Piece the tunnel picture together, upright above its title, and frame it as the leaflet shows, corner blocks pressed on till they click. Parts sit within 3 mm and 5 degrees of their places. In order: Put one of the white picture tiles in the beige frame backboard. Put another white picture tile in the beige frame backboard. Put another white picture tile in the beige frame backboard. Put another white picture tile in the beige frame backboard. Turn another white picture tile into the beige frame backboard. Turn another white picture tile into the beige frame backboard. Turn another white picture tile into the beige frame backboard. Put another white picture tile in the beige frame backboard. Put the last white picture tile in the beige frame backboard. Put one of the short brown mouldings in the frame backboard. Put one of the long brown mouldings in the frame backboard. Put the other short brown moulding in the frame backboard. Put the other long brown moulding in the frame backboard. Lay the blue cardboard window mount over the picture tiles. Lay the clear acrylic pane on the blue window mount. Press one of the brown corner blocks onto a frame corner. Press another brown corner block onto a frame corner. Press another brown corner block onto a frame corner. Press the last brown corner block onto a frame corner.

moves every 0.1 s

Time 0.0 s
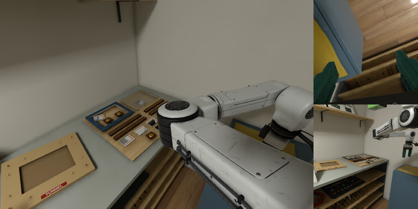C534 R593616334500600500423500437094e512561319 E460534

hold
E508501
E529504
E560508
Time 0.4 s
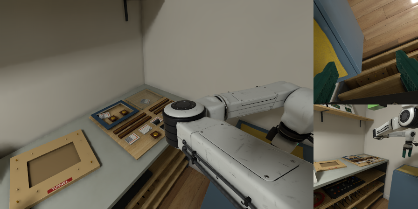C535 R600616327500600500419500442094e518561318 E464535

E593513
E620517
E639520
E648521
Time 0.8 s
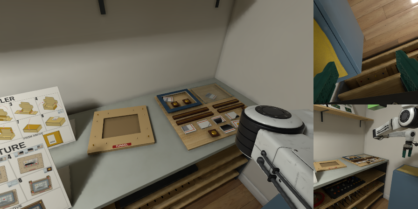C538 R631615276500600500402500482094e553559302 E489538

E645520
E631518
E607515
E576511
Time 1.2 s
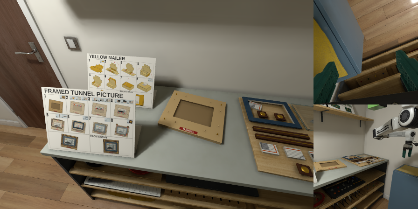C543 R632613189500600500410500543094e585558256 E525543

hold
hold
hold
hold
hold
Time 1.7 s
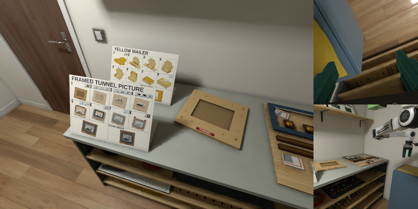C544 R627613176500600500415500552094e587557247 E531544

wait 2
E495502
E476511
E445525
E411540
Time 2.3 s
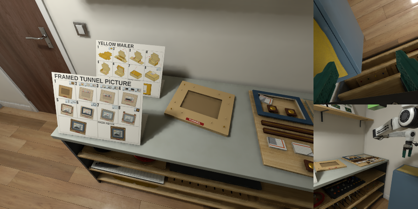C548 R634611194500600500408500540094e584556260 E523548

E384553
E370560
E370560
E385553
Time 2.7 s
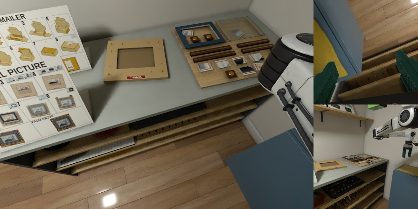C562 R634607274500600500401500486094e557552304 E492562

E413540
E448523
hold
hold
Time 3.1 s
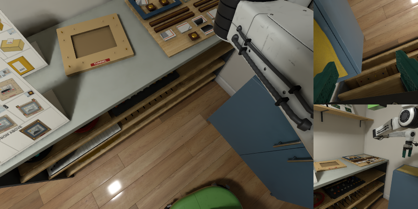C568 R621606306500600500407500463094e539551317 E478568

hold
hold
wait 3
B502500500
B504499500
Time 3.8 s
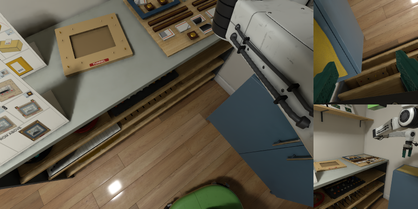C568 R620606307500600500407500463094e538551318 E478568

B507499500
B510499500
B513499500
B516498500
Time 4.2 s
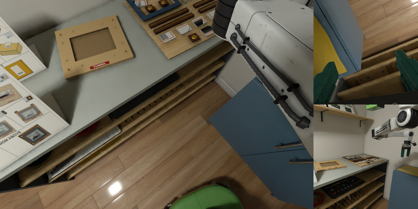C568 R620606307500600500407500463094e538551317 E478568

B518498500
B521498500
B523497500
B526496500
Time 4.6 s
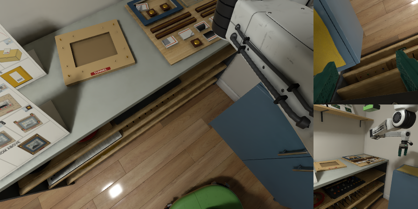C568 R620606307500600500407500463094e539551316 E478568

B528496500
B530497500
B532497500
B534496501
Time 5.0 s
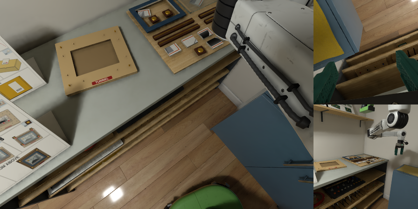C568 R620606307500600500407500463094e539551316 E478568

B535495501
B537495500
B538496500
B539496500
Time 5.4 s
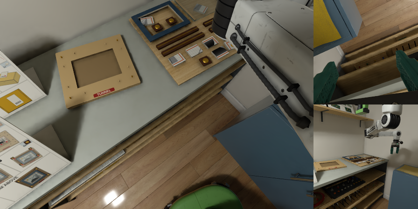C568 R620606307500600500407500463094e539551315 E478568

B540495500
B540495500
B541495500
B541495500
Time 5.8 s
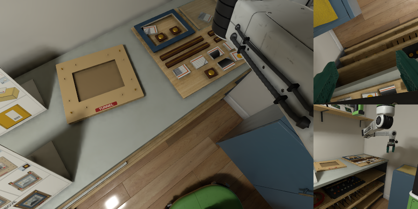C568 R620606307500600500407500463094e539551315 E478568

B541495500
B541495500
B541496501
B540496501
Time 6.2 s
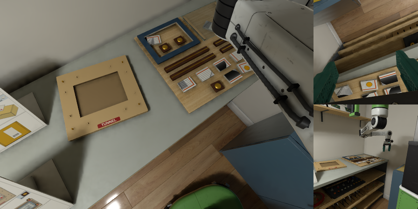C568 R620606307500600500407500463094e539551315 E478568

B539495500
B538495500
B537496500
B535496500
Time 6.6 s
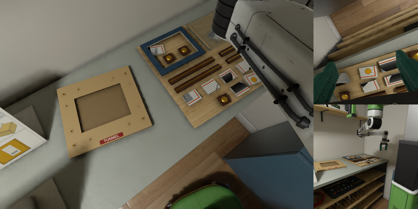C568 R620606307500600500407500463094e539551316 E478568

B534496500
B532496500
B530496500
B528496500
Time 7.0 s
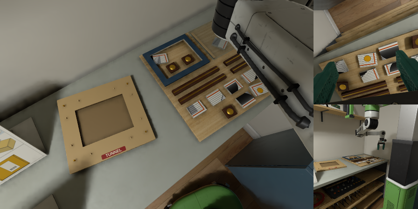C568 R620606307500600500407500463094e539551316 E478568

B526497500
B524498500
B521498500
B518497500
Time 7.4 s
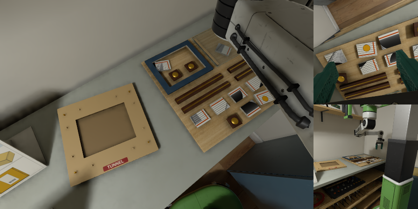C568 R620606307500600500407500463094e539551316 E478568

B516498500
B513499501
B510499500
B507499500
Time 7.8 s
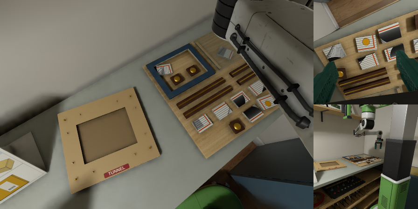C568 R620606307500600500407500463094e538551317 E478568

B505499500
hold
hold
hold
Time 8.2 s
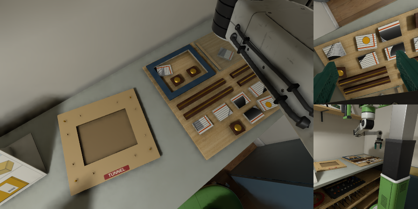C568 R620606307500600500407500463094e539551317 E478568

hold
hold
R500502500
R500509500e500509500
R500518500e500518500
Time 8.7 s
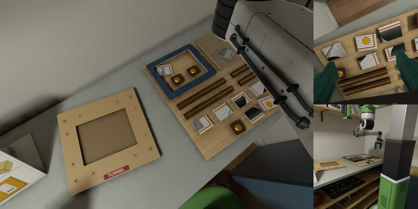C568 R620606307500600500407500463094e538550317 E478568

R500524499e500524500
R500526500e500526499
R500525500e500524499
R500520500e500520500
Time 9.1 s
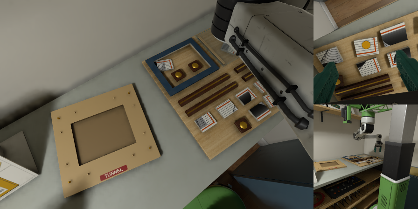C568 R620608307500600500407500463094e538551317 E478568

R500518499e500519500
R500516500e500518501
R500509500e500512501
hold
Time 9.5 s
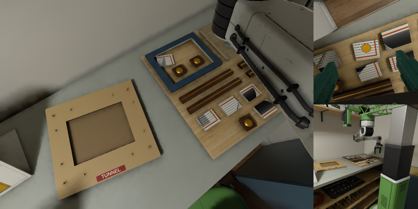C568 R620606307500600500407500463094e538551317 E478568

hold
hold
hold
hold
R498512506500500500486
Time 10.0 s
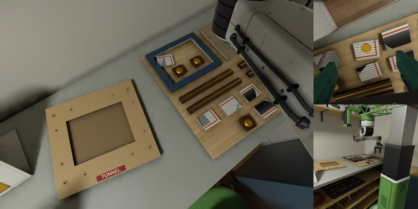C568 R620606307500600500407500463094e538551317 E478568

R496524512500501500500
R494535517
R494540519500501500500e493515494
R495536518500501500500
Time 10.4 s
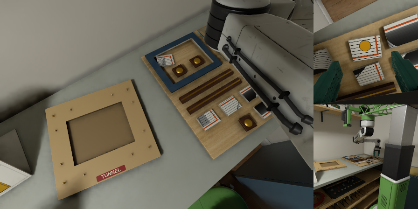C568 R619617312500600500407500464080e536557315 E478568

R496527514
R497514507
R499505502
hold
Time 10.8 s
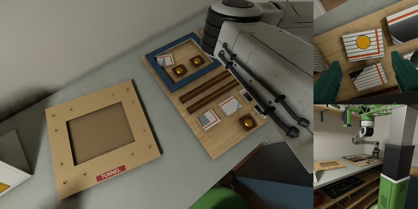C568 R617626317500600500406500465080e535559314 E478568

R501500500500501500500
R500499500
hold
R500505500
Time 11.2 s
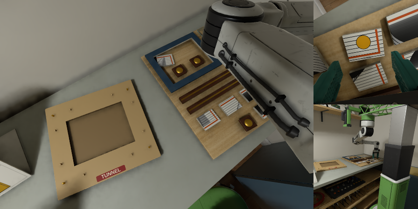C568 R617626317500600500406500465080e535559314 E478568

R499516501
R499522501
R499521501501500500500
R500515500
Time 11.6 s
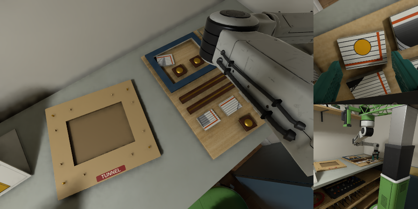C568 R617635317500600500406500466080e535564312 E478568

hold
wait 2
R500500499500500500460
R500500499500500500460
R500500500500500500460
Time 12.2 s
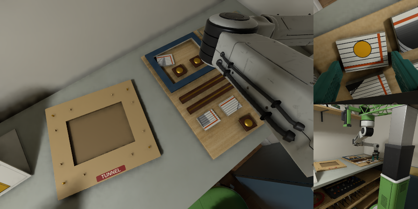C568 R617636317500600500406500466078e535565312 E478568

hold
R500499500500500500460
R500499500500500500490e499497501
R500499500500500500490e499497501
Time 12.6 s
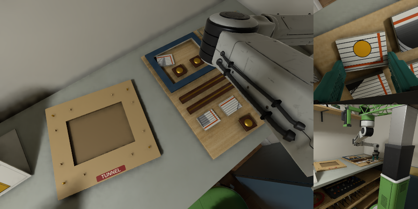C568 R617635317500600500406500466068e535564312 E478568

R500500500500500500490e499498501
hold
hold
hold
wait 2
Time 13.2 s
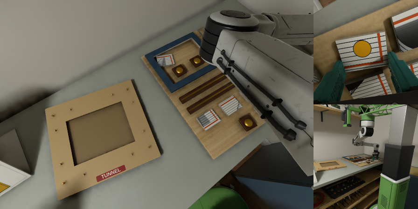C568 R617635317500600500406500466068e535564312 E478568

R498485499
R494472499
R477470497
R459478494e458487492
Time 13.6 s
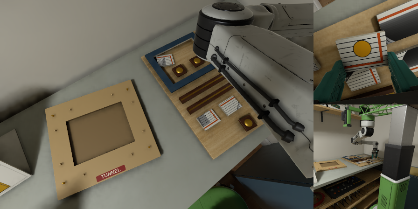C568 R610626317500600501406500466068e531560312 E478568

R447488492e447489485
R444496491e446492479
R442500491e445494473
R442500491499499500500e445491469
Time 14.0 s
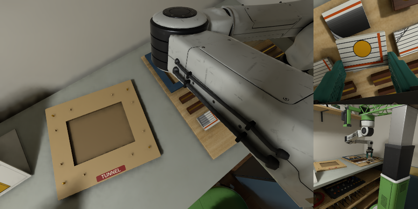C568 R590624313500600501406501466068e508556304 E478568

R441500491
R442500491
R442500491e453487458
R442499491e456482456
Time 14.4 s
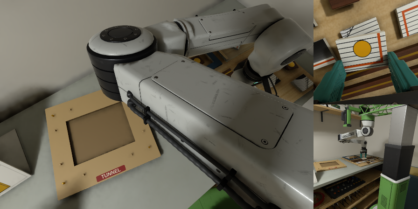C568 R562624309501600500406501465068e487552288 E478568

R442499491e460484452
R442500491e464483450
R442500491e469483449
R442499491e473482448
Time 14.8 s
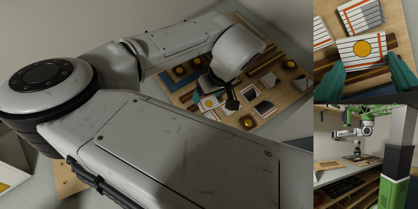C568 R541624306501600500406501465068e471545267 E478568

R442500491500499500500e478482449
R442500492e483491447
R442500492e488501445
R442499491e492501448
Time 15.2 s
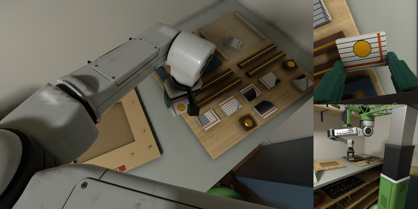C568 R514624302501600500407501464068e463541244 E478568

R442500491e496506450
R442500492e499506457
R443500491500499501500e499497464
R442499491e501500467
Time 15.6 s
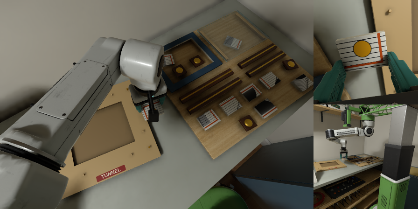C568 R490624299500600500407500464068e462542226 E478568

R442499491e504509470
R442500491e504508476
R442500492e502500483
R442500492e501497489
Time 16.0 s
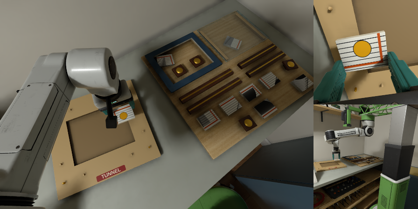C568 R465624295501600500407500463068e463544216 E478568

R443499492e500496494
R442500491e500498497
R442500491e500501501
R443499492500499500500e499500507
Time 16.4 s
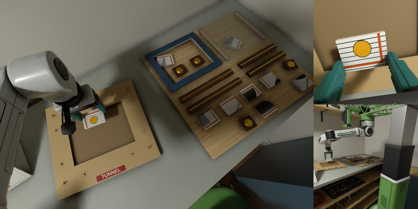C568 R441624291501600500407501463068e463543215 E478568

R447499493e499500510
R454500493e499501511
R473500496
R490500499
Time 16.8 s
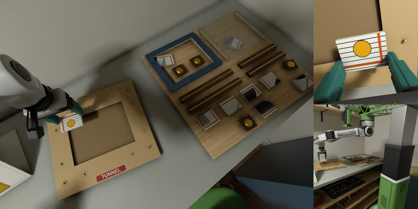C568 R425624289501600500407501463068e463544219 E478568

hold
hold
hold
hold
R501507500
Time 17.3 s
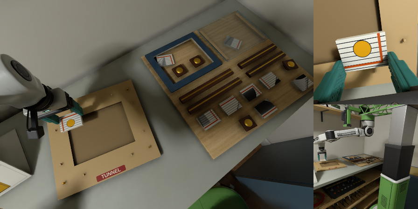C568 R425624289500600500407500463068e463544219 E478568

R501515499
R500519499
R500516499
R500509499500500501500
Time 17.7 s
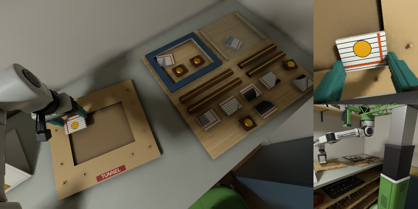C568 R425631289501600500407501463068e464548220 E478568

hold
hold
R501500500
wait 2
R500500500
R500502500
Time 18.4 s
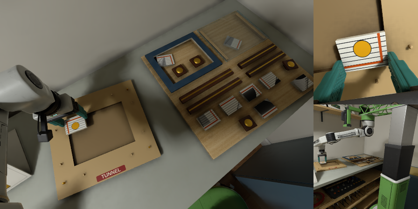C568 R425632289500600500407500463068e464548220 E478568

R500504500
R500505500
R500506500
R500506500
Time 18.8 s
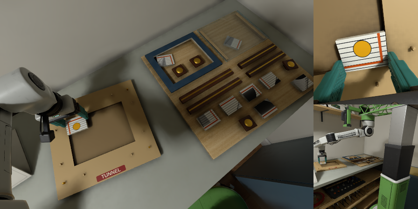C568 R425634289500600500407500463068e464550220 E478568

R500505500
R500505500
hold
hold
R500500500
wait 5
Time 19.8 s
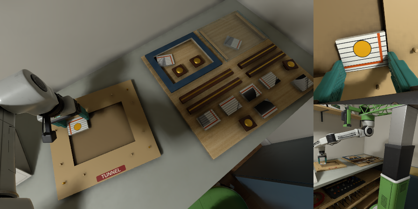C568 R425636289500600500407500463068e464551221 E478568

R498499501
R496499502500500500510
R497499501500500500509
hold
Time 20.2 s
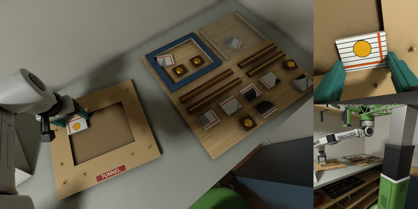C568 R424636289500600500407500463068e464551222 E478568

hold
hold
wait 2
R500498500
R500495500
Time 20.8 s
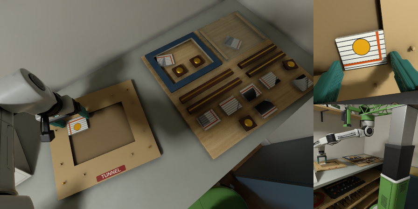C568 R424635289500600500407500463077e464551222 E478568

R502484500
R506475501500499500504
R524477502
R544486504500499500500e500490483
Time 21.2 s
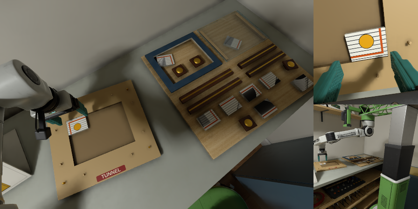C568 R428628290500600500408500462077e464547218 E478568

R556494505500498500500e501493484
R559498506500498499500e501497489
R560500506500498499500e501501494
R559500506500498499500e501503497
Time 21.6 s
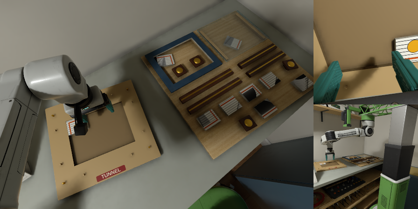C568 R452626292499600500409500459081e464545213 E478568

R559500505500498499500e500502503
R559501505500498499500
R559500506500498500500
R559499506500498500500
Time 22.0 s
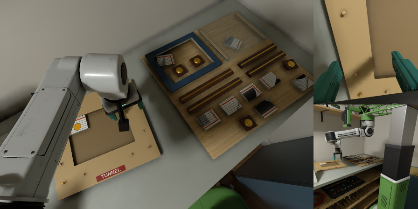C568 R476626294499600501410500457081e464547215 E478568

R559500506500498499500e500508519
R559500506500498499500
R559500505499498500500
R559500506500498500500
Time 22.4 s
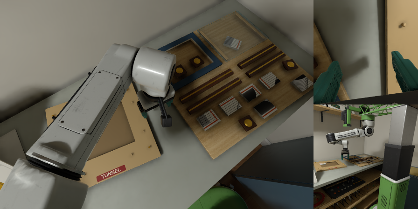C568 R501626297499600500411500454081e464551224 E478568

R559499506500498499500e505516537
R559499506500498499500
R558500505500498500500
R558500506500498500500
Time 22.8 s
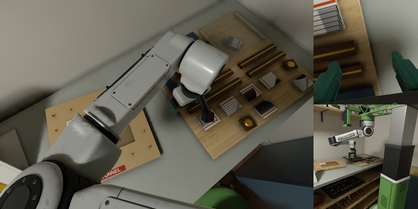C568 R525626299500600501413500451081e467559241 E478568

R559500506500498500500
R559500506500498499500e524521551
R559500505500498499500
R558499505500498500500
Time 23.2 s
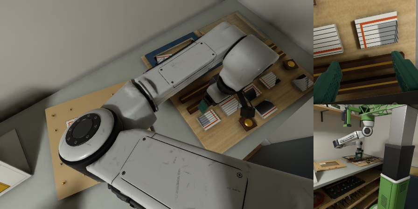C568 R550626301500600500414500448081e477568262 E478568

R553499505
R544500504500499500500
R527500502
R510500501
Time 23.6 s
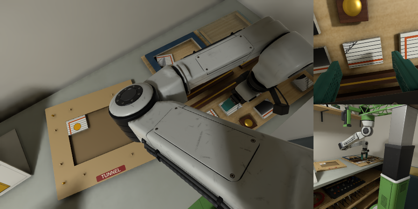C568 R568626303499600500415499447081e490575276 E478568

hold
hold
R500511500e499501497
R500521499e499504494
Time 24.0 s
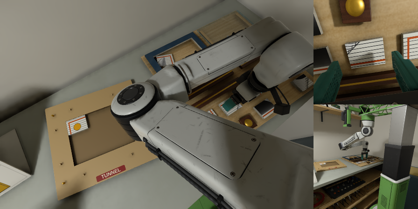C568 R568627303500600500415500447081e490576276 E478568

R500523499500501500500
R500519500
R500511500
hold
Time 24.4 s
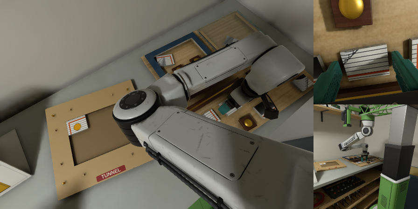C568 R568636303500600500415500448081e491578274 E478568

hold
R499499500500500500460
R499499500500500500460
R500499500500500500460
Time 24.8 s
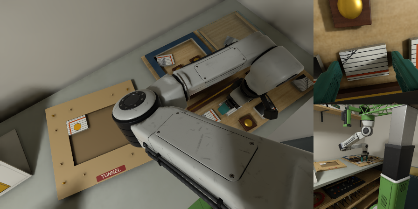C568 R568636303500600500415500448081e491578274 E478568

hold
hold
R500500500500500500460
R500500500500500500490
R500500500500500500490
R500500500500500500490
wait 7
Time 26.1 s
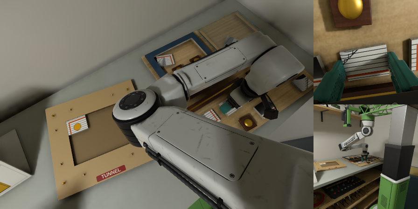C568 R568635303500600500415500448068e491578274 E478568

R498486500
R493474499
R475476497500501500500
R455486495500502500500e466478469
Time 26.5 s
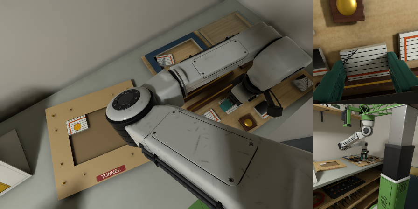C568 R564628303500600500414500448068e487574272 E478568

R444494494e461475456
R443498494500502500500e465475452
R443500494499502500500
R442500495500502500500
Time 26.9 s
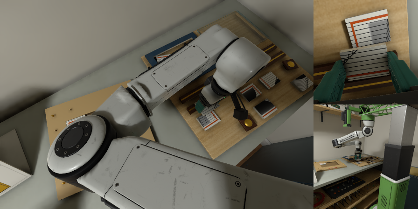C568 R540627300500600500413500451068e472564253 E478568

R442500495500502500500
R442500494500502500500
R442499494500502500500e489477459
R442499495500502501500e491477464
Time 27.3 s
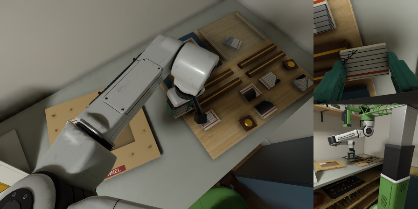C568 R519627298501600500412501453068e465555233 E478568

R442500495500502501500e494481466
R442500494500502500500e497485469
R442499494500502500500e499488473
R442499495500502501500e500490479
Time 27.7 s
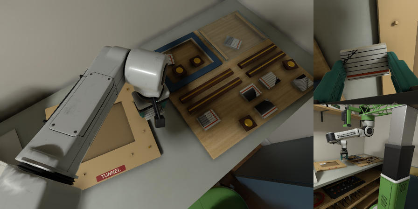C568 R495626296500600500410501456068e464548220 E478568

R442500495500502501500e500490482
R442500494500503500500e500491486
R442500494e500494490
R443500495500502501500e500496494
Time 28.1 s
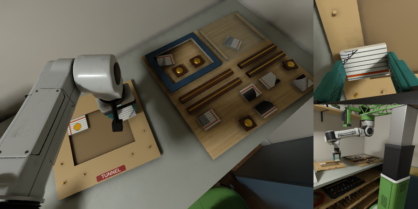C568 R470627294501600500409500459068e464545214 E478568

R443499495500502501500e500498498
R446500495500502501500e500499500
R460508496e500504504
R477514497500501500500e501508504
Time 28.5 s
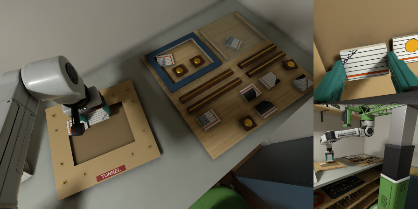C568 R446628292500600500408500462068e464545215 E478568

R490511499e501506503
hold
R501501500
hold
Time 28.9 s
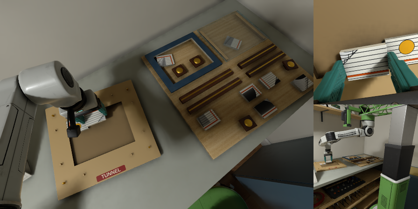C568 R443631291500600500407500462068e464547215 E478568

hold
R500500500
R500503500
R500505500
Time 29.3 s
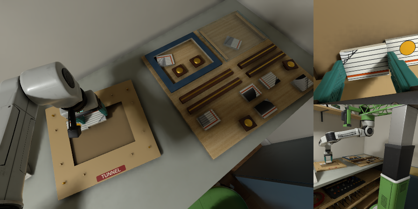C568 R443631291500600500407500462068e464547216 E478568

R500506499
R500505499
R500505500
R500506500
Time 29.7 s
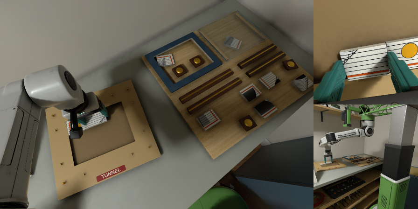C568 R443634291500600500407500462068e464549216 E478568

R501506500
hold
hold
hold
R498499501
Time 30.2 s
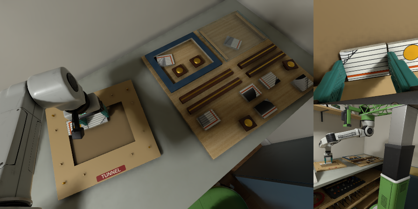C568 R443636291500600500407500462068e465550216 E478568

R496499502500500500510
R497500502500500500509
hold
hold
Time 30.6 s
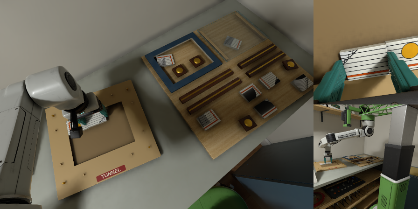C568 R442636292500600500407500462071e465550217 E478568

hold
hold
R500499500
R500498500
R500495500
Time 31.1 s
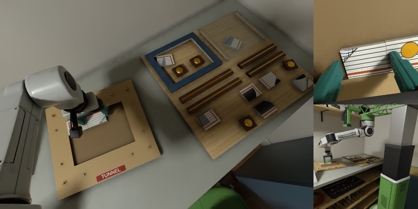C568 R442635292500600500407500462077e465550217 E478568

R501485500
R504476503500498500484e497485497
R515477513500492500500e496486505
R527485525500485500500e497494514
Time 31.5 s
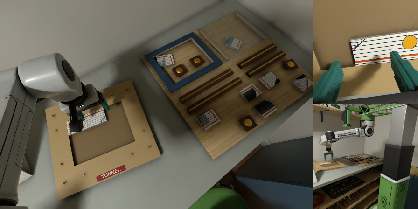C568 R445628294500600500409500458077e464545217 E478568

R535493531500481500500e498501522
R536497532500480500500e499503525
R536500532500481500500e500505527
R536500532500481500500e501506530
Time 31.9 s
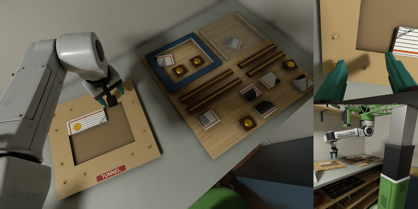C568 R461626309500600500427500432061e463547227 E478568

R537500532500480500500e502506532
R536500532500480500500e503505532
R536500532501480500500e504504533
R536499532501480500500
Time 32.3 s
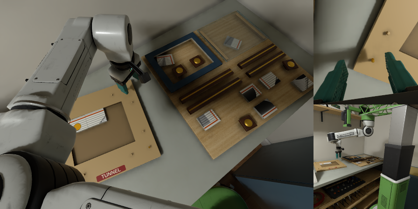C568 R476626322499600500449500414061e464548241 E478568

R536499532500480500500
R536500532500480499500
R536500532500480499500
R536500531500481500500e513504537
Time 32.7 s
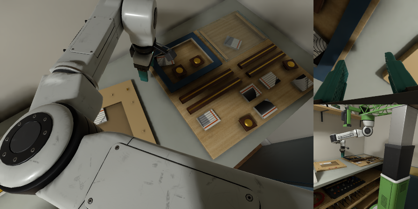C568 R489626334500600500473500404061e468552255 E478568

R536499532500481501500e515502538
R535499532501480500500e517503538
R536500532501480500500
R536500531500481500500
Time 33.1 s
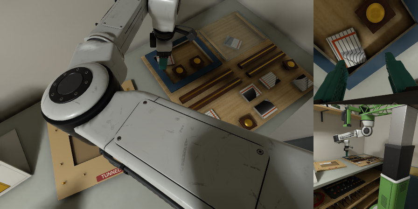C568 R506626349500600500504500400061e475553271 E478568

R533500528500483500500
R526499524501485500500
R515499514501491500500
hold
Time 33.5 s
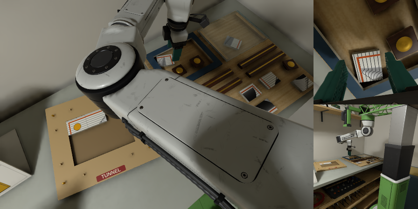C568 R516626357500600500522500402061e483555282 E478568

hold
hold
hold
R500507499500501500500e501500502
R499514499
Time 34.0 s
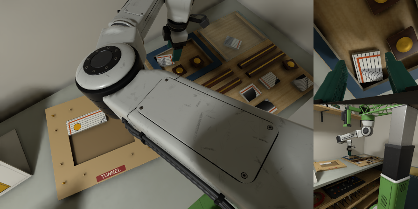C568 R515627357500600500521500402061e483555282 E478568

R499514500500501500500
R500511499
R501509500
R500509500
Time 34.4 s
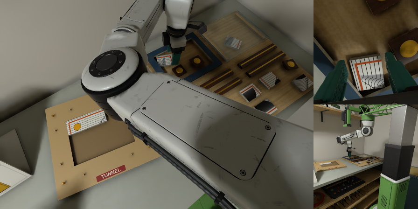C568 R515632357500600500520500402061e484558282 E478568

R500509500
R500508499
R500505500
hold
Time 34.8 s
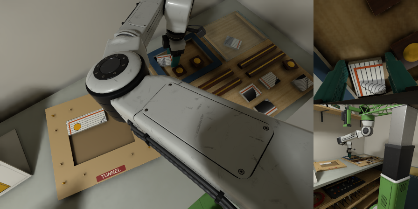C568 R515636357500600500520500402061e485560282 E478568

hold
R500499500500500500460
R500499500500500500460
R500499500500500500460
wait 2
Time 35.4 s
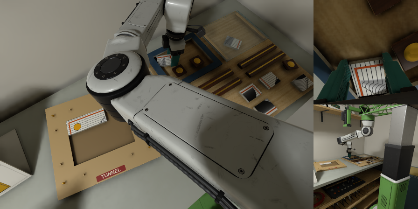C568 R515635357500600500520500402053e485560282 E478568

R500500499500500500460
R500500499500500500490
R500500500500500500490
R501500500500500500490
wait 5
R506499502
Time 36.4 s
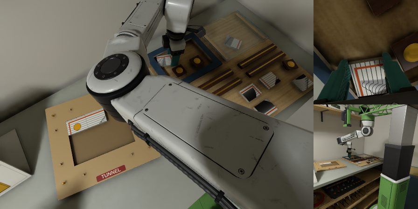C568 R515636357500600500520500402052e485560282 E478568

R512499503
R516499505
R515500505
R510500503e504497506
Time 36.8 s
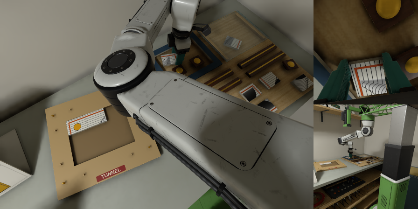C568 R521635358500600500520500402052e487560285 E478568

R504497501
R500486500
R498476497
R486477485500499500500
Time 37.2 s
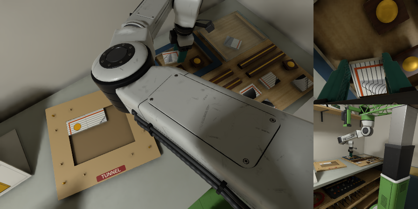C568 R522631358500600500520500402052e486557285 E478568

R473486472500497500500e475493471
R465494464500496500500e472496461
R464498461499497500500e474498457
R463499460499497500500e477499455
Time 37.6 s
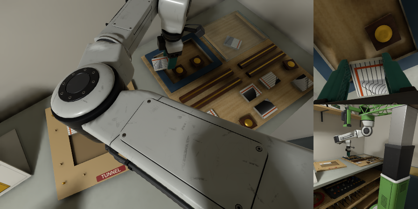C568 R511627347500600501524501403052e476555270 E478568

R462500460499497500500e480499455
R462500461500496500500e483499454
R463500461500496500500e485497454
R463500461500497500500e488496455
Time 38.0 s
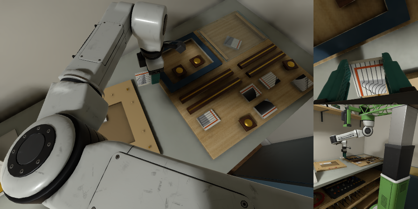C568 R493627328500600501529501404052e468555250 E478568

R463500461499497500500e491497456
R463499461499496500500e493496456
R463500460499496500500e495495455
R463500461500496500500e498496457
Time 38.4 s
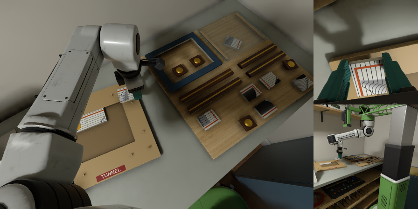C568 R477627312500600500534500406052e465553232 E478568

R465501464500497500500e500496461
R475507474500498500500
R486513485
R494511494
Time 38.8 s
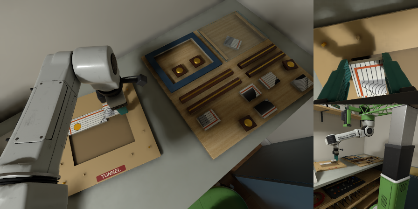C568 R467629301500600500537500407052e465554220 E478568

R498504498
hold
hold
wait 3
R500502500
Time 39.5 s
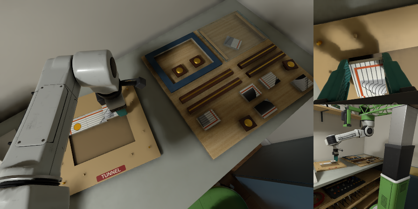C568 R466631300500600500537500407052e465554219 E478568

R500504500
R500506500
R500506500
R500506500
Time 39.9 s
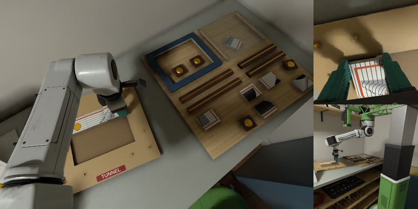C568 R466634300500600500537500407052e466556220 E478568

R500505500
R500505500
R500504500500499500500
hold
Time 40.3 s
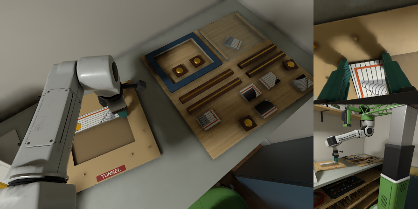C568 R466636300500600500538500407052e466557220 E478568

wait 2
R499500501
R498500502500500500510
R498499502500500500509
hold
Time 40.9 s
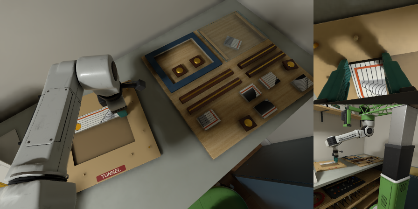C568 R465636301500600500538500408052e466557221 E478568

hold
hold
hold
hold
R500499500
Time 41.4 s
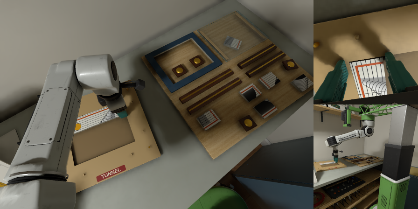C568 R465636301500600500538500408061e466557221 E478568

R500495500
R501485500500501500500
R505476500500502500520e495485499
R522478504500506500500e495486504
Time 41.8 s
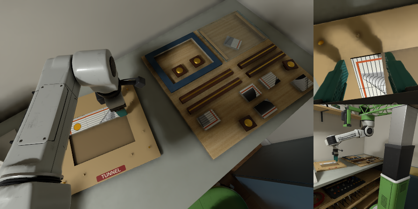C568 R466630301500600500537500407061e465554220 E478568

R541485509500511500500e497493511
R553493511500514500500e499499517
R555497510500515500500e500502522
R556500511500515500500e501505526
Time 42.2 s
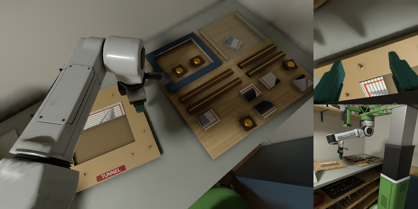C568 R485626305500600500519500402076e464552226 E478568

R556500511500515500500e502505530
R556500511499515500500e503505534
R555499511500515500500e505506537
R556500511500515499500e508507540
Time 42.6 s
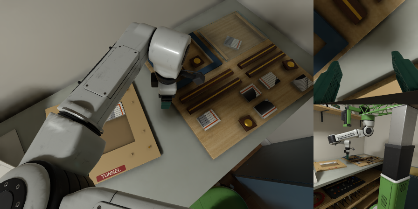C568 R509626310499600500498500400081e466554240 E478568

R556499511500515499500e510507542
R556500511500516500500e514508545
R555500511500516500500e517508546
R555499511500515500500e521507548
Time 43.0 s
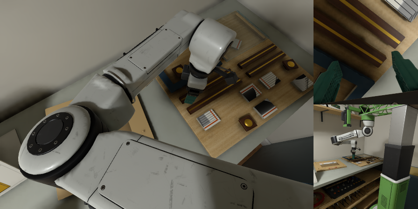C568 R532626314500600500475500403081e471558259 E478568

R556499511500515500500e524507548
R556500511500515499500e528506548
R555500511500515499500e532505547
R555500511500515500500e536505546
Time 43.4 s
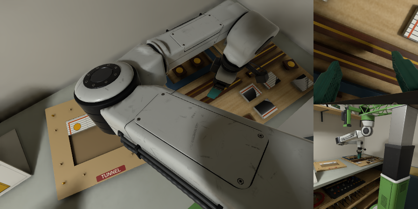C568 R555626319500600500455500411081e483560279 E478568

R556499511500515500500e539504544
R556500511500515500500e542503541
R555500512501515500500e544502538
R555500511501515499500e546500535
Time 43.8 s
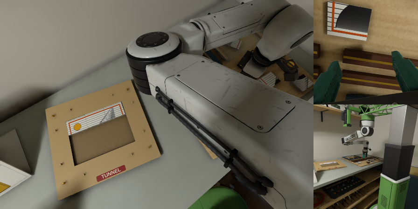C568 R575626323499600500439499421081e501561297 E478568

R555499511500515499500
R556499511500515499500
R555500511500515500500
R550500510501514500500e547495521
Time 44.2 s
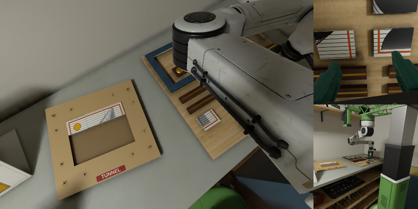C568 R599626328500600500423500436081e522561309 E478568

R542499508501512500500e540494516
R525499505501507499500e523497508
hold
hold
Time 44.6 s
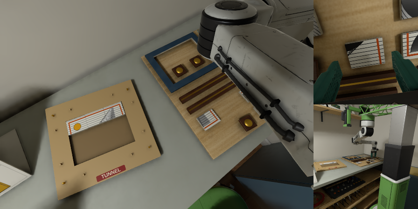C568 R613626330500600500415500448081e533560313 E478568

R500500500500500500500
hold
hold
R500510499
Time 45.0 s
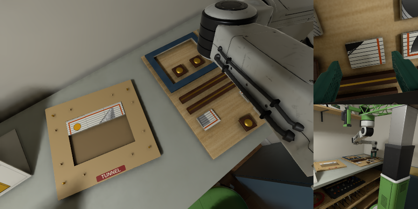C568 R613626330500600500415500448081e533560313 E478568

R500521499
R500524500
R500519500
R500510500
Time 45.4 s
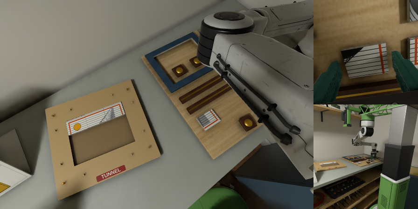C568 R613635330500600500415500448081e533564311 E478568

hold
hold
R500500500500500500460
R500500500500500500460
R500500500500500500460
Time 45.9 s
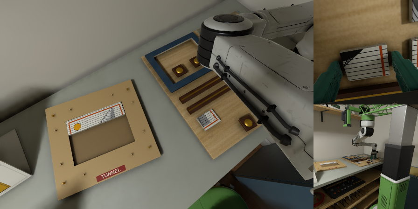C568 R613636330500600500415500448077e534565311 E478568

hold
R500499499500500500460
R500499499500500500490
R500499500500500500490
R500500500500500500490
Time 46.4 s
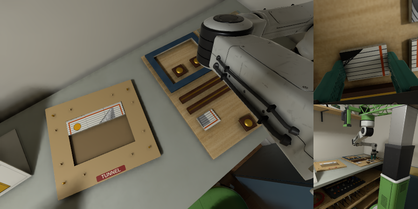C568 R613635330500600500415500448068e533565311 E478568

R500500500
hold
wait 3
R498486499e498490504
R494474498
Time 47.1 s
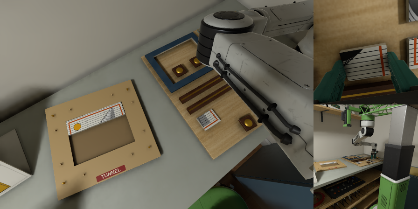C568 R612632330500600500415500448068e533564312 E478568

R477476493
R460486487500501500500
R449494484e450496482
R447498482499501500500e449495478
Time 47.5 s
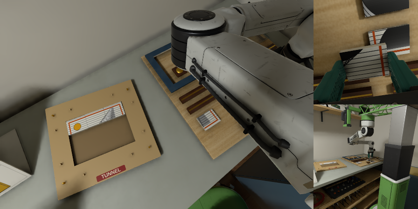C568 R596627325500600501414501449068e518561308 E478568

R446500482499502500500e450495474
R447500482e452495470
R447500482e454494467
R446500483499501501500e455491465
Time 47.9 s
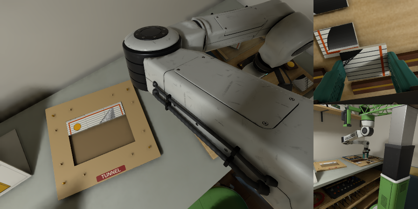C568 R574627318501600501413501450068e497558295 E478568

R446500483500502501500e457489462
R447499483e459488458
R447499482499501500500e462487455
R447500482499501500500e465486453
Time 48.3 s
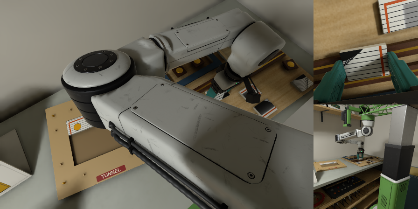C568 R551627310500600500412500452068e480554278 E478568

R447500483500502500500e468484451
R447500483e473483450
R447499483500501500500e476482448
R447500482499501501500e480483449
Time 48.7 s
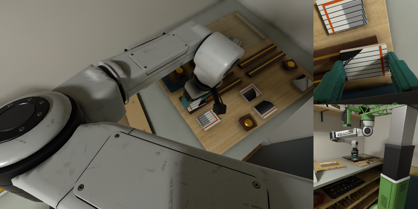C568 R529627303501600500411501454068e467546256 E478568

R447500482499501501500e484481451
R447500483500501500500e489485450
R447499483500502500500e493497444
R447500483e498504446
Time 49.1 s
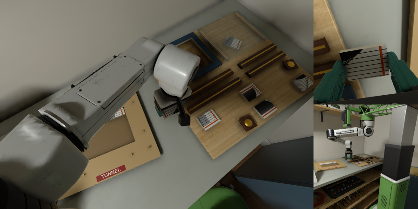C568 R507627296500600500410500456068e462542234 E478568

R447500483500501501500e502508448
R447500483500501501500e503503454
R447500482500501500500e503494461
R447499483500502500500
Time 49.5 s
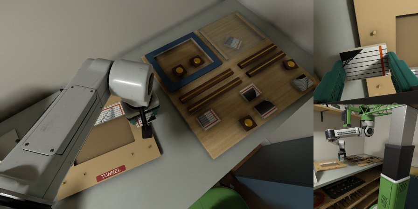C568 R487627290500600500410500457068e463542215 E478568

R447499483
R447500483
R447499483500501501500
R447499483500502501500e503495486
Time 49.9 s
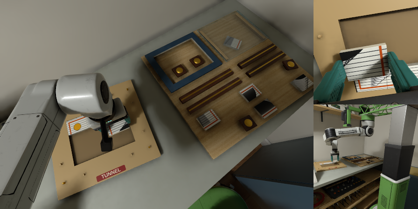C568 R462627282500600500409500460068e465540205 E478568

R447500483e502495490
R447500483500501500500e502498492
R448500483500501500500e502500494
R451501483e501502498
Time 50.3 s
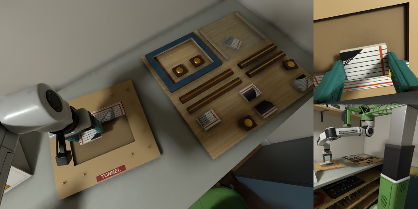C568 R440627275500600500408500461068e466539202 E478568

R464508488500501501500
R479514494
R492511498
hold
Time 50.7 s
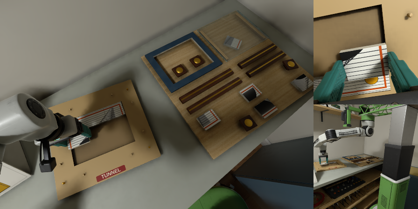C568 R432631272500600500408500462068e466542203 E478568

hold
hold
R500500500
R500502500
R501504500
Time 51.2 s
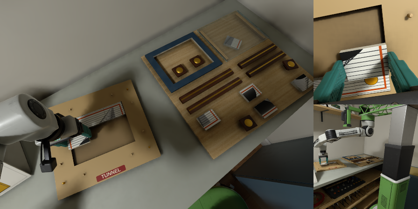C568 R432631272500600500408500462068e466542203 E478568

R501505500
R500506499
R500506499
R500506500
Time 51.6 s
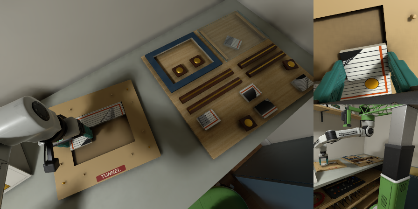C568 R432634272500600500408500462068e466544203 E478568

R500505500
R500504500
hold
hold
hold
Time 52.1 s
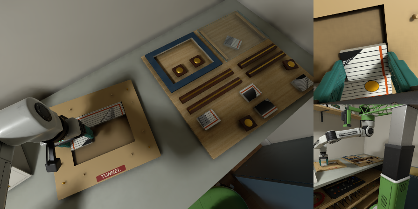C568 R432635272500600500408500462068e466545204 E478568

R498499501
R496499502500500499510
R497500501500500499509
R499500500
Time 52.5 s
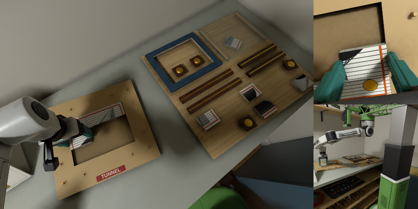C568 R431635272501600500408501462069e466546205 E478568

hold
hold
R500498500
R501495500
R501485500
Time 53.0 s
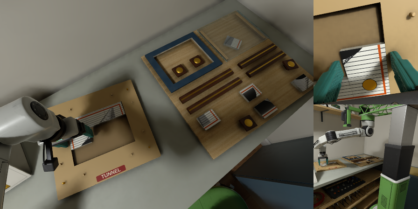C568 R431635272500600500408500462077e466545204 E478568

R505476501500501500488e499483494
R521477506500504500500e499481493
R540485511500508500500e500486493
R552493513500510500500e500492496
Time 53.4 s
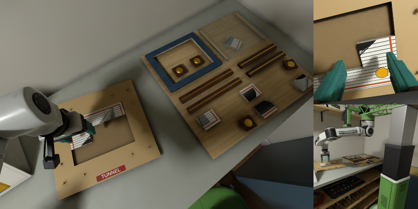C568 R440627275500600500405500467065e466539202 E478568

R554497514500510500500e499495501
R555500514500510500500e498497505
R555500514500510499500
R555499514500510499500e499510509
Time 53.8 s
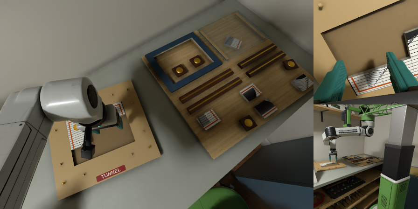C568 R462626280500600500402500482065e465537203 E478568

R554500514500510499500e500519511
R554500514500511500500
R555500514500511500500
R555499514500510500500
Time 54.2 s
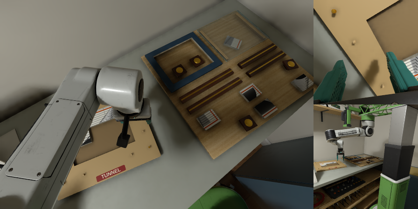C568 R482626285500600500400500495065e464543210 E478568

R555500514500510500500
R555500514500510499500
R555500514499510499500e499511543
R554500514500510500500e501509548
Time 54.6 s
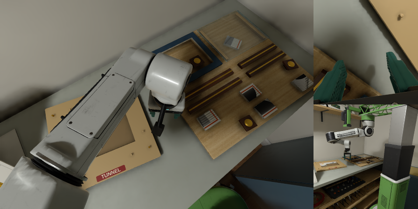C568 R508626292500600500401500511065e463548225 E478568

R555500514500511500500
R555499514500511500500
R555499514500510500500
R554500514500510500500
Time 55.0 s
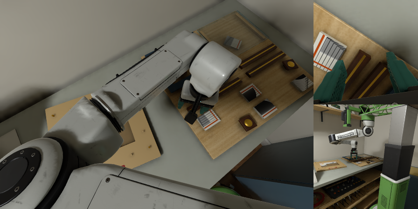C568 R531626298500600500403500526065e467554247 E478568

R554500514500510499500
R555500515500510499500e527513557
R555500514500510500500
R555499514500511500500
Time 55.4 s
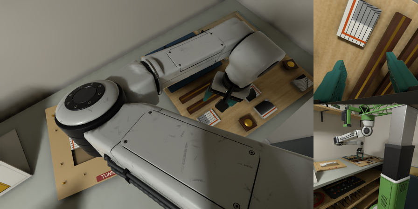C568 R554626304500600500408500540065e478560271 E478568

R554499514500511500500
R554500514500510500500
R555500514501510500500e545506544
R555500514501510499500e547503541
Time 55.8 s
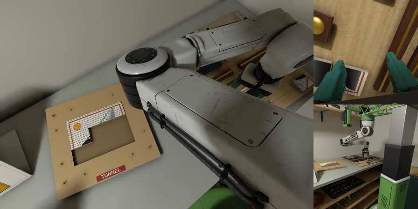C568 R577626310500600500416500554065e496564291 E478568

R554499514500510499500
R554500513500510500500
R554499514500511500500
R555500514500511499500e552497525
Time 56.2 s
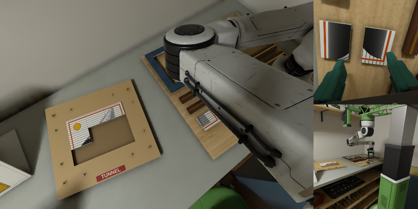C568 R597626315500600500423500564065e518565305 E478568

R555500514501510499500e552495522
R554500514501510500500e552495518
R554499514501510500500e553494515
R554499515500510499500e554493511
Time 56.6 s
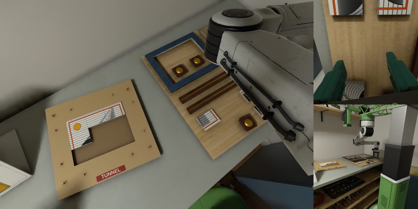C568 R622626321499600500435500576065e540563313 E478568

R554500515500510499500e553491508
R551499514501510499500
R544499512501509499500
R527499508
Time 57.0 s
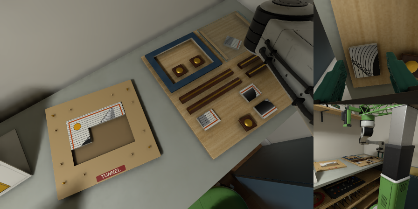C568 R643626326500600499446501584065e562560315 E478568

hold
hold
hold
hold
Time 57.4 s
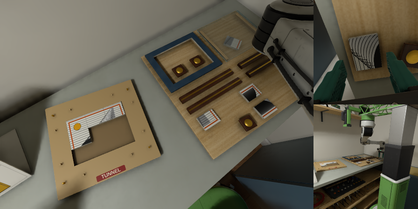C568 R646626327500600500447501585065e564560315 E478568

R499511500500501500500
R499522500
R500524500
R500518500501500500500
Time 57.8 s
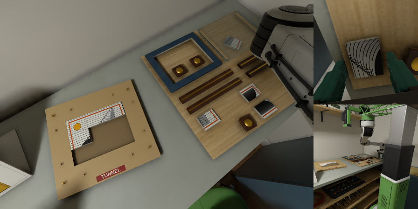C568 R646633327500600499448501585065e565563314 E478568

R500511500
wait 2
R500499500500500500460
R500499500500500500460
R500499500500500500460
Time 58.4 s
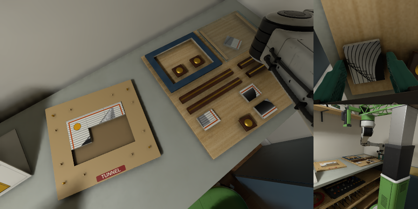C568 R646636327500600500448500585065e565565313 E478568

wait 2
R500500500500500500460
R500500500500500500490
R500500499500500500490
R500500499500500500490
hold
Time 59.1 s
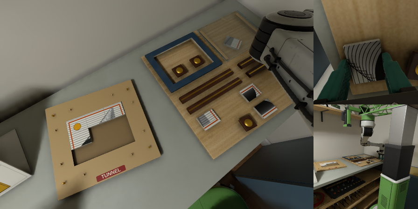C568 R646635327500600500448500585052e565564313 E478568

R500500500
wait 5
R495486499500498500500
R488474497500495500500e485488507
R474475494500489500500e471491506
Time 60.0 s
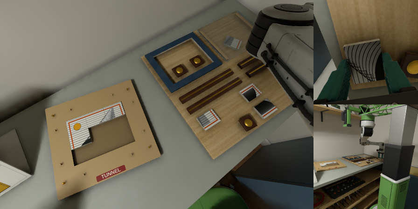C568 R642629327500600501444500583052e562562315 E478568

R462487490499484500500e460500501
R455495489499481500500
R454498488500480501500
R454499488500480501500
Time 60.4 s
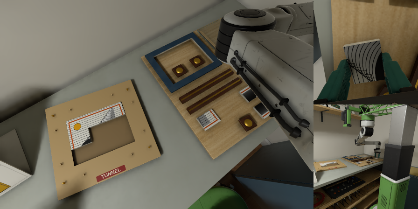C568 R624627322500600501424500564052e544564313 E478568

R454500488499480500500e454509487
R454500488499480500500e454508485
R454500488500480500500e455508482
R454500488500480501500e456508479
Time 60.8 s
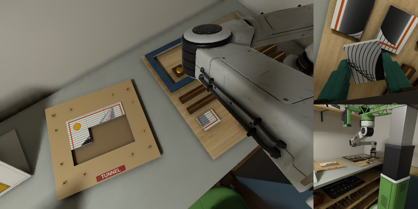C568 R605626317501600501408500540052e525567307 E478568

R454500488499480501500e457507476
R454500488499480500500e458506473
R454500489500480500500
R454500488500480500500
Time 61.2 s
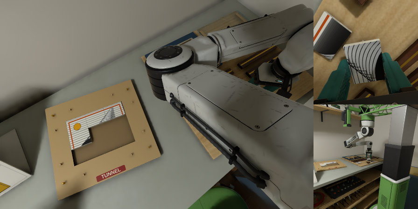C568 R588627313501600501401501515052e506570296 E478568

R455500488499480501500
R454500489499480501500e464501464
R454499489500480500500e465497462
R454499488500480500500
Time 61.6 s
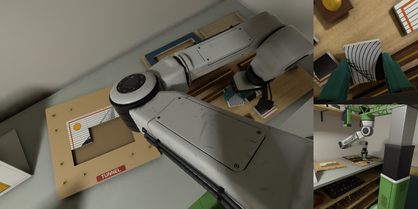C568 R566627308500600501402501482052e490571280 E478568

R455500488500480500500
R455500489500480501500
R454499489500480501500
R454499488499481500500
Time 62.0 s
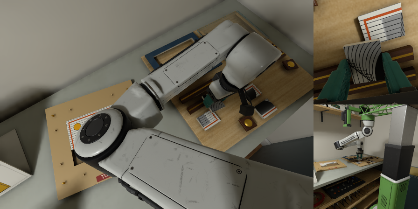C568 R547627303500600501411500455052e479571261 E478568

R454500488499481500500e480493452
R455500489500480500500e484492453
R454500489500480500500e487492453
R454500488500480500500
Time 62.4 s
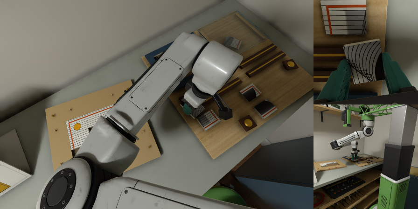C568 R528627298500600500427501431052e471568240 E478568

R454500488500480501500
R455499489500480501500
R455499489500480500500
R454499488500480500500e500493464
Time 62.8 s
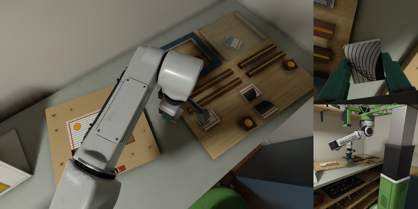C568 R509627293500600500450500413052e470567222 E478568

R454500488500480500500e501492468
R454500489500480500500
R454500489500481500500
R454499489500481501500
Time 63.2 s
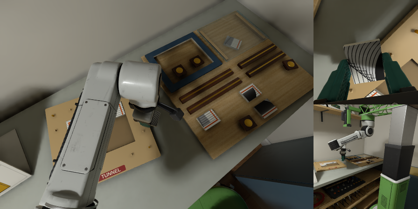C568 R489627289500600500477500403052e471564209 E478568

R454500488500480501500
R455500488500480500500e503496484
R455500488500480500500e502495487
R454499489500480501500
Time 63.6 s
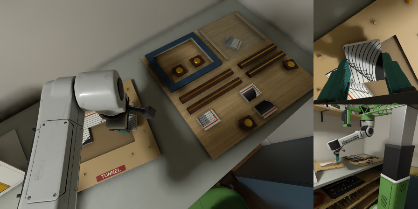C568 R473627284500600500502500400052e472563202 E478568

R454499489500480501500
R455500488500480500500
R457501489500481500500e500498498
R468508492500486501500e500499500
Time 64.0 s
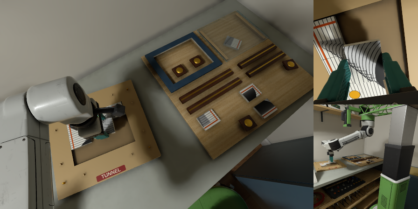C568 R454627280500600500531500405052e473563200 E478568

R480513495500492501500
R492511498
R497504499500499500500
hold
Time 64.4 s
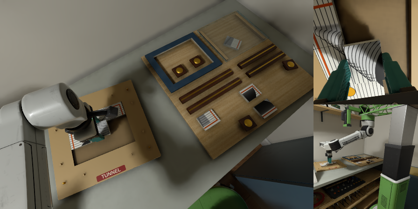C568 R448631278500600500538500407052e474564200 E478568

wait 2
R501501500
R501503500
R500505500
R500506500
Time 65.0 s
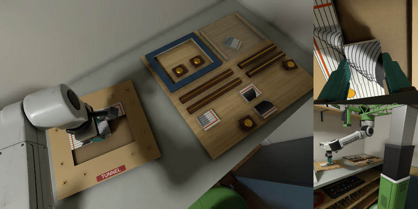C568 R448632278500600500538500407052e474565200 E478568

R500506501
R501505501
R500505500
R500505499
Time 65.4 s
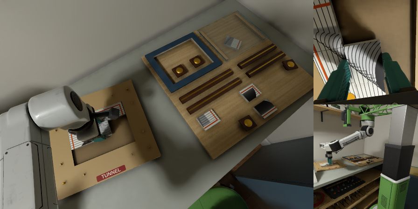C568 R448635279500600500538500407052e474566201 E478568

hold
R500501500
hold
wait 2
R498499501
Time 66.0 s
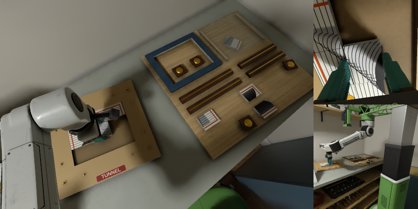C568 R448636279500600500538500407052e475566201 E478568

R496499502500500500510
R497499501500500500509
R499500500
hold
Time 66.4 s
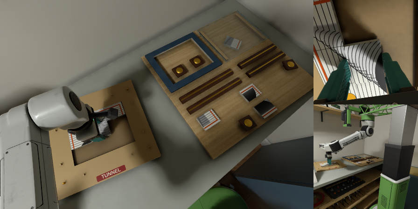C568 R447636279500600500538500407055e474566202 E478568

hold
hold
hold
R500498500
R500495500
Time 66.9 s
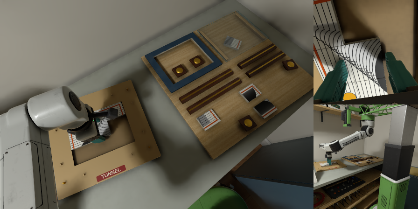C568 R447635279500600500538500407061e474566202 E478568

R501484500
R504475502500500500509
R517474510e494489503
R533480521e494494510
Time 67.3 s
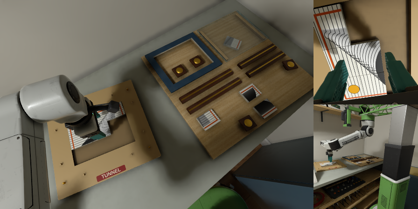C568 R452626282500600500538500407065e473563201 E478568

R544489528500499500500e495502517
R547496530500498500500e497508523
R549500530e498510527
R549500530500498499500e498510530
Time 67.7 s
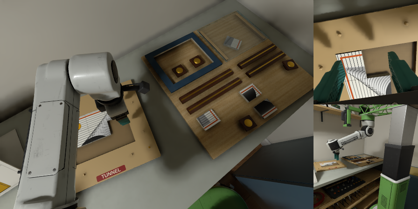C568 R472625294500600500539500408070e471565210 E478568

R549500531e499511533
R549500531500499500500e500511537
R550500531500499500500e502511539
R549500530500498500500e504510541
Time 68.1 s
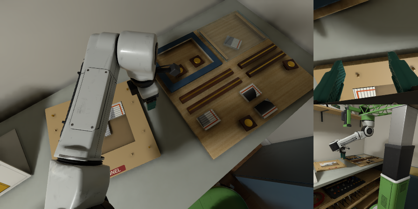C568 R492624307500600500542500409070e471569225 E478568

R549499530e506510543
R549500531500499500500e509510545
R549500531500499500500e512509547
R549500531500498500500e514507547
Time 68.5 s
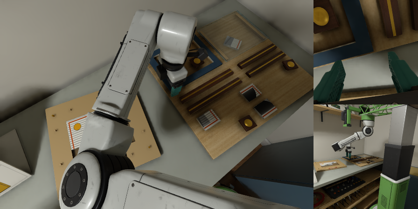C568 R513625320500600500544500410070e475573244 E478568

R549500530e516506547
R549499530501498500500e520506547
R549499530e523504547
R549500531500499500500e525502546
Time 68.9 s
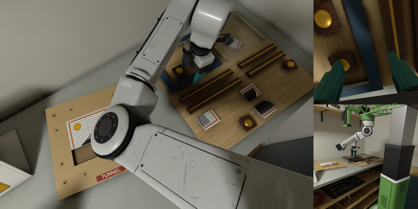C568 R533624333499600500546500411070e483575264 E478568

R549500531500499499500e528501546
R549500531501498499500e530500543
R549499530501498500500e533498542
R549499530e536495541
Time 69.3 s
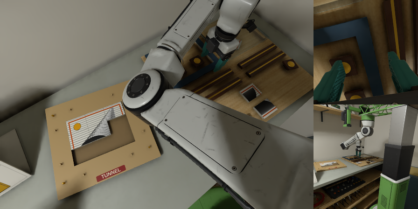C568 R554624345500600499548500412070e496575283 E478568

R549500530500499500500e538494539
R548500531501498500500e540493536
R549500531e542491534
R549499531501499500500e544489532
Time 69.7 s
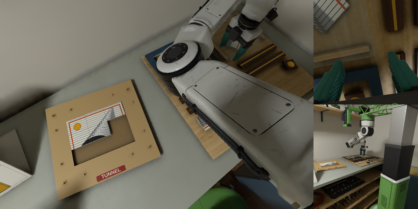C568 R572625357499600499549500413070e513572299 E478568

R548499531501498500500e546488530
R547499531e548486527
R544499529501499499500e547486522
R538499525501499499500e542486517
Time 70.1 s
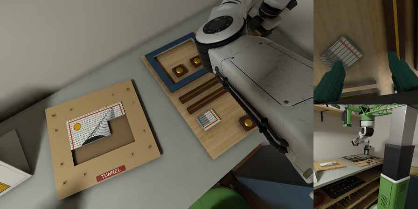C568 R594624370500600499552499414070e533566311 E478568

R523499515
R508499506
hold
hold
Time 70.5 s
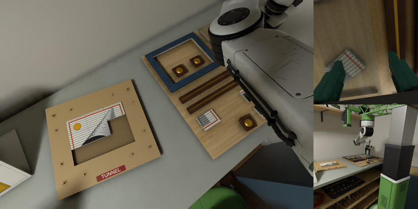C568 R598624373500600500552500415070e540564313 E478568

hold
R499511500
R499521500
R500521500
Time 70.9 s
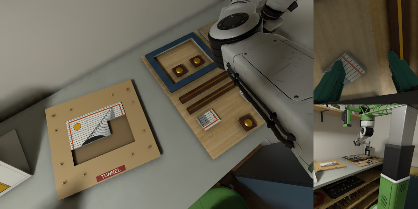C568 R597630373500600500552500415070e541566312 E478568

R500514500
R500510500
R500507500
R500503500
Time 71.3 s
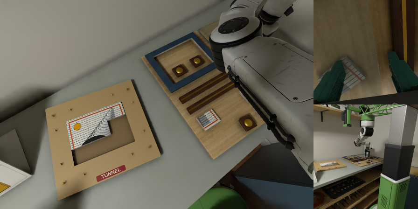C568 R597633373500600500552500415070e542568312 E478568

hold
hold
R499503502
R495503508
R490503516
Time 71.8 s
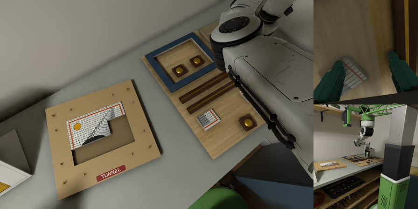C568 R597633374500600501552501415070e542567312 E478568

R487503520
R485503522
R485503522
R485503522
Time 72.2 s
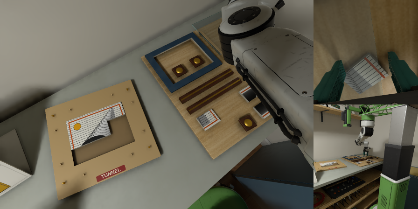C568 R592633382500600500552500415070e546563314 E478568

R486503520
R487503518
R491503512
hold
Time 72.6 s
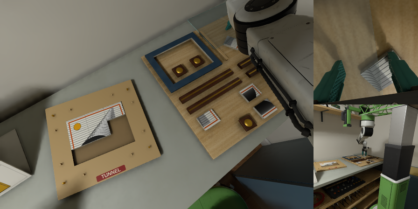C568 R587633390500600500552500415070e553558316 E478568

hold
hold
R499492498499502500500
R500482497499505500496
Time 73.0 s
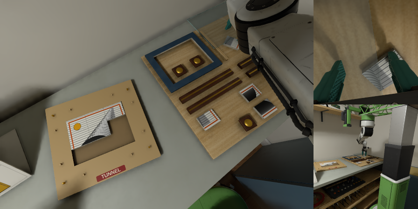C568 R587633390500600500551500414070e552558316 E478568

R501479495500510500500
R502487492500515500500e485499500
R503494491500518500500
R503496491499519500500
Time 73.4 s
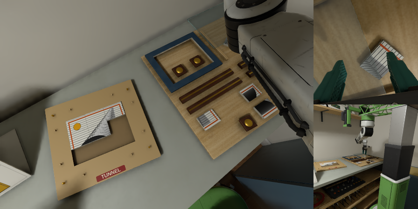C568 R588626388499600501533501406066e546557316 E478568

R503498490499518500500
R503499491500518499500
R503500491500518499500
R503500491500518500500
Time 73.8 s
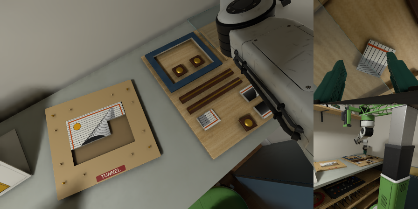C568 R589626384500600500508500400066e542559315 E478568

R503500491500519500500
R503500491500519500500
R502500491500518500500
R503499491500518500500e494500499
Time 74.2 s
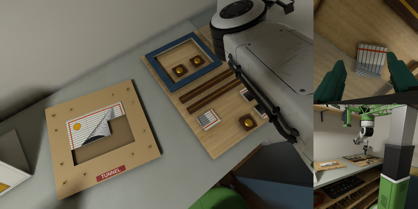C568 R590626380500600501484501401066e540561314 E478568

R503499491499518500500e496498500
R503499491499518500500
R503500492500515500500
R502500494500512500500
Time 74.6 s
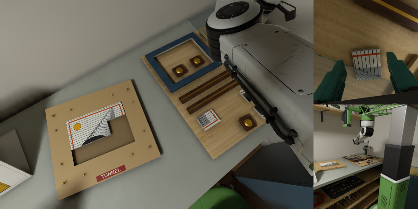C568 R591626377500600500459500409066e537561314 E478568

R501500497500507500500
hold
hold
hold
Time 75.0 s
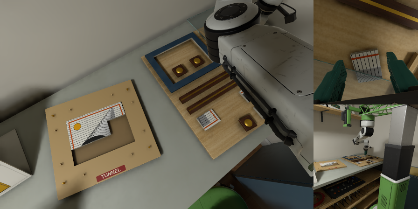C568 R591626376500600500451500413066e537562313 E478568

R501510500500499500500
R501521501500498500500
R501524501
R501518501
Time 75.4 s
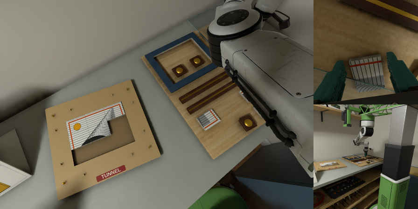C568 R592634376500600500453500412066e539564313 E478568

R500510500
hold
R500500500
R500500500500500500460
R500500500500500500460
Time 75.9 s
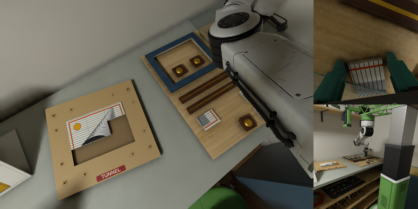C568 R592636376500600500453500412066e540566312 E478568

R500499500500500500460
R500499500500500500460
R500500500500500500460
R500500500500500500490
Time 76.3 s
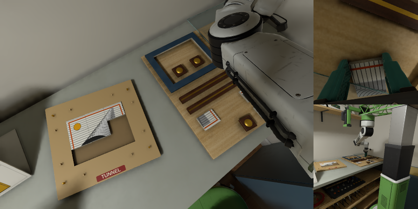C568 R592636376500600500453500412052e540566312 E478568

R500500500500500500490
R500500500500500500490
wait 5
R503499495
R506499490
R508499487
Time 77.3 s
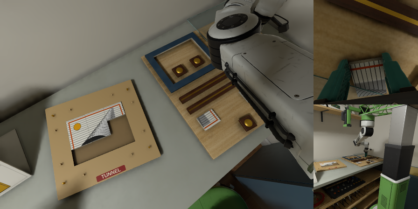C568 R593635374500600500453500412052e539566312 E478568

R508500486e495502498
R508500486
R508499488
R505500492
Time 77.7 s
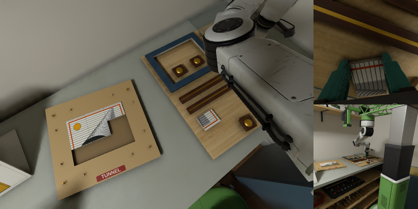C568 R596635369500600500453500412052e538568311 E478568

R502498496
R498485498
R494474497500499500500
R479477487500495500500
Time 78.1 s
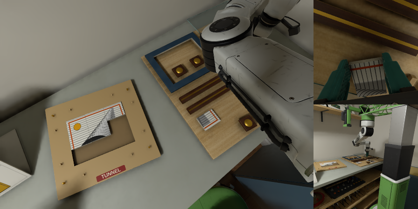C568 R596630368500600500453500412052e535566311 E478568

R463488475500492500500e456506484
R453495470500491500500e449510476
R451498469499491500500e451511471
R451500468499490500500e455512468
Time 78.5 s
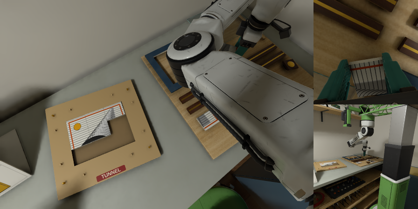C568 R578627357500600501464501407052e516570302 E478568

R451501467499490501500e457512465
R451500468499490501500e460511462
R451500468499490500500e462509460
R451500468499490500500e464508457
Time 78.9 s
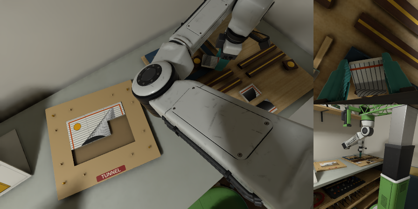C568 R558627343500600501478501402052e498575286 E478568

R451501468499490500500e467507455
R451500468499490500500e470505454
R451500468499490500500e472503452
R451500468499490500500e475502451
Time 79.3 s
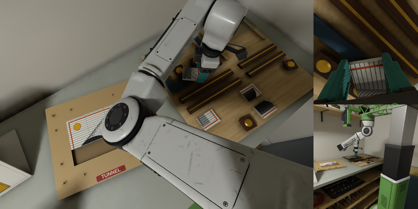C568 R538627330500600500492500400052e485577266 E478568

R451500469500490500500e478500450
R451500469500491501500
R451499469499491501500
R451500468499490500500
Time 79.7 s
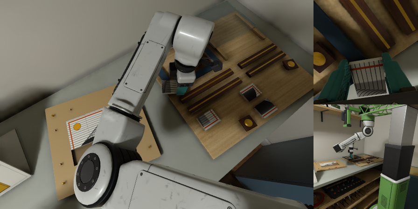C568 R520627319500600501505501400052e477577245 E478568

R451499468500490500500e490494450
R452499469500490500500e492492452
R452500469499490500500e496492455
R451500469499490500500e499493457
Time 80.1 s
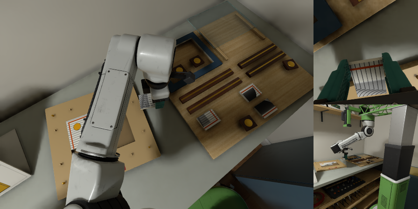C568 R497627304500600500521500402052e474575225 E478568

R451500469500490500500e500492459
R452500469500490500500e502492462
R454501470500491501500e503493467
R466507478500493501500
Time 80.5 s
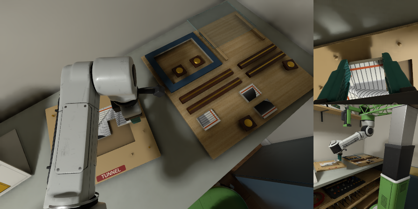C568 R477627291500600500534500406052e475572209 E478568

R480513487
R492511495
R497504498500499500500
hold
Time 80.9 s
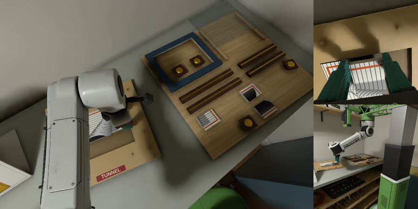C568 R471631288500600500537500407052e476573205 E478568

hold
R501500500
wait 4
R501501501
R501503501
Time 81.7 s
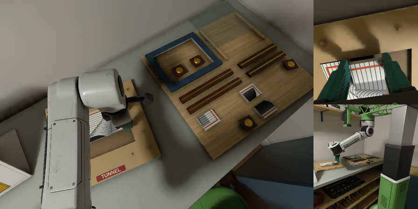C568 R471631288500600500538500407052e477573205 E478568

R500505500
R500506500
R500506500
R500505500
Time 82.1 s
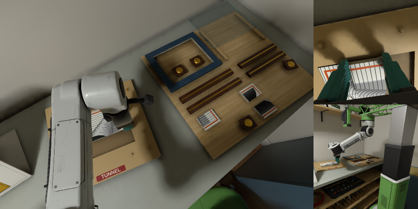C568 R471634288500600500538500407052e477574205 E478568

R500505500
R500505500
hold
hold
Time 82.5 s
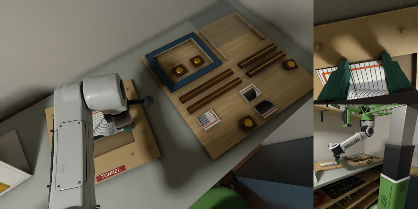C568 R471635288500600500538500407052e478575205 E478568

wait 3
R500499500
R499499500
hold
hold
R499500501
R498500502500500500510
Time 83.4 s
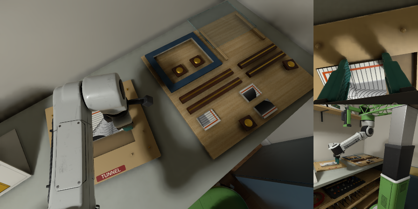C568 R471635288500600500538500407052e478575206 E478568

R498499502500500500509
hold
hold
hold
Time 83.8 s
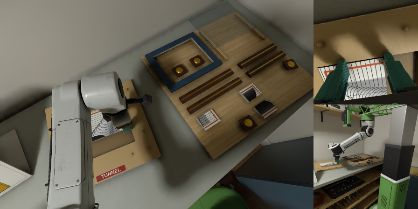C568 R470635289500600500538500407062e477575206 E478568

hold
hold
R500499500
R500496500
R501486500500501500500
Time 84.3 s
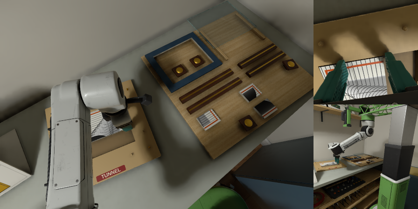C568 R470634289500600500538500407061e477574206 E478568

R505477501500502500520e493488501
R521477504500507500500e493489505
R539484509500513500500e495495510
R551492512500517500500e497502516
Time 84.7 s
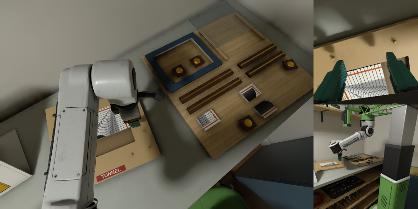C568 R481626291500600500525500403069e475571208 E478568

R553497512500518500500e498505520
R554500513500518500500e498506525
R554500513499518500500e498506530
R554500513499518500500e500507534
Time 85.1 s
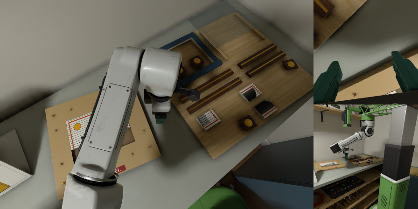C568 R504626297499600500499500400081e474573218 E478568

R554500513500518499500e501507536
R554500512500518499500e503507539
R554499512500518500500e506508543
R554499513500518500500e504499550
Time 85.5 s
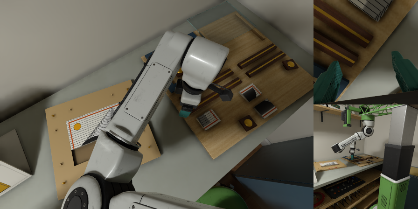C568 R526626302500600500473500404081e475576235 E478568

R554500513500519500500e503492555
R554500513500518500500e510495557
R554500513500518499500e519503553
R554500513500518499500e525506551
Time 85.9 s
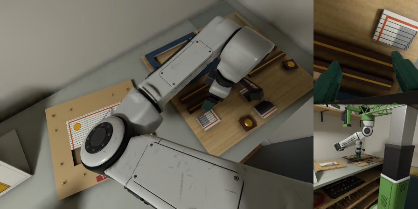C568 R549626307500600500449499414081e480575258 E478568

R554500512500518499500e529505550
R554499512501518500500e532504549
R553499513501518500500e536502548
R554500513500518500500e539500546
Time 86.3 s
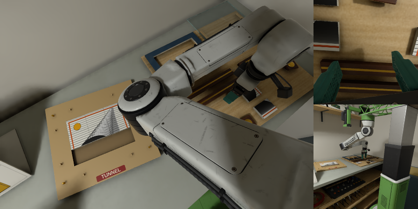C568 R571626312499600500428500430081e493576279 E478568

R553500512500518499500e540498542
R548500511500516499500
R539499509501513500500
R524499505501508500500
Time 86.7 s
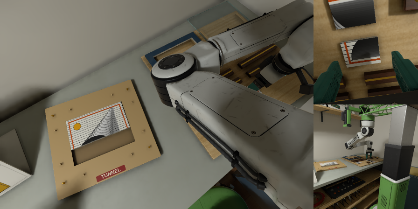C568 R590626316499600500415499447081e509575294 E478568

hold
R500500501
hold
hold
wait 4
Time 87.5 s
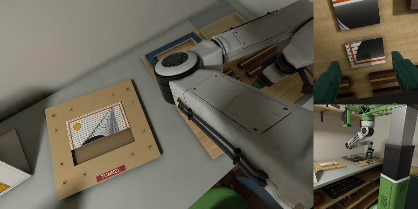C568 R591626317500600500414500448081e511575296 E478568

R499511499
R499522499
R500524499
R501518500e500505496
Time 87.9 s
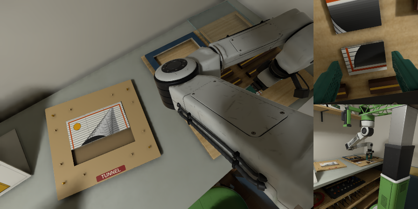C568 R590633317500600500415500448081e511578293 E478568

R500510500
hold
hold
R500500499500500500460
R500500500500500500460
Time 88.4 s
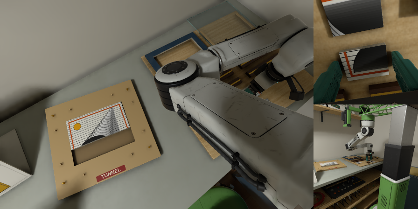C568 R590635317500600500415500448081e511579293 E478568

R500500500500500500460
hold
R500499499500500500460
R500499500500500500490
R500500500500500500490
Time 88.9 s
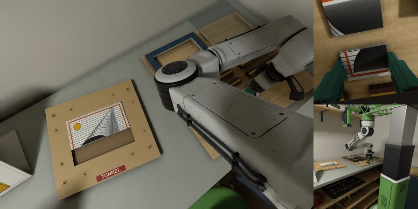C568 R590635317500600500415500448068e511579293 E478568

R501500500500500500490
hold
hold
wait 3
R497485499500499500500
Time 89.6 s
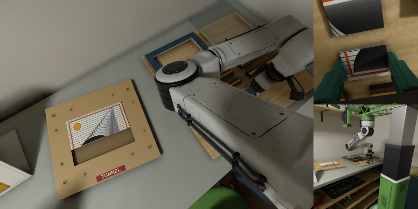C568 R591635317500600500415500448068e511579293 E478568

R493473497500496500500
R482476493500490500500
R471487489500484500500e475500481
R465495487500481500500e469498476
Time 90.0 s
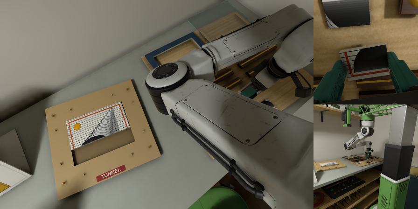C568 R584627314500600501422500437068e505578289 E478568

R464498487499480500500e467491477
R464500487499480500500e469492475
R464500486500480500500e471498468
R465500486500480500500e474502464
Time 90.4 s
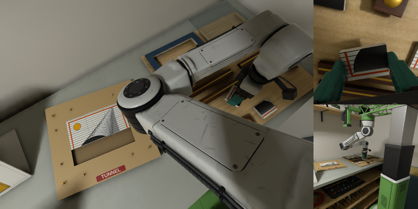C568 R568627309500600500444501417068e492575278 E478568

R465499487499480500500
R464500487499480500500
R464500486500480500500
R465499486500480501500e481499460
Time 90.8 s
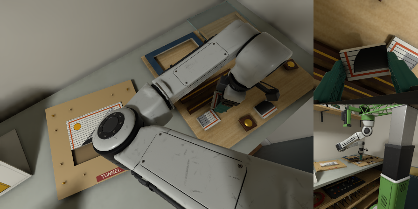C568 R554627303501600500470500405068e482577261 E478568

R465499487500480501500e484497461
R464500487500480500500e486497459
R464500487500480500500e488498457
R464500486499480500500e491497458
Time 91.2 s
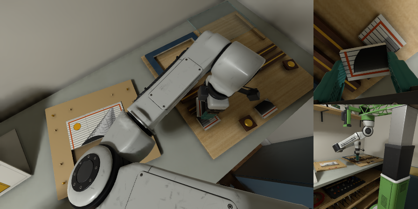C568 R539627297500600501499501400068e476576243 E478568

R465499486499481500500
R464500487500481500500
R464500487500480501500
R464500487500480501500
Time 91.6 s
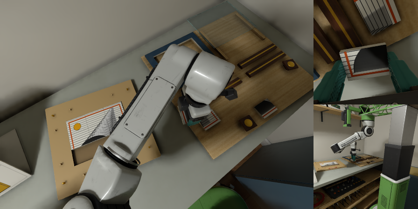C568 R524627292500600500527500404068e474575226 E478568

R464499487500480500500e501495464
R464499486500480500500e502494465
R465499486500480500500e504495468
R465500487500480500500e505497470
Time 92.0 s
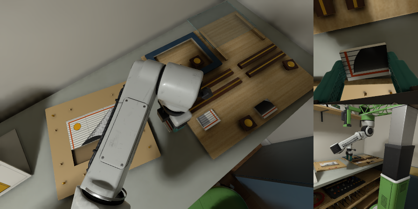C568 R509627286500600500554500416068e475573211 E478568

R464500487500480500500
R464500487500480501500
R465499487500480501500
R465500486500480500500
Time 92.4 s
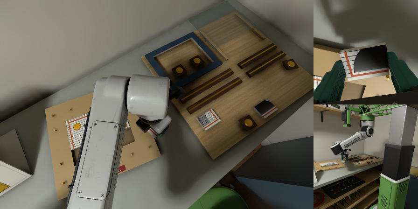C568 R495626282500600500573500432068e478572200 E478568

R464500486500480500500e506496482
R464500487500480500500
R464499487500481500500
R465499487500481500500
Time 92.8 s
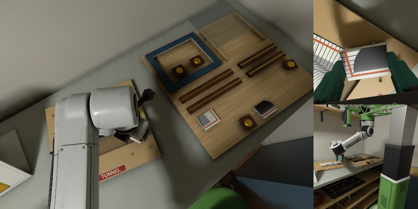C568 R479627275500600500591500459068e481572193 E478568

R465500487500480501500
R464500487500480501500e503498493
R464500486500480500500e502497493
R464499486500480500500e503501497
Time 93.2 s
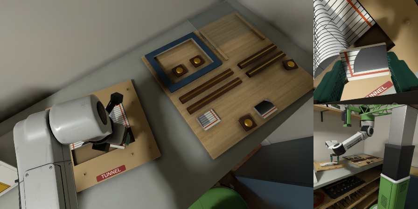C568 R463627270500600500599500487068e483572189 E478568

R465499487500480501500e504506499
R465500487500480501500e502504501
R465500486500480500500e499500501
R465500487500481500500e497497503
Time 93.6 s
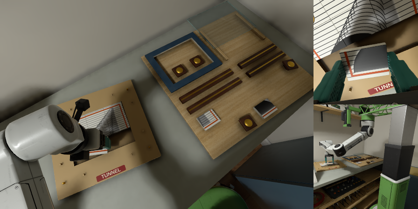C568 R449627264500600500599500516068e483573189 E478568

R466501488500482501500e496497504
R474507490500486501500
R484513493500491501500
R493511497500495500500
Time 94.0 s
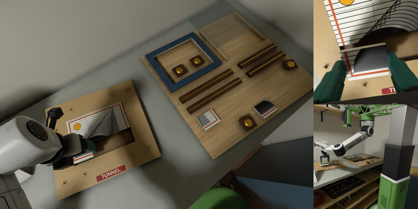C568 R438630260500600500593500536068e483573190 E478568

hold
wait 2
R500500500
hold
R500502501
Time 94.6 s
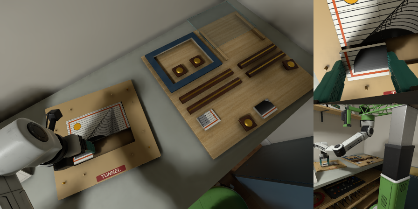C568 R437631260500600500593500538068e483574191 E478568

R500504501
R500505500
R500505500
R500506500
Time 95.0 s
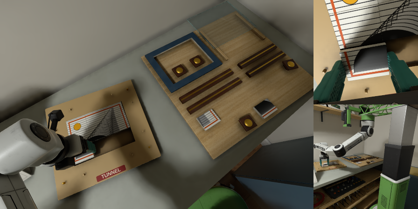C568 R437633260500600500593500538068e483575191 E478568

R500506500
R500506500
hold
hold
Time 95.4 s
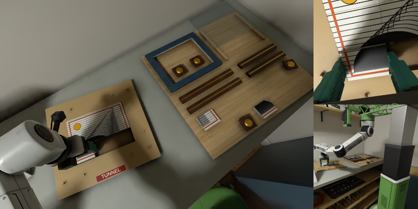C568 R437635260500600500593500538068e484576192 E478568

R501500500
hold
R500500500
hold
R498499500
R497499500500500500510
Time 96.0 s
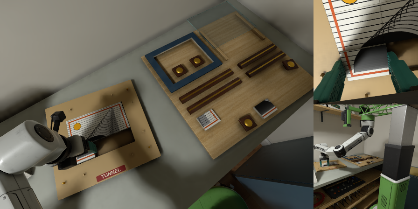C568 R437635260500600500593500538068e484576192 E478568

R497500500500500500509
hold
hold
hold
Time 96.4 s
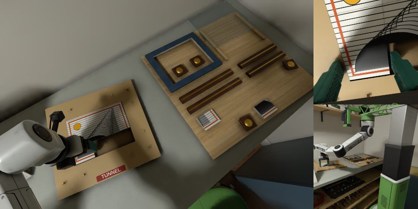C568 R436636260500600500593500538077e484576192 E478568

hold
R500499500
R501498500
R501494500500501500500
R501484500
R505475501500503500504e495488495
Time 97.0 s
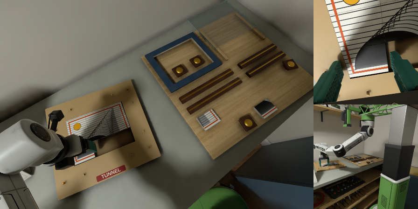C568 R436633260500600500593500537077e483575192 E478568

R518478505500509500500e497489492
R531486507500515500500
R537494509500519500500
R537498509500520500500
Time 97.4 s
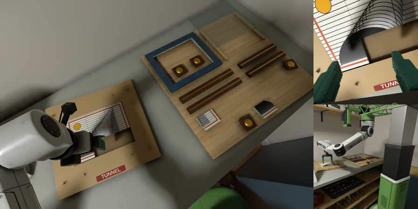C568 R447626263500600500598500519081e484573188 E478568

R538500509500520500500
R538500510500520499500e502500497
R538500510500519499500e500498499
R537500509500519500500
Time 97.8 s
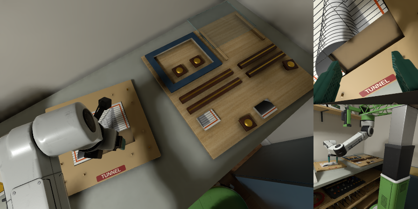C568 R463626267500600500600500490081e485573187 E478568

R538499509500519500500
R538499509500519499500
R538500509500520499500
R537500509500520500500e495499507
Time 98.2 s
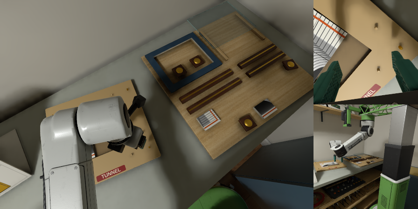C568 R476626270500600500594500466081e485575188 E478568

R537500509500519500500e493498509
R538500509499519500500e493500512
R538499509500519500500e494501514
R538499510500520499500e493501516
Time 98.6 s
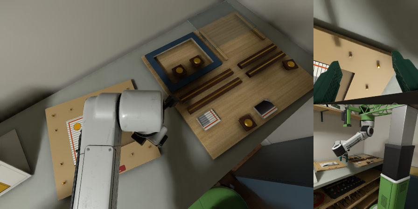C568 R492626274499600500581501441081e482574193 E478568

R537500509500520499500e492501519
R537500509500519500500
R538500509500519500500
R538499509500519500500
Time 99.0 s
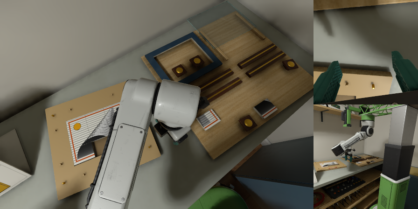C568 R510626278499600500558500419081e479575201 E478568

R538500509500520500500
R538500509500520499500
R538500509500519499500e496505537
R537500509500519500500e490496544
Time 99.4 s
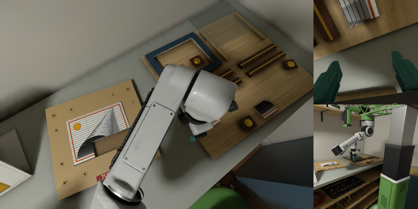C568 R526626282500600500533500406081e477578215 E478568

R537499510500519500500e490491550
R537499510500519500500e497497550
R538500509500520500500e505505548
R538500508500520500500e505500552
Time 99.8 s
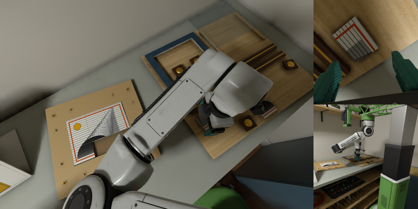C568 R541626286499600500505500400081e476577236 E478568

R538499509500519499500e506493556
R538500509500519499500e512496554
R538500509500519500500
R538500509500520500500
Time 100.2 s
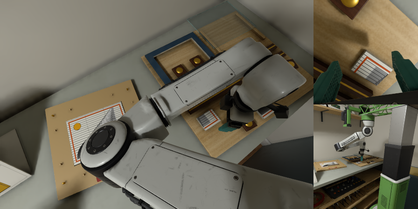C568 R557626289500600500477500403081e481576259 E478568

R537499510500520500500
R537500509500519499500e524493548
R538500509500519499500e525485551
R537500509500520500500e529489546
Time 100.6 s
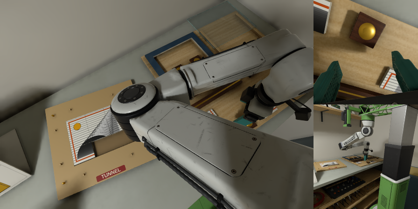C568 R573626293500600500451500413081e492575279 E478568

R538499509500520500500e533496539
R538499509500519499500e534498533
R537500509501519499500
R537500509501519500500
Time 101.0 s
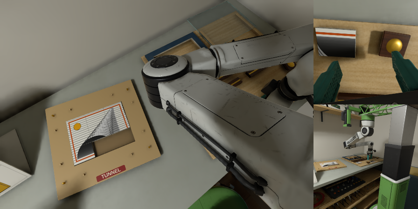C568 R587626297500600500431500428081e506573294 E478568

R535500508500518500500
R531499507500516500500
R518499504500509499500
hold
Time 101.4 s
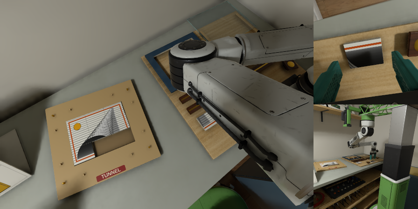C568 R601626300500600500415500448081e518572302 E478568

hold
R500500500
hold
hold
R500511500500501500500e500501499
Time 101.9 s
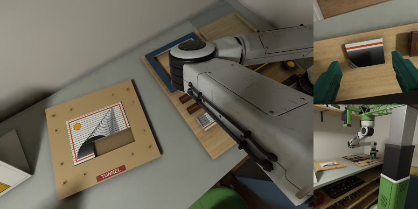C568 R601626300500600500415500447081e518572301 E478568

R499522500e499505496
R499524500
R500518500
R500510500
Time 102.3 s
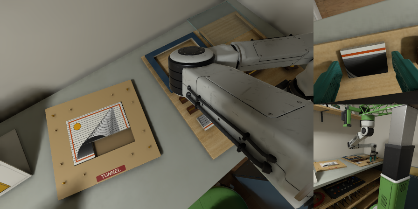C568 R601635300500600500414500448081e518575300 E478568

hold
R500500500
R500500500500500500460
R500500500500500500460
R500499500500500500460
hold
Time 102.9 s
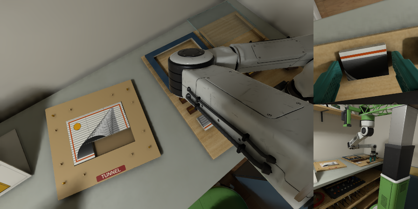C568 R601636300500600500414500448077e518576299 E478568

hold
R500500500500500500460
R500500500500500500490
R500500500500500500490
R500500500500500500490
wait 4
R496486499
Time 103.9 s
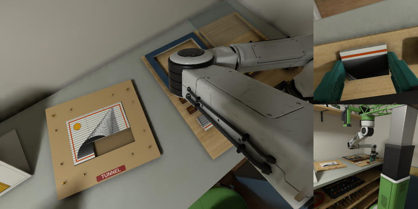C568 R601635300500600500414500448068e518576299 E478568

R488474497
R471476493500501500500e472484494
R455486489500502501500e457484483
R445494487500502501500e447485471
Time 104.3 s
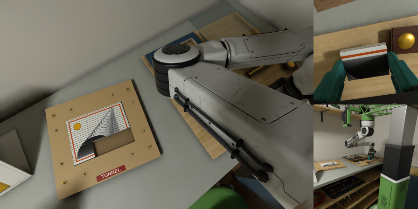C568 R589627298500600500414500449068e507570296 E478568

R443498487500502500500e445483463
R443500487e446481457
R443500487499502500500e450477454
R443500487e453475449
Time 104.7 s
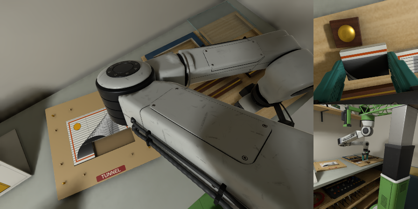C568 R566627292501600500413501452068e484562279 E478568

R443499487500502501500e457472446
R444499486500502501500e463469445
R444500487e468468442
R443500487500502500500e474466439
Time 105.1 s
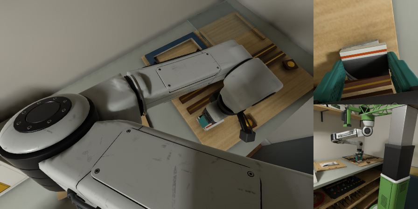C568 R542627287500600500411500454068e468550255 E478568

R443499487e481468438
R443499487500502500500e489482431
R444500488e497499426
R443500487500501500500e504505427
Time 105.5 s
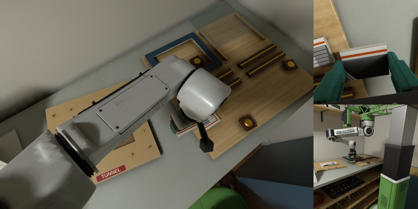C568 R518627282500600500410500456068e462542226 E478568

R444500487500502501500e507501438
R443500487500502501500
R444500487500502501500
R443500487500502500500
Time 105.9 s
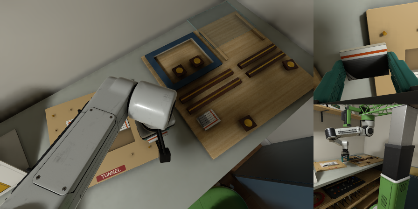C568 R494627276500600500409500458068e465539205 E478568

R443500487500502500500
R443499487
R444499487500502501500e505491484
R444500487e504494488
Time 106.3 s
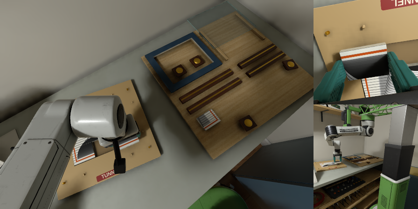C568 R471627271500600500408500461068e467535195 E478568

R446501488500502500500e503498492
R460508491e502505496
R477514495e500508502
R491511498
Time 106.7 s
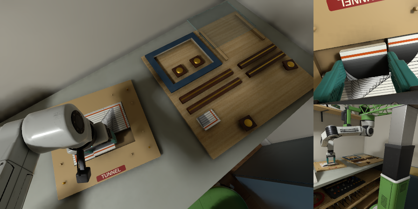C568 R454629267501600500407501462068e468536194 E478568

hold
R500500500
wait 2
R501500500
hold
R502500500
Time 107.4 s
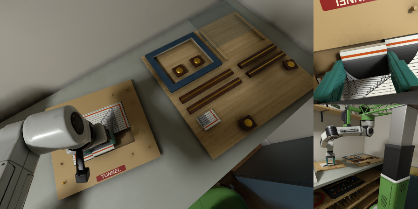C568 R453631267500600500407500462068e468536194 E478568

hold
hold
hold
R500501500
R500503500
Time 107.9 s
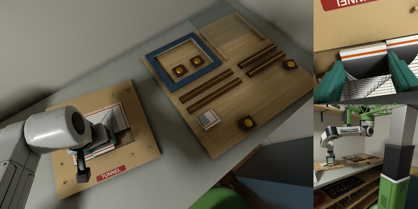C568 R453631267500600500407500462068e468537194 E478568

R500505500
R500506500
R501506500
R501505500
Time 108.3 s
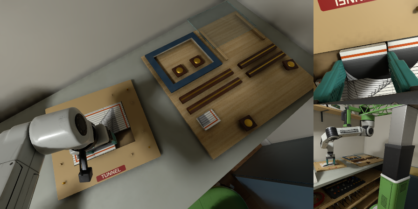C568 R454634267500600500407500462068e468538194 E478568

R500505500
R499505500
hold
hold
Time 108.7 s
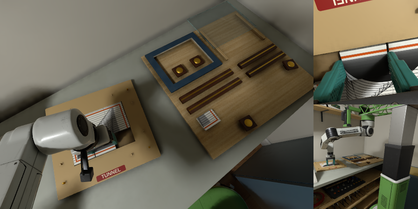C568 R453635267500600500407500462068e468540195 E478568

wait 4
R500499499
hold
hold
R499500500
R498500500
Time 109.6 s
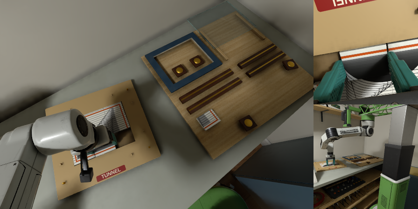C568 R453635267500600500407500462068e468540194 E478568

R497500501500500500510
R498500501500500500509
hold
hold
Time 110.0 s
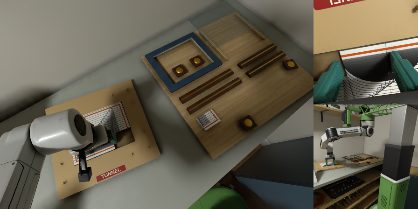C568 R452636267500600500407500462078e468540195 E478568

R500499500
R500498500
R500495500
R501486500
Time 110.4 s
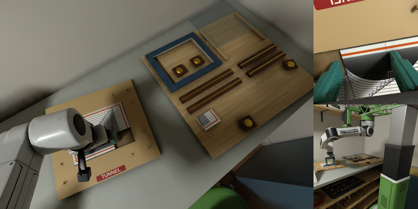C568 R452634267500600500407500462077e468539195 E478568

R504478500500500500504
R519478504500499500500e499484498
R537484509500498500500e498488502
R548491512500498500500e497493505
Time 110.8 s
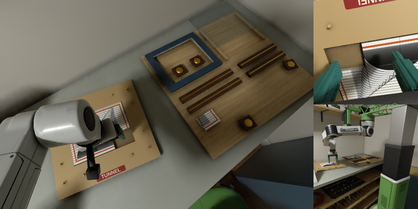C568 R463626269500600500408500461081e468534194 E478568

R551496512500497500500e496499511
R552500512500497500500
R553500513500497500500
R553500512500497499500e496516519
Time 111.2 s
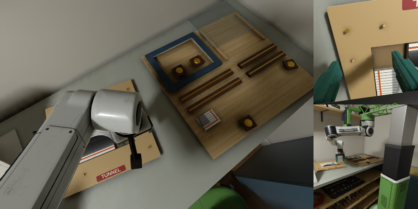C568 R484626274499600500410500457081e466535199 E478568

R552500513500497499500e496520522
R552500513e496522526
R552499513500498500500e496521532
R552499512500497500500e497522537
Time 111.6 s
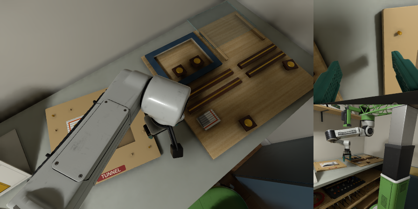C568 R506626280500600500412500453081e464544210 E478568

R552500512500497500500e499524542
R553500512500497500500e502527546
R553500512500497500500e506528550
R553500512500497499500
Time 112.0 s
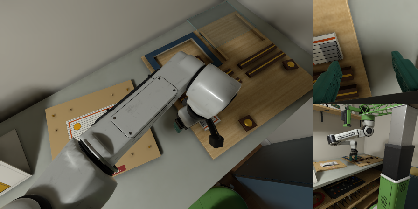C568 R528626285499600500414500449081e465555229 E478568

R551500512500497500500
R545499511500498500500
R536500509500498500500
R521500505
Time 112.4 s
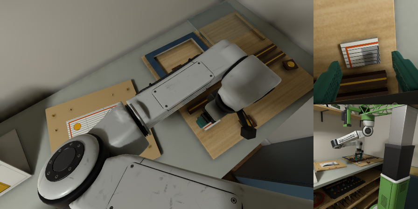C568 R545626289500600500415500447081e472566248 E478568

hold
hold
hold
R500511500500501500500
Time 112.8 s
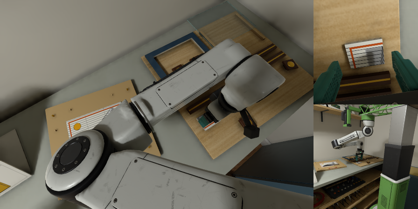C568 R546626289500600500416500447081e473567250 E478568

R500521501
R500523501500501499500e502505497
R500518500500501499500
R499511500
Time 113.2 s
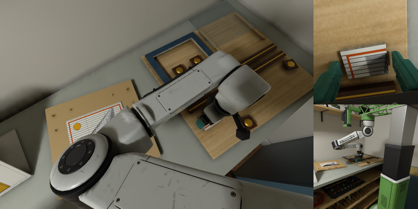C568 R546634289500600500415500448081e474569249 E478568

hold
hold
R501499500500500500460
R501499500500500500460
R500499500500500500460
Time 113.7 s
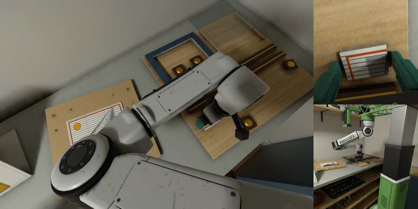C568 R546635289500600500415500448081e474570249 E478568

R500500500
hold
R500500499500500500460
R500500499500500500490
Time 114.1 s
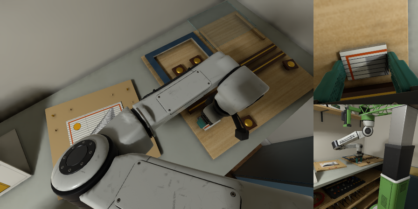C568 R546635289500600500415500448068e474570248 E478568

R500500500500500500490
R500500500500500500490
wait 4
R499487500
R495476499
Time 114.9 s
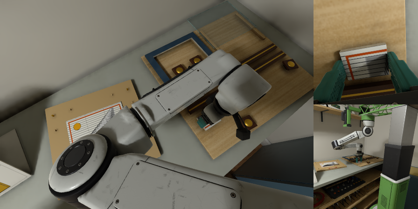C568 R545632289500600500415501448068e473569248 E478568

R480477496500501500500
R463485492500502500500
R453492490500503500500
R450497489500504500500
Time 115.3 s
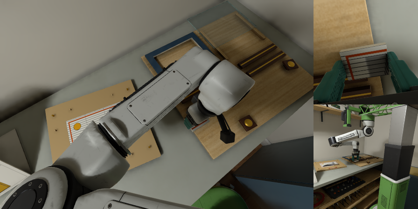C568 R530627286500600500413501451068e467559236 E478568

R448500489e489467453
R448500489500503500500e493468456
R449499489500503501500e497474458
R449499489500503501500e500478460
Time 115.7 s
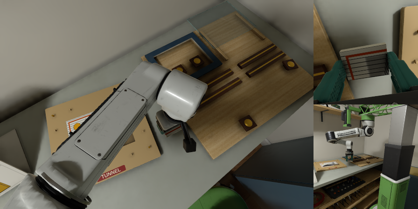C568 R508627281500600500411500455068e464547217 E478568

R448500489500503500500e502478465
R448500489500503500500
R449500489500503500500
R449500489500503501500
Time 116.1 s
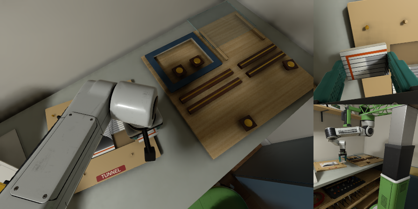C568 R487627277500600500409500459068e465539204 E478568

R449500489500503501500
R452501490500503500500
R466507493500502500500
R482513496
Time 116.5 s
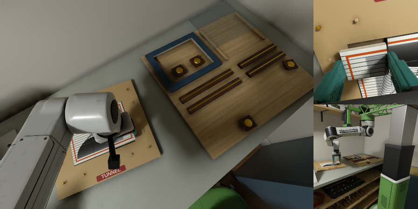C568 R470629274500600500407500462068e467537198 E478568

R494511498500501501500e500504502
R498504499e499498502
hold
hold
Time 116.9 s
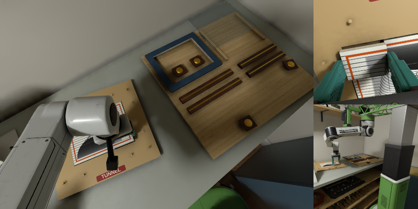C568 R469631273500600500407500463068e467538198 E478568

hold
R501501500
R501504501
R500505501
R500505500
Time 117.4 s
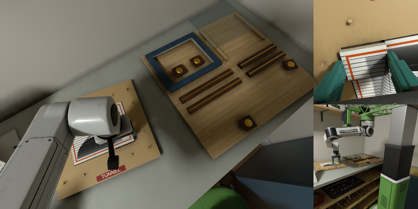C568 R469632273500600500407500463068e467539198 E478568

R500505500
R501506500
R500506500
R500505500
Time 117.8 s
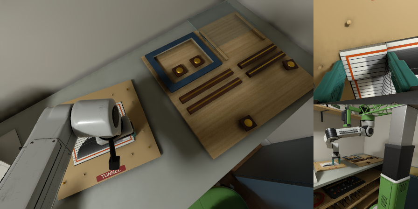C568 R469635273500600500407500463068e467540199 E478568

R500503500
hold
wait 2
R499499501
R498500501500500499510
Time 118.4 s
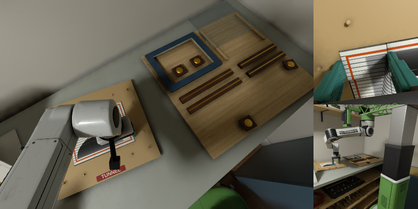C568 R469635273500600500407500463068e467541199 E478568

R498500501500500499509
hold
hold
hold
R501498500
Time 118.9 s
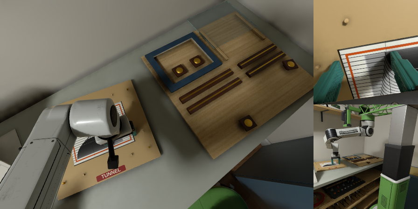C568 R468636274501600500407501463077e467541199 E478568

R501495500
R501486500
R505478502500501500462
R520479510500506500500
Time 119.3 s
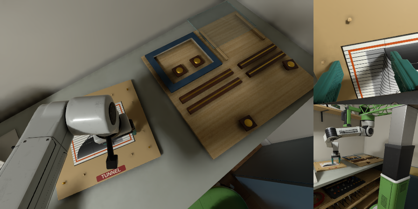C568 R469630274500600500407501463077e467538198 E478568

R537487519500512500500e495503517
R546494524500515500500e495515525
R549498525500515500500
R549499525500515500500
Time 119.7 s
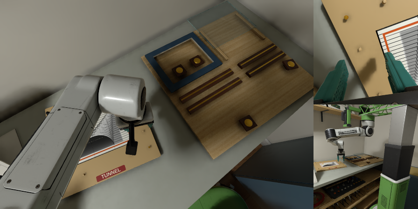C568 R486627283500600500402500481056e465541208 E478568

R549500525500515500500
R549500525500515500500
R549500525500515500500e498508551
R549500525500515500500
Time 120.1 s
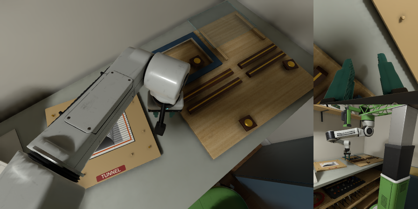C568 R507627293500600500400500503039e463546227 E478568

R549500525500515500500
R549499525500515500500
R549499525500515500500
R549500525500515500500e517508558
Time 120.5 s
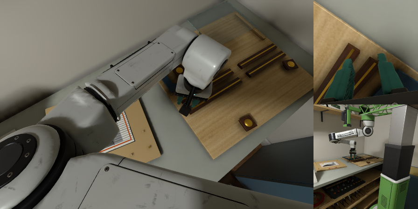C568 R527627304500600500403500525039e467551251 E478568

R549500525500515499500e521507556
R549499526500515499500e525506555
R549499525500515500500e529506553
R549500525501515500500e533505551
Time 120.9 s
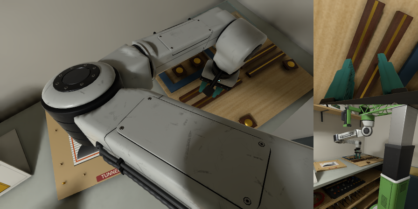C568 R548627314500600499411500545039e477553274 E478568

R549500525501515500500
R549500525500515500500
R549499525500515500500
R548500525500515499500e541500538
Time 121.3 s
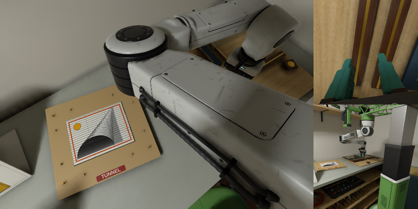C568 R568627325500600499423500564039e493555293 E478568

R548500525501516499500
R549499525501516500500
R549499524500515500500
R544500522500513500500e543497524
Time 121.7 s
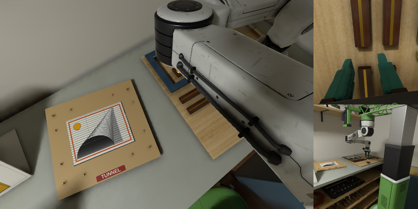C568 R589627335500600499439500579039e512555307 E478568

R536500519501511499500e536496518
R522499512501507499500
hold
hold
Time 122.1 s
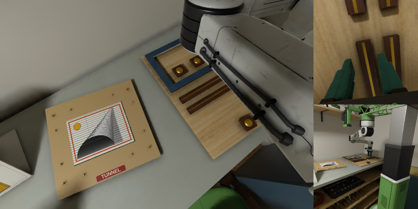C568 R599627340500600499448501586039e523554312 E478568

hold
hold
R511502507
R523504514
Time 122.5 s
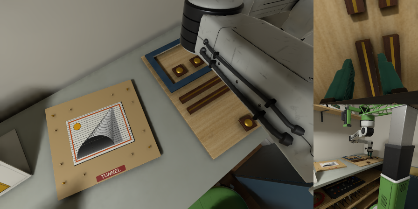C568 R600627342500600500448500585039e524554313 E478568

R534505520
R536506522
R529510517
R517514510e523503503
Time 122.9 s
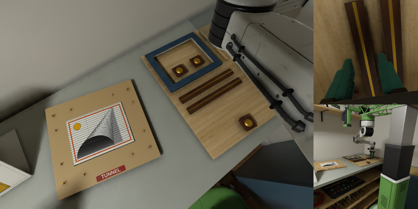C568 R613630349500600499448501585039e540556316 E478568

R507516505
R502516501501500500500
R500510500
R500503500
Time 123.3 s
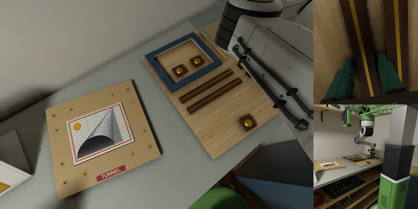C568 R615636350500600500448500585039e543558316 E478568

hold
R500500499500500500461
hold
hold
hold
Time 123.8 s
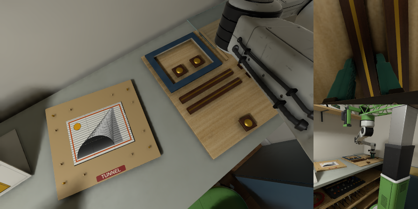C568 R615637350500600500448500585035e543558316 E478568

hold
hold
hold
hold
R500485500
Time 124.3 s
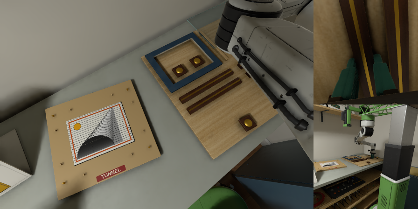C568 R615636350500600500448500585026e543558316 E478568

R497473499500499500500
R480475492500496500500
R461487484500492500500e456494493
R450495479500490500500e447498487
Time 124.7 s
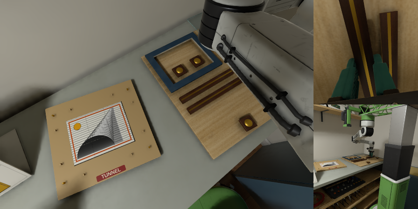C568 R605628346500600501442500581026e532555315 E478568

R448498477499490500500e447500482
R447500477499489500500e448503477
R447500477499489500500e449501474
R448500477499489500500e452500472
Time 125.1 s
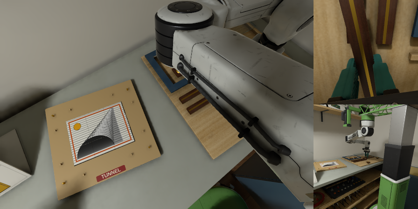C568 R583628337501600500430500571026e510555306 E478568

R448500478500490501500e454499469
R447500478500490501500e454498465
R447500477499489500500e457498462
R448500477499489500500e458496459
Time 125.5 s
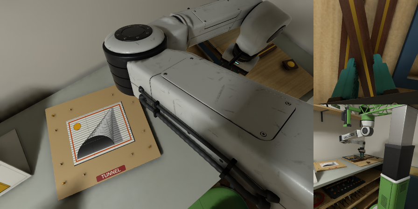C568 R561628328500600500420500560026e491555291 E478568

R448500477499490500500e462495457
R448499478500490500500e465493455
R448499478500489501500
R448499478500489501500
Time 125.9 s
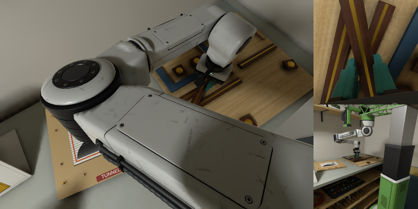C568 R539627318500600500412500547026e476552272 E478568

R448500477499490500500
R448500478499490500500
R448500478500490500500e482489449
R448500478500489500500e485487450
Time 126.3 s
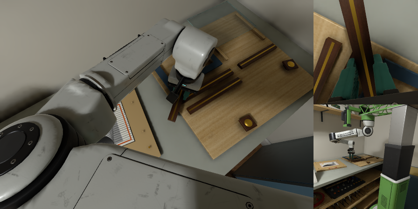C568 R517628309500600500406500533026e466549251 E478568

R448499477500489500500
R448499478500489500500
R448500478500490501500
R448500478500490501500e498491458
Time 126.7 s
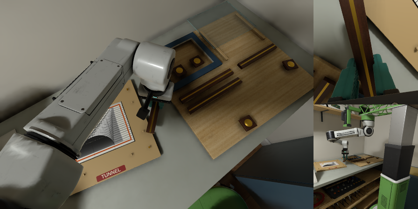C568 R495628300500600500402500518026e463545230 E478568

R448499477500489500500e500490461
R448499477500489500500e501490463
R448500478500490500500
R448500478500490500500
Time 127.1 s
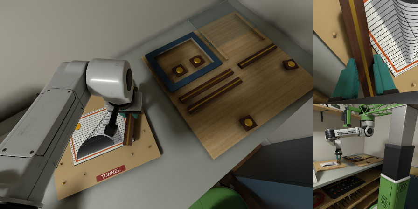C568 R476627292500600500400500505026e463542215 E478568

R448499478500489500500
R448500478500489501500e504496480
R448500478500490501500e503495485
R448499478500490500500
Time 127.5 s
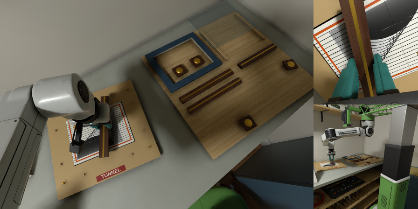C568 R452628281500600500401500488026e465541206 E478568

R448499477500489500500
R448499478500489501500
R449500477500489501500e501502498
R449500478500490501500e499501503
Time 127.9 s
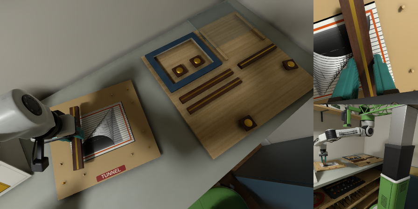C568 R430628272500600500404500472026e466542202 E478568

R450500479500490501500e498502507
R460504483500492500500
R473508488500495500500
R487507494
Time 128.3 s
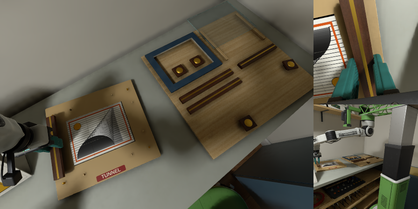C568 R416629266501600500407501463026e466544206 E478568

R496502499500499501500
hold
hold
R501500500
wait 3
R500500501
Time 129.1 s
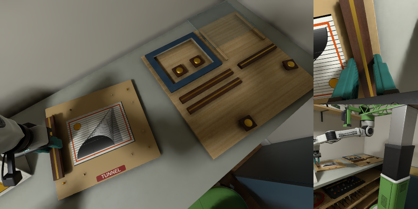C568 R415630265500600500407500462026e466545206 E478568

hold
hold
hold
hold
R501502499
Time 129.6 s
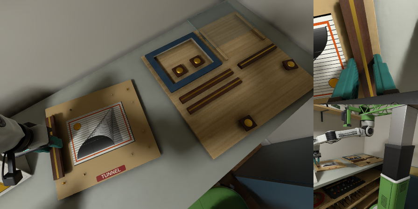C568 R415630266500600500407500462026e466545206 E478568

R501504499
R500506500
R500505500
R500505500
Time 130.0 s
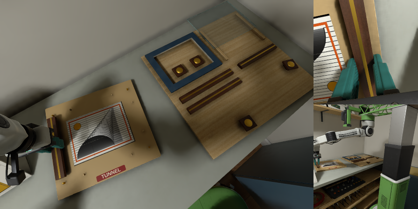C568 R415633266500600500407500462026e466546206 E478568

R500505499
R500506500
R500506500
hold
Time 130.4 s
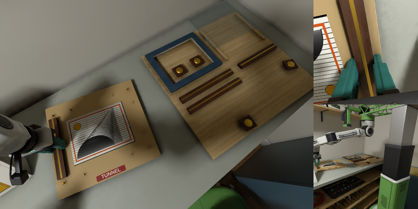C568 R415635265500600500407500462026e466548207 E478568

hold
R500500500
hold
hold
hold
hold
hold
hold
hold
R500500500500500500511
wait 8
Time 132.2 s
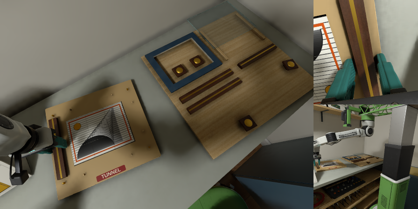C568 R415635265500600500407500462037e466548207 E478568

R501499500
R501496500
R502487500
R505478502500502500500
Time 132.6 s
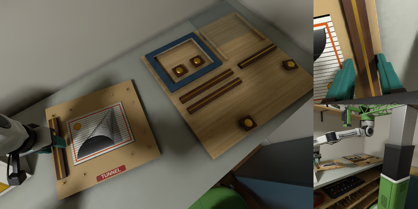C568 R415632266500600500407500463037e466547206 E478568

R521480508500508500500
R538487516500514500500e500487490
R548494520499517500500
R550498520499518499500
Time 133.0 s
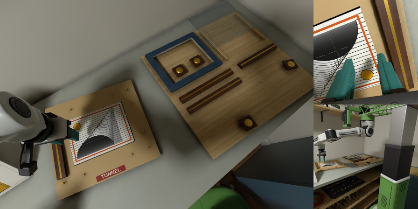C568 R431626272499600500402499482037e466542202 E478568

R551500521500518499500
R550500521500518500500e499497502
R551500521500518500500e497496508
R550500521500518499500e496496512
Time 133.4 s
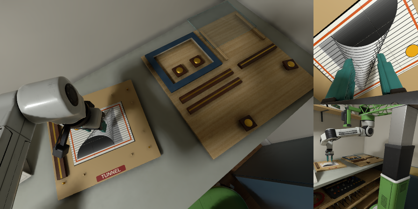C568 R449627280499600500400499505037e465541203 E478568

R550500520500518499500
R550499521500518500500
R551500521500518499500
R550500521500518499500e495500527
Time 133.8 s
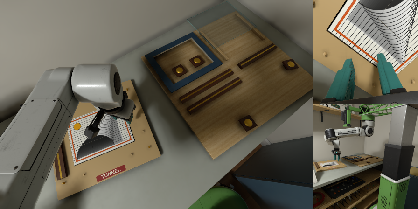C568 R473627289500600500406500533037e464541211 E478568

R550500520500518500500
R550499520500518500500
R551499521500518499500
R550500521500518500500
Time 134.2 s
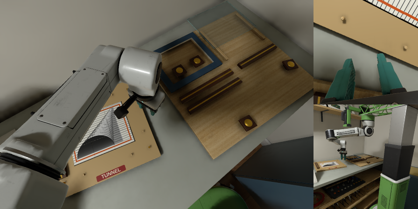C568 R494627298500600500418500557037e462542224 E478568

R551500521500518500500e501505544
R550500521500518500500e503504546
R550499521500518500500e506505548
R549499520500517500500e509506548
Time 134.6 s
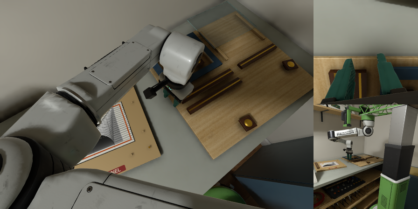C568 R515627307499600500435500576037e464544243 E478568

R545500518500516499500
R537500515500513499500
R521500509500508500500
R508499503
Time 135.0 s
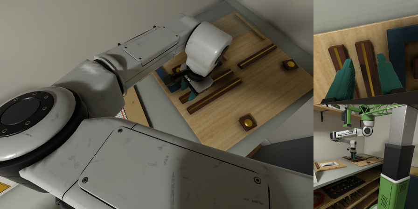C568 R527627312500600500448500585037e468547258 E478568

hold
hold
R500500500
R505501503
R515502509
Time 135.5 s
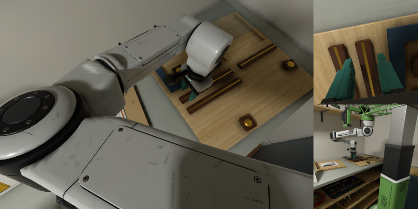C568 R528627312500600500448500585037e468547259 E478568

R526503515
R534504521
R537505522e523509540
R536505521
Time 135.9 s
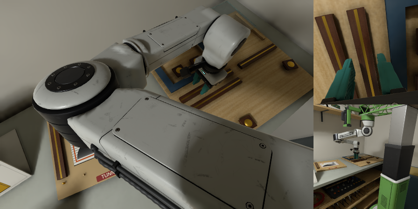C568 R541629320500600499448500585037e476551273 E478568

R528507517
R517511510
R507515504
R502515501
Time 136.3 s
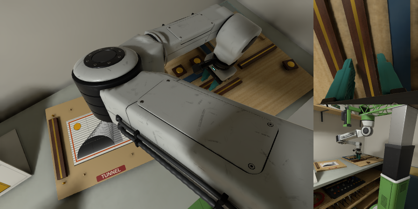C568 R549633325500600500448500585037e482555280 E478568

R501512500
hold
R500501500
hold
R500500500500500500462
hold
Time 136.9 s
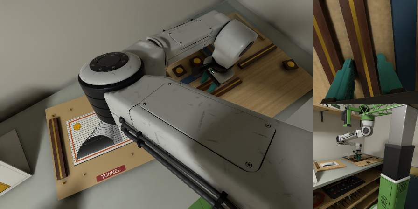C568 R549636325500600500448500585037e483557280 E478568

hold
hold
hold
hold
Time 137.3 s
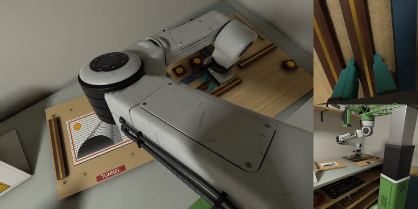C568 R549636325500600500448500585026e483557280 E478568

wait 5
R500499500
hold
R499499499
hold
hold
hold
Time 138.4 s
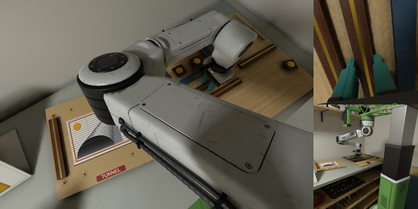C568 R549636324500600500448500585026e482557280 E478568

R498485500
R493473499
R475476496500501500500e482480484
R456487492500502500500e475482469
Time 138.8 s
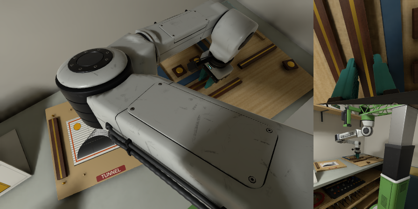C568 R542628323500600500449500586026e479552277 E478568

R445494491500502500500e473485460
R443498490500502500500e476487458
R443500490500502500500e480488459
R443500491500502500500e483489460
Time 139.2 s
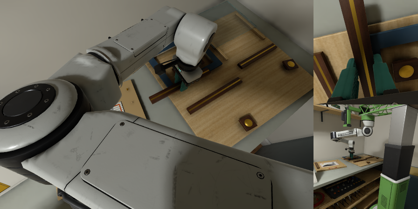C568 R518627320500600500452500587026e469546260 E478568

R444500491500502500500e487491463
R443499490500502500500e489491464
R443499490500503500500e491491466
R443500491e494494472
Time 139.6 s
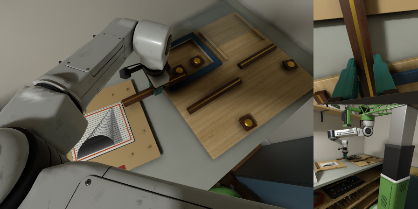C568 R494628316501600500455500589026e464543245 E478568

R443500491500502501500e495493474
R443500491500502501500
R443499490500503501500
R443499490
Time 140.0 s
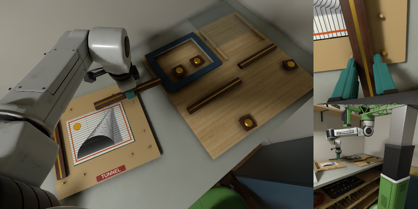C568 R473628312500600500458500591026e462541235 E478568

R444499491500502500500e499498488
R444500491500502500500e500500491
R443500491500503500500e500501496
R446501490e501504498
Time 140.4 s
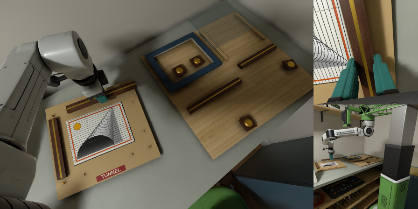C568 R447628308501600500461501592026e462541232 E478568

R457504493500502501500e501505503
R472507495e501506505
R486507498
hold
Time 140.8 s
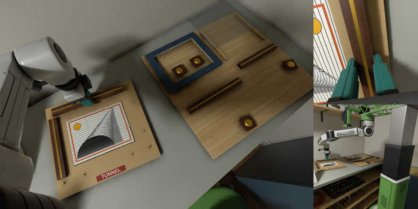C568 R436630306500600500462500593026e463544233 E478568

hold
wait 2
R500500500
R500503500
R500505500
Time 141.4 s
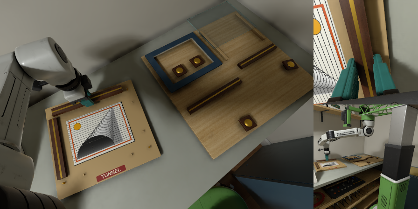C568 R436631306500600500462500593026e463544233 E478568

R500506500
R500505500
R500505500
R500505500501500500500
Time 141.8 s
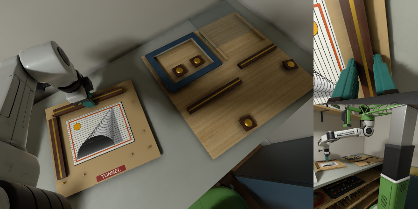C568 R436633306500600500462500593026e463546234 E478568

R501506500
R501508500
R500500500500500500500
hold
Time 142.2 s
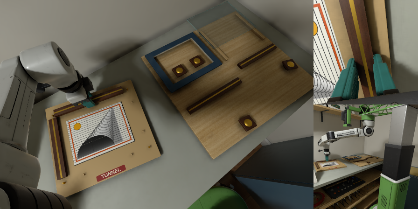C568 R436633306500600500462500593026e463546233 E478568

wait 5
R501501500
R501502500
hold
R501503500
hold
hold
hold
hold
R502503500
hold
R501502499
R501503498
R501503499
R500503499
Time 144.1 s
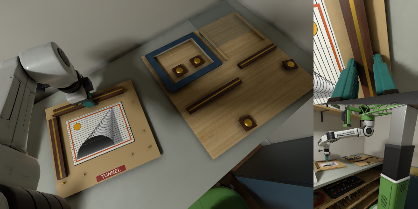C568 R436633306499600501462499593026e463546233 E478568

R499503499499500499500
R499503500
R500503501
hold
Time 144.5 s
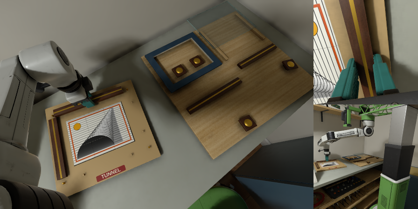C568 R436633306500600500462500592026e463546234 E478568

hold
R500502501
R501502502
R502503501
R503503500
hold
R504503499
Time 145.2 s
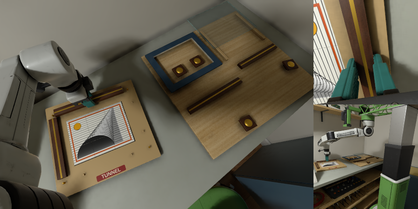C568 R436633307500600500462500592026e463546234 E478568

R504503498
R502502498
R499501499
R499502499500500500500
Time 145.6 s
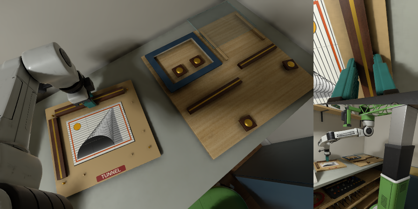C568 R437634306500600500462500593026e463547233 E478568

R499502500
R500502500
R500504500
R500504500
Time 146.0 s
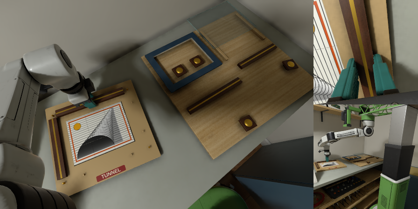C568 R437635306500600500462500593026e463548233 E478568

R500505500
hold
hold
R500505499500501500500
R500504499
R501504499499501500500
hold
R500500500500500500500
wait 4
R500500500500500500511
hold
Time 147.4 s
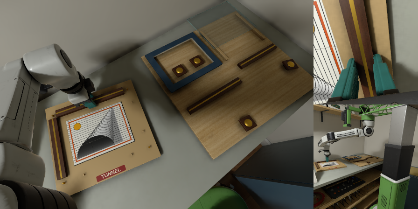C568 R437635306500600500462500593026e463548234 E478568

hold
hold
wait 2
R500499500
R500498500
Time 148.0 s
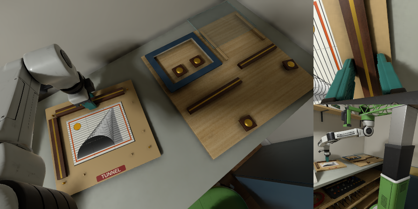C568 R437635306500600500462500593037e463548234 E478568

R501492500
R503482501
R511477503
R530483508500499500500
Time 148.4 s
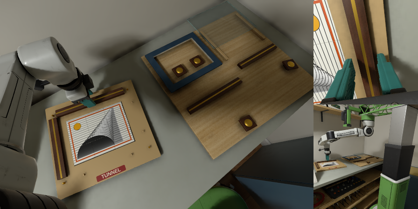C568 R439629307500600500462500593037e463545232 E478568

R545491513500498500500e498490503
R553497515
R554499515500498500500
R554500515
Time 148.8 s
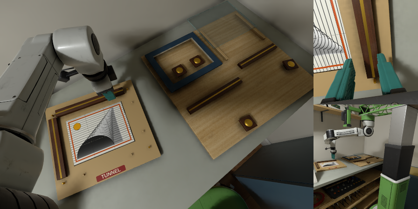C568 R459627313499600500460499592037e462542234 E478568

R554500516500499499500e502501520
R554500516500499499500e502499521
R554499516500498500500
R554499516500498500500
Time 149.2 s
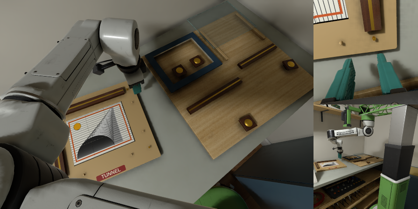C568 R481627319499600500458499591037e463542243 E478568

R554499515
R554500515500499499500e508504531
R554500515500498499500e511504536
R554500516e513505537
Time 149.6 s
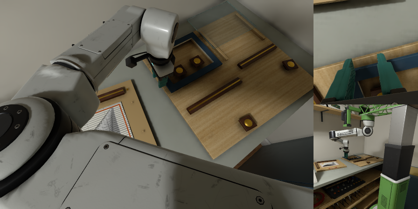C568 R501627325500600500456500590037e467544256 E478568

R554500516500498500500
R553500515
R554500515500499500500
R554499515500499500500e523506540
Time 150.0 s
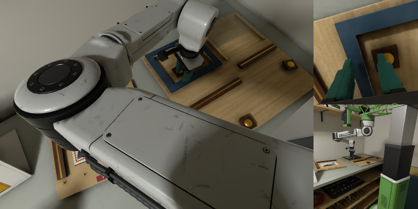C568 R526627332500600500454500589037e474548271 E478568

R554499516500498500500e526505540
R553500516500498500500e529506539
R554500515e532508537
R554500515500499500500e534506536
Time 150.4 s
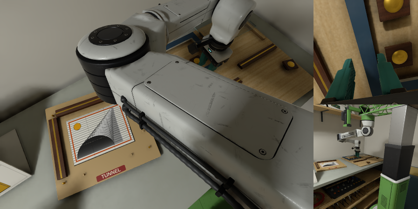C568 R549627339500600500452500588037e486551288 E478568

R553499515500498500500e537505535
R553499515e539504533
R554500515500498499500e540504530
R554500516
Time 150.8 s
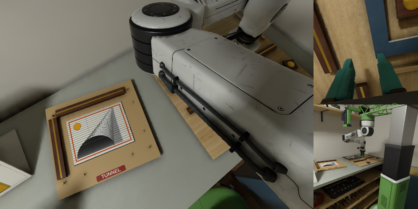C568 R571627345500600499450500586037e503552302 E478568

R552500515501498500500
R547499513
R537499510
R520500506
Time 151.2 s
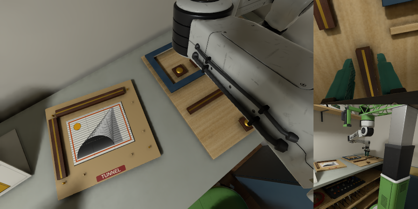C568 R590627350499600500448500586037e520554311 E478568

hold
hold
hold
R511501506e511497505
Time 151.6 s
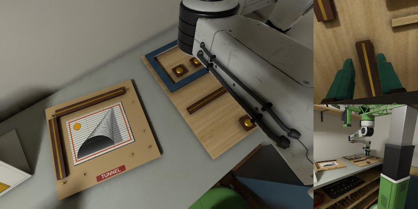C568 R592627351500600500448500586037e521554311 E478568

R523503514e526498510
R534505520e539500512
R536507522500499499500e542503510
R529510517e534504506
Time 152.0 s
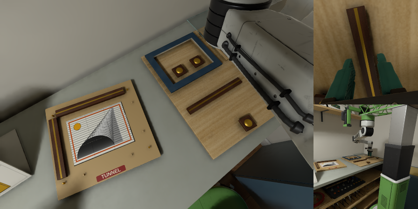C568 R604629358500600500448500585037e535554316 E478568

R517513510
R507515505
R503515502
R500510500
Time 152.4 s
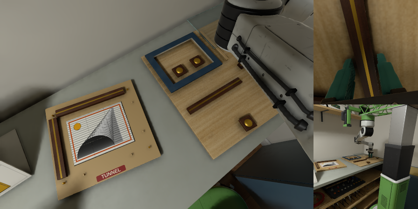C568 R609636361500600500448500585037e542557316 E478568

hold
R500500500
R500500500500500500462
hold
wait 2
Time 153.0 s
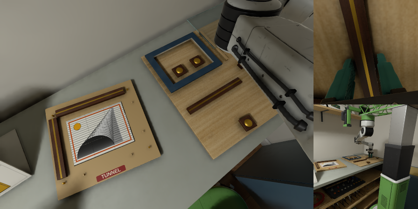C568 R609636361500600500448500585036e542558316 E478568

hold
hold
hold
hold
R496486498500499500500
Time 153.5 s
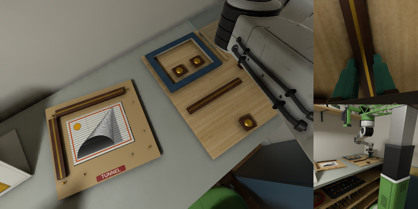C568 R609636361500600500448500585026e542558316 E478568

R491475494500497500500
R476475487500492500500
R462486479499488500500e453494490
R452493475499486500500e448498485
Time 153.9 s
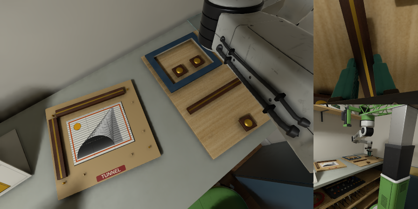C568 R600628356501600501439500579026e529555314 E478568

R451497473499485500500e448501480
R451500473500484500500e449503476
R450501473500484500500e452503473
R451500473499484500500e454503470
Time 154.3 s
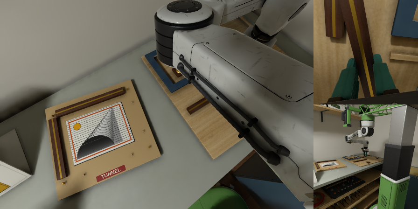C568 R579627345501600501423500564026e508555304 E478568

R451500473499485500500e456502467
R451500473499485501500e457501464
R451500473499485501500e460500462
R451500473499484500500e462499459
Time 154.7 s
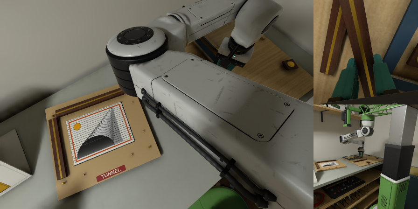C568 R561627335500600501412500548026e490556290 E478568

R451500474500484500500
R451500474500484500500
R451499474500485500500
R451499473499485500500e473495451
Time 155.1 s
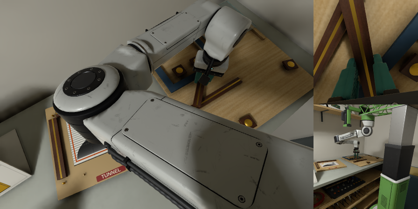C568 R541627325501600501404500527026e476556270 E478568

R452500473499485500500e477493451
R452500474499485500500e480493450
R451500474500484501500e484494449
R451499474500484501500e487494448
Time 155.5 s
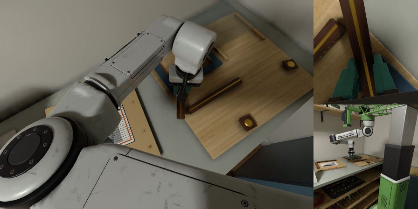C568 R520627314501600500400501505026e467553248 E478568

R451499473500485500500e491493449
R452500473500485500500e494493451
R452500473500484500500e497493453
R451499474500484500500
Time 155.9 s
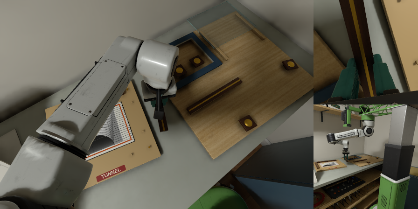C568 R497627301500600501402501479026e464550227 E478568

R453500475499486500500
R464505480499489501500
R476508487500492501500
R488506494
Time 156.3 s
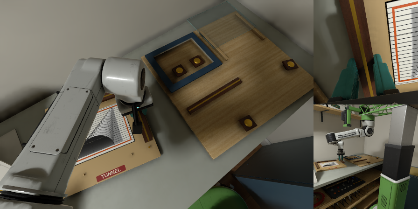C568 R482629293500600500407500463026e465550214 E478568

R496502498
hold
hold
hold
R500502500
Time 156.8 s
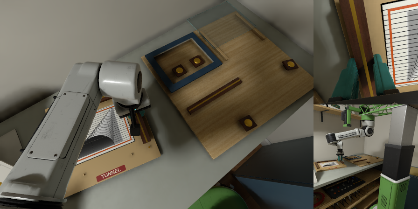C568 R481630292500600500407500462026e465550214 E478568

R500505500
R500506500
R501505500
R501505500
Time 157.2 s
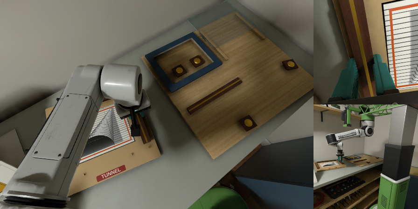C568 R481632292500600500407500462026e465552214 E478568

R500506500
R500506500500500499500
R500505499
R500503499500500500500e500500502
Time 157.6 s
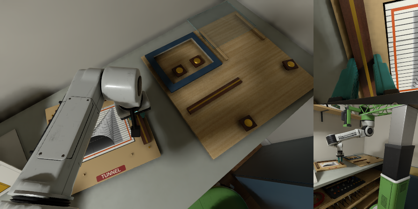C568 R481635292501600501407501462026e466553214 E478568

R500501500e499497502
R500501500
hold
hold
R500500500
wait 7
R500500500500500500511
hold
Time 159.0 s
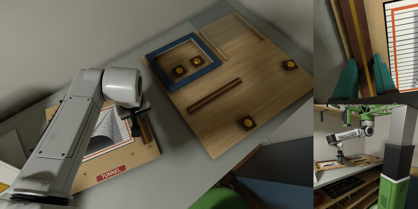C568 R481635292500600500407500462026e466553214 E478568

hold
hold
hold
R501499500
R501497500
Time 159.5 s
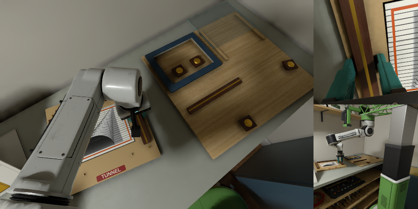C568 R481635292500600500407500462037e466553214 E478568

R502488500500502500500
R504479500500503500500
R511479502500508500500
R519487503500515500500
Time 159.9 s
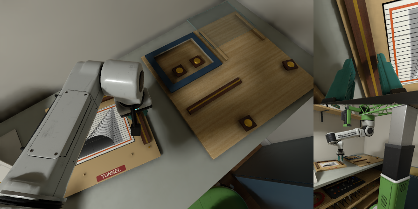C568 R483628293500600500405500468037e465549214 E478568

R525494504500519500500
R526498504500520500500
R526499504500520500500e497495516
R525500504500519500500
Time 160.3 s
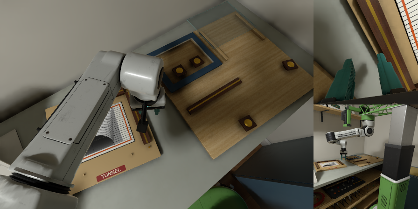C568 R493627294500600501400500495037e464547220 E478568

R526500504500519500500
R526500504499519500500
R526499504499520500500
R525499504500520499500
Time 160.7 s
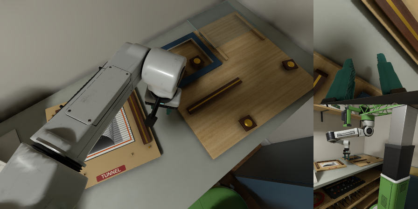C568 R504627296500600500403500523037e463547228 E478568

R525500504500519499500
R526500504500519500500
R526500504500519500500
R525499504500519500500
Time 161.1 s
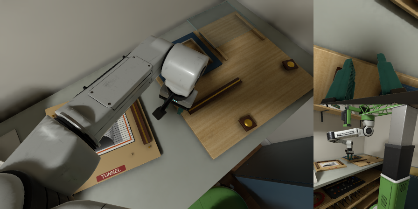C568 R514627297500600500412500547037e463547236 E478568

R526499504500519500500e502498525
R526500504500520500500e503497527
R525500504500520500500e504498527
R525500504500519500500e505500526
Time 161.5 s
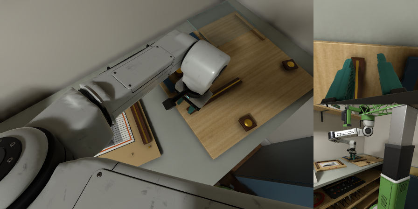C568 R525627299500600500431500572037e465546248 E478568

R523499503500517500500e506500524
R520500503500515500500
R513500502500510500500
hold
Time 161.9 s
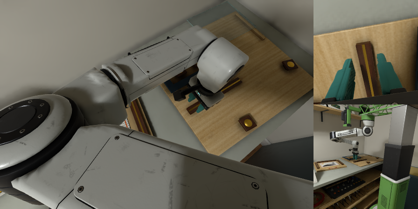C568 R533627300500600499448500585037e467547256 E478568

hold
hold
R510501506
R521502513
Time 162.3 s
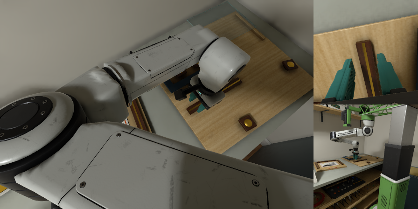C568 R535627301500600500448500585037e468548258 E478568

R532504520
R536505522
R538505522
R533505520e523511534
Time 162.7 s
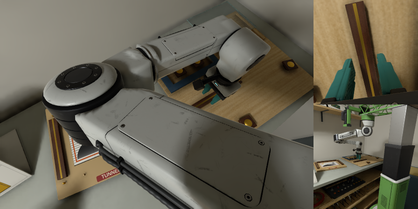C568 R549629310500600499448501585037e477554274 E478568

R523509514e517508523
R512513507
R505515502
R501514501
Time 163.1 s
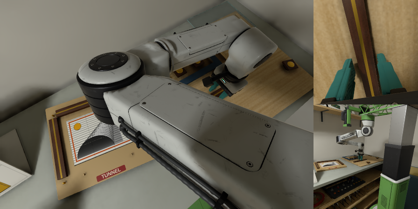C568 R556634314500600499448501585037e483557280 E478568

R500509500
hold
hold
R500500500501500500462
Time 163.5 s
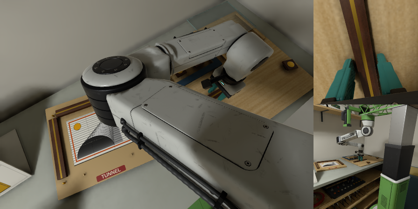C568 R556636314500600499448500585037e483559280 E478568

hold
hold
hold
hold
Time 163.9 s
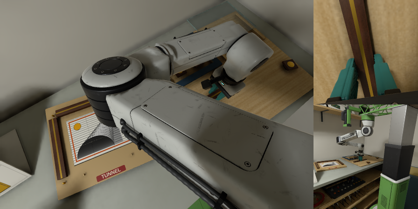C568 R556637314500600500448500585027e483559280 E478568

hold
hold
hold
R496486497
R490474493
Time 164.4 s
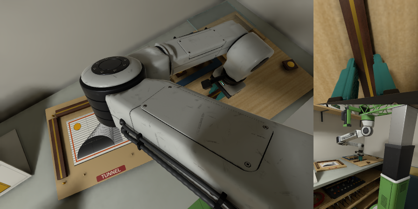C568 R555635313500600500448500585026e482558279 E478568

R474476484500501500500
R461486475499502500500e469479460
R453494470499502500500e468480449
R452498468499502500500e472480445
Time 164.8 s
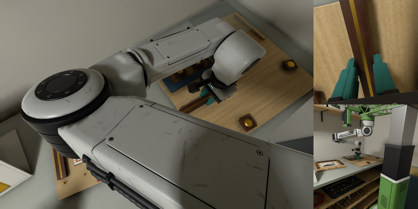C568 R541628305500600500450500586026e471550265 E478568

R452499468500503500500e476479442
R452499468e481478441
R452500469500502500500e486486434
R452500469499502500500e493496430
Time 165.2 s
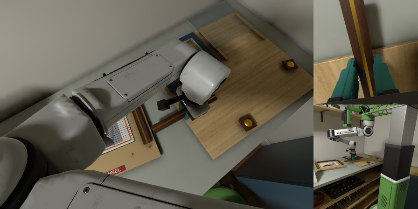C568 R521628291500600500453500588026e463542239 E478568

R452500468499502500500e500504425
R452500468500502500500e505499429
R452499469500503500500e510499433
R452499469500503501500e513496441
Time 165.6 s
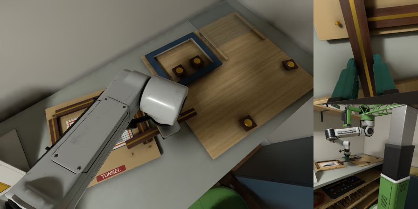C568 R503628280501600500455500589026e464542209 E478568

R452500469500502501500e513489450
R452500468500502500500e512480459
R452500469500502500500e512480464
R452499469500502501500e513485469
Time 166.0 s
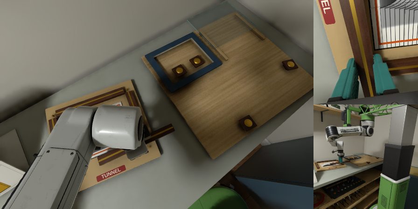C568 R483628267501600500458500591026e470536190 E478568

R452500469500502501500
R453500470500502500500
R464504476500502500500
R476508484
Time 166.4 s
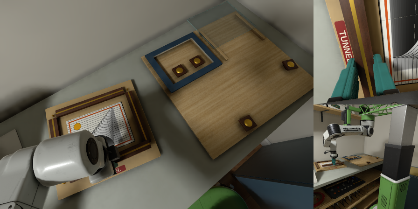C568 R462628253501600500461500592026e475533181 E478568

R488507492
hold
hold
hold
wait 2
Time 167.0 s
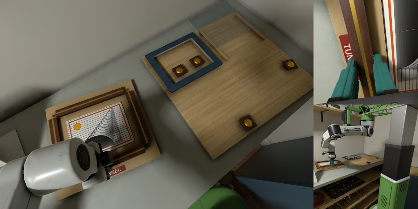C568 R459630251500600500462500592026e475534180 E478568

R500502500500501500500
R500504500
R500506500
R500506501
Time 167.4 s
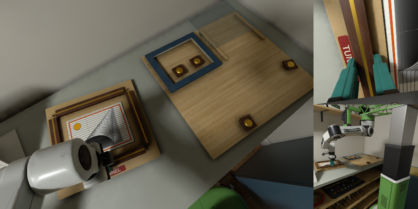C568 R459632251500600500462500593026e475535180 E478568

R500506501
R500505500
R500505500
R500505500
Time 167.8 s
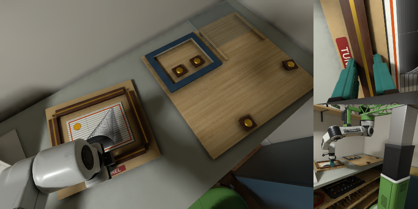C568 R459635251500600500462500593026e475537180 E478568

R500504500
hold
hold
R500500500
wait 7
R500500500500500500511
hold
hold
hold
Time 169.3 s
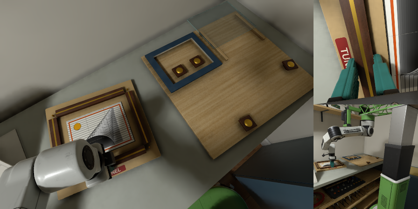C568 R459635251500600500462500593026e475537180 E478568

hold
hold
hold
R500499500
R500497500
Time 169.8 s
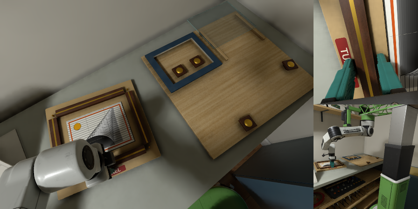C568 R459635251500600500462500593037e475537180 E478568

R500487500
R501475501
R505464504
R510459509
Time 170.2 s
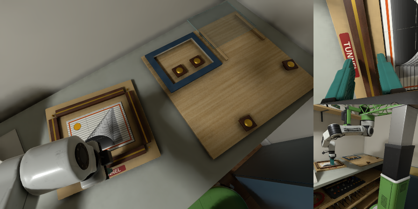C568 R460626252500600500462500593037e475532179 E478568

R520470521500499500500e492481513
R531488533500498499500
R537499540500497499500
R539500540
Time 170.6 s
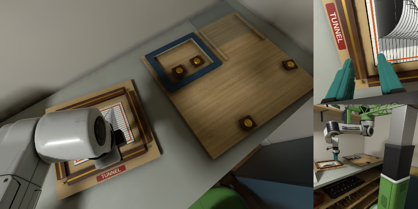C568 R471618264501600500460500592037e470529188 E478568

R538499540500498500500e486524536
R538500540500498500500e487526538
R538500540500498500500e490531542
R538500540500498500500e493533545
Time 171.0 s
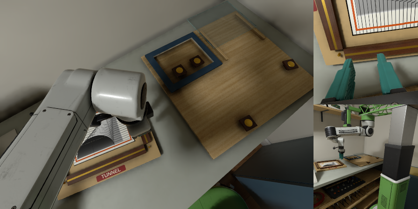C568 R487618281500600500457500590037e465538204 E478568

R539500540500497500500
R538500540
R538499540500498500500
R538500540500498500500
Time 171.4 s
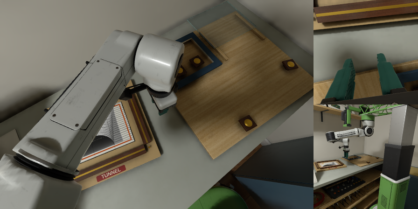C568 R503618297500600500454501589037e463548226 E478568

R538500540500498500500
R538500540501498500500
R538499540501498500500e513507557
R538500540500498500500e516506556
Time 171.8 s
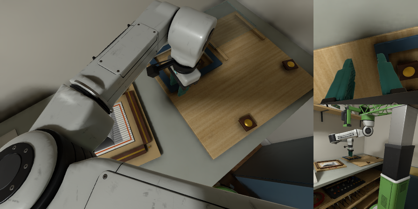C568 R519618314500600500452500588037e467552250 E478568

R538500540500498500500e519505554
R537500539500497500500e522505551
R534499535
R529499529501498500500
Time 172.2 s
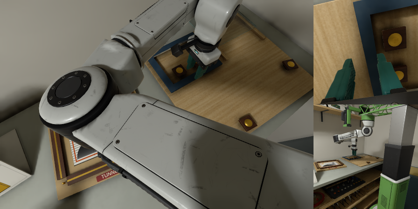C568 R534618330500600499449501586037e476554272 E478568

R518499518
R507500507
hold
hold
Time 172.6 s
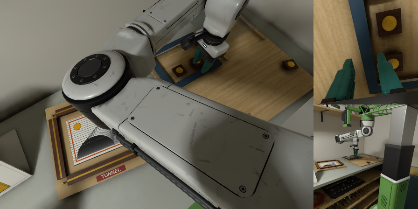C568 R539618335500600500448500585037e480555277 E478568

R499510500
R499521500
R500528500
R500528499
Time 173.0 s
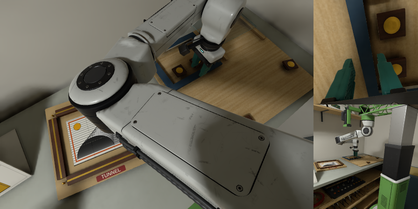C568 R538625335500600500448500585037e481559276 E478568

R500524500e503509498
R500517500
R500508500
R500503499
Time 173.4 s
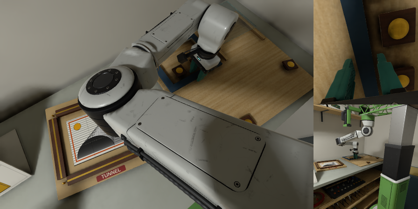C568 R538633335500600500448500585037e482562276 E478568

hold
R500500500500500500462
hold
hold
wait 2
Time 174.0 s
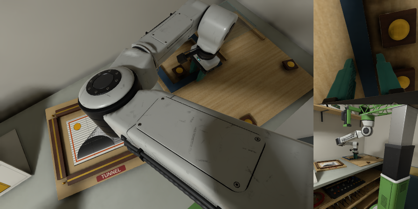C568 R538633335500600500448500585030e482562276 E478568

hold
hold
hold
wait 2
R497487496
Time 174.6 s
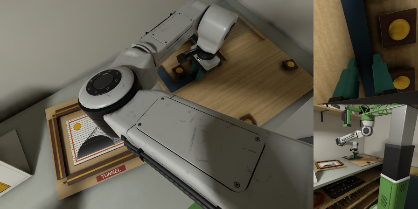C568 R538633335500600500448500585025e482562276 E478568

R491477491500501500500
R479479480
R468489470500502500500
R462495464500502500500e475491453
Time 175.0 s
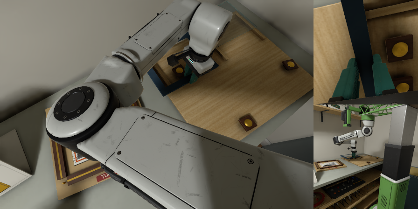C568 R530626327500600500449500586025e475558266 E478568

R461498463500502500500e477489451
R461499463499502500500
R460500462499503500500
R460500462
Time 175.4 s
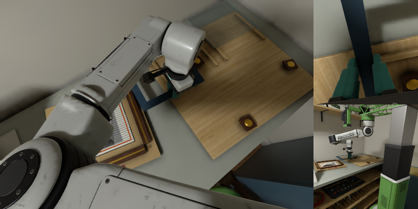C568 R512626310501600500453500588025e466554245 E478568

R460499463500502500500
R460499463500502500500
R461500463500502500500e497485448
R461500462500502501500
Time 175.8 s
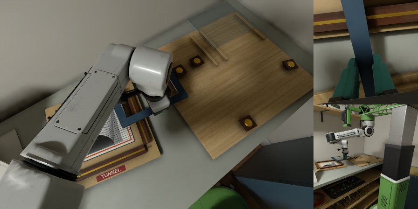C568 R495626294501600500455500590025e464549222 E478568

R460499462500502501500
R460499462500502500500
R461500463500502500500
R461500463500502500500
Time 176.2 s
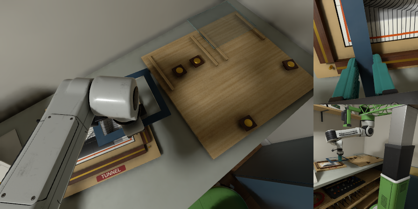C568 R479626279501600500459500591025e466544202 E478568

R461499463500502501500e511486463
R460499463500502501500e512487466
R461500464500502500500e513491468
R465500467500502500500e512494474
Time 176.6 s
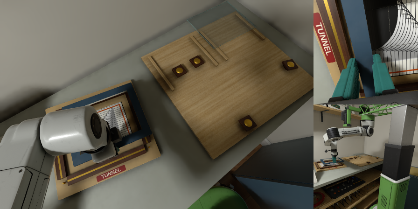C568 R464626265501600500461500592025e471540188 E478568

R471499473e509493481
R484499484
R494500494
hold
hold
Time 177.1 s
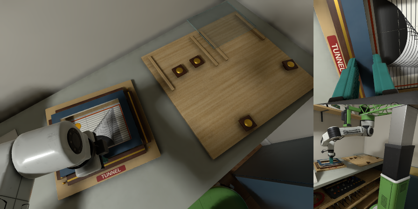C568 R456626258500600500462500593025e474538183 E478568

hold
R500499500499501500500
R499499498496501501500
R498500497494500501500
R499502498495500501500
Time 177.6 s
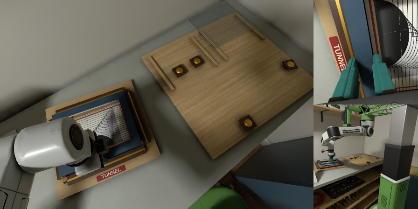C568 R456626257499600496463503593025e472537185 E478568

R500504499497500501500
R500505499
R500506500
R500505501
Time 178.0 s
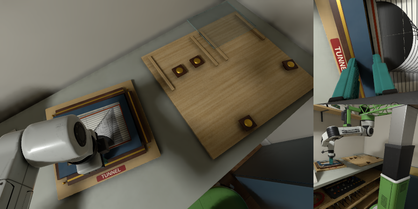C568 R456628257499600492463507592025e472538187 E478568

R501503502
R501501503
R502501503
R502501503501500500500
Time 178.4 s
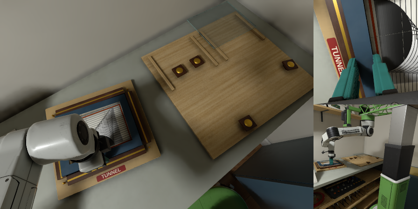C568 R456629258499600492463507593025e471538188 E478568

R501503502501500499500
R500504501502500499500
R500505500502500499500
R500505499502500499500
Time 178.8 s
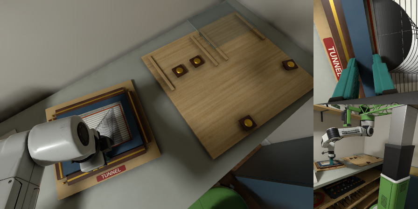C568 R456631258500600494463505593025e472540187 E478568

R500505499502500498500
R500504499
hold
hold
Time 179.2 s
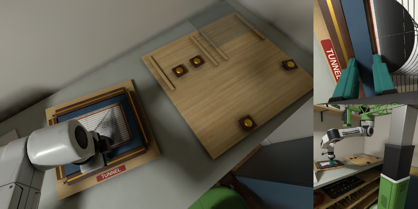C568 R456633258502600496463504593025e473542186 E478568

hold
R501500500500500500510
R500500500500500500509
hold
hold
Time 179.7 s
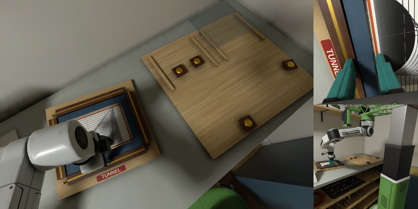C568 R456633258502600496463504593034e473542186 E478568

R501499501
R501498501
R502493502501500500500
R503484503503500501500
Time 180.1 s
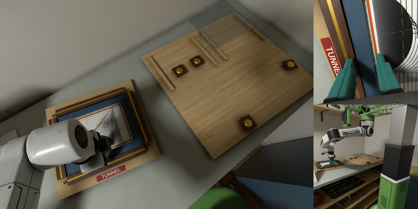C568 R457631259502600497463503593034e473542186 E478568

R510479510504499501486
R524485523502499501500e494494509
R536494533e488500523
R540498537500499500500e486504531
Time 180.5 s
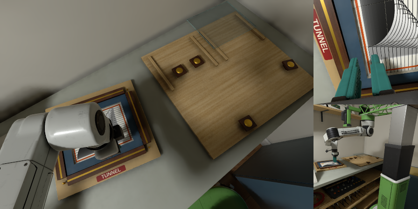C568 R465626267500600500462500593020e471540189 E478568

R540499538
R541499538501498500500
R541500538
R541500538501499500500
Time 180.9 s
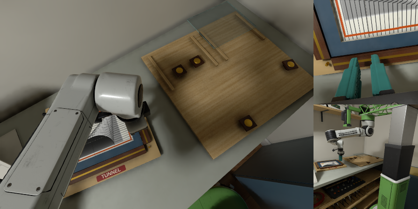C568 R484626285500600501460499592020e466544205 E478568

R541500538502499501500
R541500538503499501500
R541499538503499502500
R540499539504498502500e501512551
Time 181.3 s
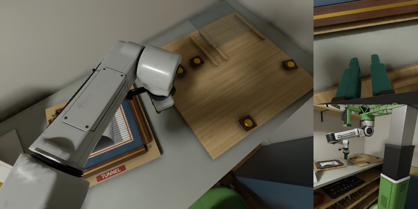C568 R502626300498600504458495591020e464550224 E478568

R540500539505498502500e504512550
R540500539506499502500e508513550
R541499539506499503500
R540499539507499503500
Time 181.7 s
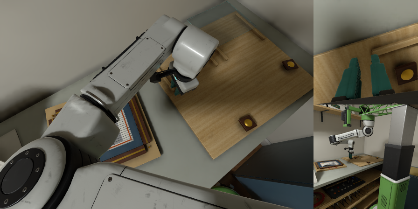C568 R518626317494599512457486589020e467555245 E478568

R540500539507499503500
R539499539507499504500
R540499540507499504500
R540499539507499503500e527506549
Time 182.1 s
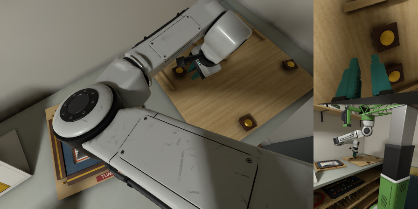C568 R533625331489597521456477587020e476560267 E478568

R540499539507499503500e530505547
R540499539507498504500e532504545
R540499539508498504500e535503543
R540499539508499504500e537501541
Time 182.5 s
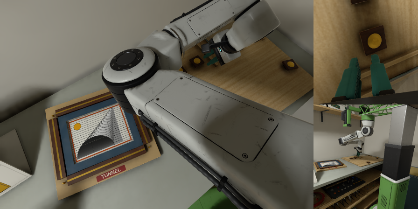C568 R552625350483594531456465582020e489562286 E478568

R539498539507499503500
R540498539507499503500
R540499539507499504500
R540499539507499504500
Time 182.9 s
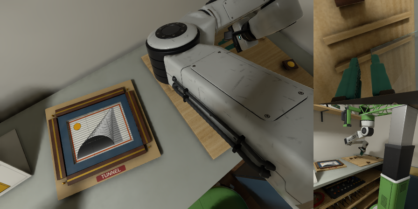C568 R569625366478589539457455578020e507562301 E478568

R539498539507499504500e547494528
R539498539507499504500e550492526
R538498538507499503500e549493521
R533498533506499503500e545495516
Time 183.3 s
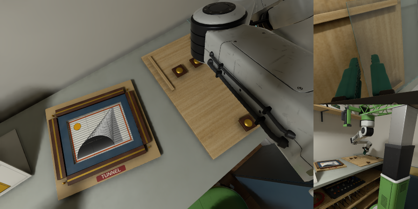C568 R585625382472584546457446573020e528560312 E478568

R525498525505500502500e535496511
R513499514
hold
R499499501501500500500
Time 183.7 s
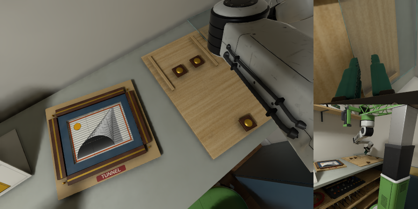C568 R590624387471582549458443571020e538559315 E478568

hold
hold
R499506500
R499513500
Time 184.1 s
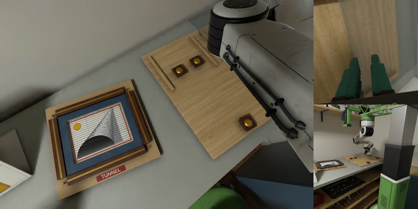C568 R589626387471582549458443571020e538559314 E478568

R499518500500499500500
R499517500
R500515500
R499512500
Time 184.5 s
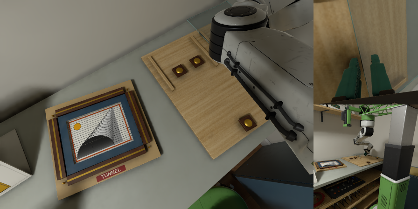C568 R589633387471582549458443570020e539563313 E478568

R499508501
R498503504
R497500506
R496500506
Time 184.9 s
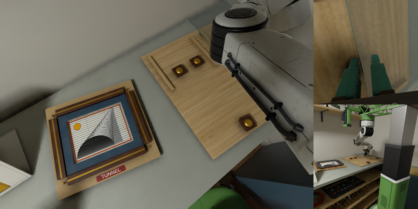C568 R588634389471582549458443570020e540564313 E478568

R497500504
hold
hold
R500500501500500500480
hold
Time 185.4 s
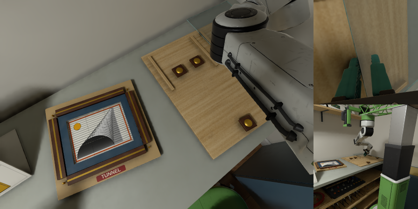C568 R588634389471582549457443570020e540563313 E478568

hold
hold
hold
R500500499
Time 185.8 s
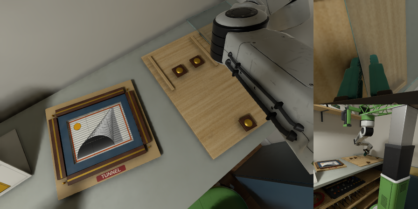C568 R588634390470582550458442570016e540563313 E478568

hold
hold
hold
hold
R499488501
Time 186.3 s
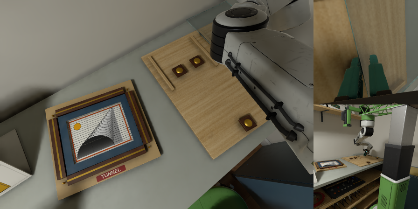C568 R588634390470581550458442570015e540563313 E478568

R498473502e493485505
R497461504e491478507
R496457506
R494455511
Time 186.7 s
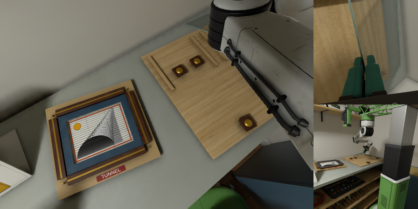C568 R586618392470582550458442570007e537556316 E478568

R492456514
R489458518
R487460521
R485463524499500499500
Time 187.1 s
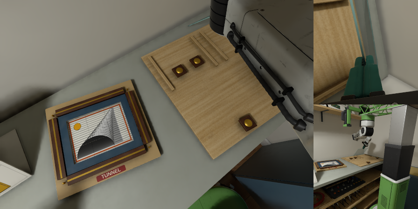C568 R582601400471582549458443570004e535547318 E478568

R484467526497500498500
R482471529493500496500
R483475529490500494500
R486480523490500493500
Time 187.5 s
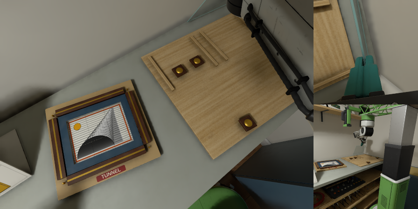C568 R575590411477590538454456577003e540539320 E478568

R490484517491500494500
R491486515492500496500
R491484509494500496500
R486475497496500498500
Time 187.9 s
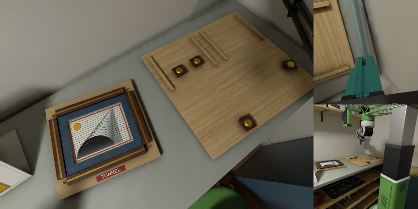C568 R570584416484595527451468581003e552530322 E478568

R478472485
R472481475500501500500
R467495467
R464501461499501500500e435519481
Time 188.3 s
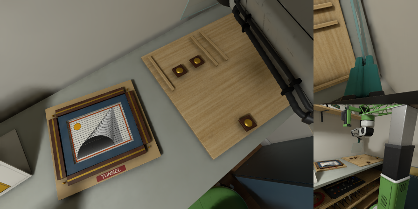C568 R559577405485595527452469582003e531533319 E478568

R462501458e438515476
R460500456499501501500e441514472
R459500456499502501500e446513470
R460500457e450512467
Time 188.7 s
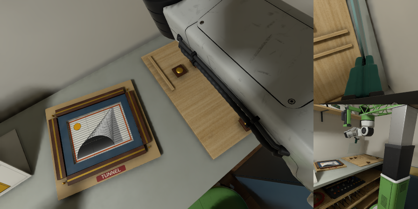C568 R542577388484595527455469584003e507539308 E478568

R460500457500501500500e453510465
R459500457500501500500
R460500457499502500500
R460500457
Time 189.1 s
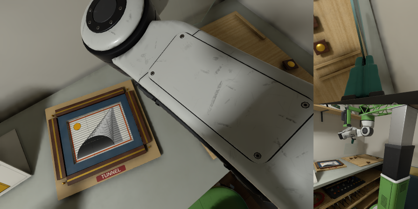C568 R528577373485595527456469584003e489543293 E478568

R460500456500501501500e464502456
R459500456500501501500e466500453
R460499457e470502452
R460500457499501500500e475506452
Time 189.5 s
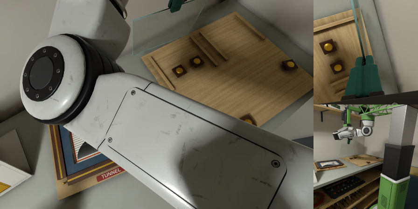C568 R509577353485595527458469585003e475545274 E478568

R460500457499502501500e477506449
R460499458500502501500e480506447
R461499458e484505447
R460499458500501500500e488505447
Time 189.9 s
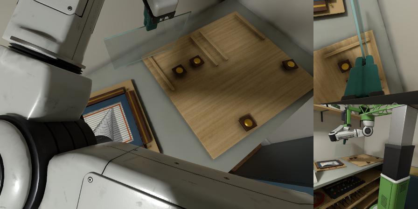C568 R492577336485595527460469586003e466547252 E478568

R460499458e491505446
R460499458500502501500e495505447
R461499458e498504447
R460499458500501501500e501503449
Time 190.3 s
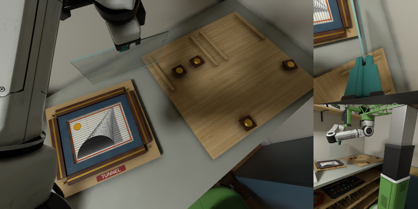C568 R475577318485595527462469587003e464549230 E478568

R460499458499501500500e504505452
R460499458499502500500e506503453
R460499459e508502454
R460499459500501501500e510502457
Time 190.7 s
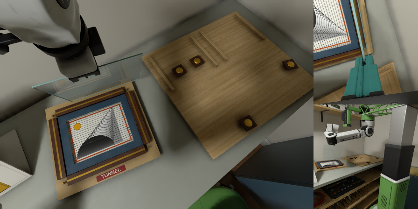C568 R460577303486595527464470588003e466551210 E478568

R462499460e511502461
R467499465500500501500e510501468
R474499472e508500477
R485498484
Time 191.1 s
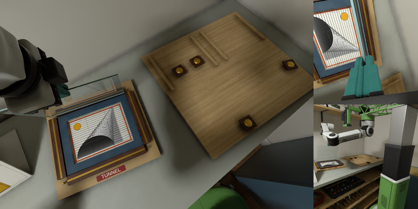C568 R446577287485595527465470589003e470551197 E478568

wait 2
R500499500
hold
R500502500
R500509500
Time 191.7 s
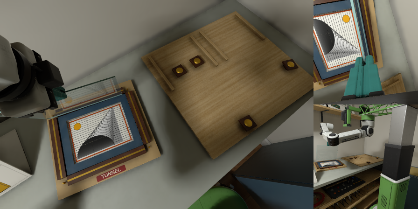C568 R445578287485595527465470589003e470551196 E478568

R501514500
R501516499501501500500
R502513500
R504506501
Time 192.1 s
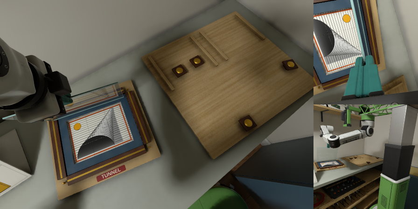C568 R445583287485595527466469589003e472556195 E478568

R506501503
R506499503
R504500502
R500501500500500499500
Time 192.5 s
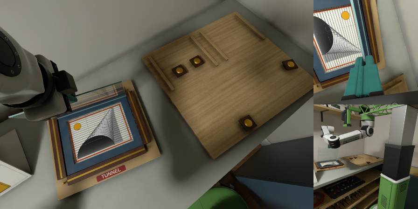C568 R447584288485595528466469589003e472556195 E478568

R497503499501500498500
R496503499501500497500
R498504497503500499500
R501506492507500501500
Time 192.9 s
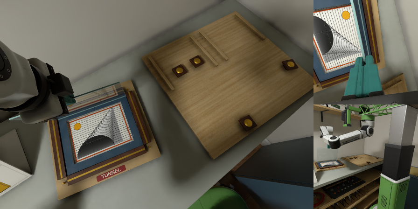C568 R446586287488595529465468588003e473558195 E478568

R504510486511500504500
R507513481515500506500
R507514479515500506500e544538465
R505511482513500505500e540531473
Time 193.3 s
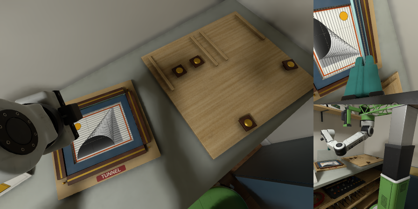C568 R448590280481586547468449580003e487572182 E478568

R503508489509500503500
R501504495
hold
R500501501500500500500
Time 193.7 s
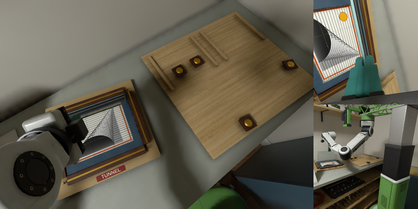C568 R449592277478582554470442576003e495577177 E478568

hold
hold
R500499500
hold
hold
hold
R500500500500500500521
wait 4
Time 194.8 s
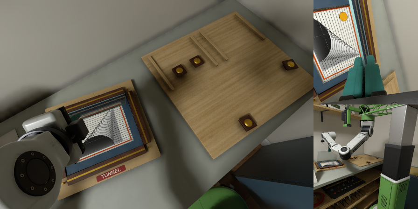C568 R449592277478582553470442576007e495577177 E478568

hold
hold
hold
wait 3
R500504500
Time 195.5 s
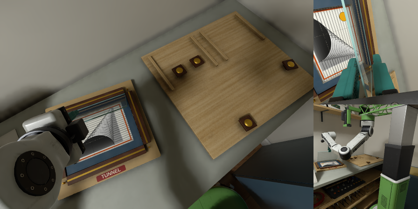C568 R449592277478582553470442576024e495577177 E478568

R500511499
R503519492
R506524483
R509528478
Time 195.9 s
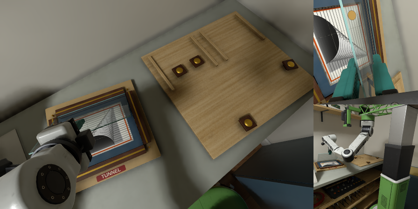C568 R451600272478582553470442576024e501582175 E478568

R509531477
R509534479
R508535481
R507533484
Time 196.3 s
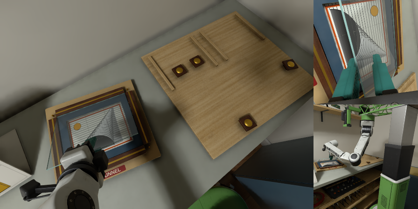C568 R454615263478582554470442576024e516589171 E478568

R506530487
R505527490
R503523492
R502518494
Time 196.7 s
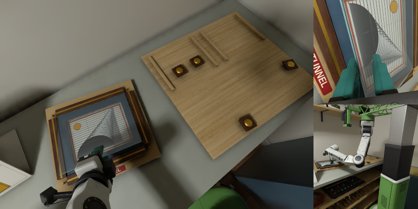C568 R456625260478582554470442576024e525593170 E478568

R502514495
R502509495
R503503494
R503498494
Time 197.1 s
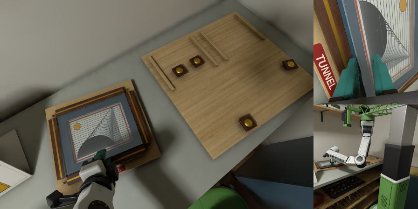C568 R457629257478582554470442576024e528594170 E478568

R502495494
R502489494
R502482494
R502484496
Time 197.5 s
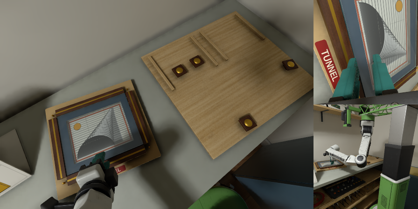C568 R457624255478582554470442576024e529592168 E478568

R501492498
hold
R500500500
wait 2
R510500513497506499533
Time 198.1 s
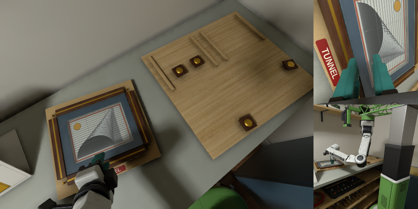C568 R458623255478582553470442576024e528591167 E478568

R520500526495512498500
R528501535493516498500
R530501537493517498500
R531501539492518499500
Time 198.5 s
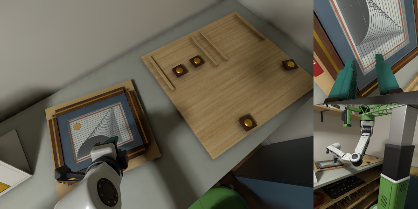C568 R466623266489586550482449584032e517589171 E478568

R531501539492518499500
R531500539492519500500e461497531
R530500539492518500500
R530501539492518500500
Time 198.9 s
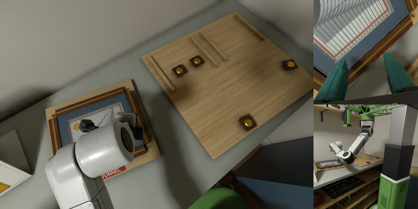C568 R481623284503592539508461592057e500588183 E478568

R530501538492518501500
R529500538493518502500
R529500539493518502500
R529501539493518503500
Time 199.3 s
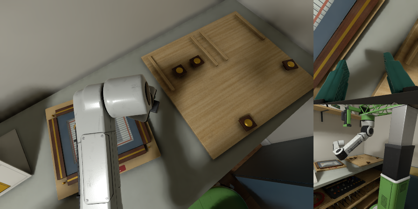C568 R493624300510596527533472590057e485584203 E478568

R529501538493519504500
R528500538494519504500
R528500538494518504500
R528500539494518504500
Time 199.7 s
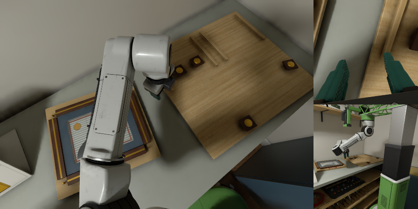C568 R505624316510598514558483580057e477580229 E478568

R528500539494518505500
R527500539495518506500
R527500538495518506500
R524500534496516505500
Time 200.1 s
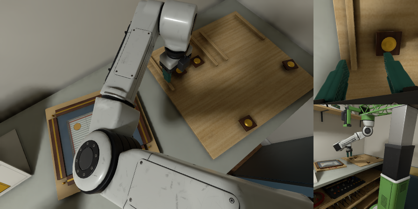C568 R516624332505600503578495563057e478573256 E478568

R520499529497514505500
R512499518499508503500
hold
hold
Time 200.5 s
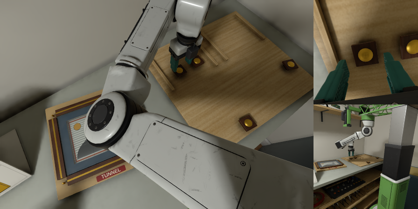C568 R522624340500600500585500552057e482570268 E478568

hold
hold
R500511500500501500500
R500521500
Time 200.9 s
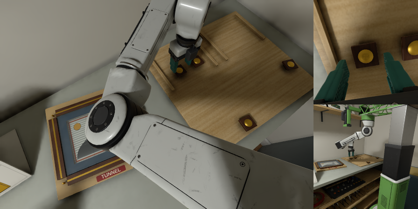C568 R522627340500600500585500552057e482571268 E478568

R500524500
R500518500
R500511500
hold
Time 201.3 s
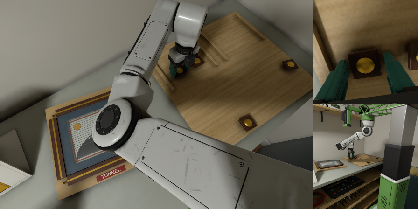C568 R522634340501600500586500552057e484574267 E478568

hold
R500499500500500500460
R500499500500500500460
R500499500500500500460
R500499500500500500460
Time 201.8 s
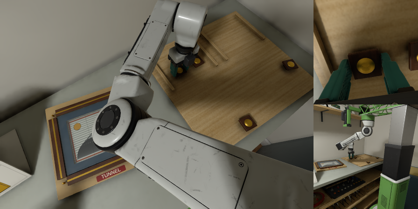C568 R522634340501600500586500552045e484574267 E478568

R500500500500500500460
R500500500500500500490
R500500499500500500490
R500500499500500501490
hold
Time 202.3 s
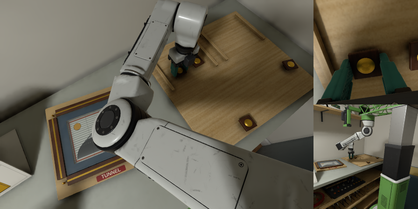C568 R522634340500600500586500552045e484574267 E478568

R501500500500500500500
hold
hold
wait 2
R496487498500497500500
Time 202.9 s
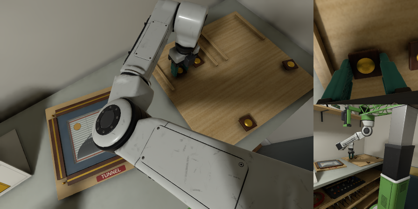C568 R522634340500600500585500552045e484574267 E478568

R491475497500493500500
R483475494500488500500
R479485491500483500500
R475493490500481500500
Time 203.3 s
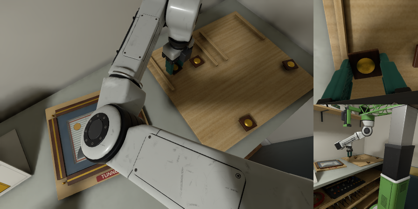C568 R515625338500600500574500568045e480572263 E478568

R475498490500481500500
R475500490500480500500
R475500490500480500500
R474500490500480500500
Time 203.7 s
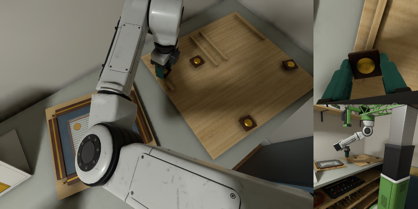C568 R505625334500600500554499584045e478574256 E478568

R474500490500480501500
R475499489499481501500
R475499489499481500500
R475500490500480500500
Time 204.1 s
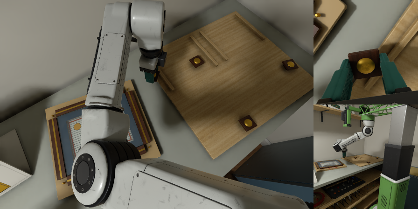C568 R493625329500600500525500597045e477575249 E478568

R475500490500480500500e497501486
R475500490500481500500e497500486
R474499490500481500500
R475499490500480500500
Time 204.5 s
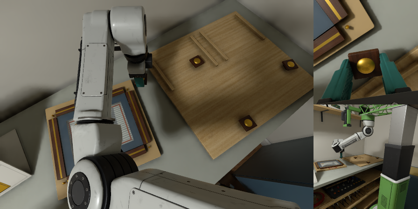C568 R484625325500600500500500600045e476576243 E478568

R475499490500480501500
R475500490500480501500
R476501490500481500500
R480504492500485500500
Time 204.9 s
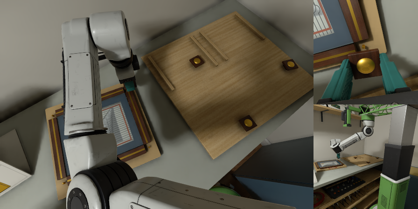C568 R473625321500600500472500596045e476577239 E478568

R486507495500490500500
R493506498500495500500
hold
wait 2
R501500499
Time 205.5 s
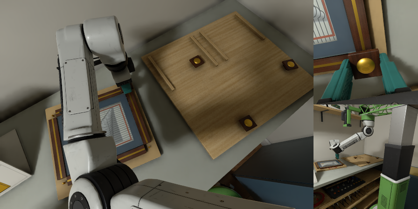C568 R469628320500600500463500593045e477578238 E478568

R501503500
R500505500
R500506500
R501505500
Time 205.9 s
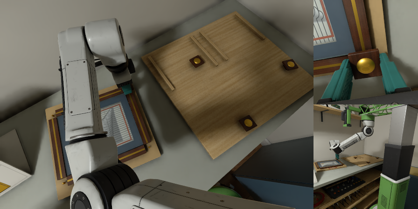C568 R470629320500600500463500593045e477579238 E478568

R501505500
R500506500
R500505500
R500503500
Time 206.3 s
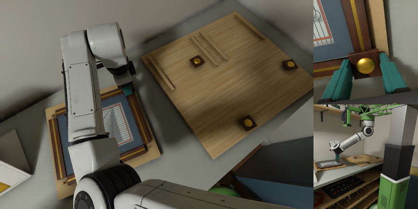C568 R470632320500600500463500593045e478580238 E478568

hold
hold
R500503500
R500507500
R500510500
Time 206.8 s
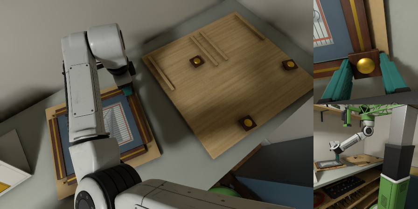C568 R469632320500600500463500593045e478580238 E478568

R501512500
R501512500
hold
R500506500
R500502500
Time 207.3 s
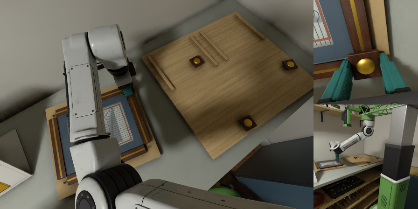C568 R470633320500600500463500593045e478580238 E478568

R500499500
R500497500
hold
hold
R500499500
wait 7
R500500500500500500511
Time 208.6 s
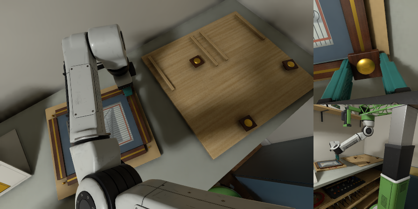C568 R470633320500600500463500593045e478580238 E478568

hold
hold
hold
hold
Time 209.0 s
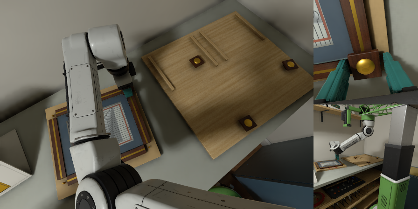C568 R470633320500600500463500593055e478580238 E478568

hold
R500499500
R501498500
R501496500
R501495500
R501493501500499500503
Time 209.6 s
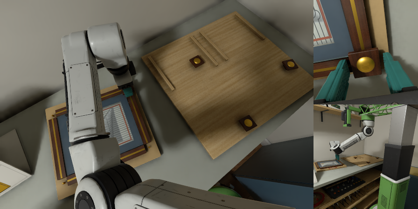C568 R470632320500600500463500593056e478580238 E478568

R503486502
R508480504
R524483511500499500500
R541490518500497500500e503500519
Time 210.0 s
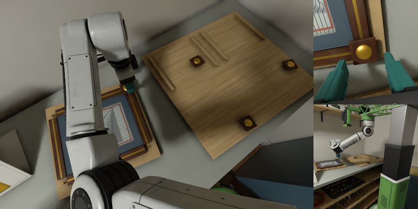C568 R474625322500600500462500592059e477578240 E478568

R550496522500497500500e502496524
R551499523500497500500e504497527
R551500523500497500500e509502530
R551500523500497500500e508498531
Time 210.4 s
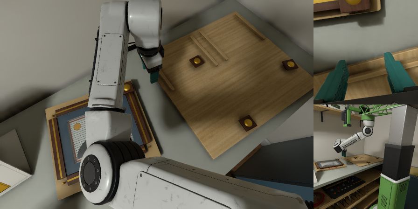C568 R495624332500600500458500591059e480578251 E478568

R550499523500496500500e507493533
R550500523500496500500e512496534
R551500523500497500500e518502534
R551500523500497499500e521503535
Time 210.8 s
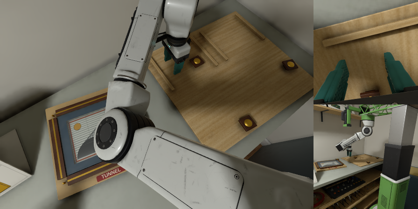C568 R516624341499600500453500588059e485577266 E478568

R551500522500497499500e522502535
R549500521501497500500
R542499519501497500500
R533500515500498500500
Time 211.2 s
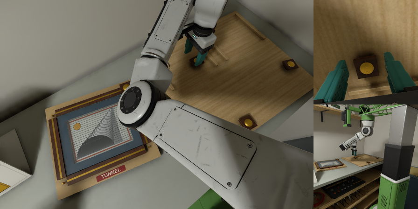C568 R536624350500600500449500586059e494577280 E478568

R519500508
hold
R500499500
hold
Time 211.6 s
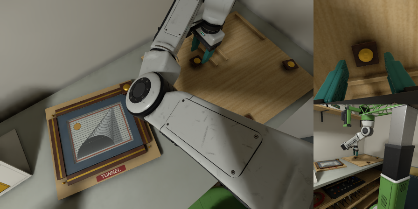C568 R541624352500600500448500586059e497577283 E478568

hold
R500507500
R500517500500499500500
R500523500
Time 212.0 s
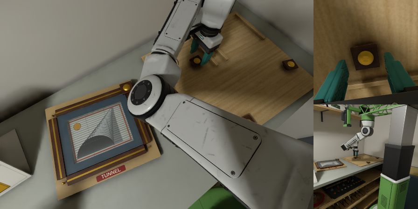C568 R541629352500600500448500585059e498578282 E478568

R499521500
R500514500
R500506500
hold
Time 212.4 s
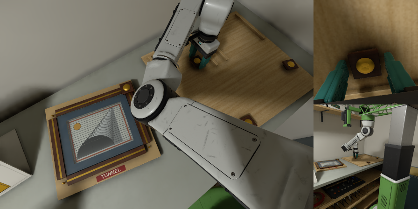C568 R541634352500600500448500585059e499581281 E478568

R500499500501500500460
R500499500500500500460
R500500500500500500460
hold
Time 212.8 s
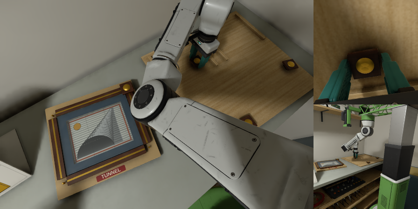C568 R541634352500600500448500585046e499581281 E478568

R500499499500500500460
R500499499500500500490
R500499500500500500490
R500500500500500500490
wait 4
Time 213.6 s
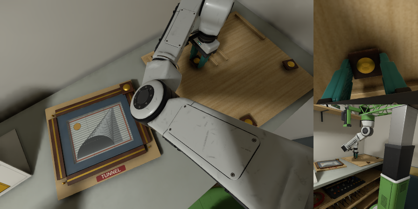C568 R541634352500600500448500585045e499581281 E478568

R496486498
R489474495
R473475489500501500500e479489487
R459486482500502500500e474493475
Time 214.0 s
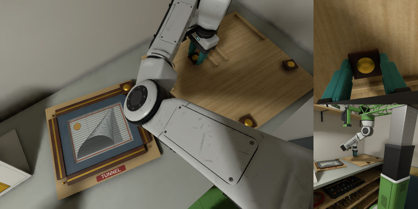C568 R538627351500600500448499585045e494578279 E478568

R450494478e473497466
R448498477499502500500
R448500478499502500500
R448500478500502500500
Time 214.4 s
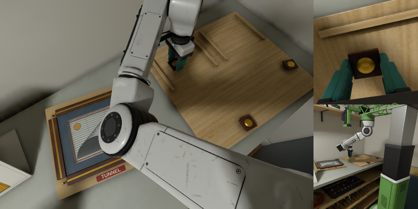C568 R514625341500600500450500587045e484577264 E478568

R448500477500502500500
R448499477
R448499477500502500500e485492469
R448499477e486490470
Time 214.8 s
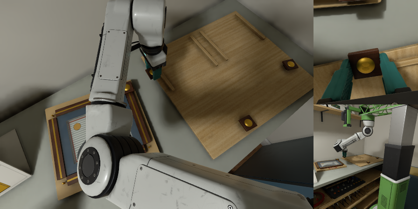C568 R493625331500600500453500588045e478575250 E478568

R448500477500502500500
R448500478
R448499478500502501500
R448499477
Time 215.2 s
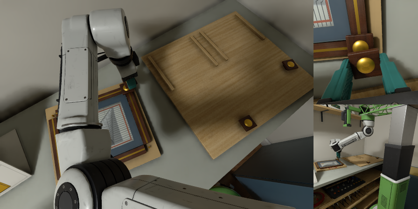C568 R471625322500600500455500589045e473572239 E478568

R448500477500502500500
R448499477
R448499478500502501500e492486488
R448500478
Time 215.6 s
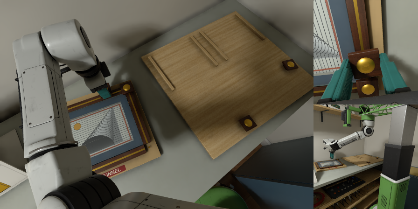C568 R449625313500600500458500591045e471568233 E478568

R448499477500502501500
R448500477
R448499478500502500500
R448500478
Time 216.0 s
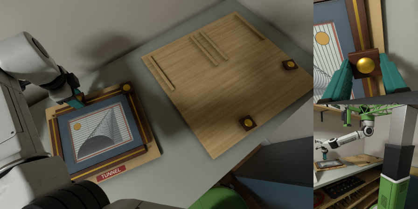C568 R427625303501600500460500592045e468563232 E478568

R448499478500502501500
R450500478
R461503483500501501500
R474507489500501501500
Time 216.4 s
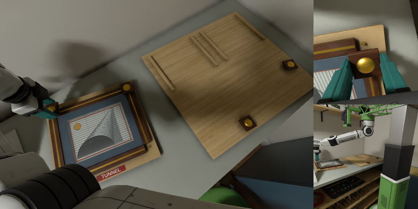C568 R407626294501600500462500592045e466557238 E478568

R487506495
R495502499
hold
hold
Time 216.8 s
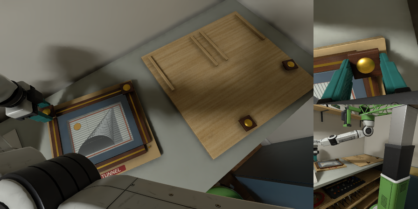C568 R403627293500600500462500593045e466556241 E478568

hold
R501501500
R501503500
R500505500
R500505499
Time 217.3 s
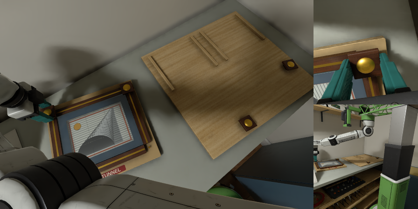C568 R403629293500600500462500593045e467556241 E478568

R500505499
R500506500
R500506500
R500505500
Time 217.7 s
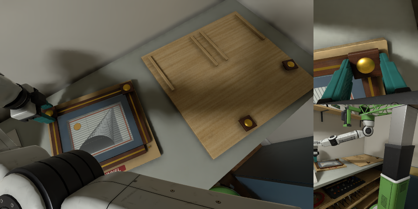C568 R403631293500600500462500593045e467557242 E478568

hold
R500501500
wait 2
R500500500
R500503500
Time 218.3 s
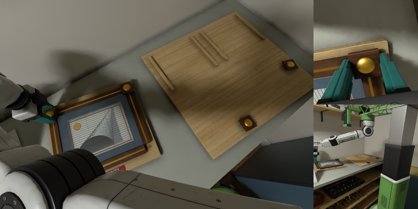C568 R403632293500600500462500593045e467558242 E478568

R500507500
R500509500
R500512500500500500500
hold
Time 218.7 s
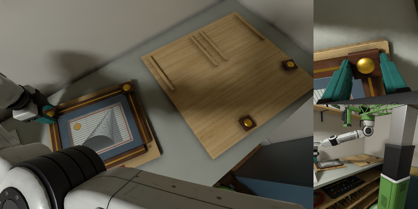C568 R403633293500600500462500593045e467558244 E478568

hold
R500506500
R500502500
R500499500
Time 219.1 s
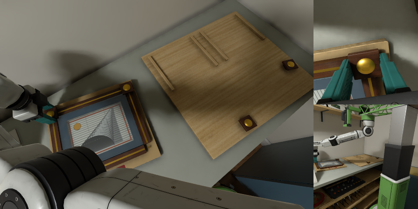C568 R403633293500600500462500593045e467558243 E478568

R500498500
R500497500
hold
hold
R500499500
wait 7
R500499500500500500511
hold
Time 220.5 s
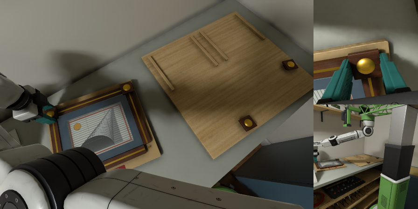C568 R403633293500600500462500593045e467558243 E478568

hold
hold
hold
hold
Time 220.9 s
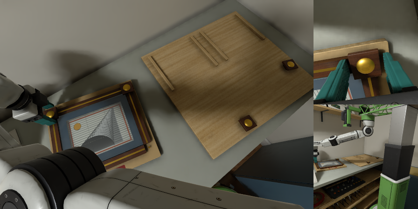C568 R403633293500600500462500593056e467558243 E478568

hold
R500499500
R500497500
R501496500
R502493500500500500503
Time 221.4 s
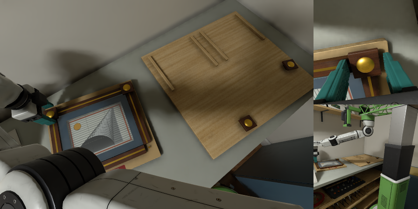C568 R403632293500600500462500593056e467557242 E478568

R504485500
R509479500
R524483499
R540492498
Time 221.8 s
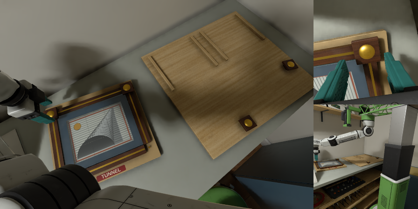C568 R408625293500600500462500593059e467558235 E478568

R551497497500499499500
R555499497e510520465
R557500498
R558500498500499499500
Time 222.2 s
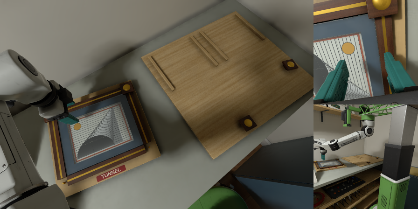C568 R427624292500600500462500592059e471567220 E478568

R558500498
R557500497
R557501498e512516486
R557501498e509510488
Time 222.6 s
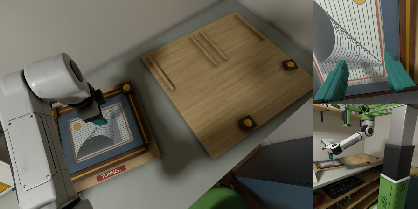C568 R454624291500600501461499592059e476575211 E478568

R557500498499499499500e504502489
R557500497e498493491
R557500497500499499500e498495494
R557500498e496493498
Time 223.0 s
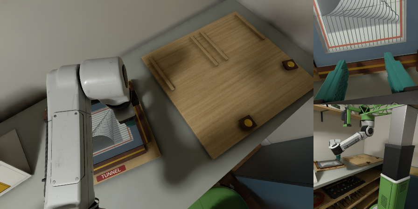C568 R477624290500600500460500591059e477575207 E478568

R557500498e498497504
R557500498e498499509
R558500498500499500500e496499514
R557500498e494497520
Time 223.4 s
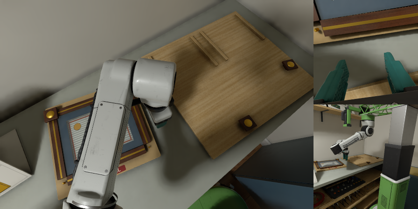C568 R501624289500600501459499591059e476574210 E478568

R557500498e493497526
R557500498499499499500e493499532
R557500497e495500539
R556500497e496498547
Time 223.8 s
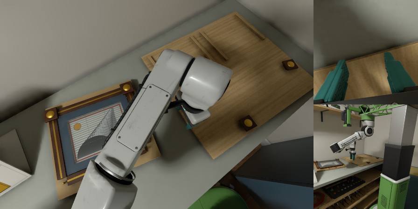C568 R522624288500600500458500591059e473573223 E478568

R556500498e500499553
R557500498e506502559
R557500497500499499500e512500566
R557499497e517497572
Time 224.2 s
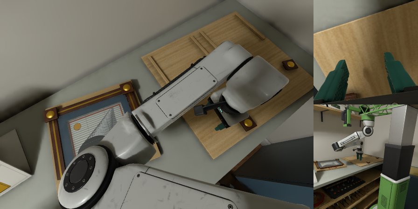C568 R546625287500600500458500591059e476573248 E478568

R556499498500499500500e527499572
R556500498e537503569
R553500498e540502562
R547500497500499499500e540502551
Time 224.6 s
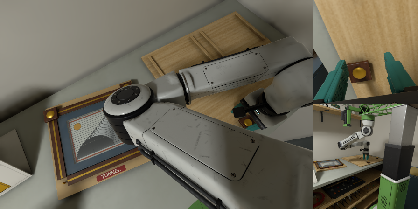C568 R571625286499600500457500590059e490573277 E478568

R531499498
R513500499
hold
hold
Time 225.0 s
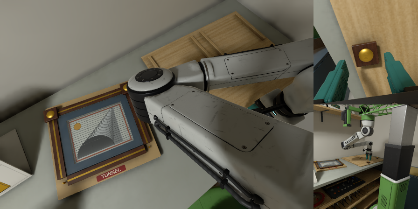C568 R579624285500600500456500590059e497574285 E478568

hold
R500510500
R500521501
R500524501
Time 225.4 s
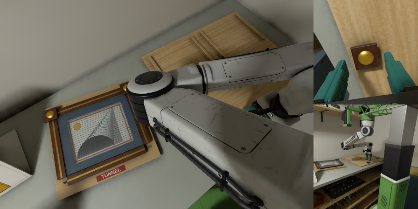C568 R579629285500600500456500590059e497576283 E478568

R500518500
R500510500
hold
hold
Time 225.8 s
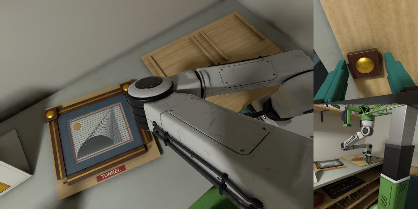C568 R579634285500600500456500590059e496577282 E478568

R500500499500500500460
R500500499500500500460
R500500500500500500460
R500499500
R500499500500500500460
R500500500500500500460
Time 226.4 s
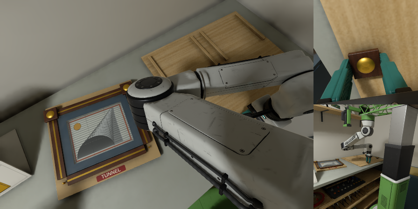C568 R579634285500600500456500590045e496577282 E478568

R500500500500500500490
R500500500500500500490
R500500500500500500490
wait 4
R496486500
R488474501
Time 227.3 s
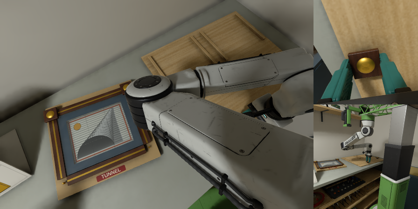C568 R578630286500600500456500590045e496576282 E478568

R470475503
R453486505500501501500
R444494505
R442498504500502500500
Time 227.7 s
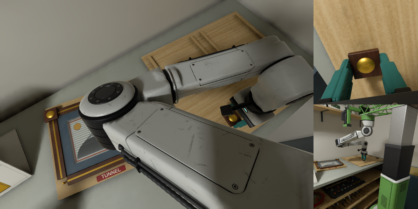C568 R562625287500600500457500590045e481565271 E478568

R442500500
R442500496500501500500
R443500491500501500500
R443499486
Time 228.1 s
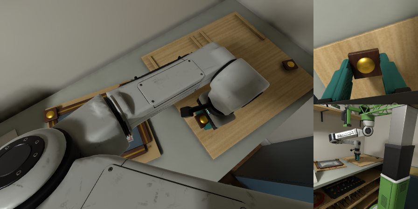C568 R535625285500600500459500591045e466551247 E478568

R445499481500502500500
R447500477e494479429
R448500475500501501500e503493424
R448500473500501501500e509494425
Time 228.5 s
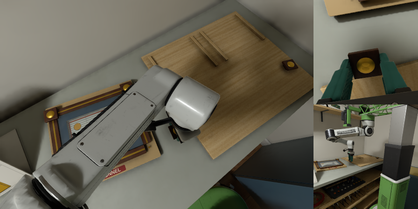C568 R512625276500600500460500592045e463542217 E478568

R449500473e511485437
R451500474500501500500
R461504479500501500500
R473507486500501500500
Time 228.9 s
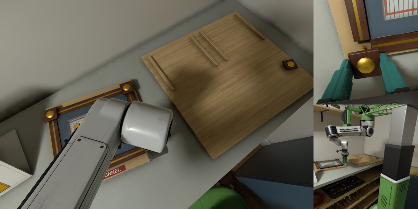C568 R495626267500600500462500592045e468536195 E478568

R487506493
hold
R500500500
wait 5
R500500501
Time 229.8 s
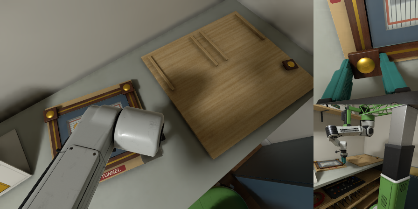C568 R492627265500600500462500593045e468535193 E478568

hold
hold
hold
R501500500
R501503499
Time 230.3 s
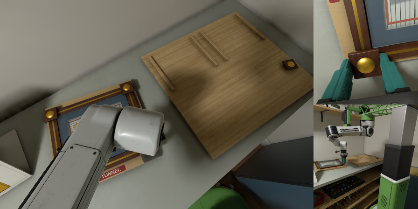C568 R492627265500600500462500593045e468535193 E478568

R500505499500501500500
R500506499
R500506500
R500506500
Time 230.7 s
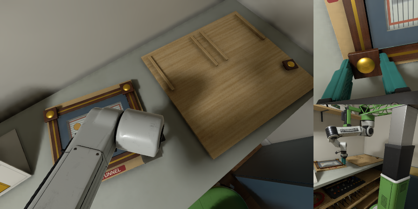C568 R492630265500600500463500593045e468537193 E478568

R500505500
R500504500
hold
R501501500
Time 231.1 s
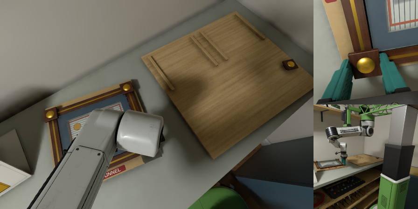C568 R492632265500600500463500593045e469538193 E478568

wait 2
R500503500
R500507500
R500510500
R500512500
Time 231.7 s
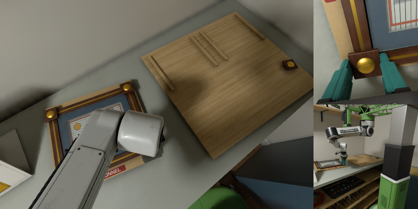C568 R492633265500600500463500593045e468539194 E478568

R500511500
hold
R500505500
R500501500
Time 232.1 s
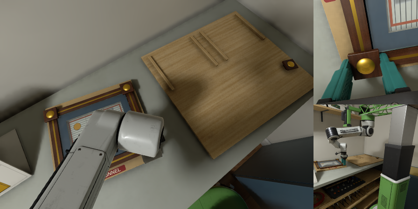C568 R492633265500600500463500593045e469539194 E478568

R500498500
R500497500
R500496500
hold
hold
R500500500
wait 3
R500500500500500500511
hold
hold
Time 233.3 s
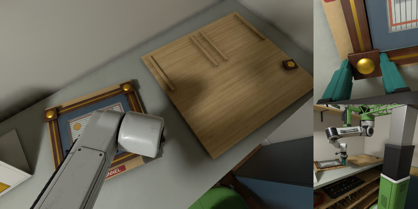C568 R492633265500600501463499593045e469539193 E478568

hold
hold
hold
R500499500
R500497500
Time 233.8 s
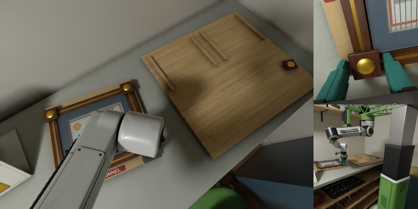C568 R492633265500600501463499593056e469539193 E478568

R501495500
R501495500
R502492501499500500503
R504484502
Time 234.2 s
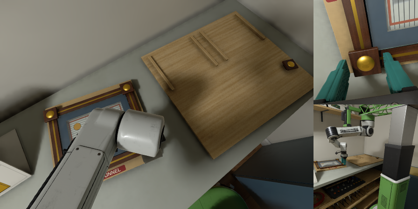C568 R492630265500600500463500593056e468538194 E478568

R512479507
R529485516500501500500
R543493525
R550498529500501500500
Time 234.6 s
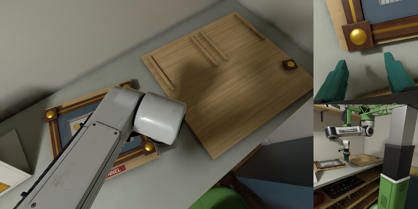C568 R501624270500600500464500593059e465539203 E478568

R550499529500502500500
R551500528
R550500528500501500500
R550500529500501500500
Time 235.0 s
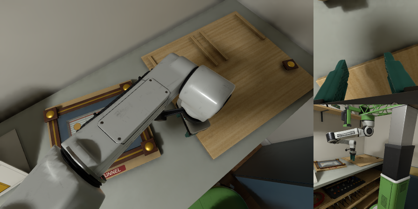C568 R524624283500600500466500594059e464550229 E478568

R550500529500502500500
R551500528
R550500528501502500500
R550500528
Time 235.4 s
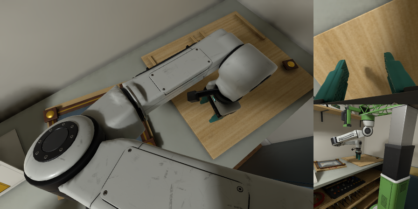C568 R545624295500600500468500595059e472561257 E478568

R550500529500501500500
R550499529500501500500
R550499529500502500500e540509553
R550500528e542506548
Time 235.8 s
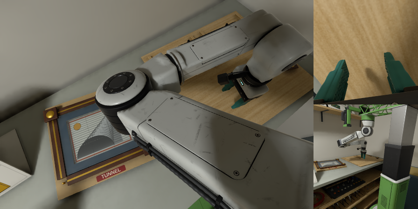C568 R566624307500600499470500595059e488567281 E478568

R550500528501502499500e544504543
R550500528
R550500529
R550499529500501500500
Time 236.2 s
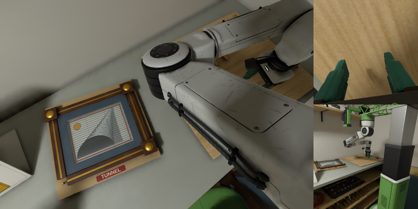C568 R587624319500600500471500596059e507569298 E478568

R550499529500502500500
R550500529e549493527
R550500529501502499500e549491524
R549499530e550490520
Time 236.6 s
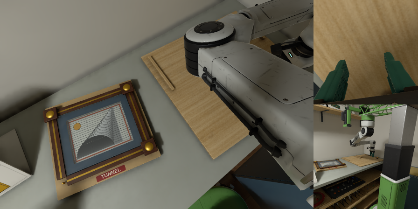C568 R606624329500600499473501596059e529566309 E478568

R549499530e551490516
R549499530501502500500
R548500529
R544499527
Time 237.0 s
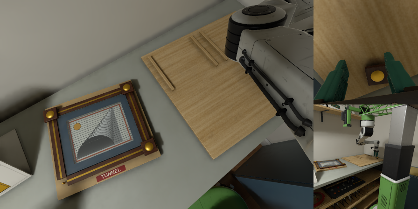C568 R629624342499600499476501597059e552562315 E478568

R534499521501501499500
R518499512
hold
R499499502
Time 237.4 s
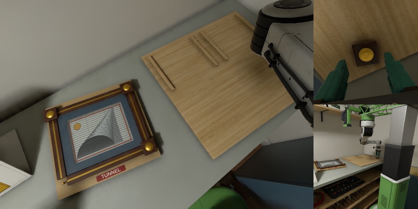C568 R638624348500600499477501597059e563560315 E478568

hold
R500500501
R499509501
R499519500
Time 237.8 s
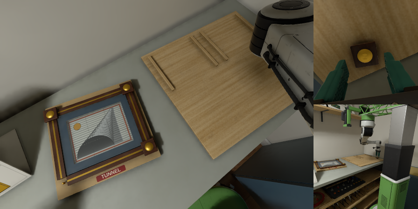C568 R638627348500600500477500597059e563561315 E478568

R500523500
R500520500501501500500
R500512500e501502499
hold
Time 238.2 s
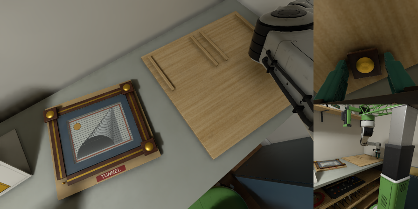C568 R638634348500600500478500597059e564564313 E478568

R500500500
R500500500500500500460
R500500500500500500460
R500499500500500500460
hold
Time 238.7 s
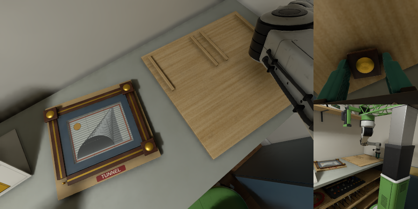C568 R638634348500600500478500597049e564564314 E478568

R500500500500500500460
R500500500500500500490
R500500500500500500490
R500500500500500500490
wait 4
R496486498
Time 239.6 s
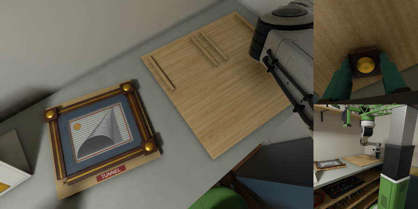C568 R638634348500600500478500597045e564564314 E478568

R489474494
R473475486500499500500
R458486478e450503499
R450495474499499500500e443508493
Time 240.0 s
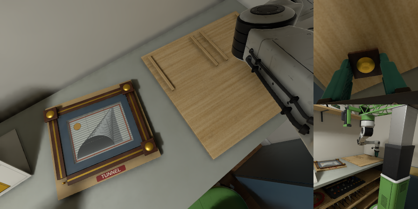C568 R628625343500600501477499597045e550563314 E478568

R448498473499499500500e444510488
R448500472e446510484
R448500472499499501500e447508481
R448500472e449507478
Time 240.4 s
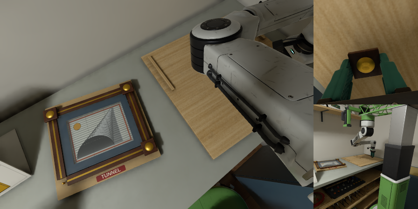C568 R606625332501600501475499597045e527567308 E478568

R448500472499498501500e449505475
R448500472e450503472
R448500473499499500500e451502468
R448500473499499500500e451500464
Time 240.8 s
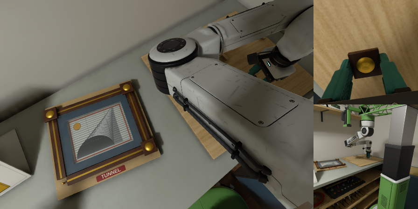C568 R585624321500600501473499596045e505568296 E478568

R448500473e453498460
R448500472e455494457
R448500472499499500500e456492453
R448500473e459490450
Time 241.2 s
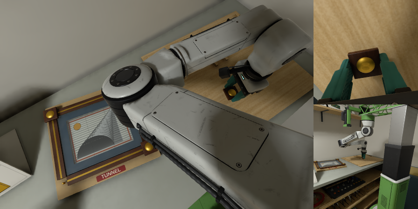C568 R563625309501600500472500596045e486566278 E478568

R448500473500499501500e462487447
R448500473500499501500e465484443
R448500473e469482440
R448500473499498500500e474481437
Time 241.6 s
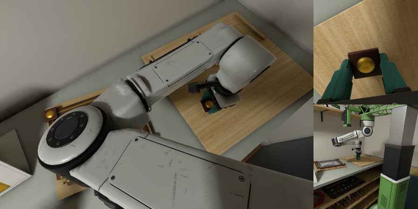C568 R544625300500600501471499596045e471560255 E478568

R449499473e479478437
R449499473e483475436
R448500473500499500500e489474435
R448500473
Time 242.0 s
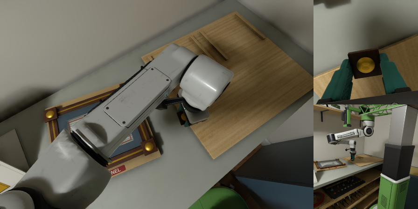C568 R520625287500600500469500595045e464550228 E478568

R448499473500499500500
R449499473500499501500
R449500473500498500500
R449500473
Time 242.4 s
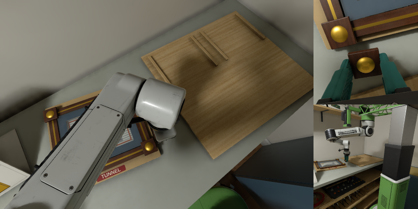C568 R498625276500600500468500595045e465541204 E478568

R448500473500499500500
R448499473500499501500
R448499473
R448500474500499500500
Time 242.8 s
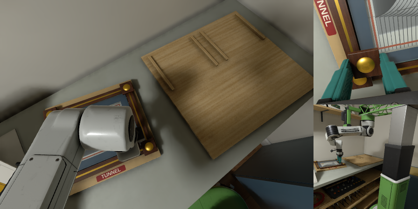C568 R477625264500600500466500594045e470534188 E478568

R448500473500498500500
R449500473e509493483
R449499473500499501500e507495488
R449500474e505499492
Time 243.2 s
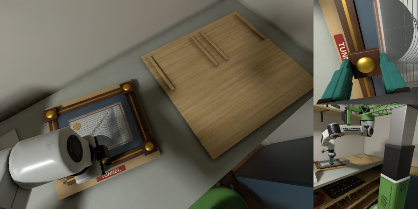C568 R455625253500600500465500593045e474532181 E478568

R448500473500499501500e505502492
R449500473e502503497
R451500474500499500500e501505499
R460504479500499500500e499508503
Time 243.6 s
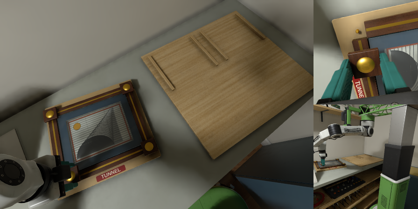C568 R433624242500600500463500593045e475533179 E478568

R472507485
R486506493
hold
hold
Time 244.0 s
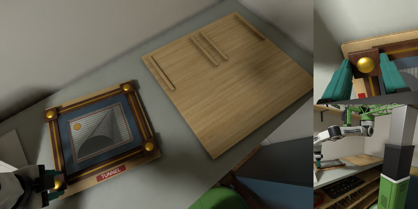C568 R426627238500600500463500593045e475536180 E478568

hold
hold
R500501500
R500503500
R500505500500499500500
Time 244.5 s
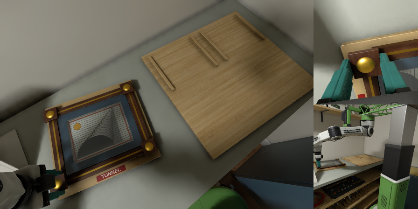C568 R426628238500600500463500593045e475537180 E478568

R500505499
R500505499
R500506500
R501506500
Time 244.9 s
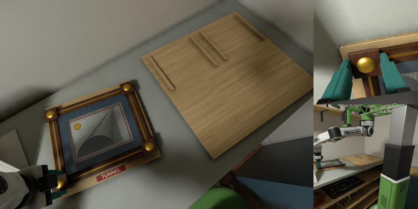C568 R426631238500600500462500593045e475538181 E478568

R501505500
hold
R500501500
hold
hold
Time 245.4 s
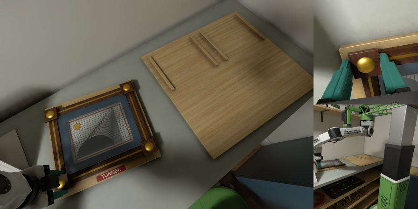C568 R426632238500600500462500593045e475539181 E478568

hold
R500503500
R500507500
R500510500
R500512500
R500512500
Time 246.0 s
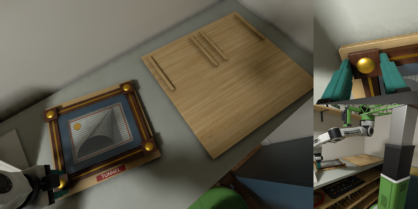C568 R426633238500600500462500592045e475540181 E478568

R500510500
R500505500
R500501500
R500498501
R500497501
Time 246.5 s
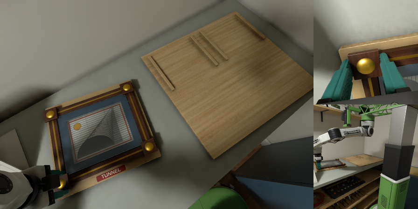C568 R426633238500600500462500592045e475540181 E478568

R500496501
hold
hold
R500499500
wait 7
R500500500500500500511
hold
hold
hold
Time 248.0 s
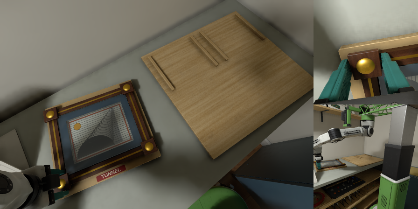C568 R426633238500600500462500592054e475540181 E478568

hold
hold
R500499500
R500497500
R500495500
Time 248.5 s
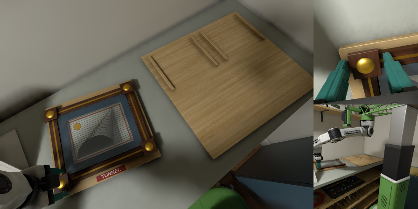C568 R426632238500600500462500592056e475540181 E478568

R500495500
R501494500
R501487501
R500478502500500500538
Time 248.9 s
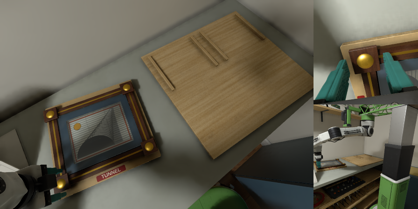C568 R426628238500600500462500592056e475538180 E478568

R497467507
R494459514e494477506
R491459524e489476516
R489465529
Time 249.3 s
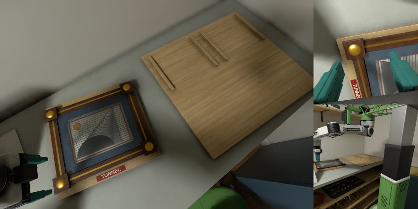C568 R424614244500600500462500593073e473530183 E478568

R490474526
R493482519
R496490509
hold
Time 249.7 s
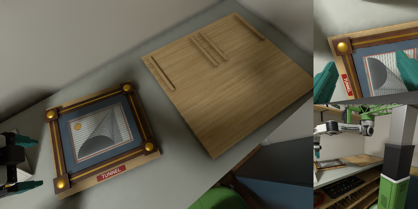C568 R421606252500600500462500593094e470527189 E478568

R500500500
hold
hold
hold
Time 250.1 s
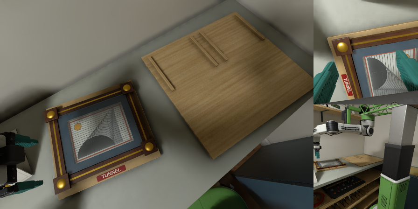C568 R420606252500600500462500592094e470527189 E478568

hold
hold
hold
hold
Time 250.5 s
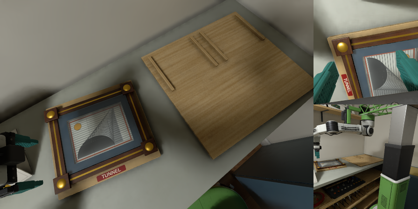C568 R420606252500600500462500592094e470527189 E478568

done
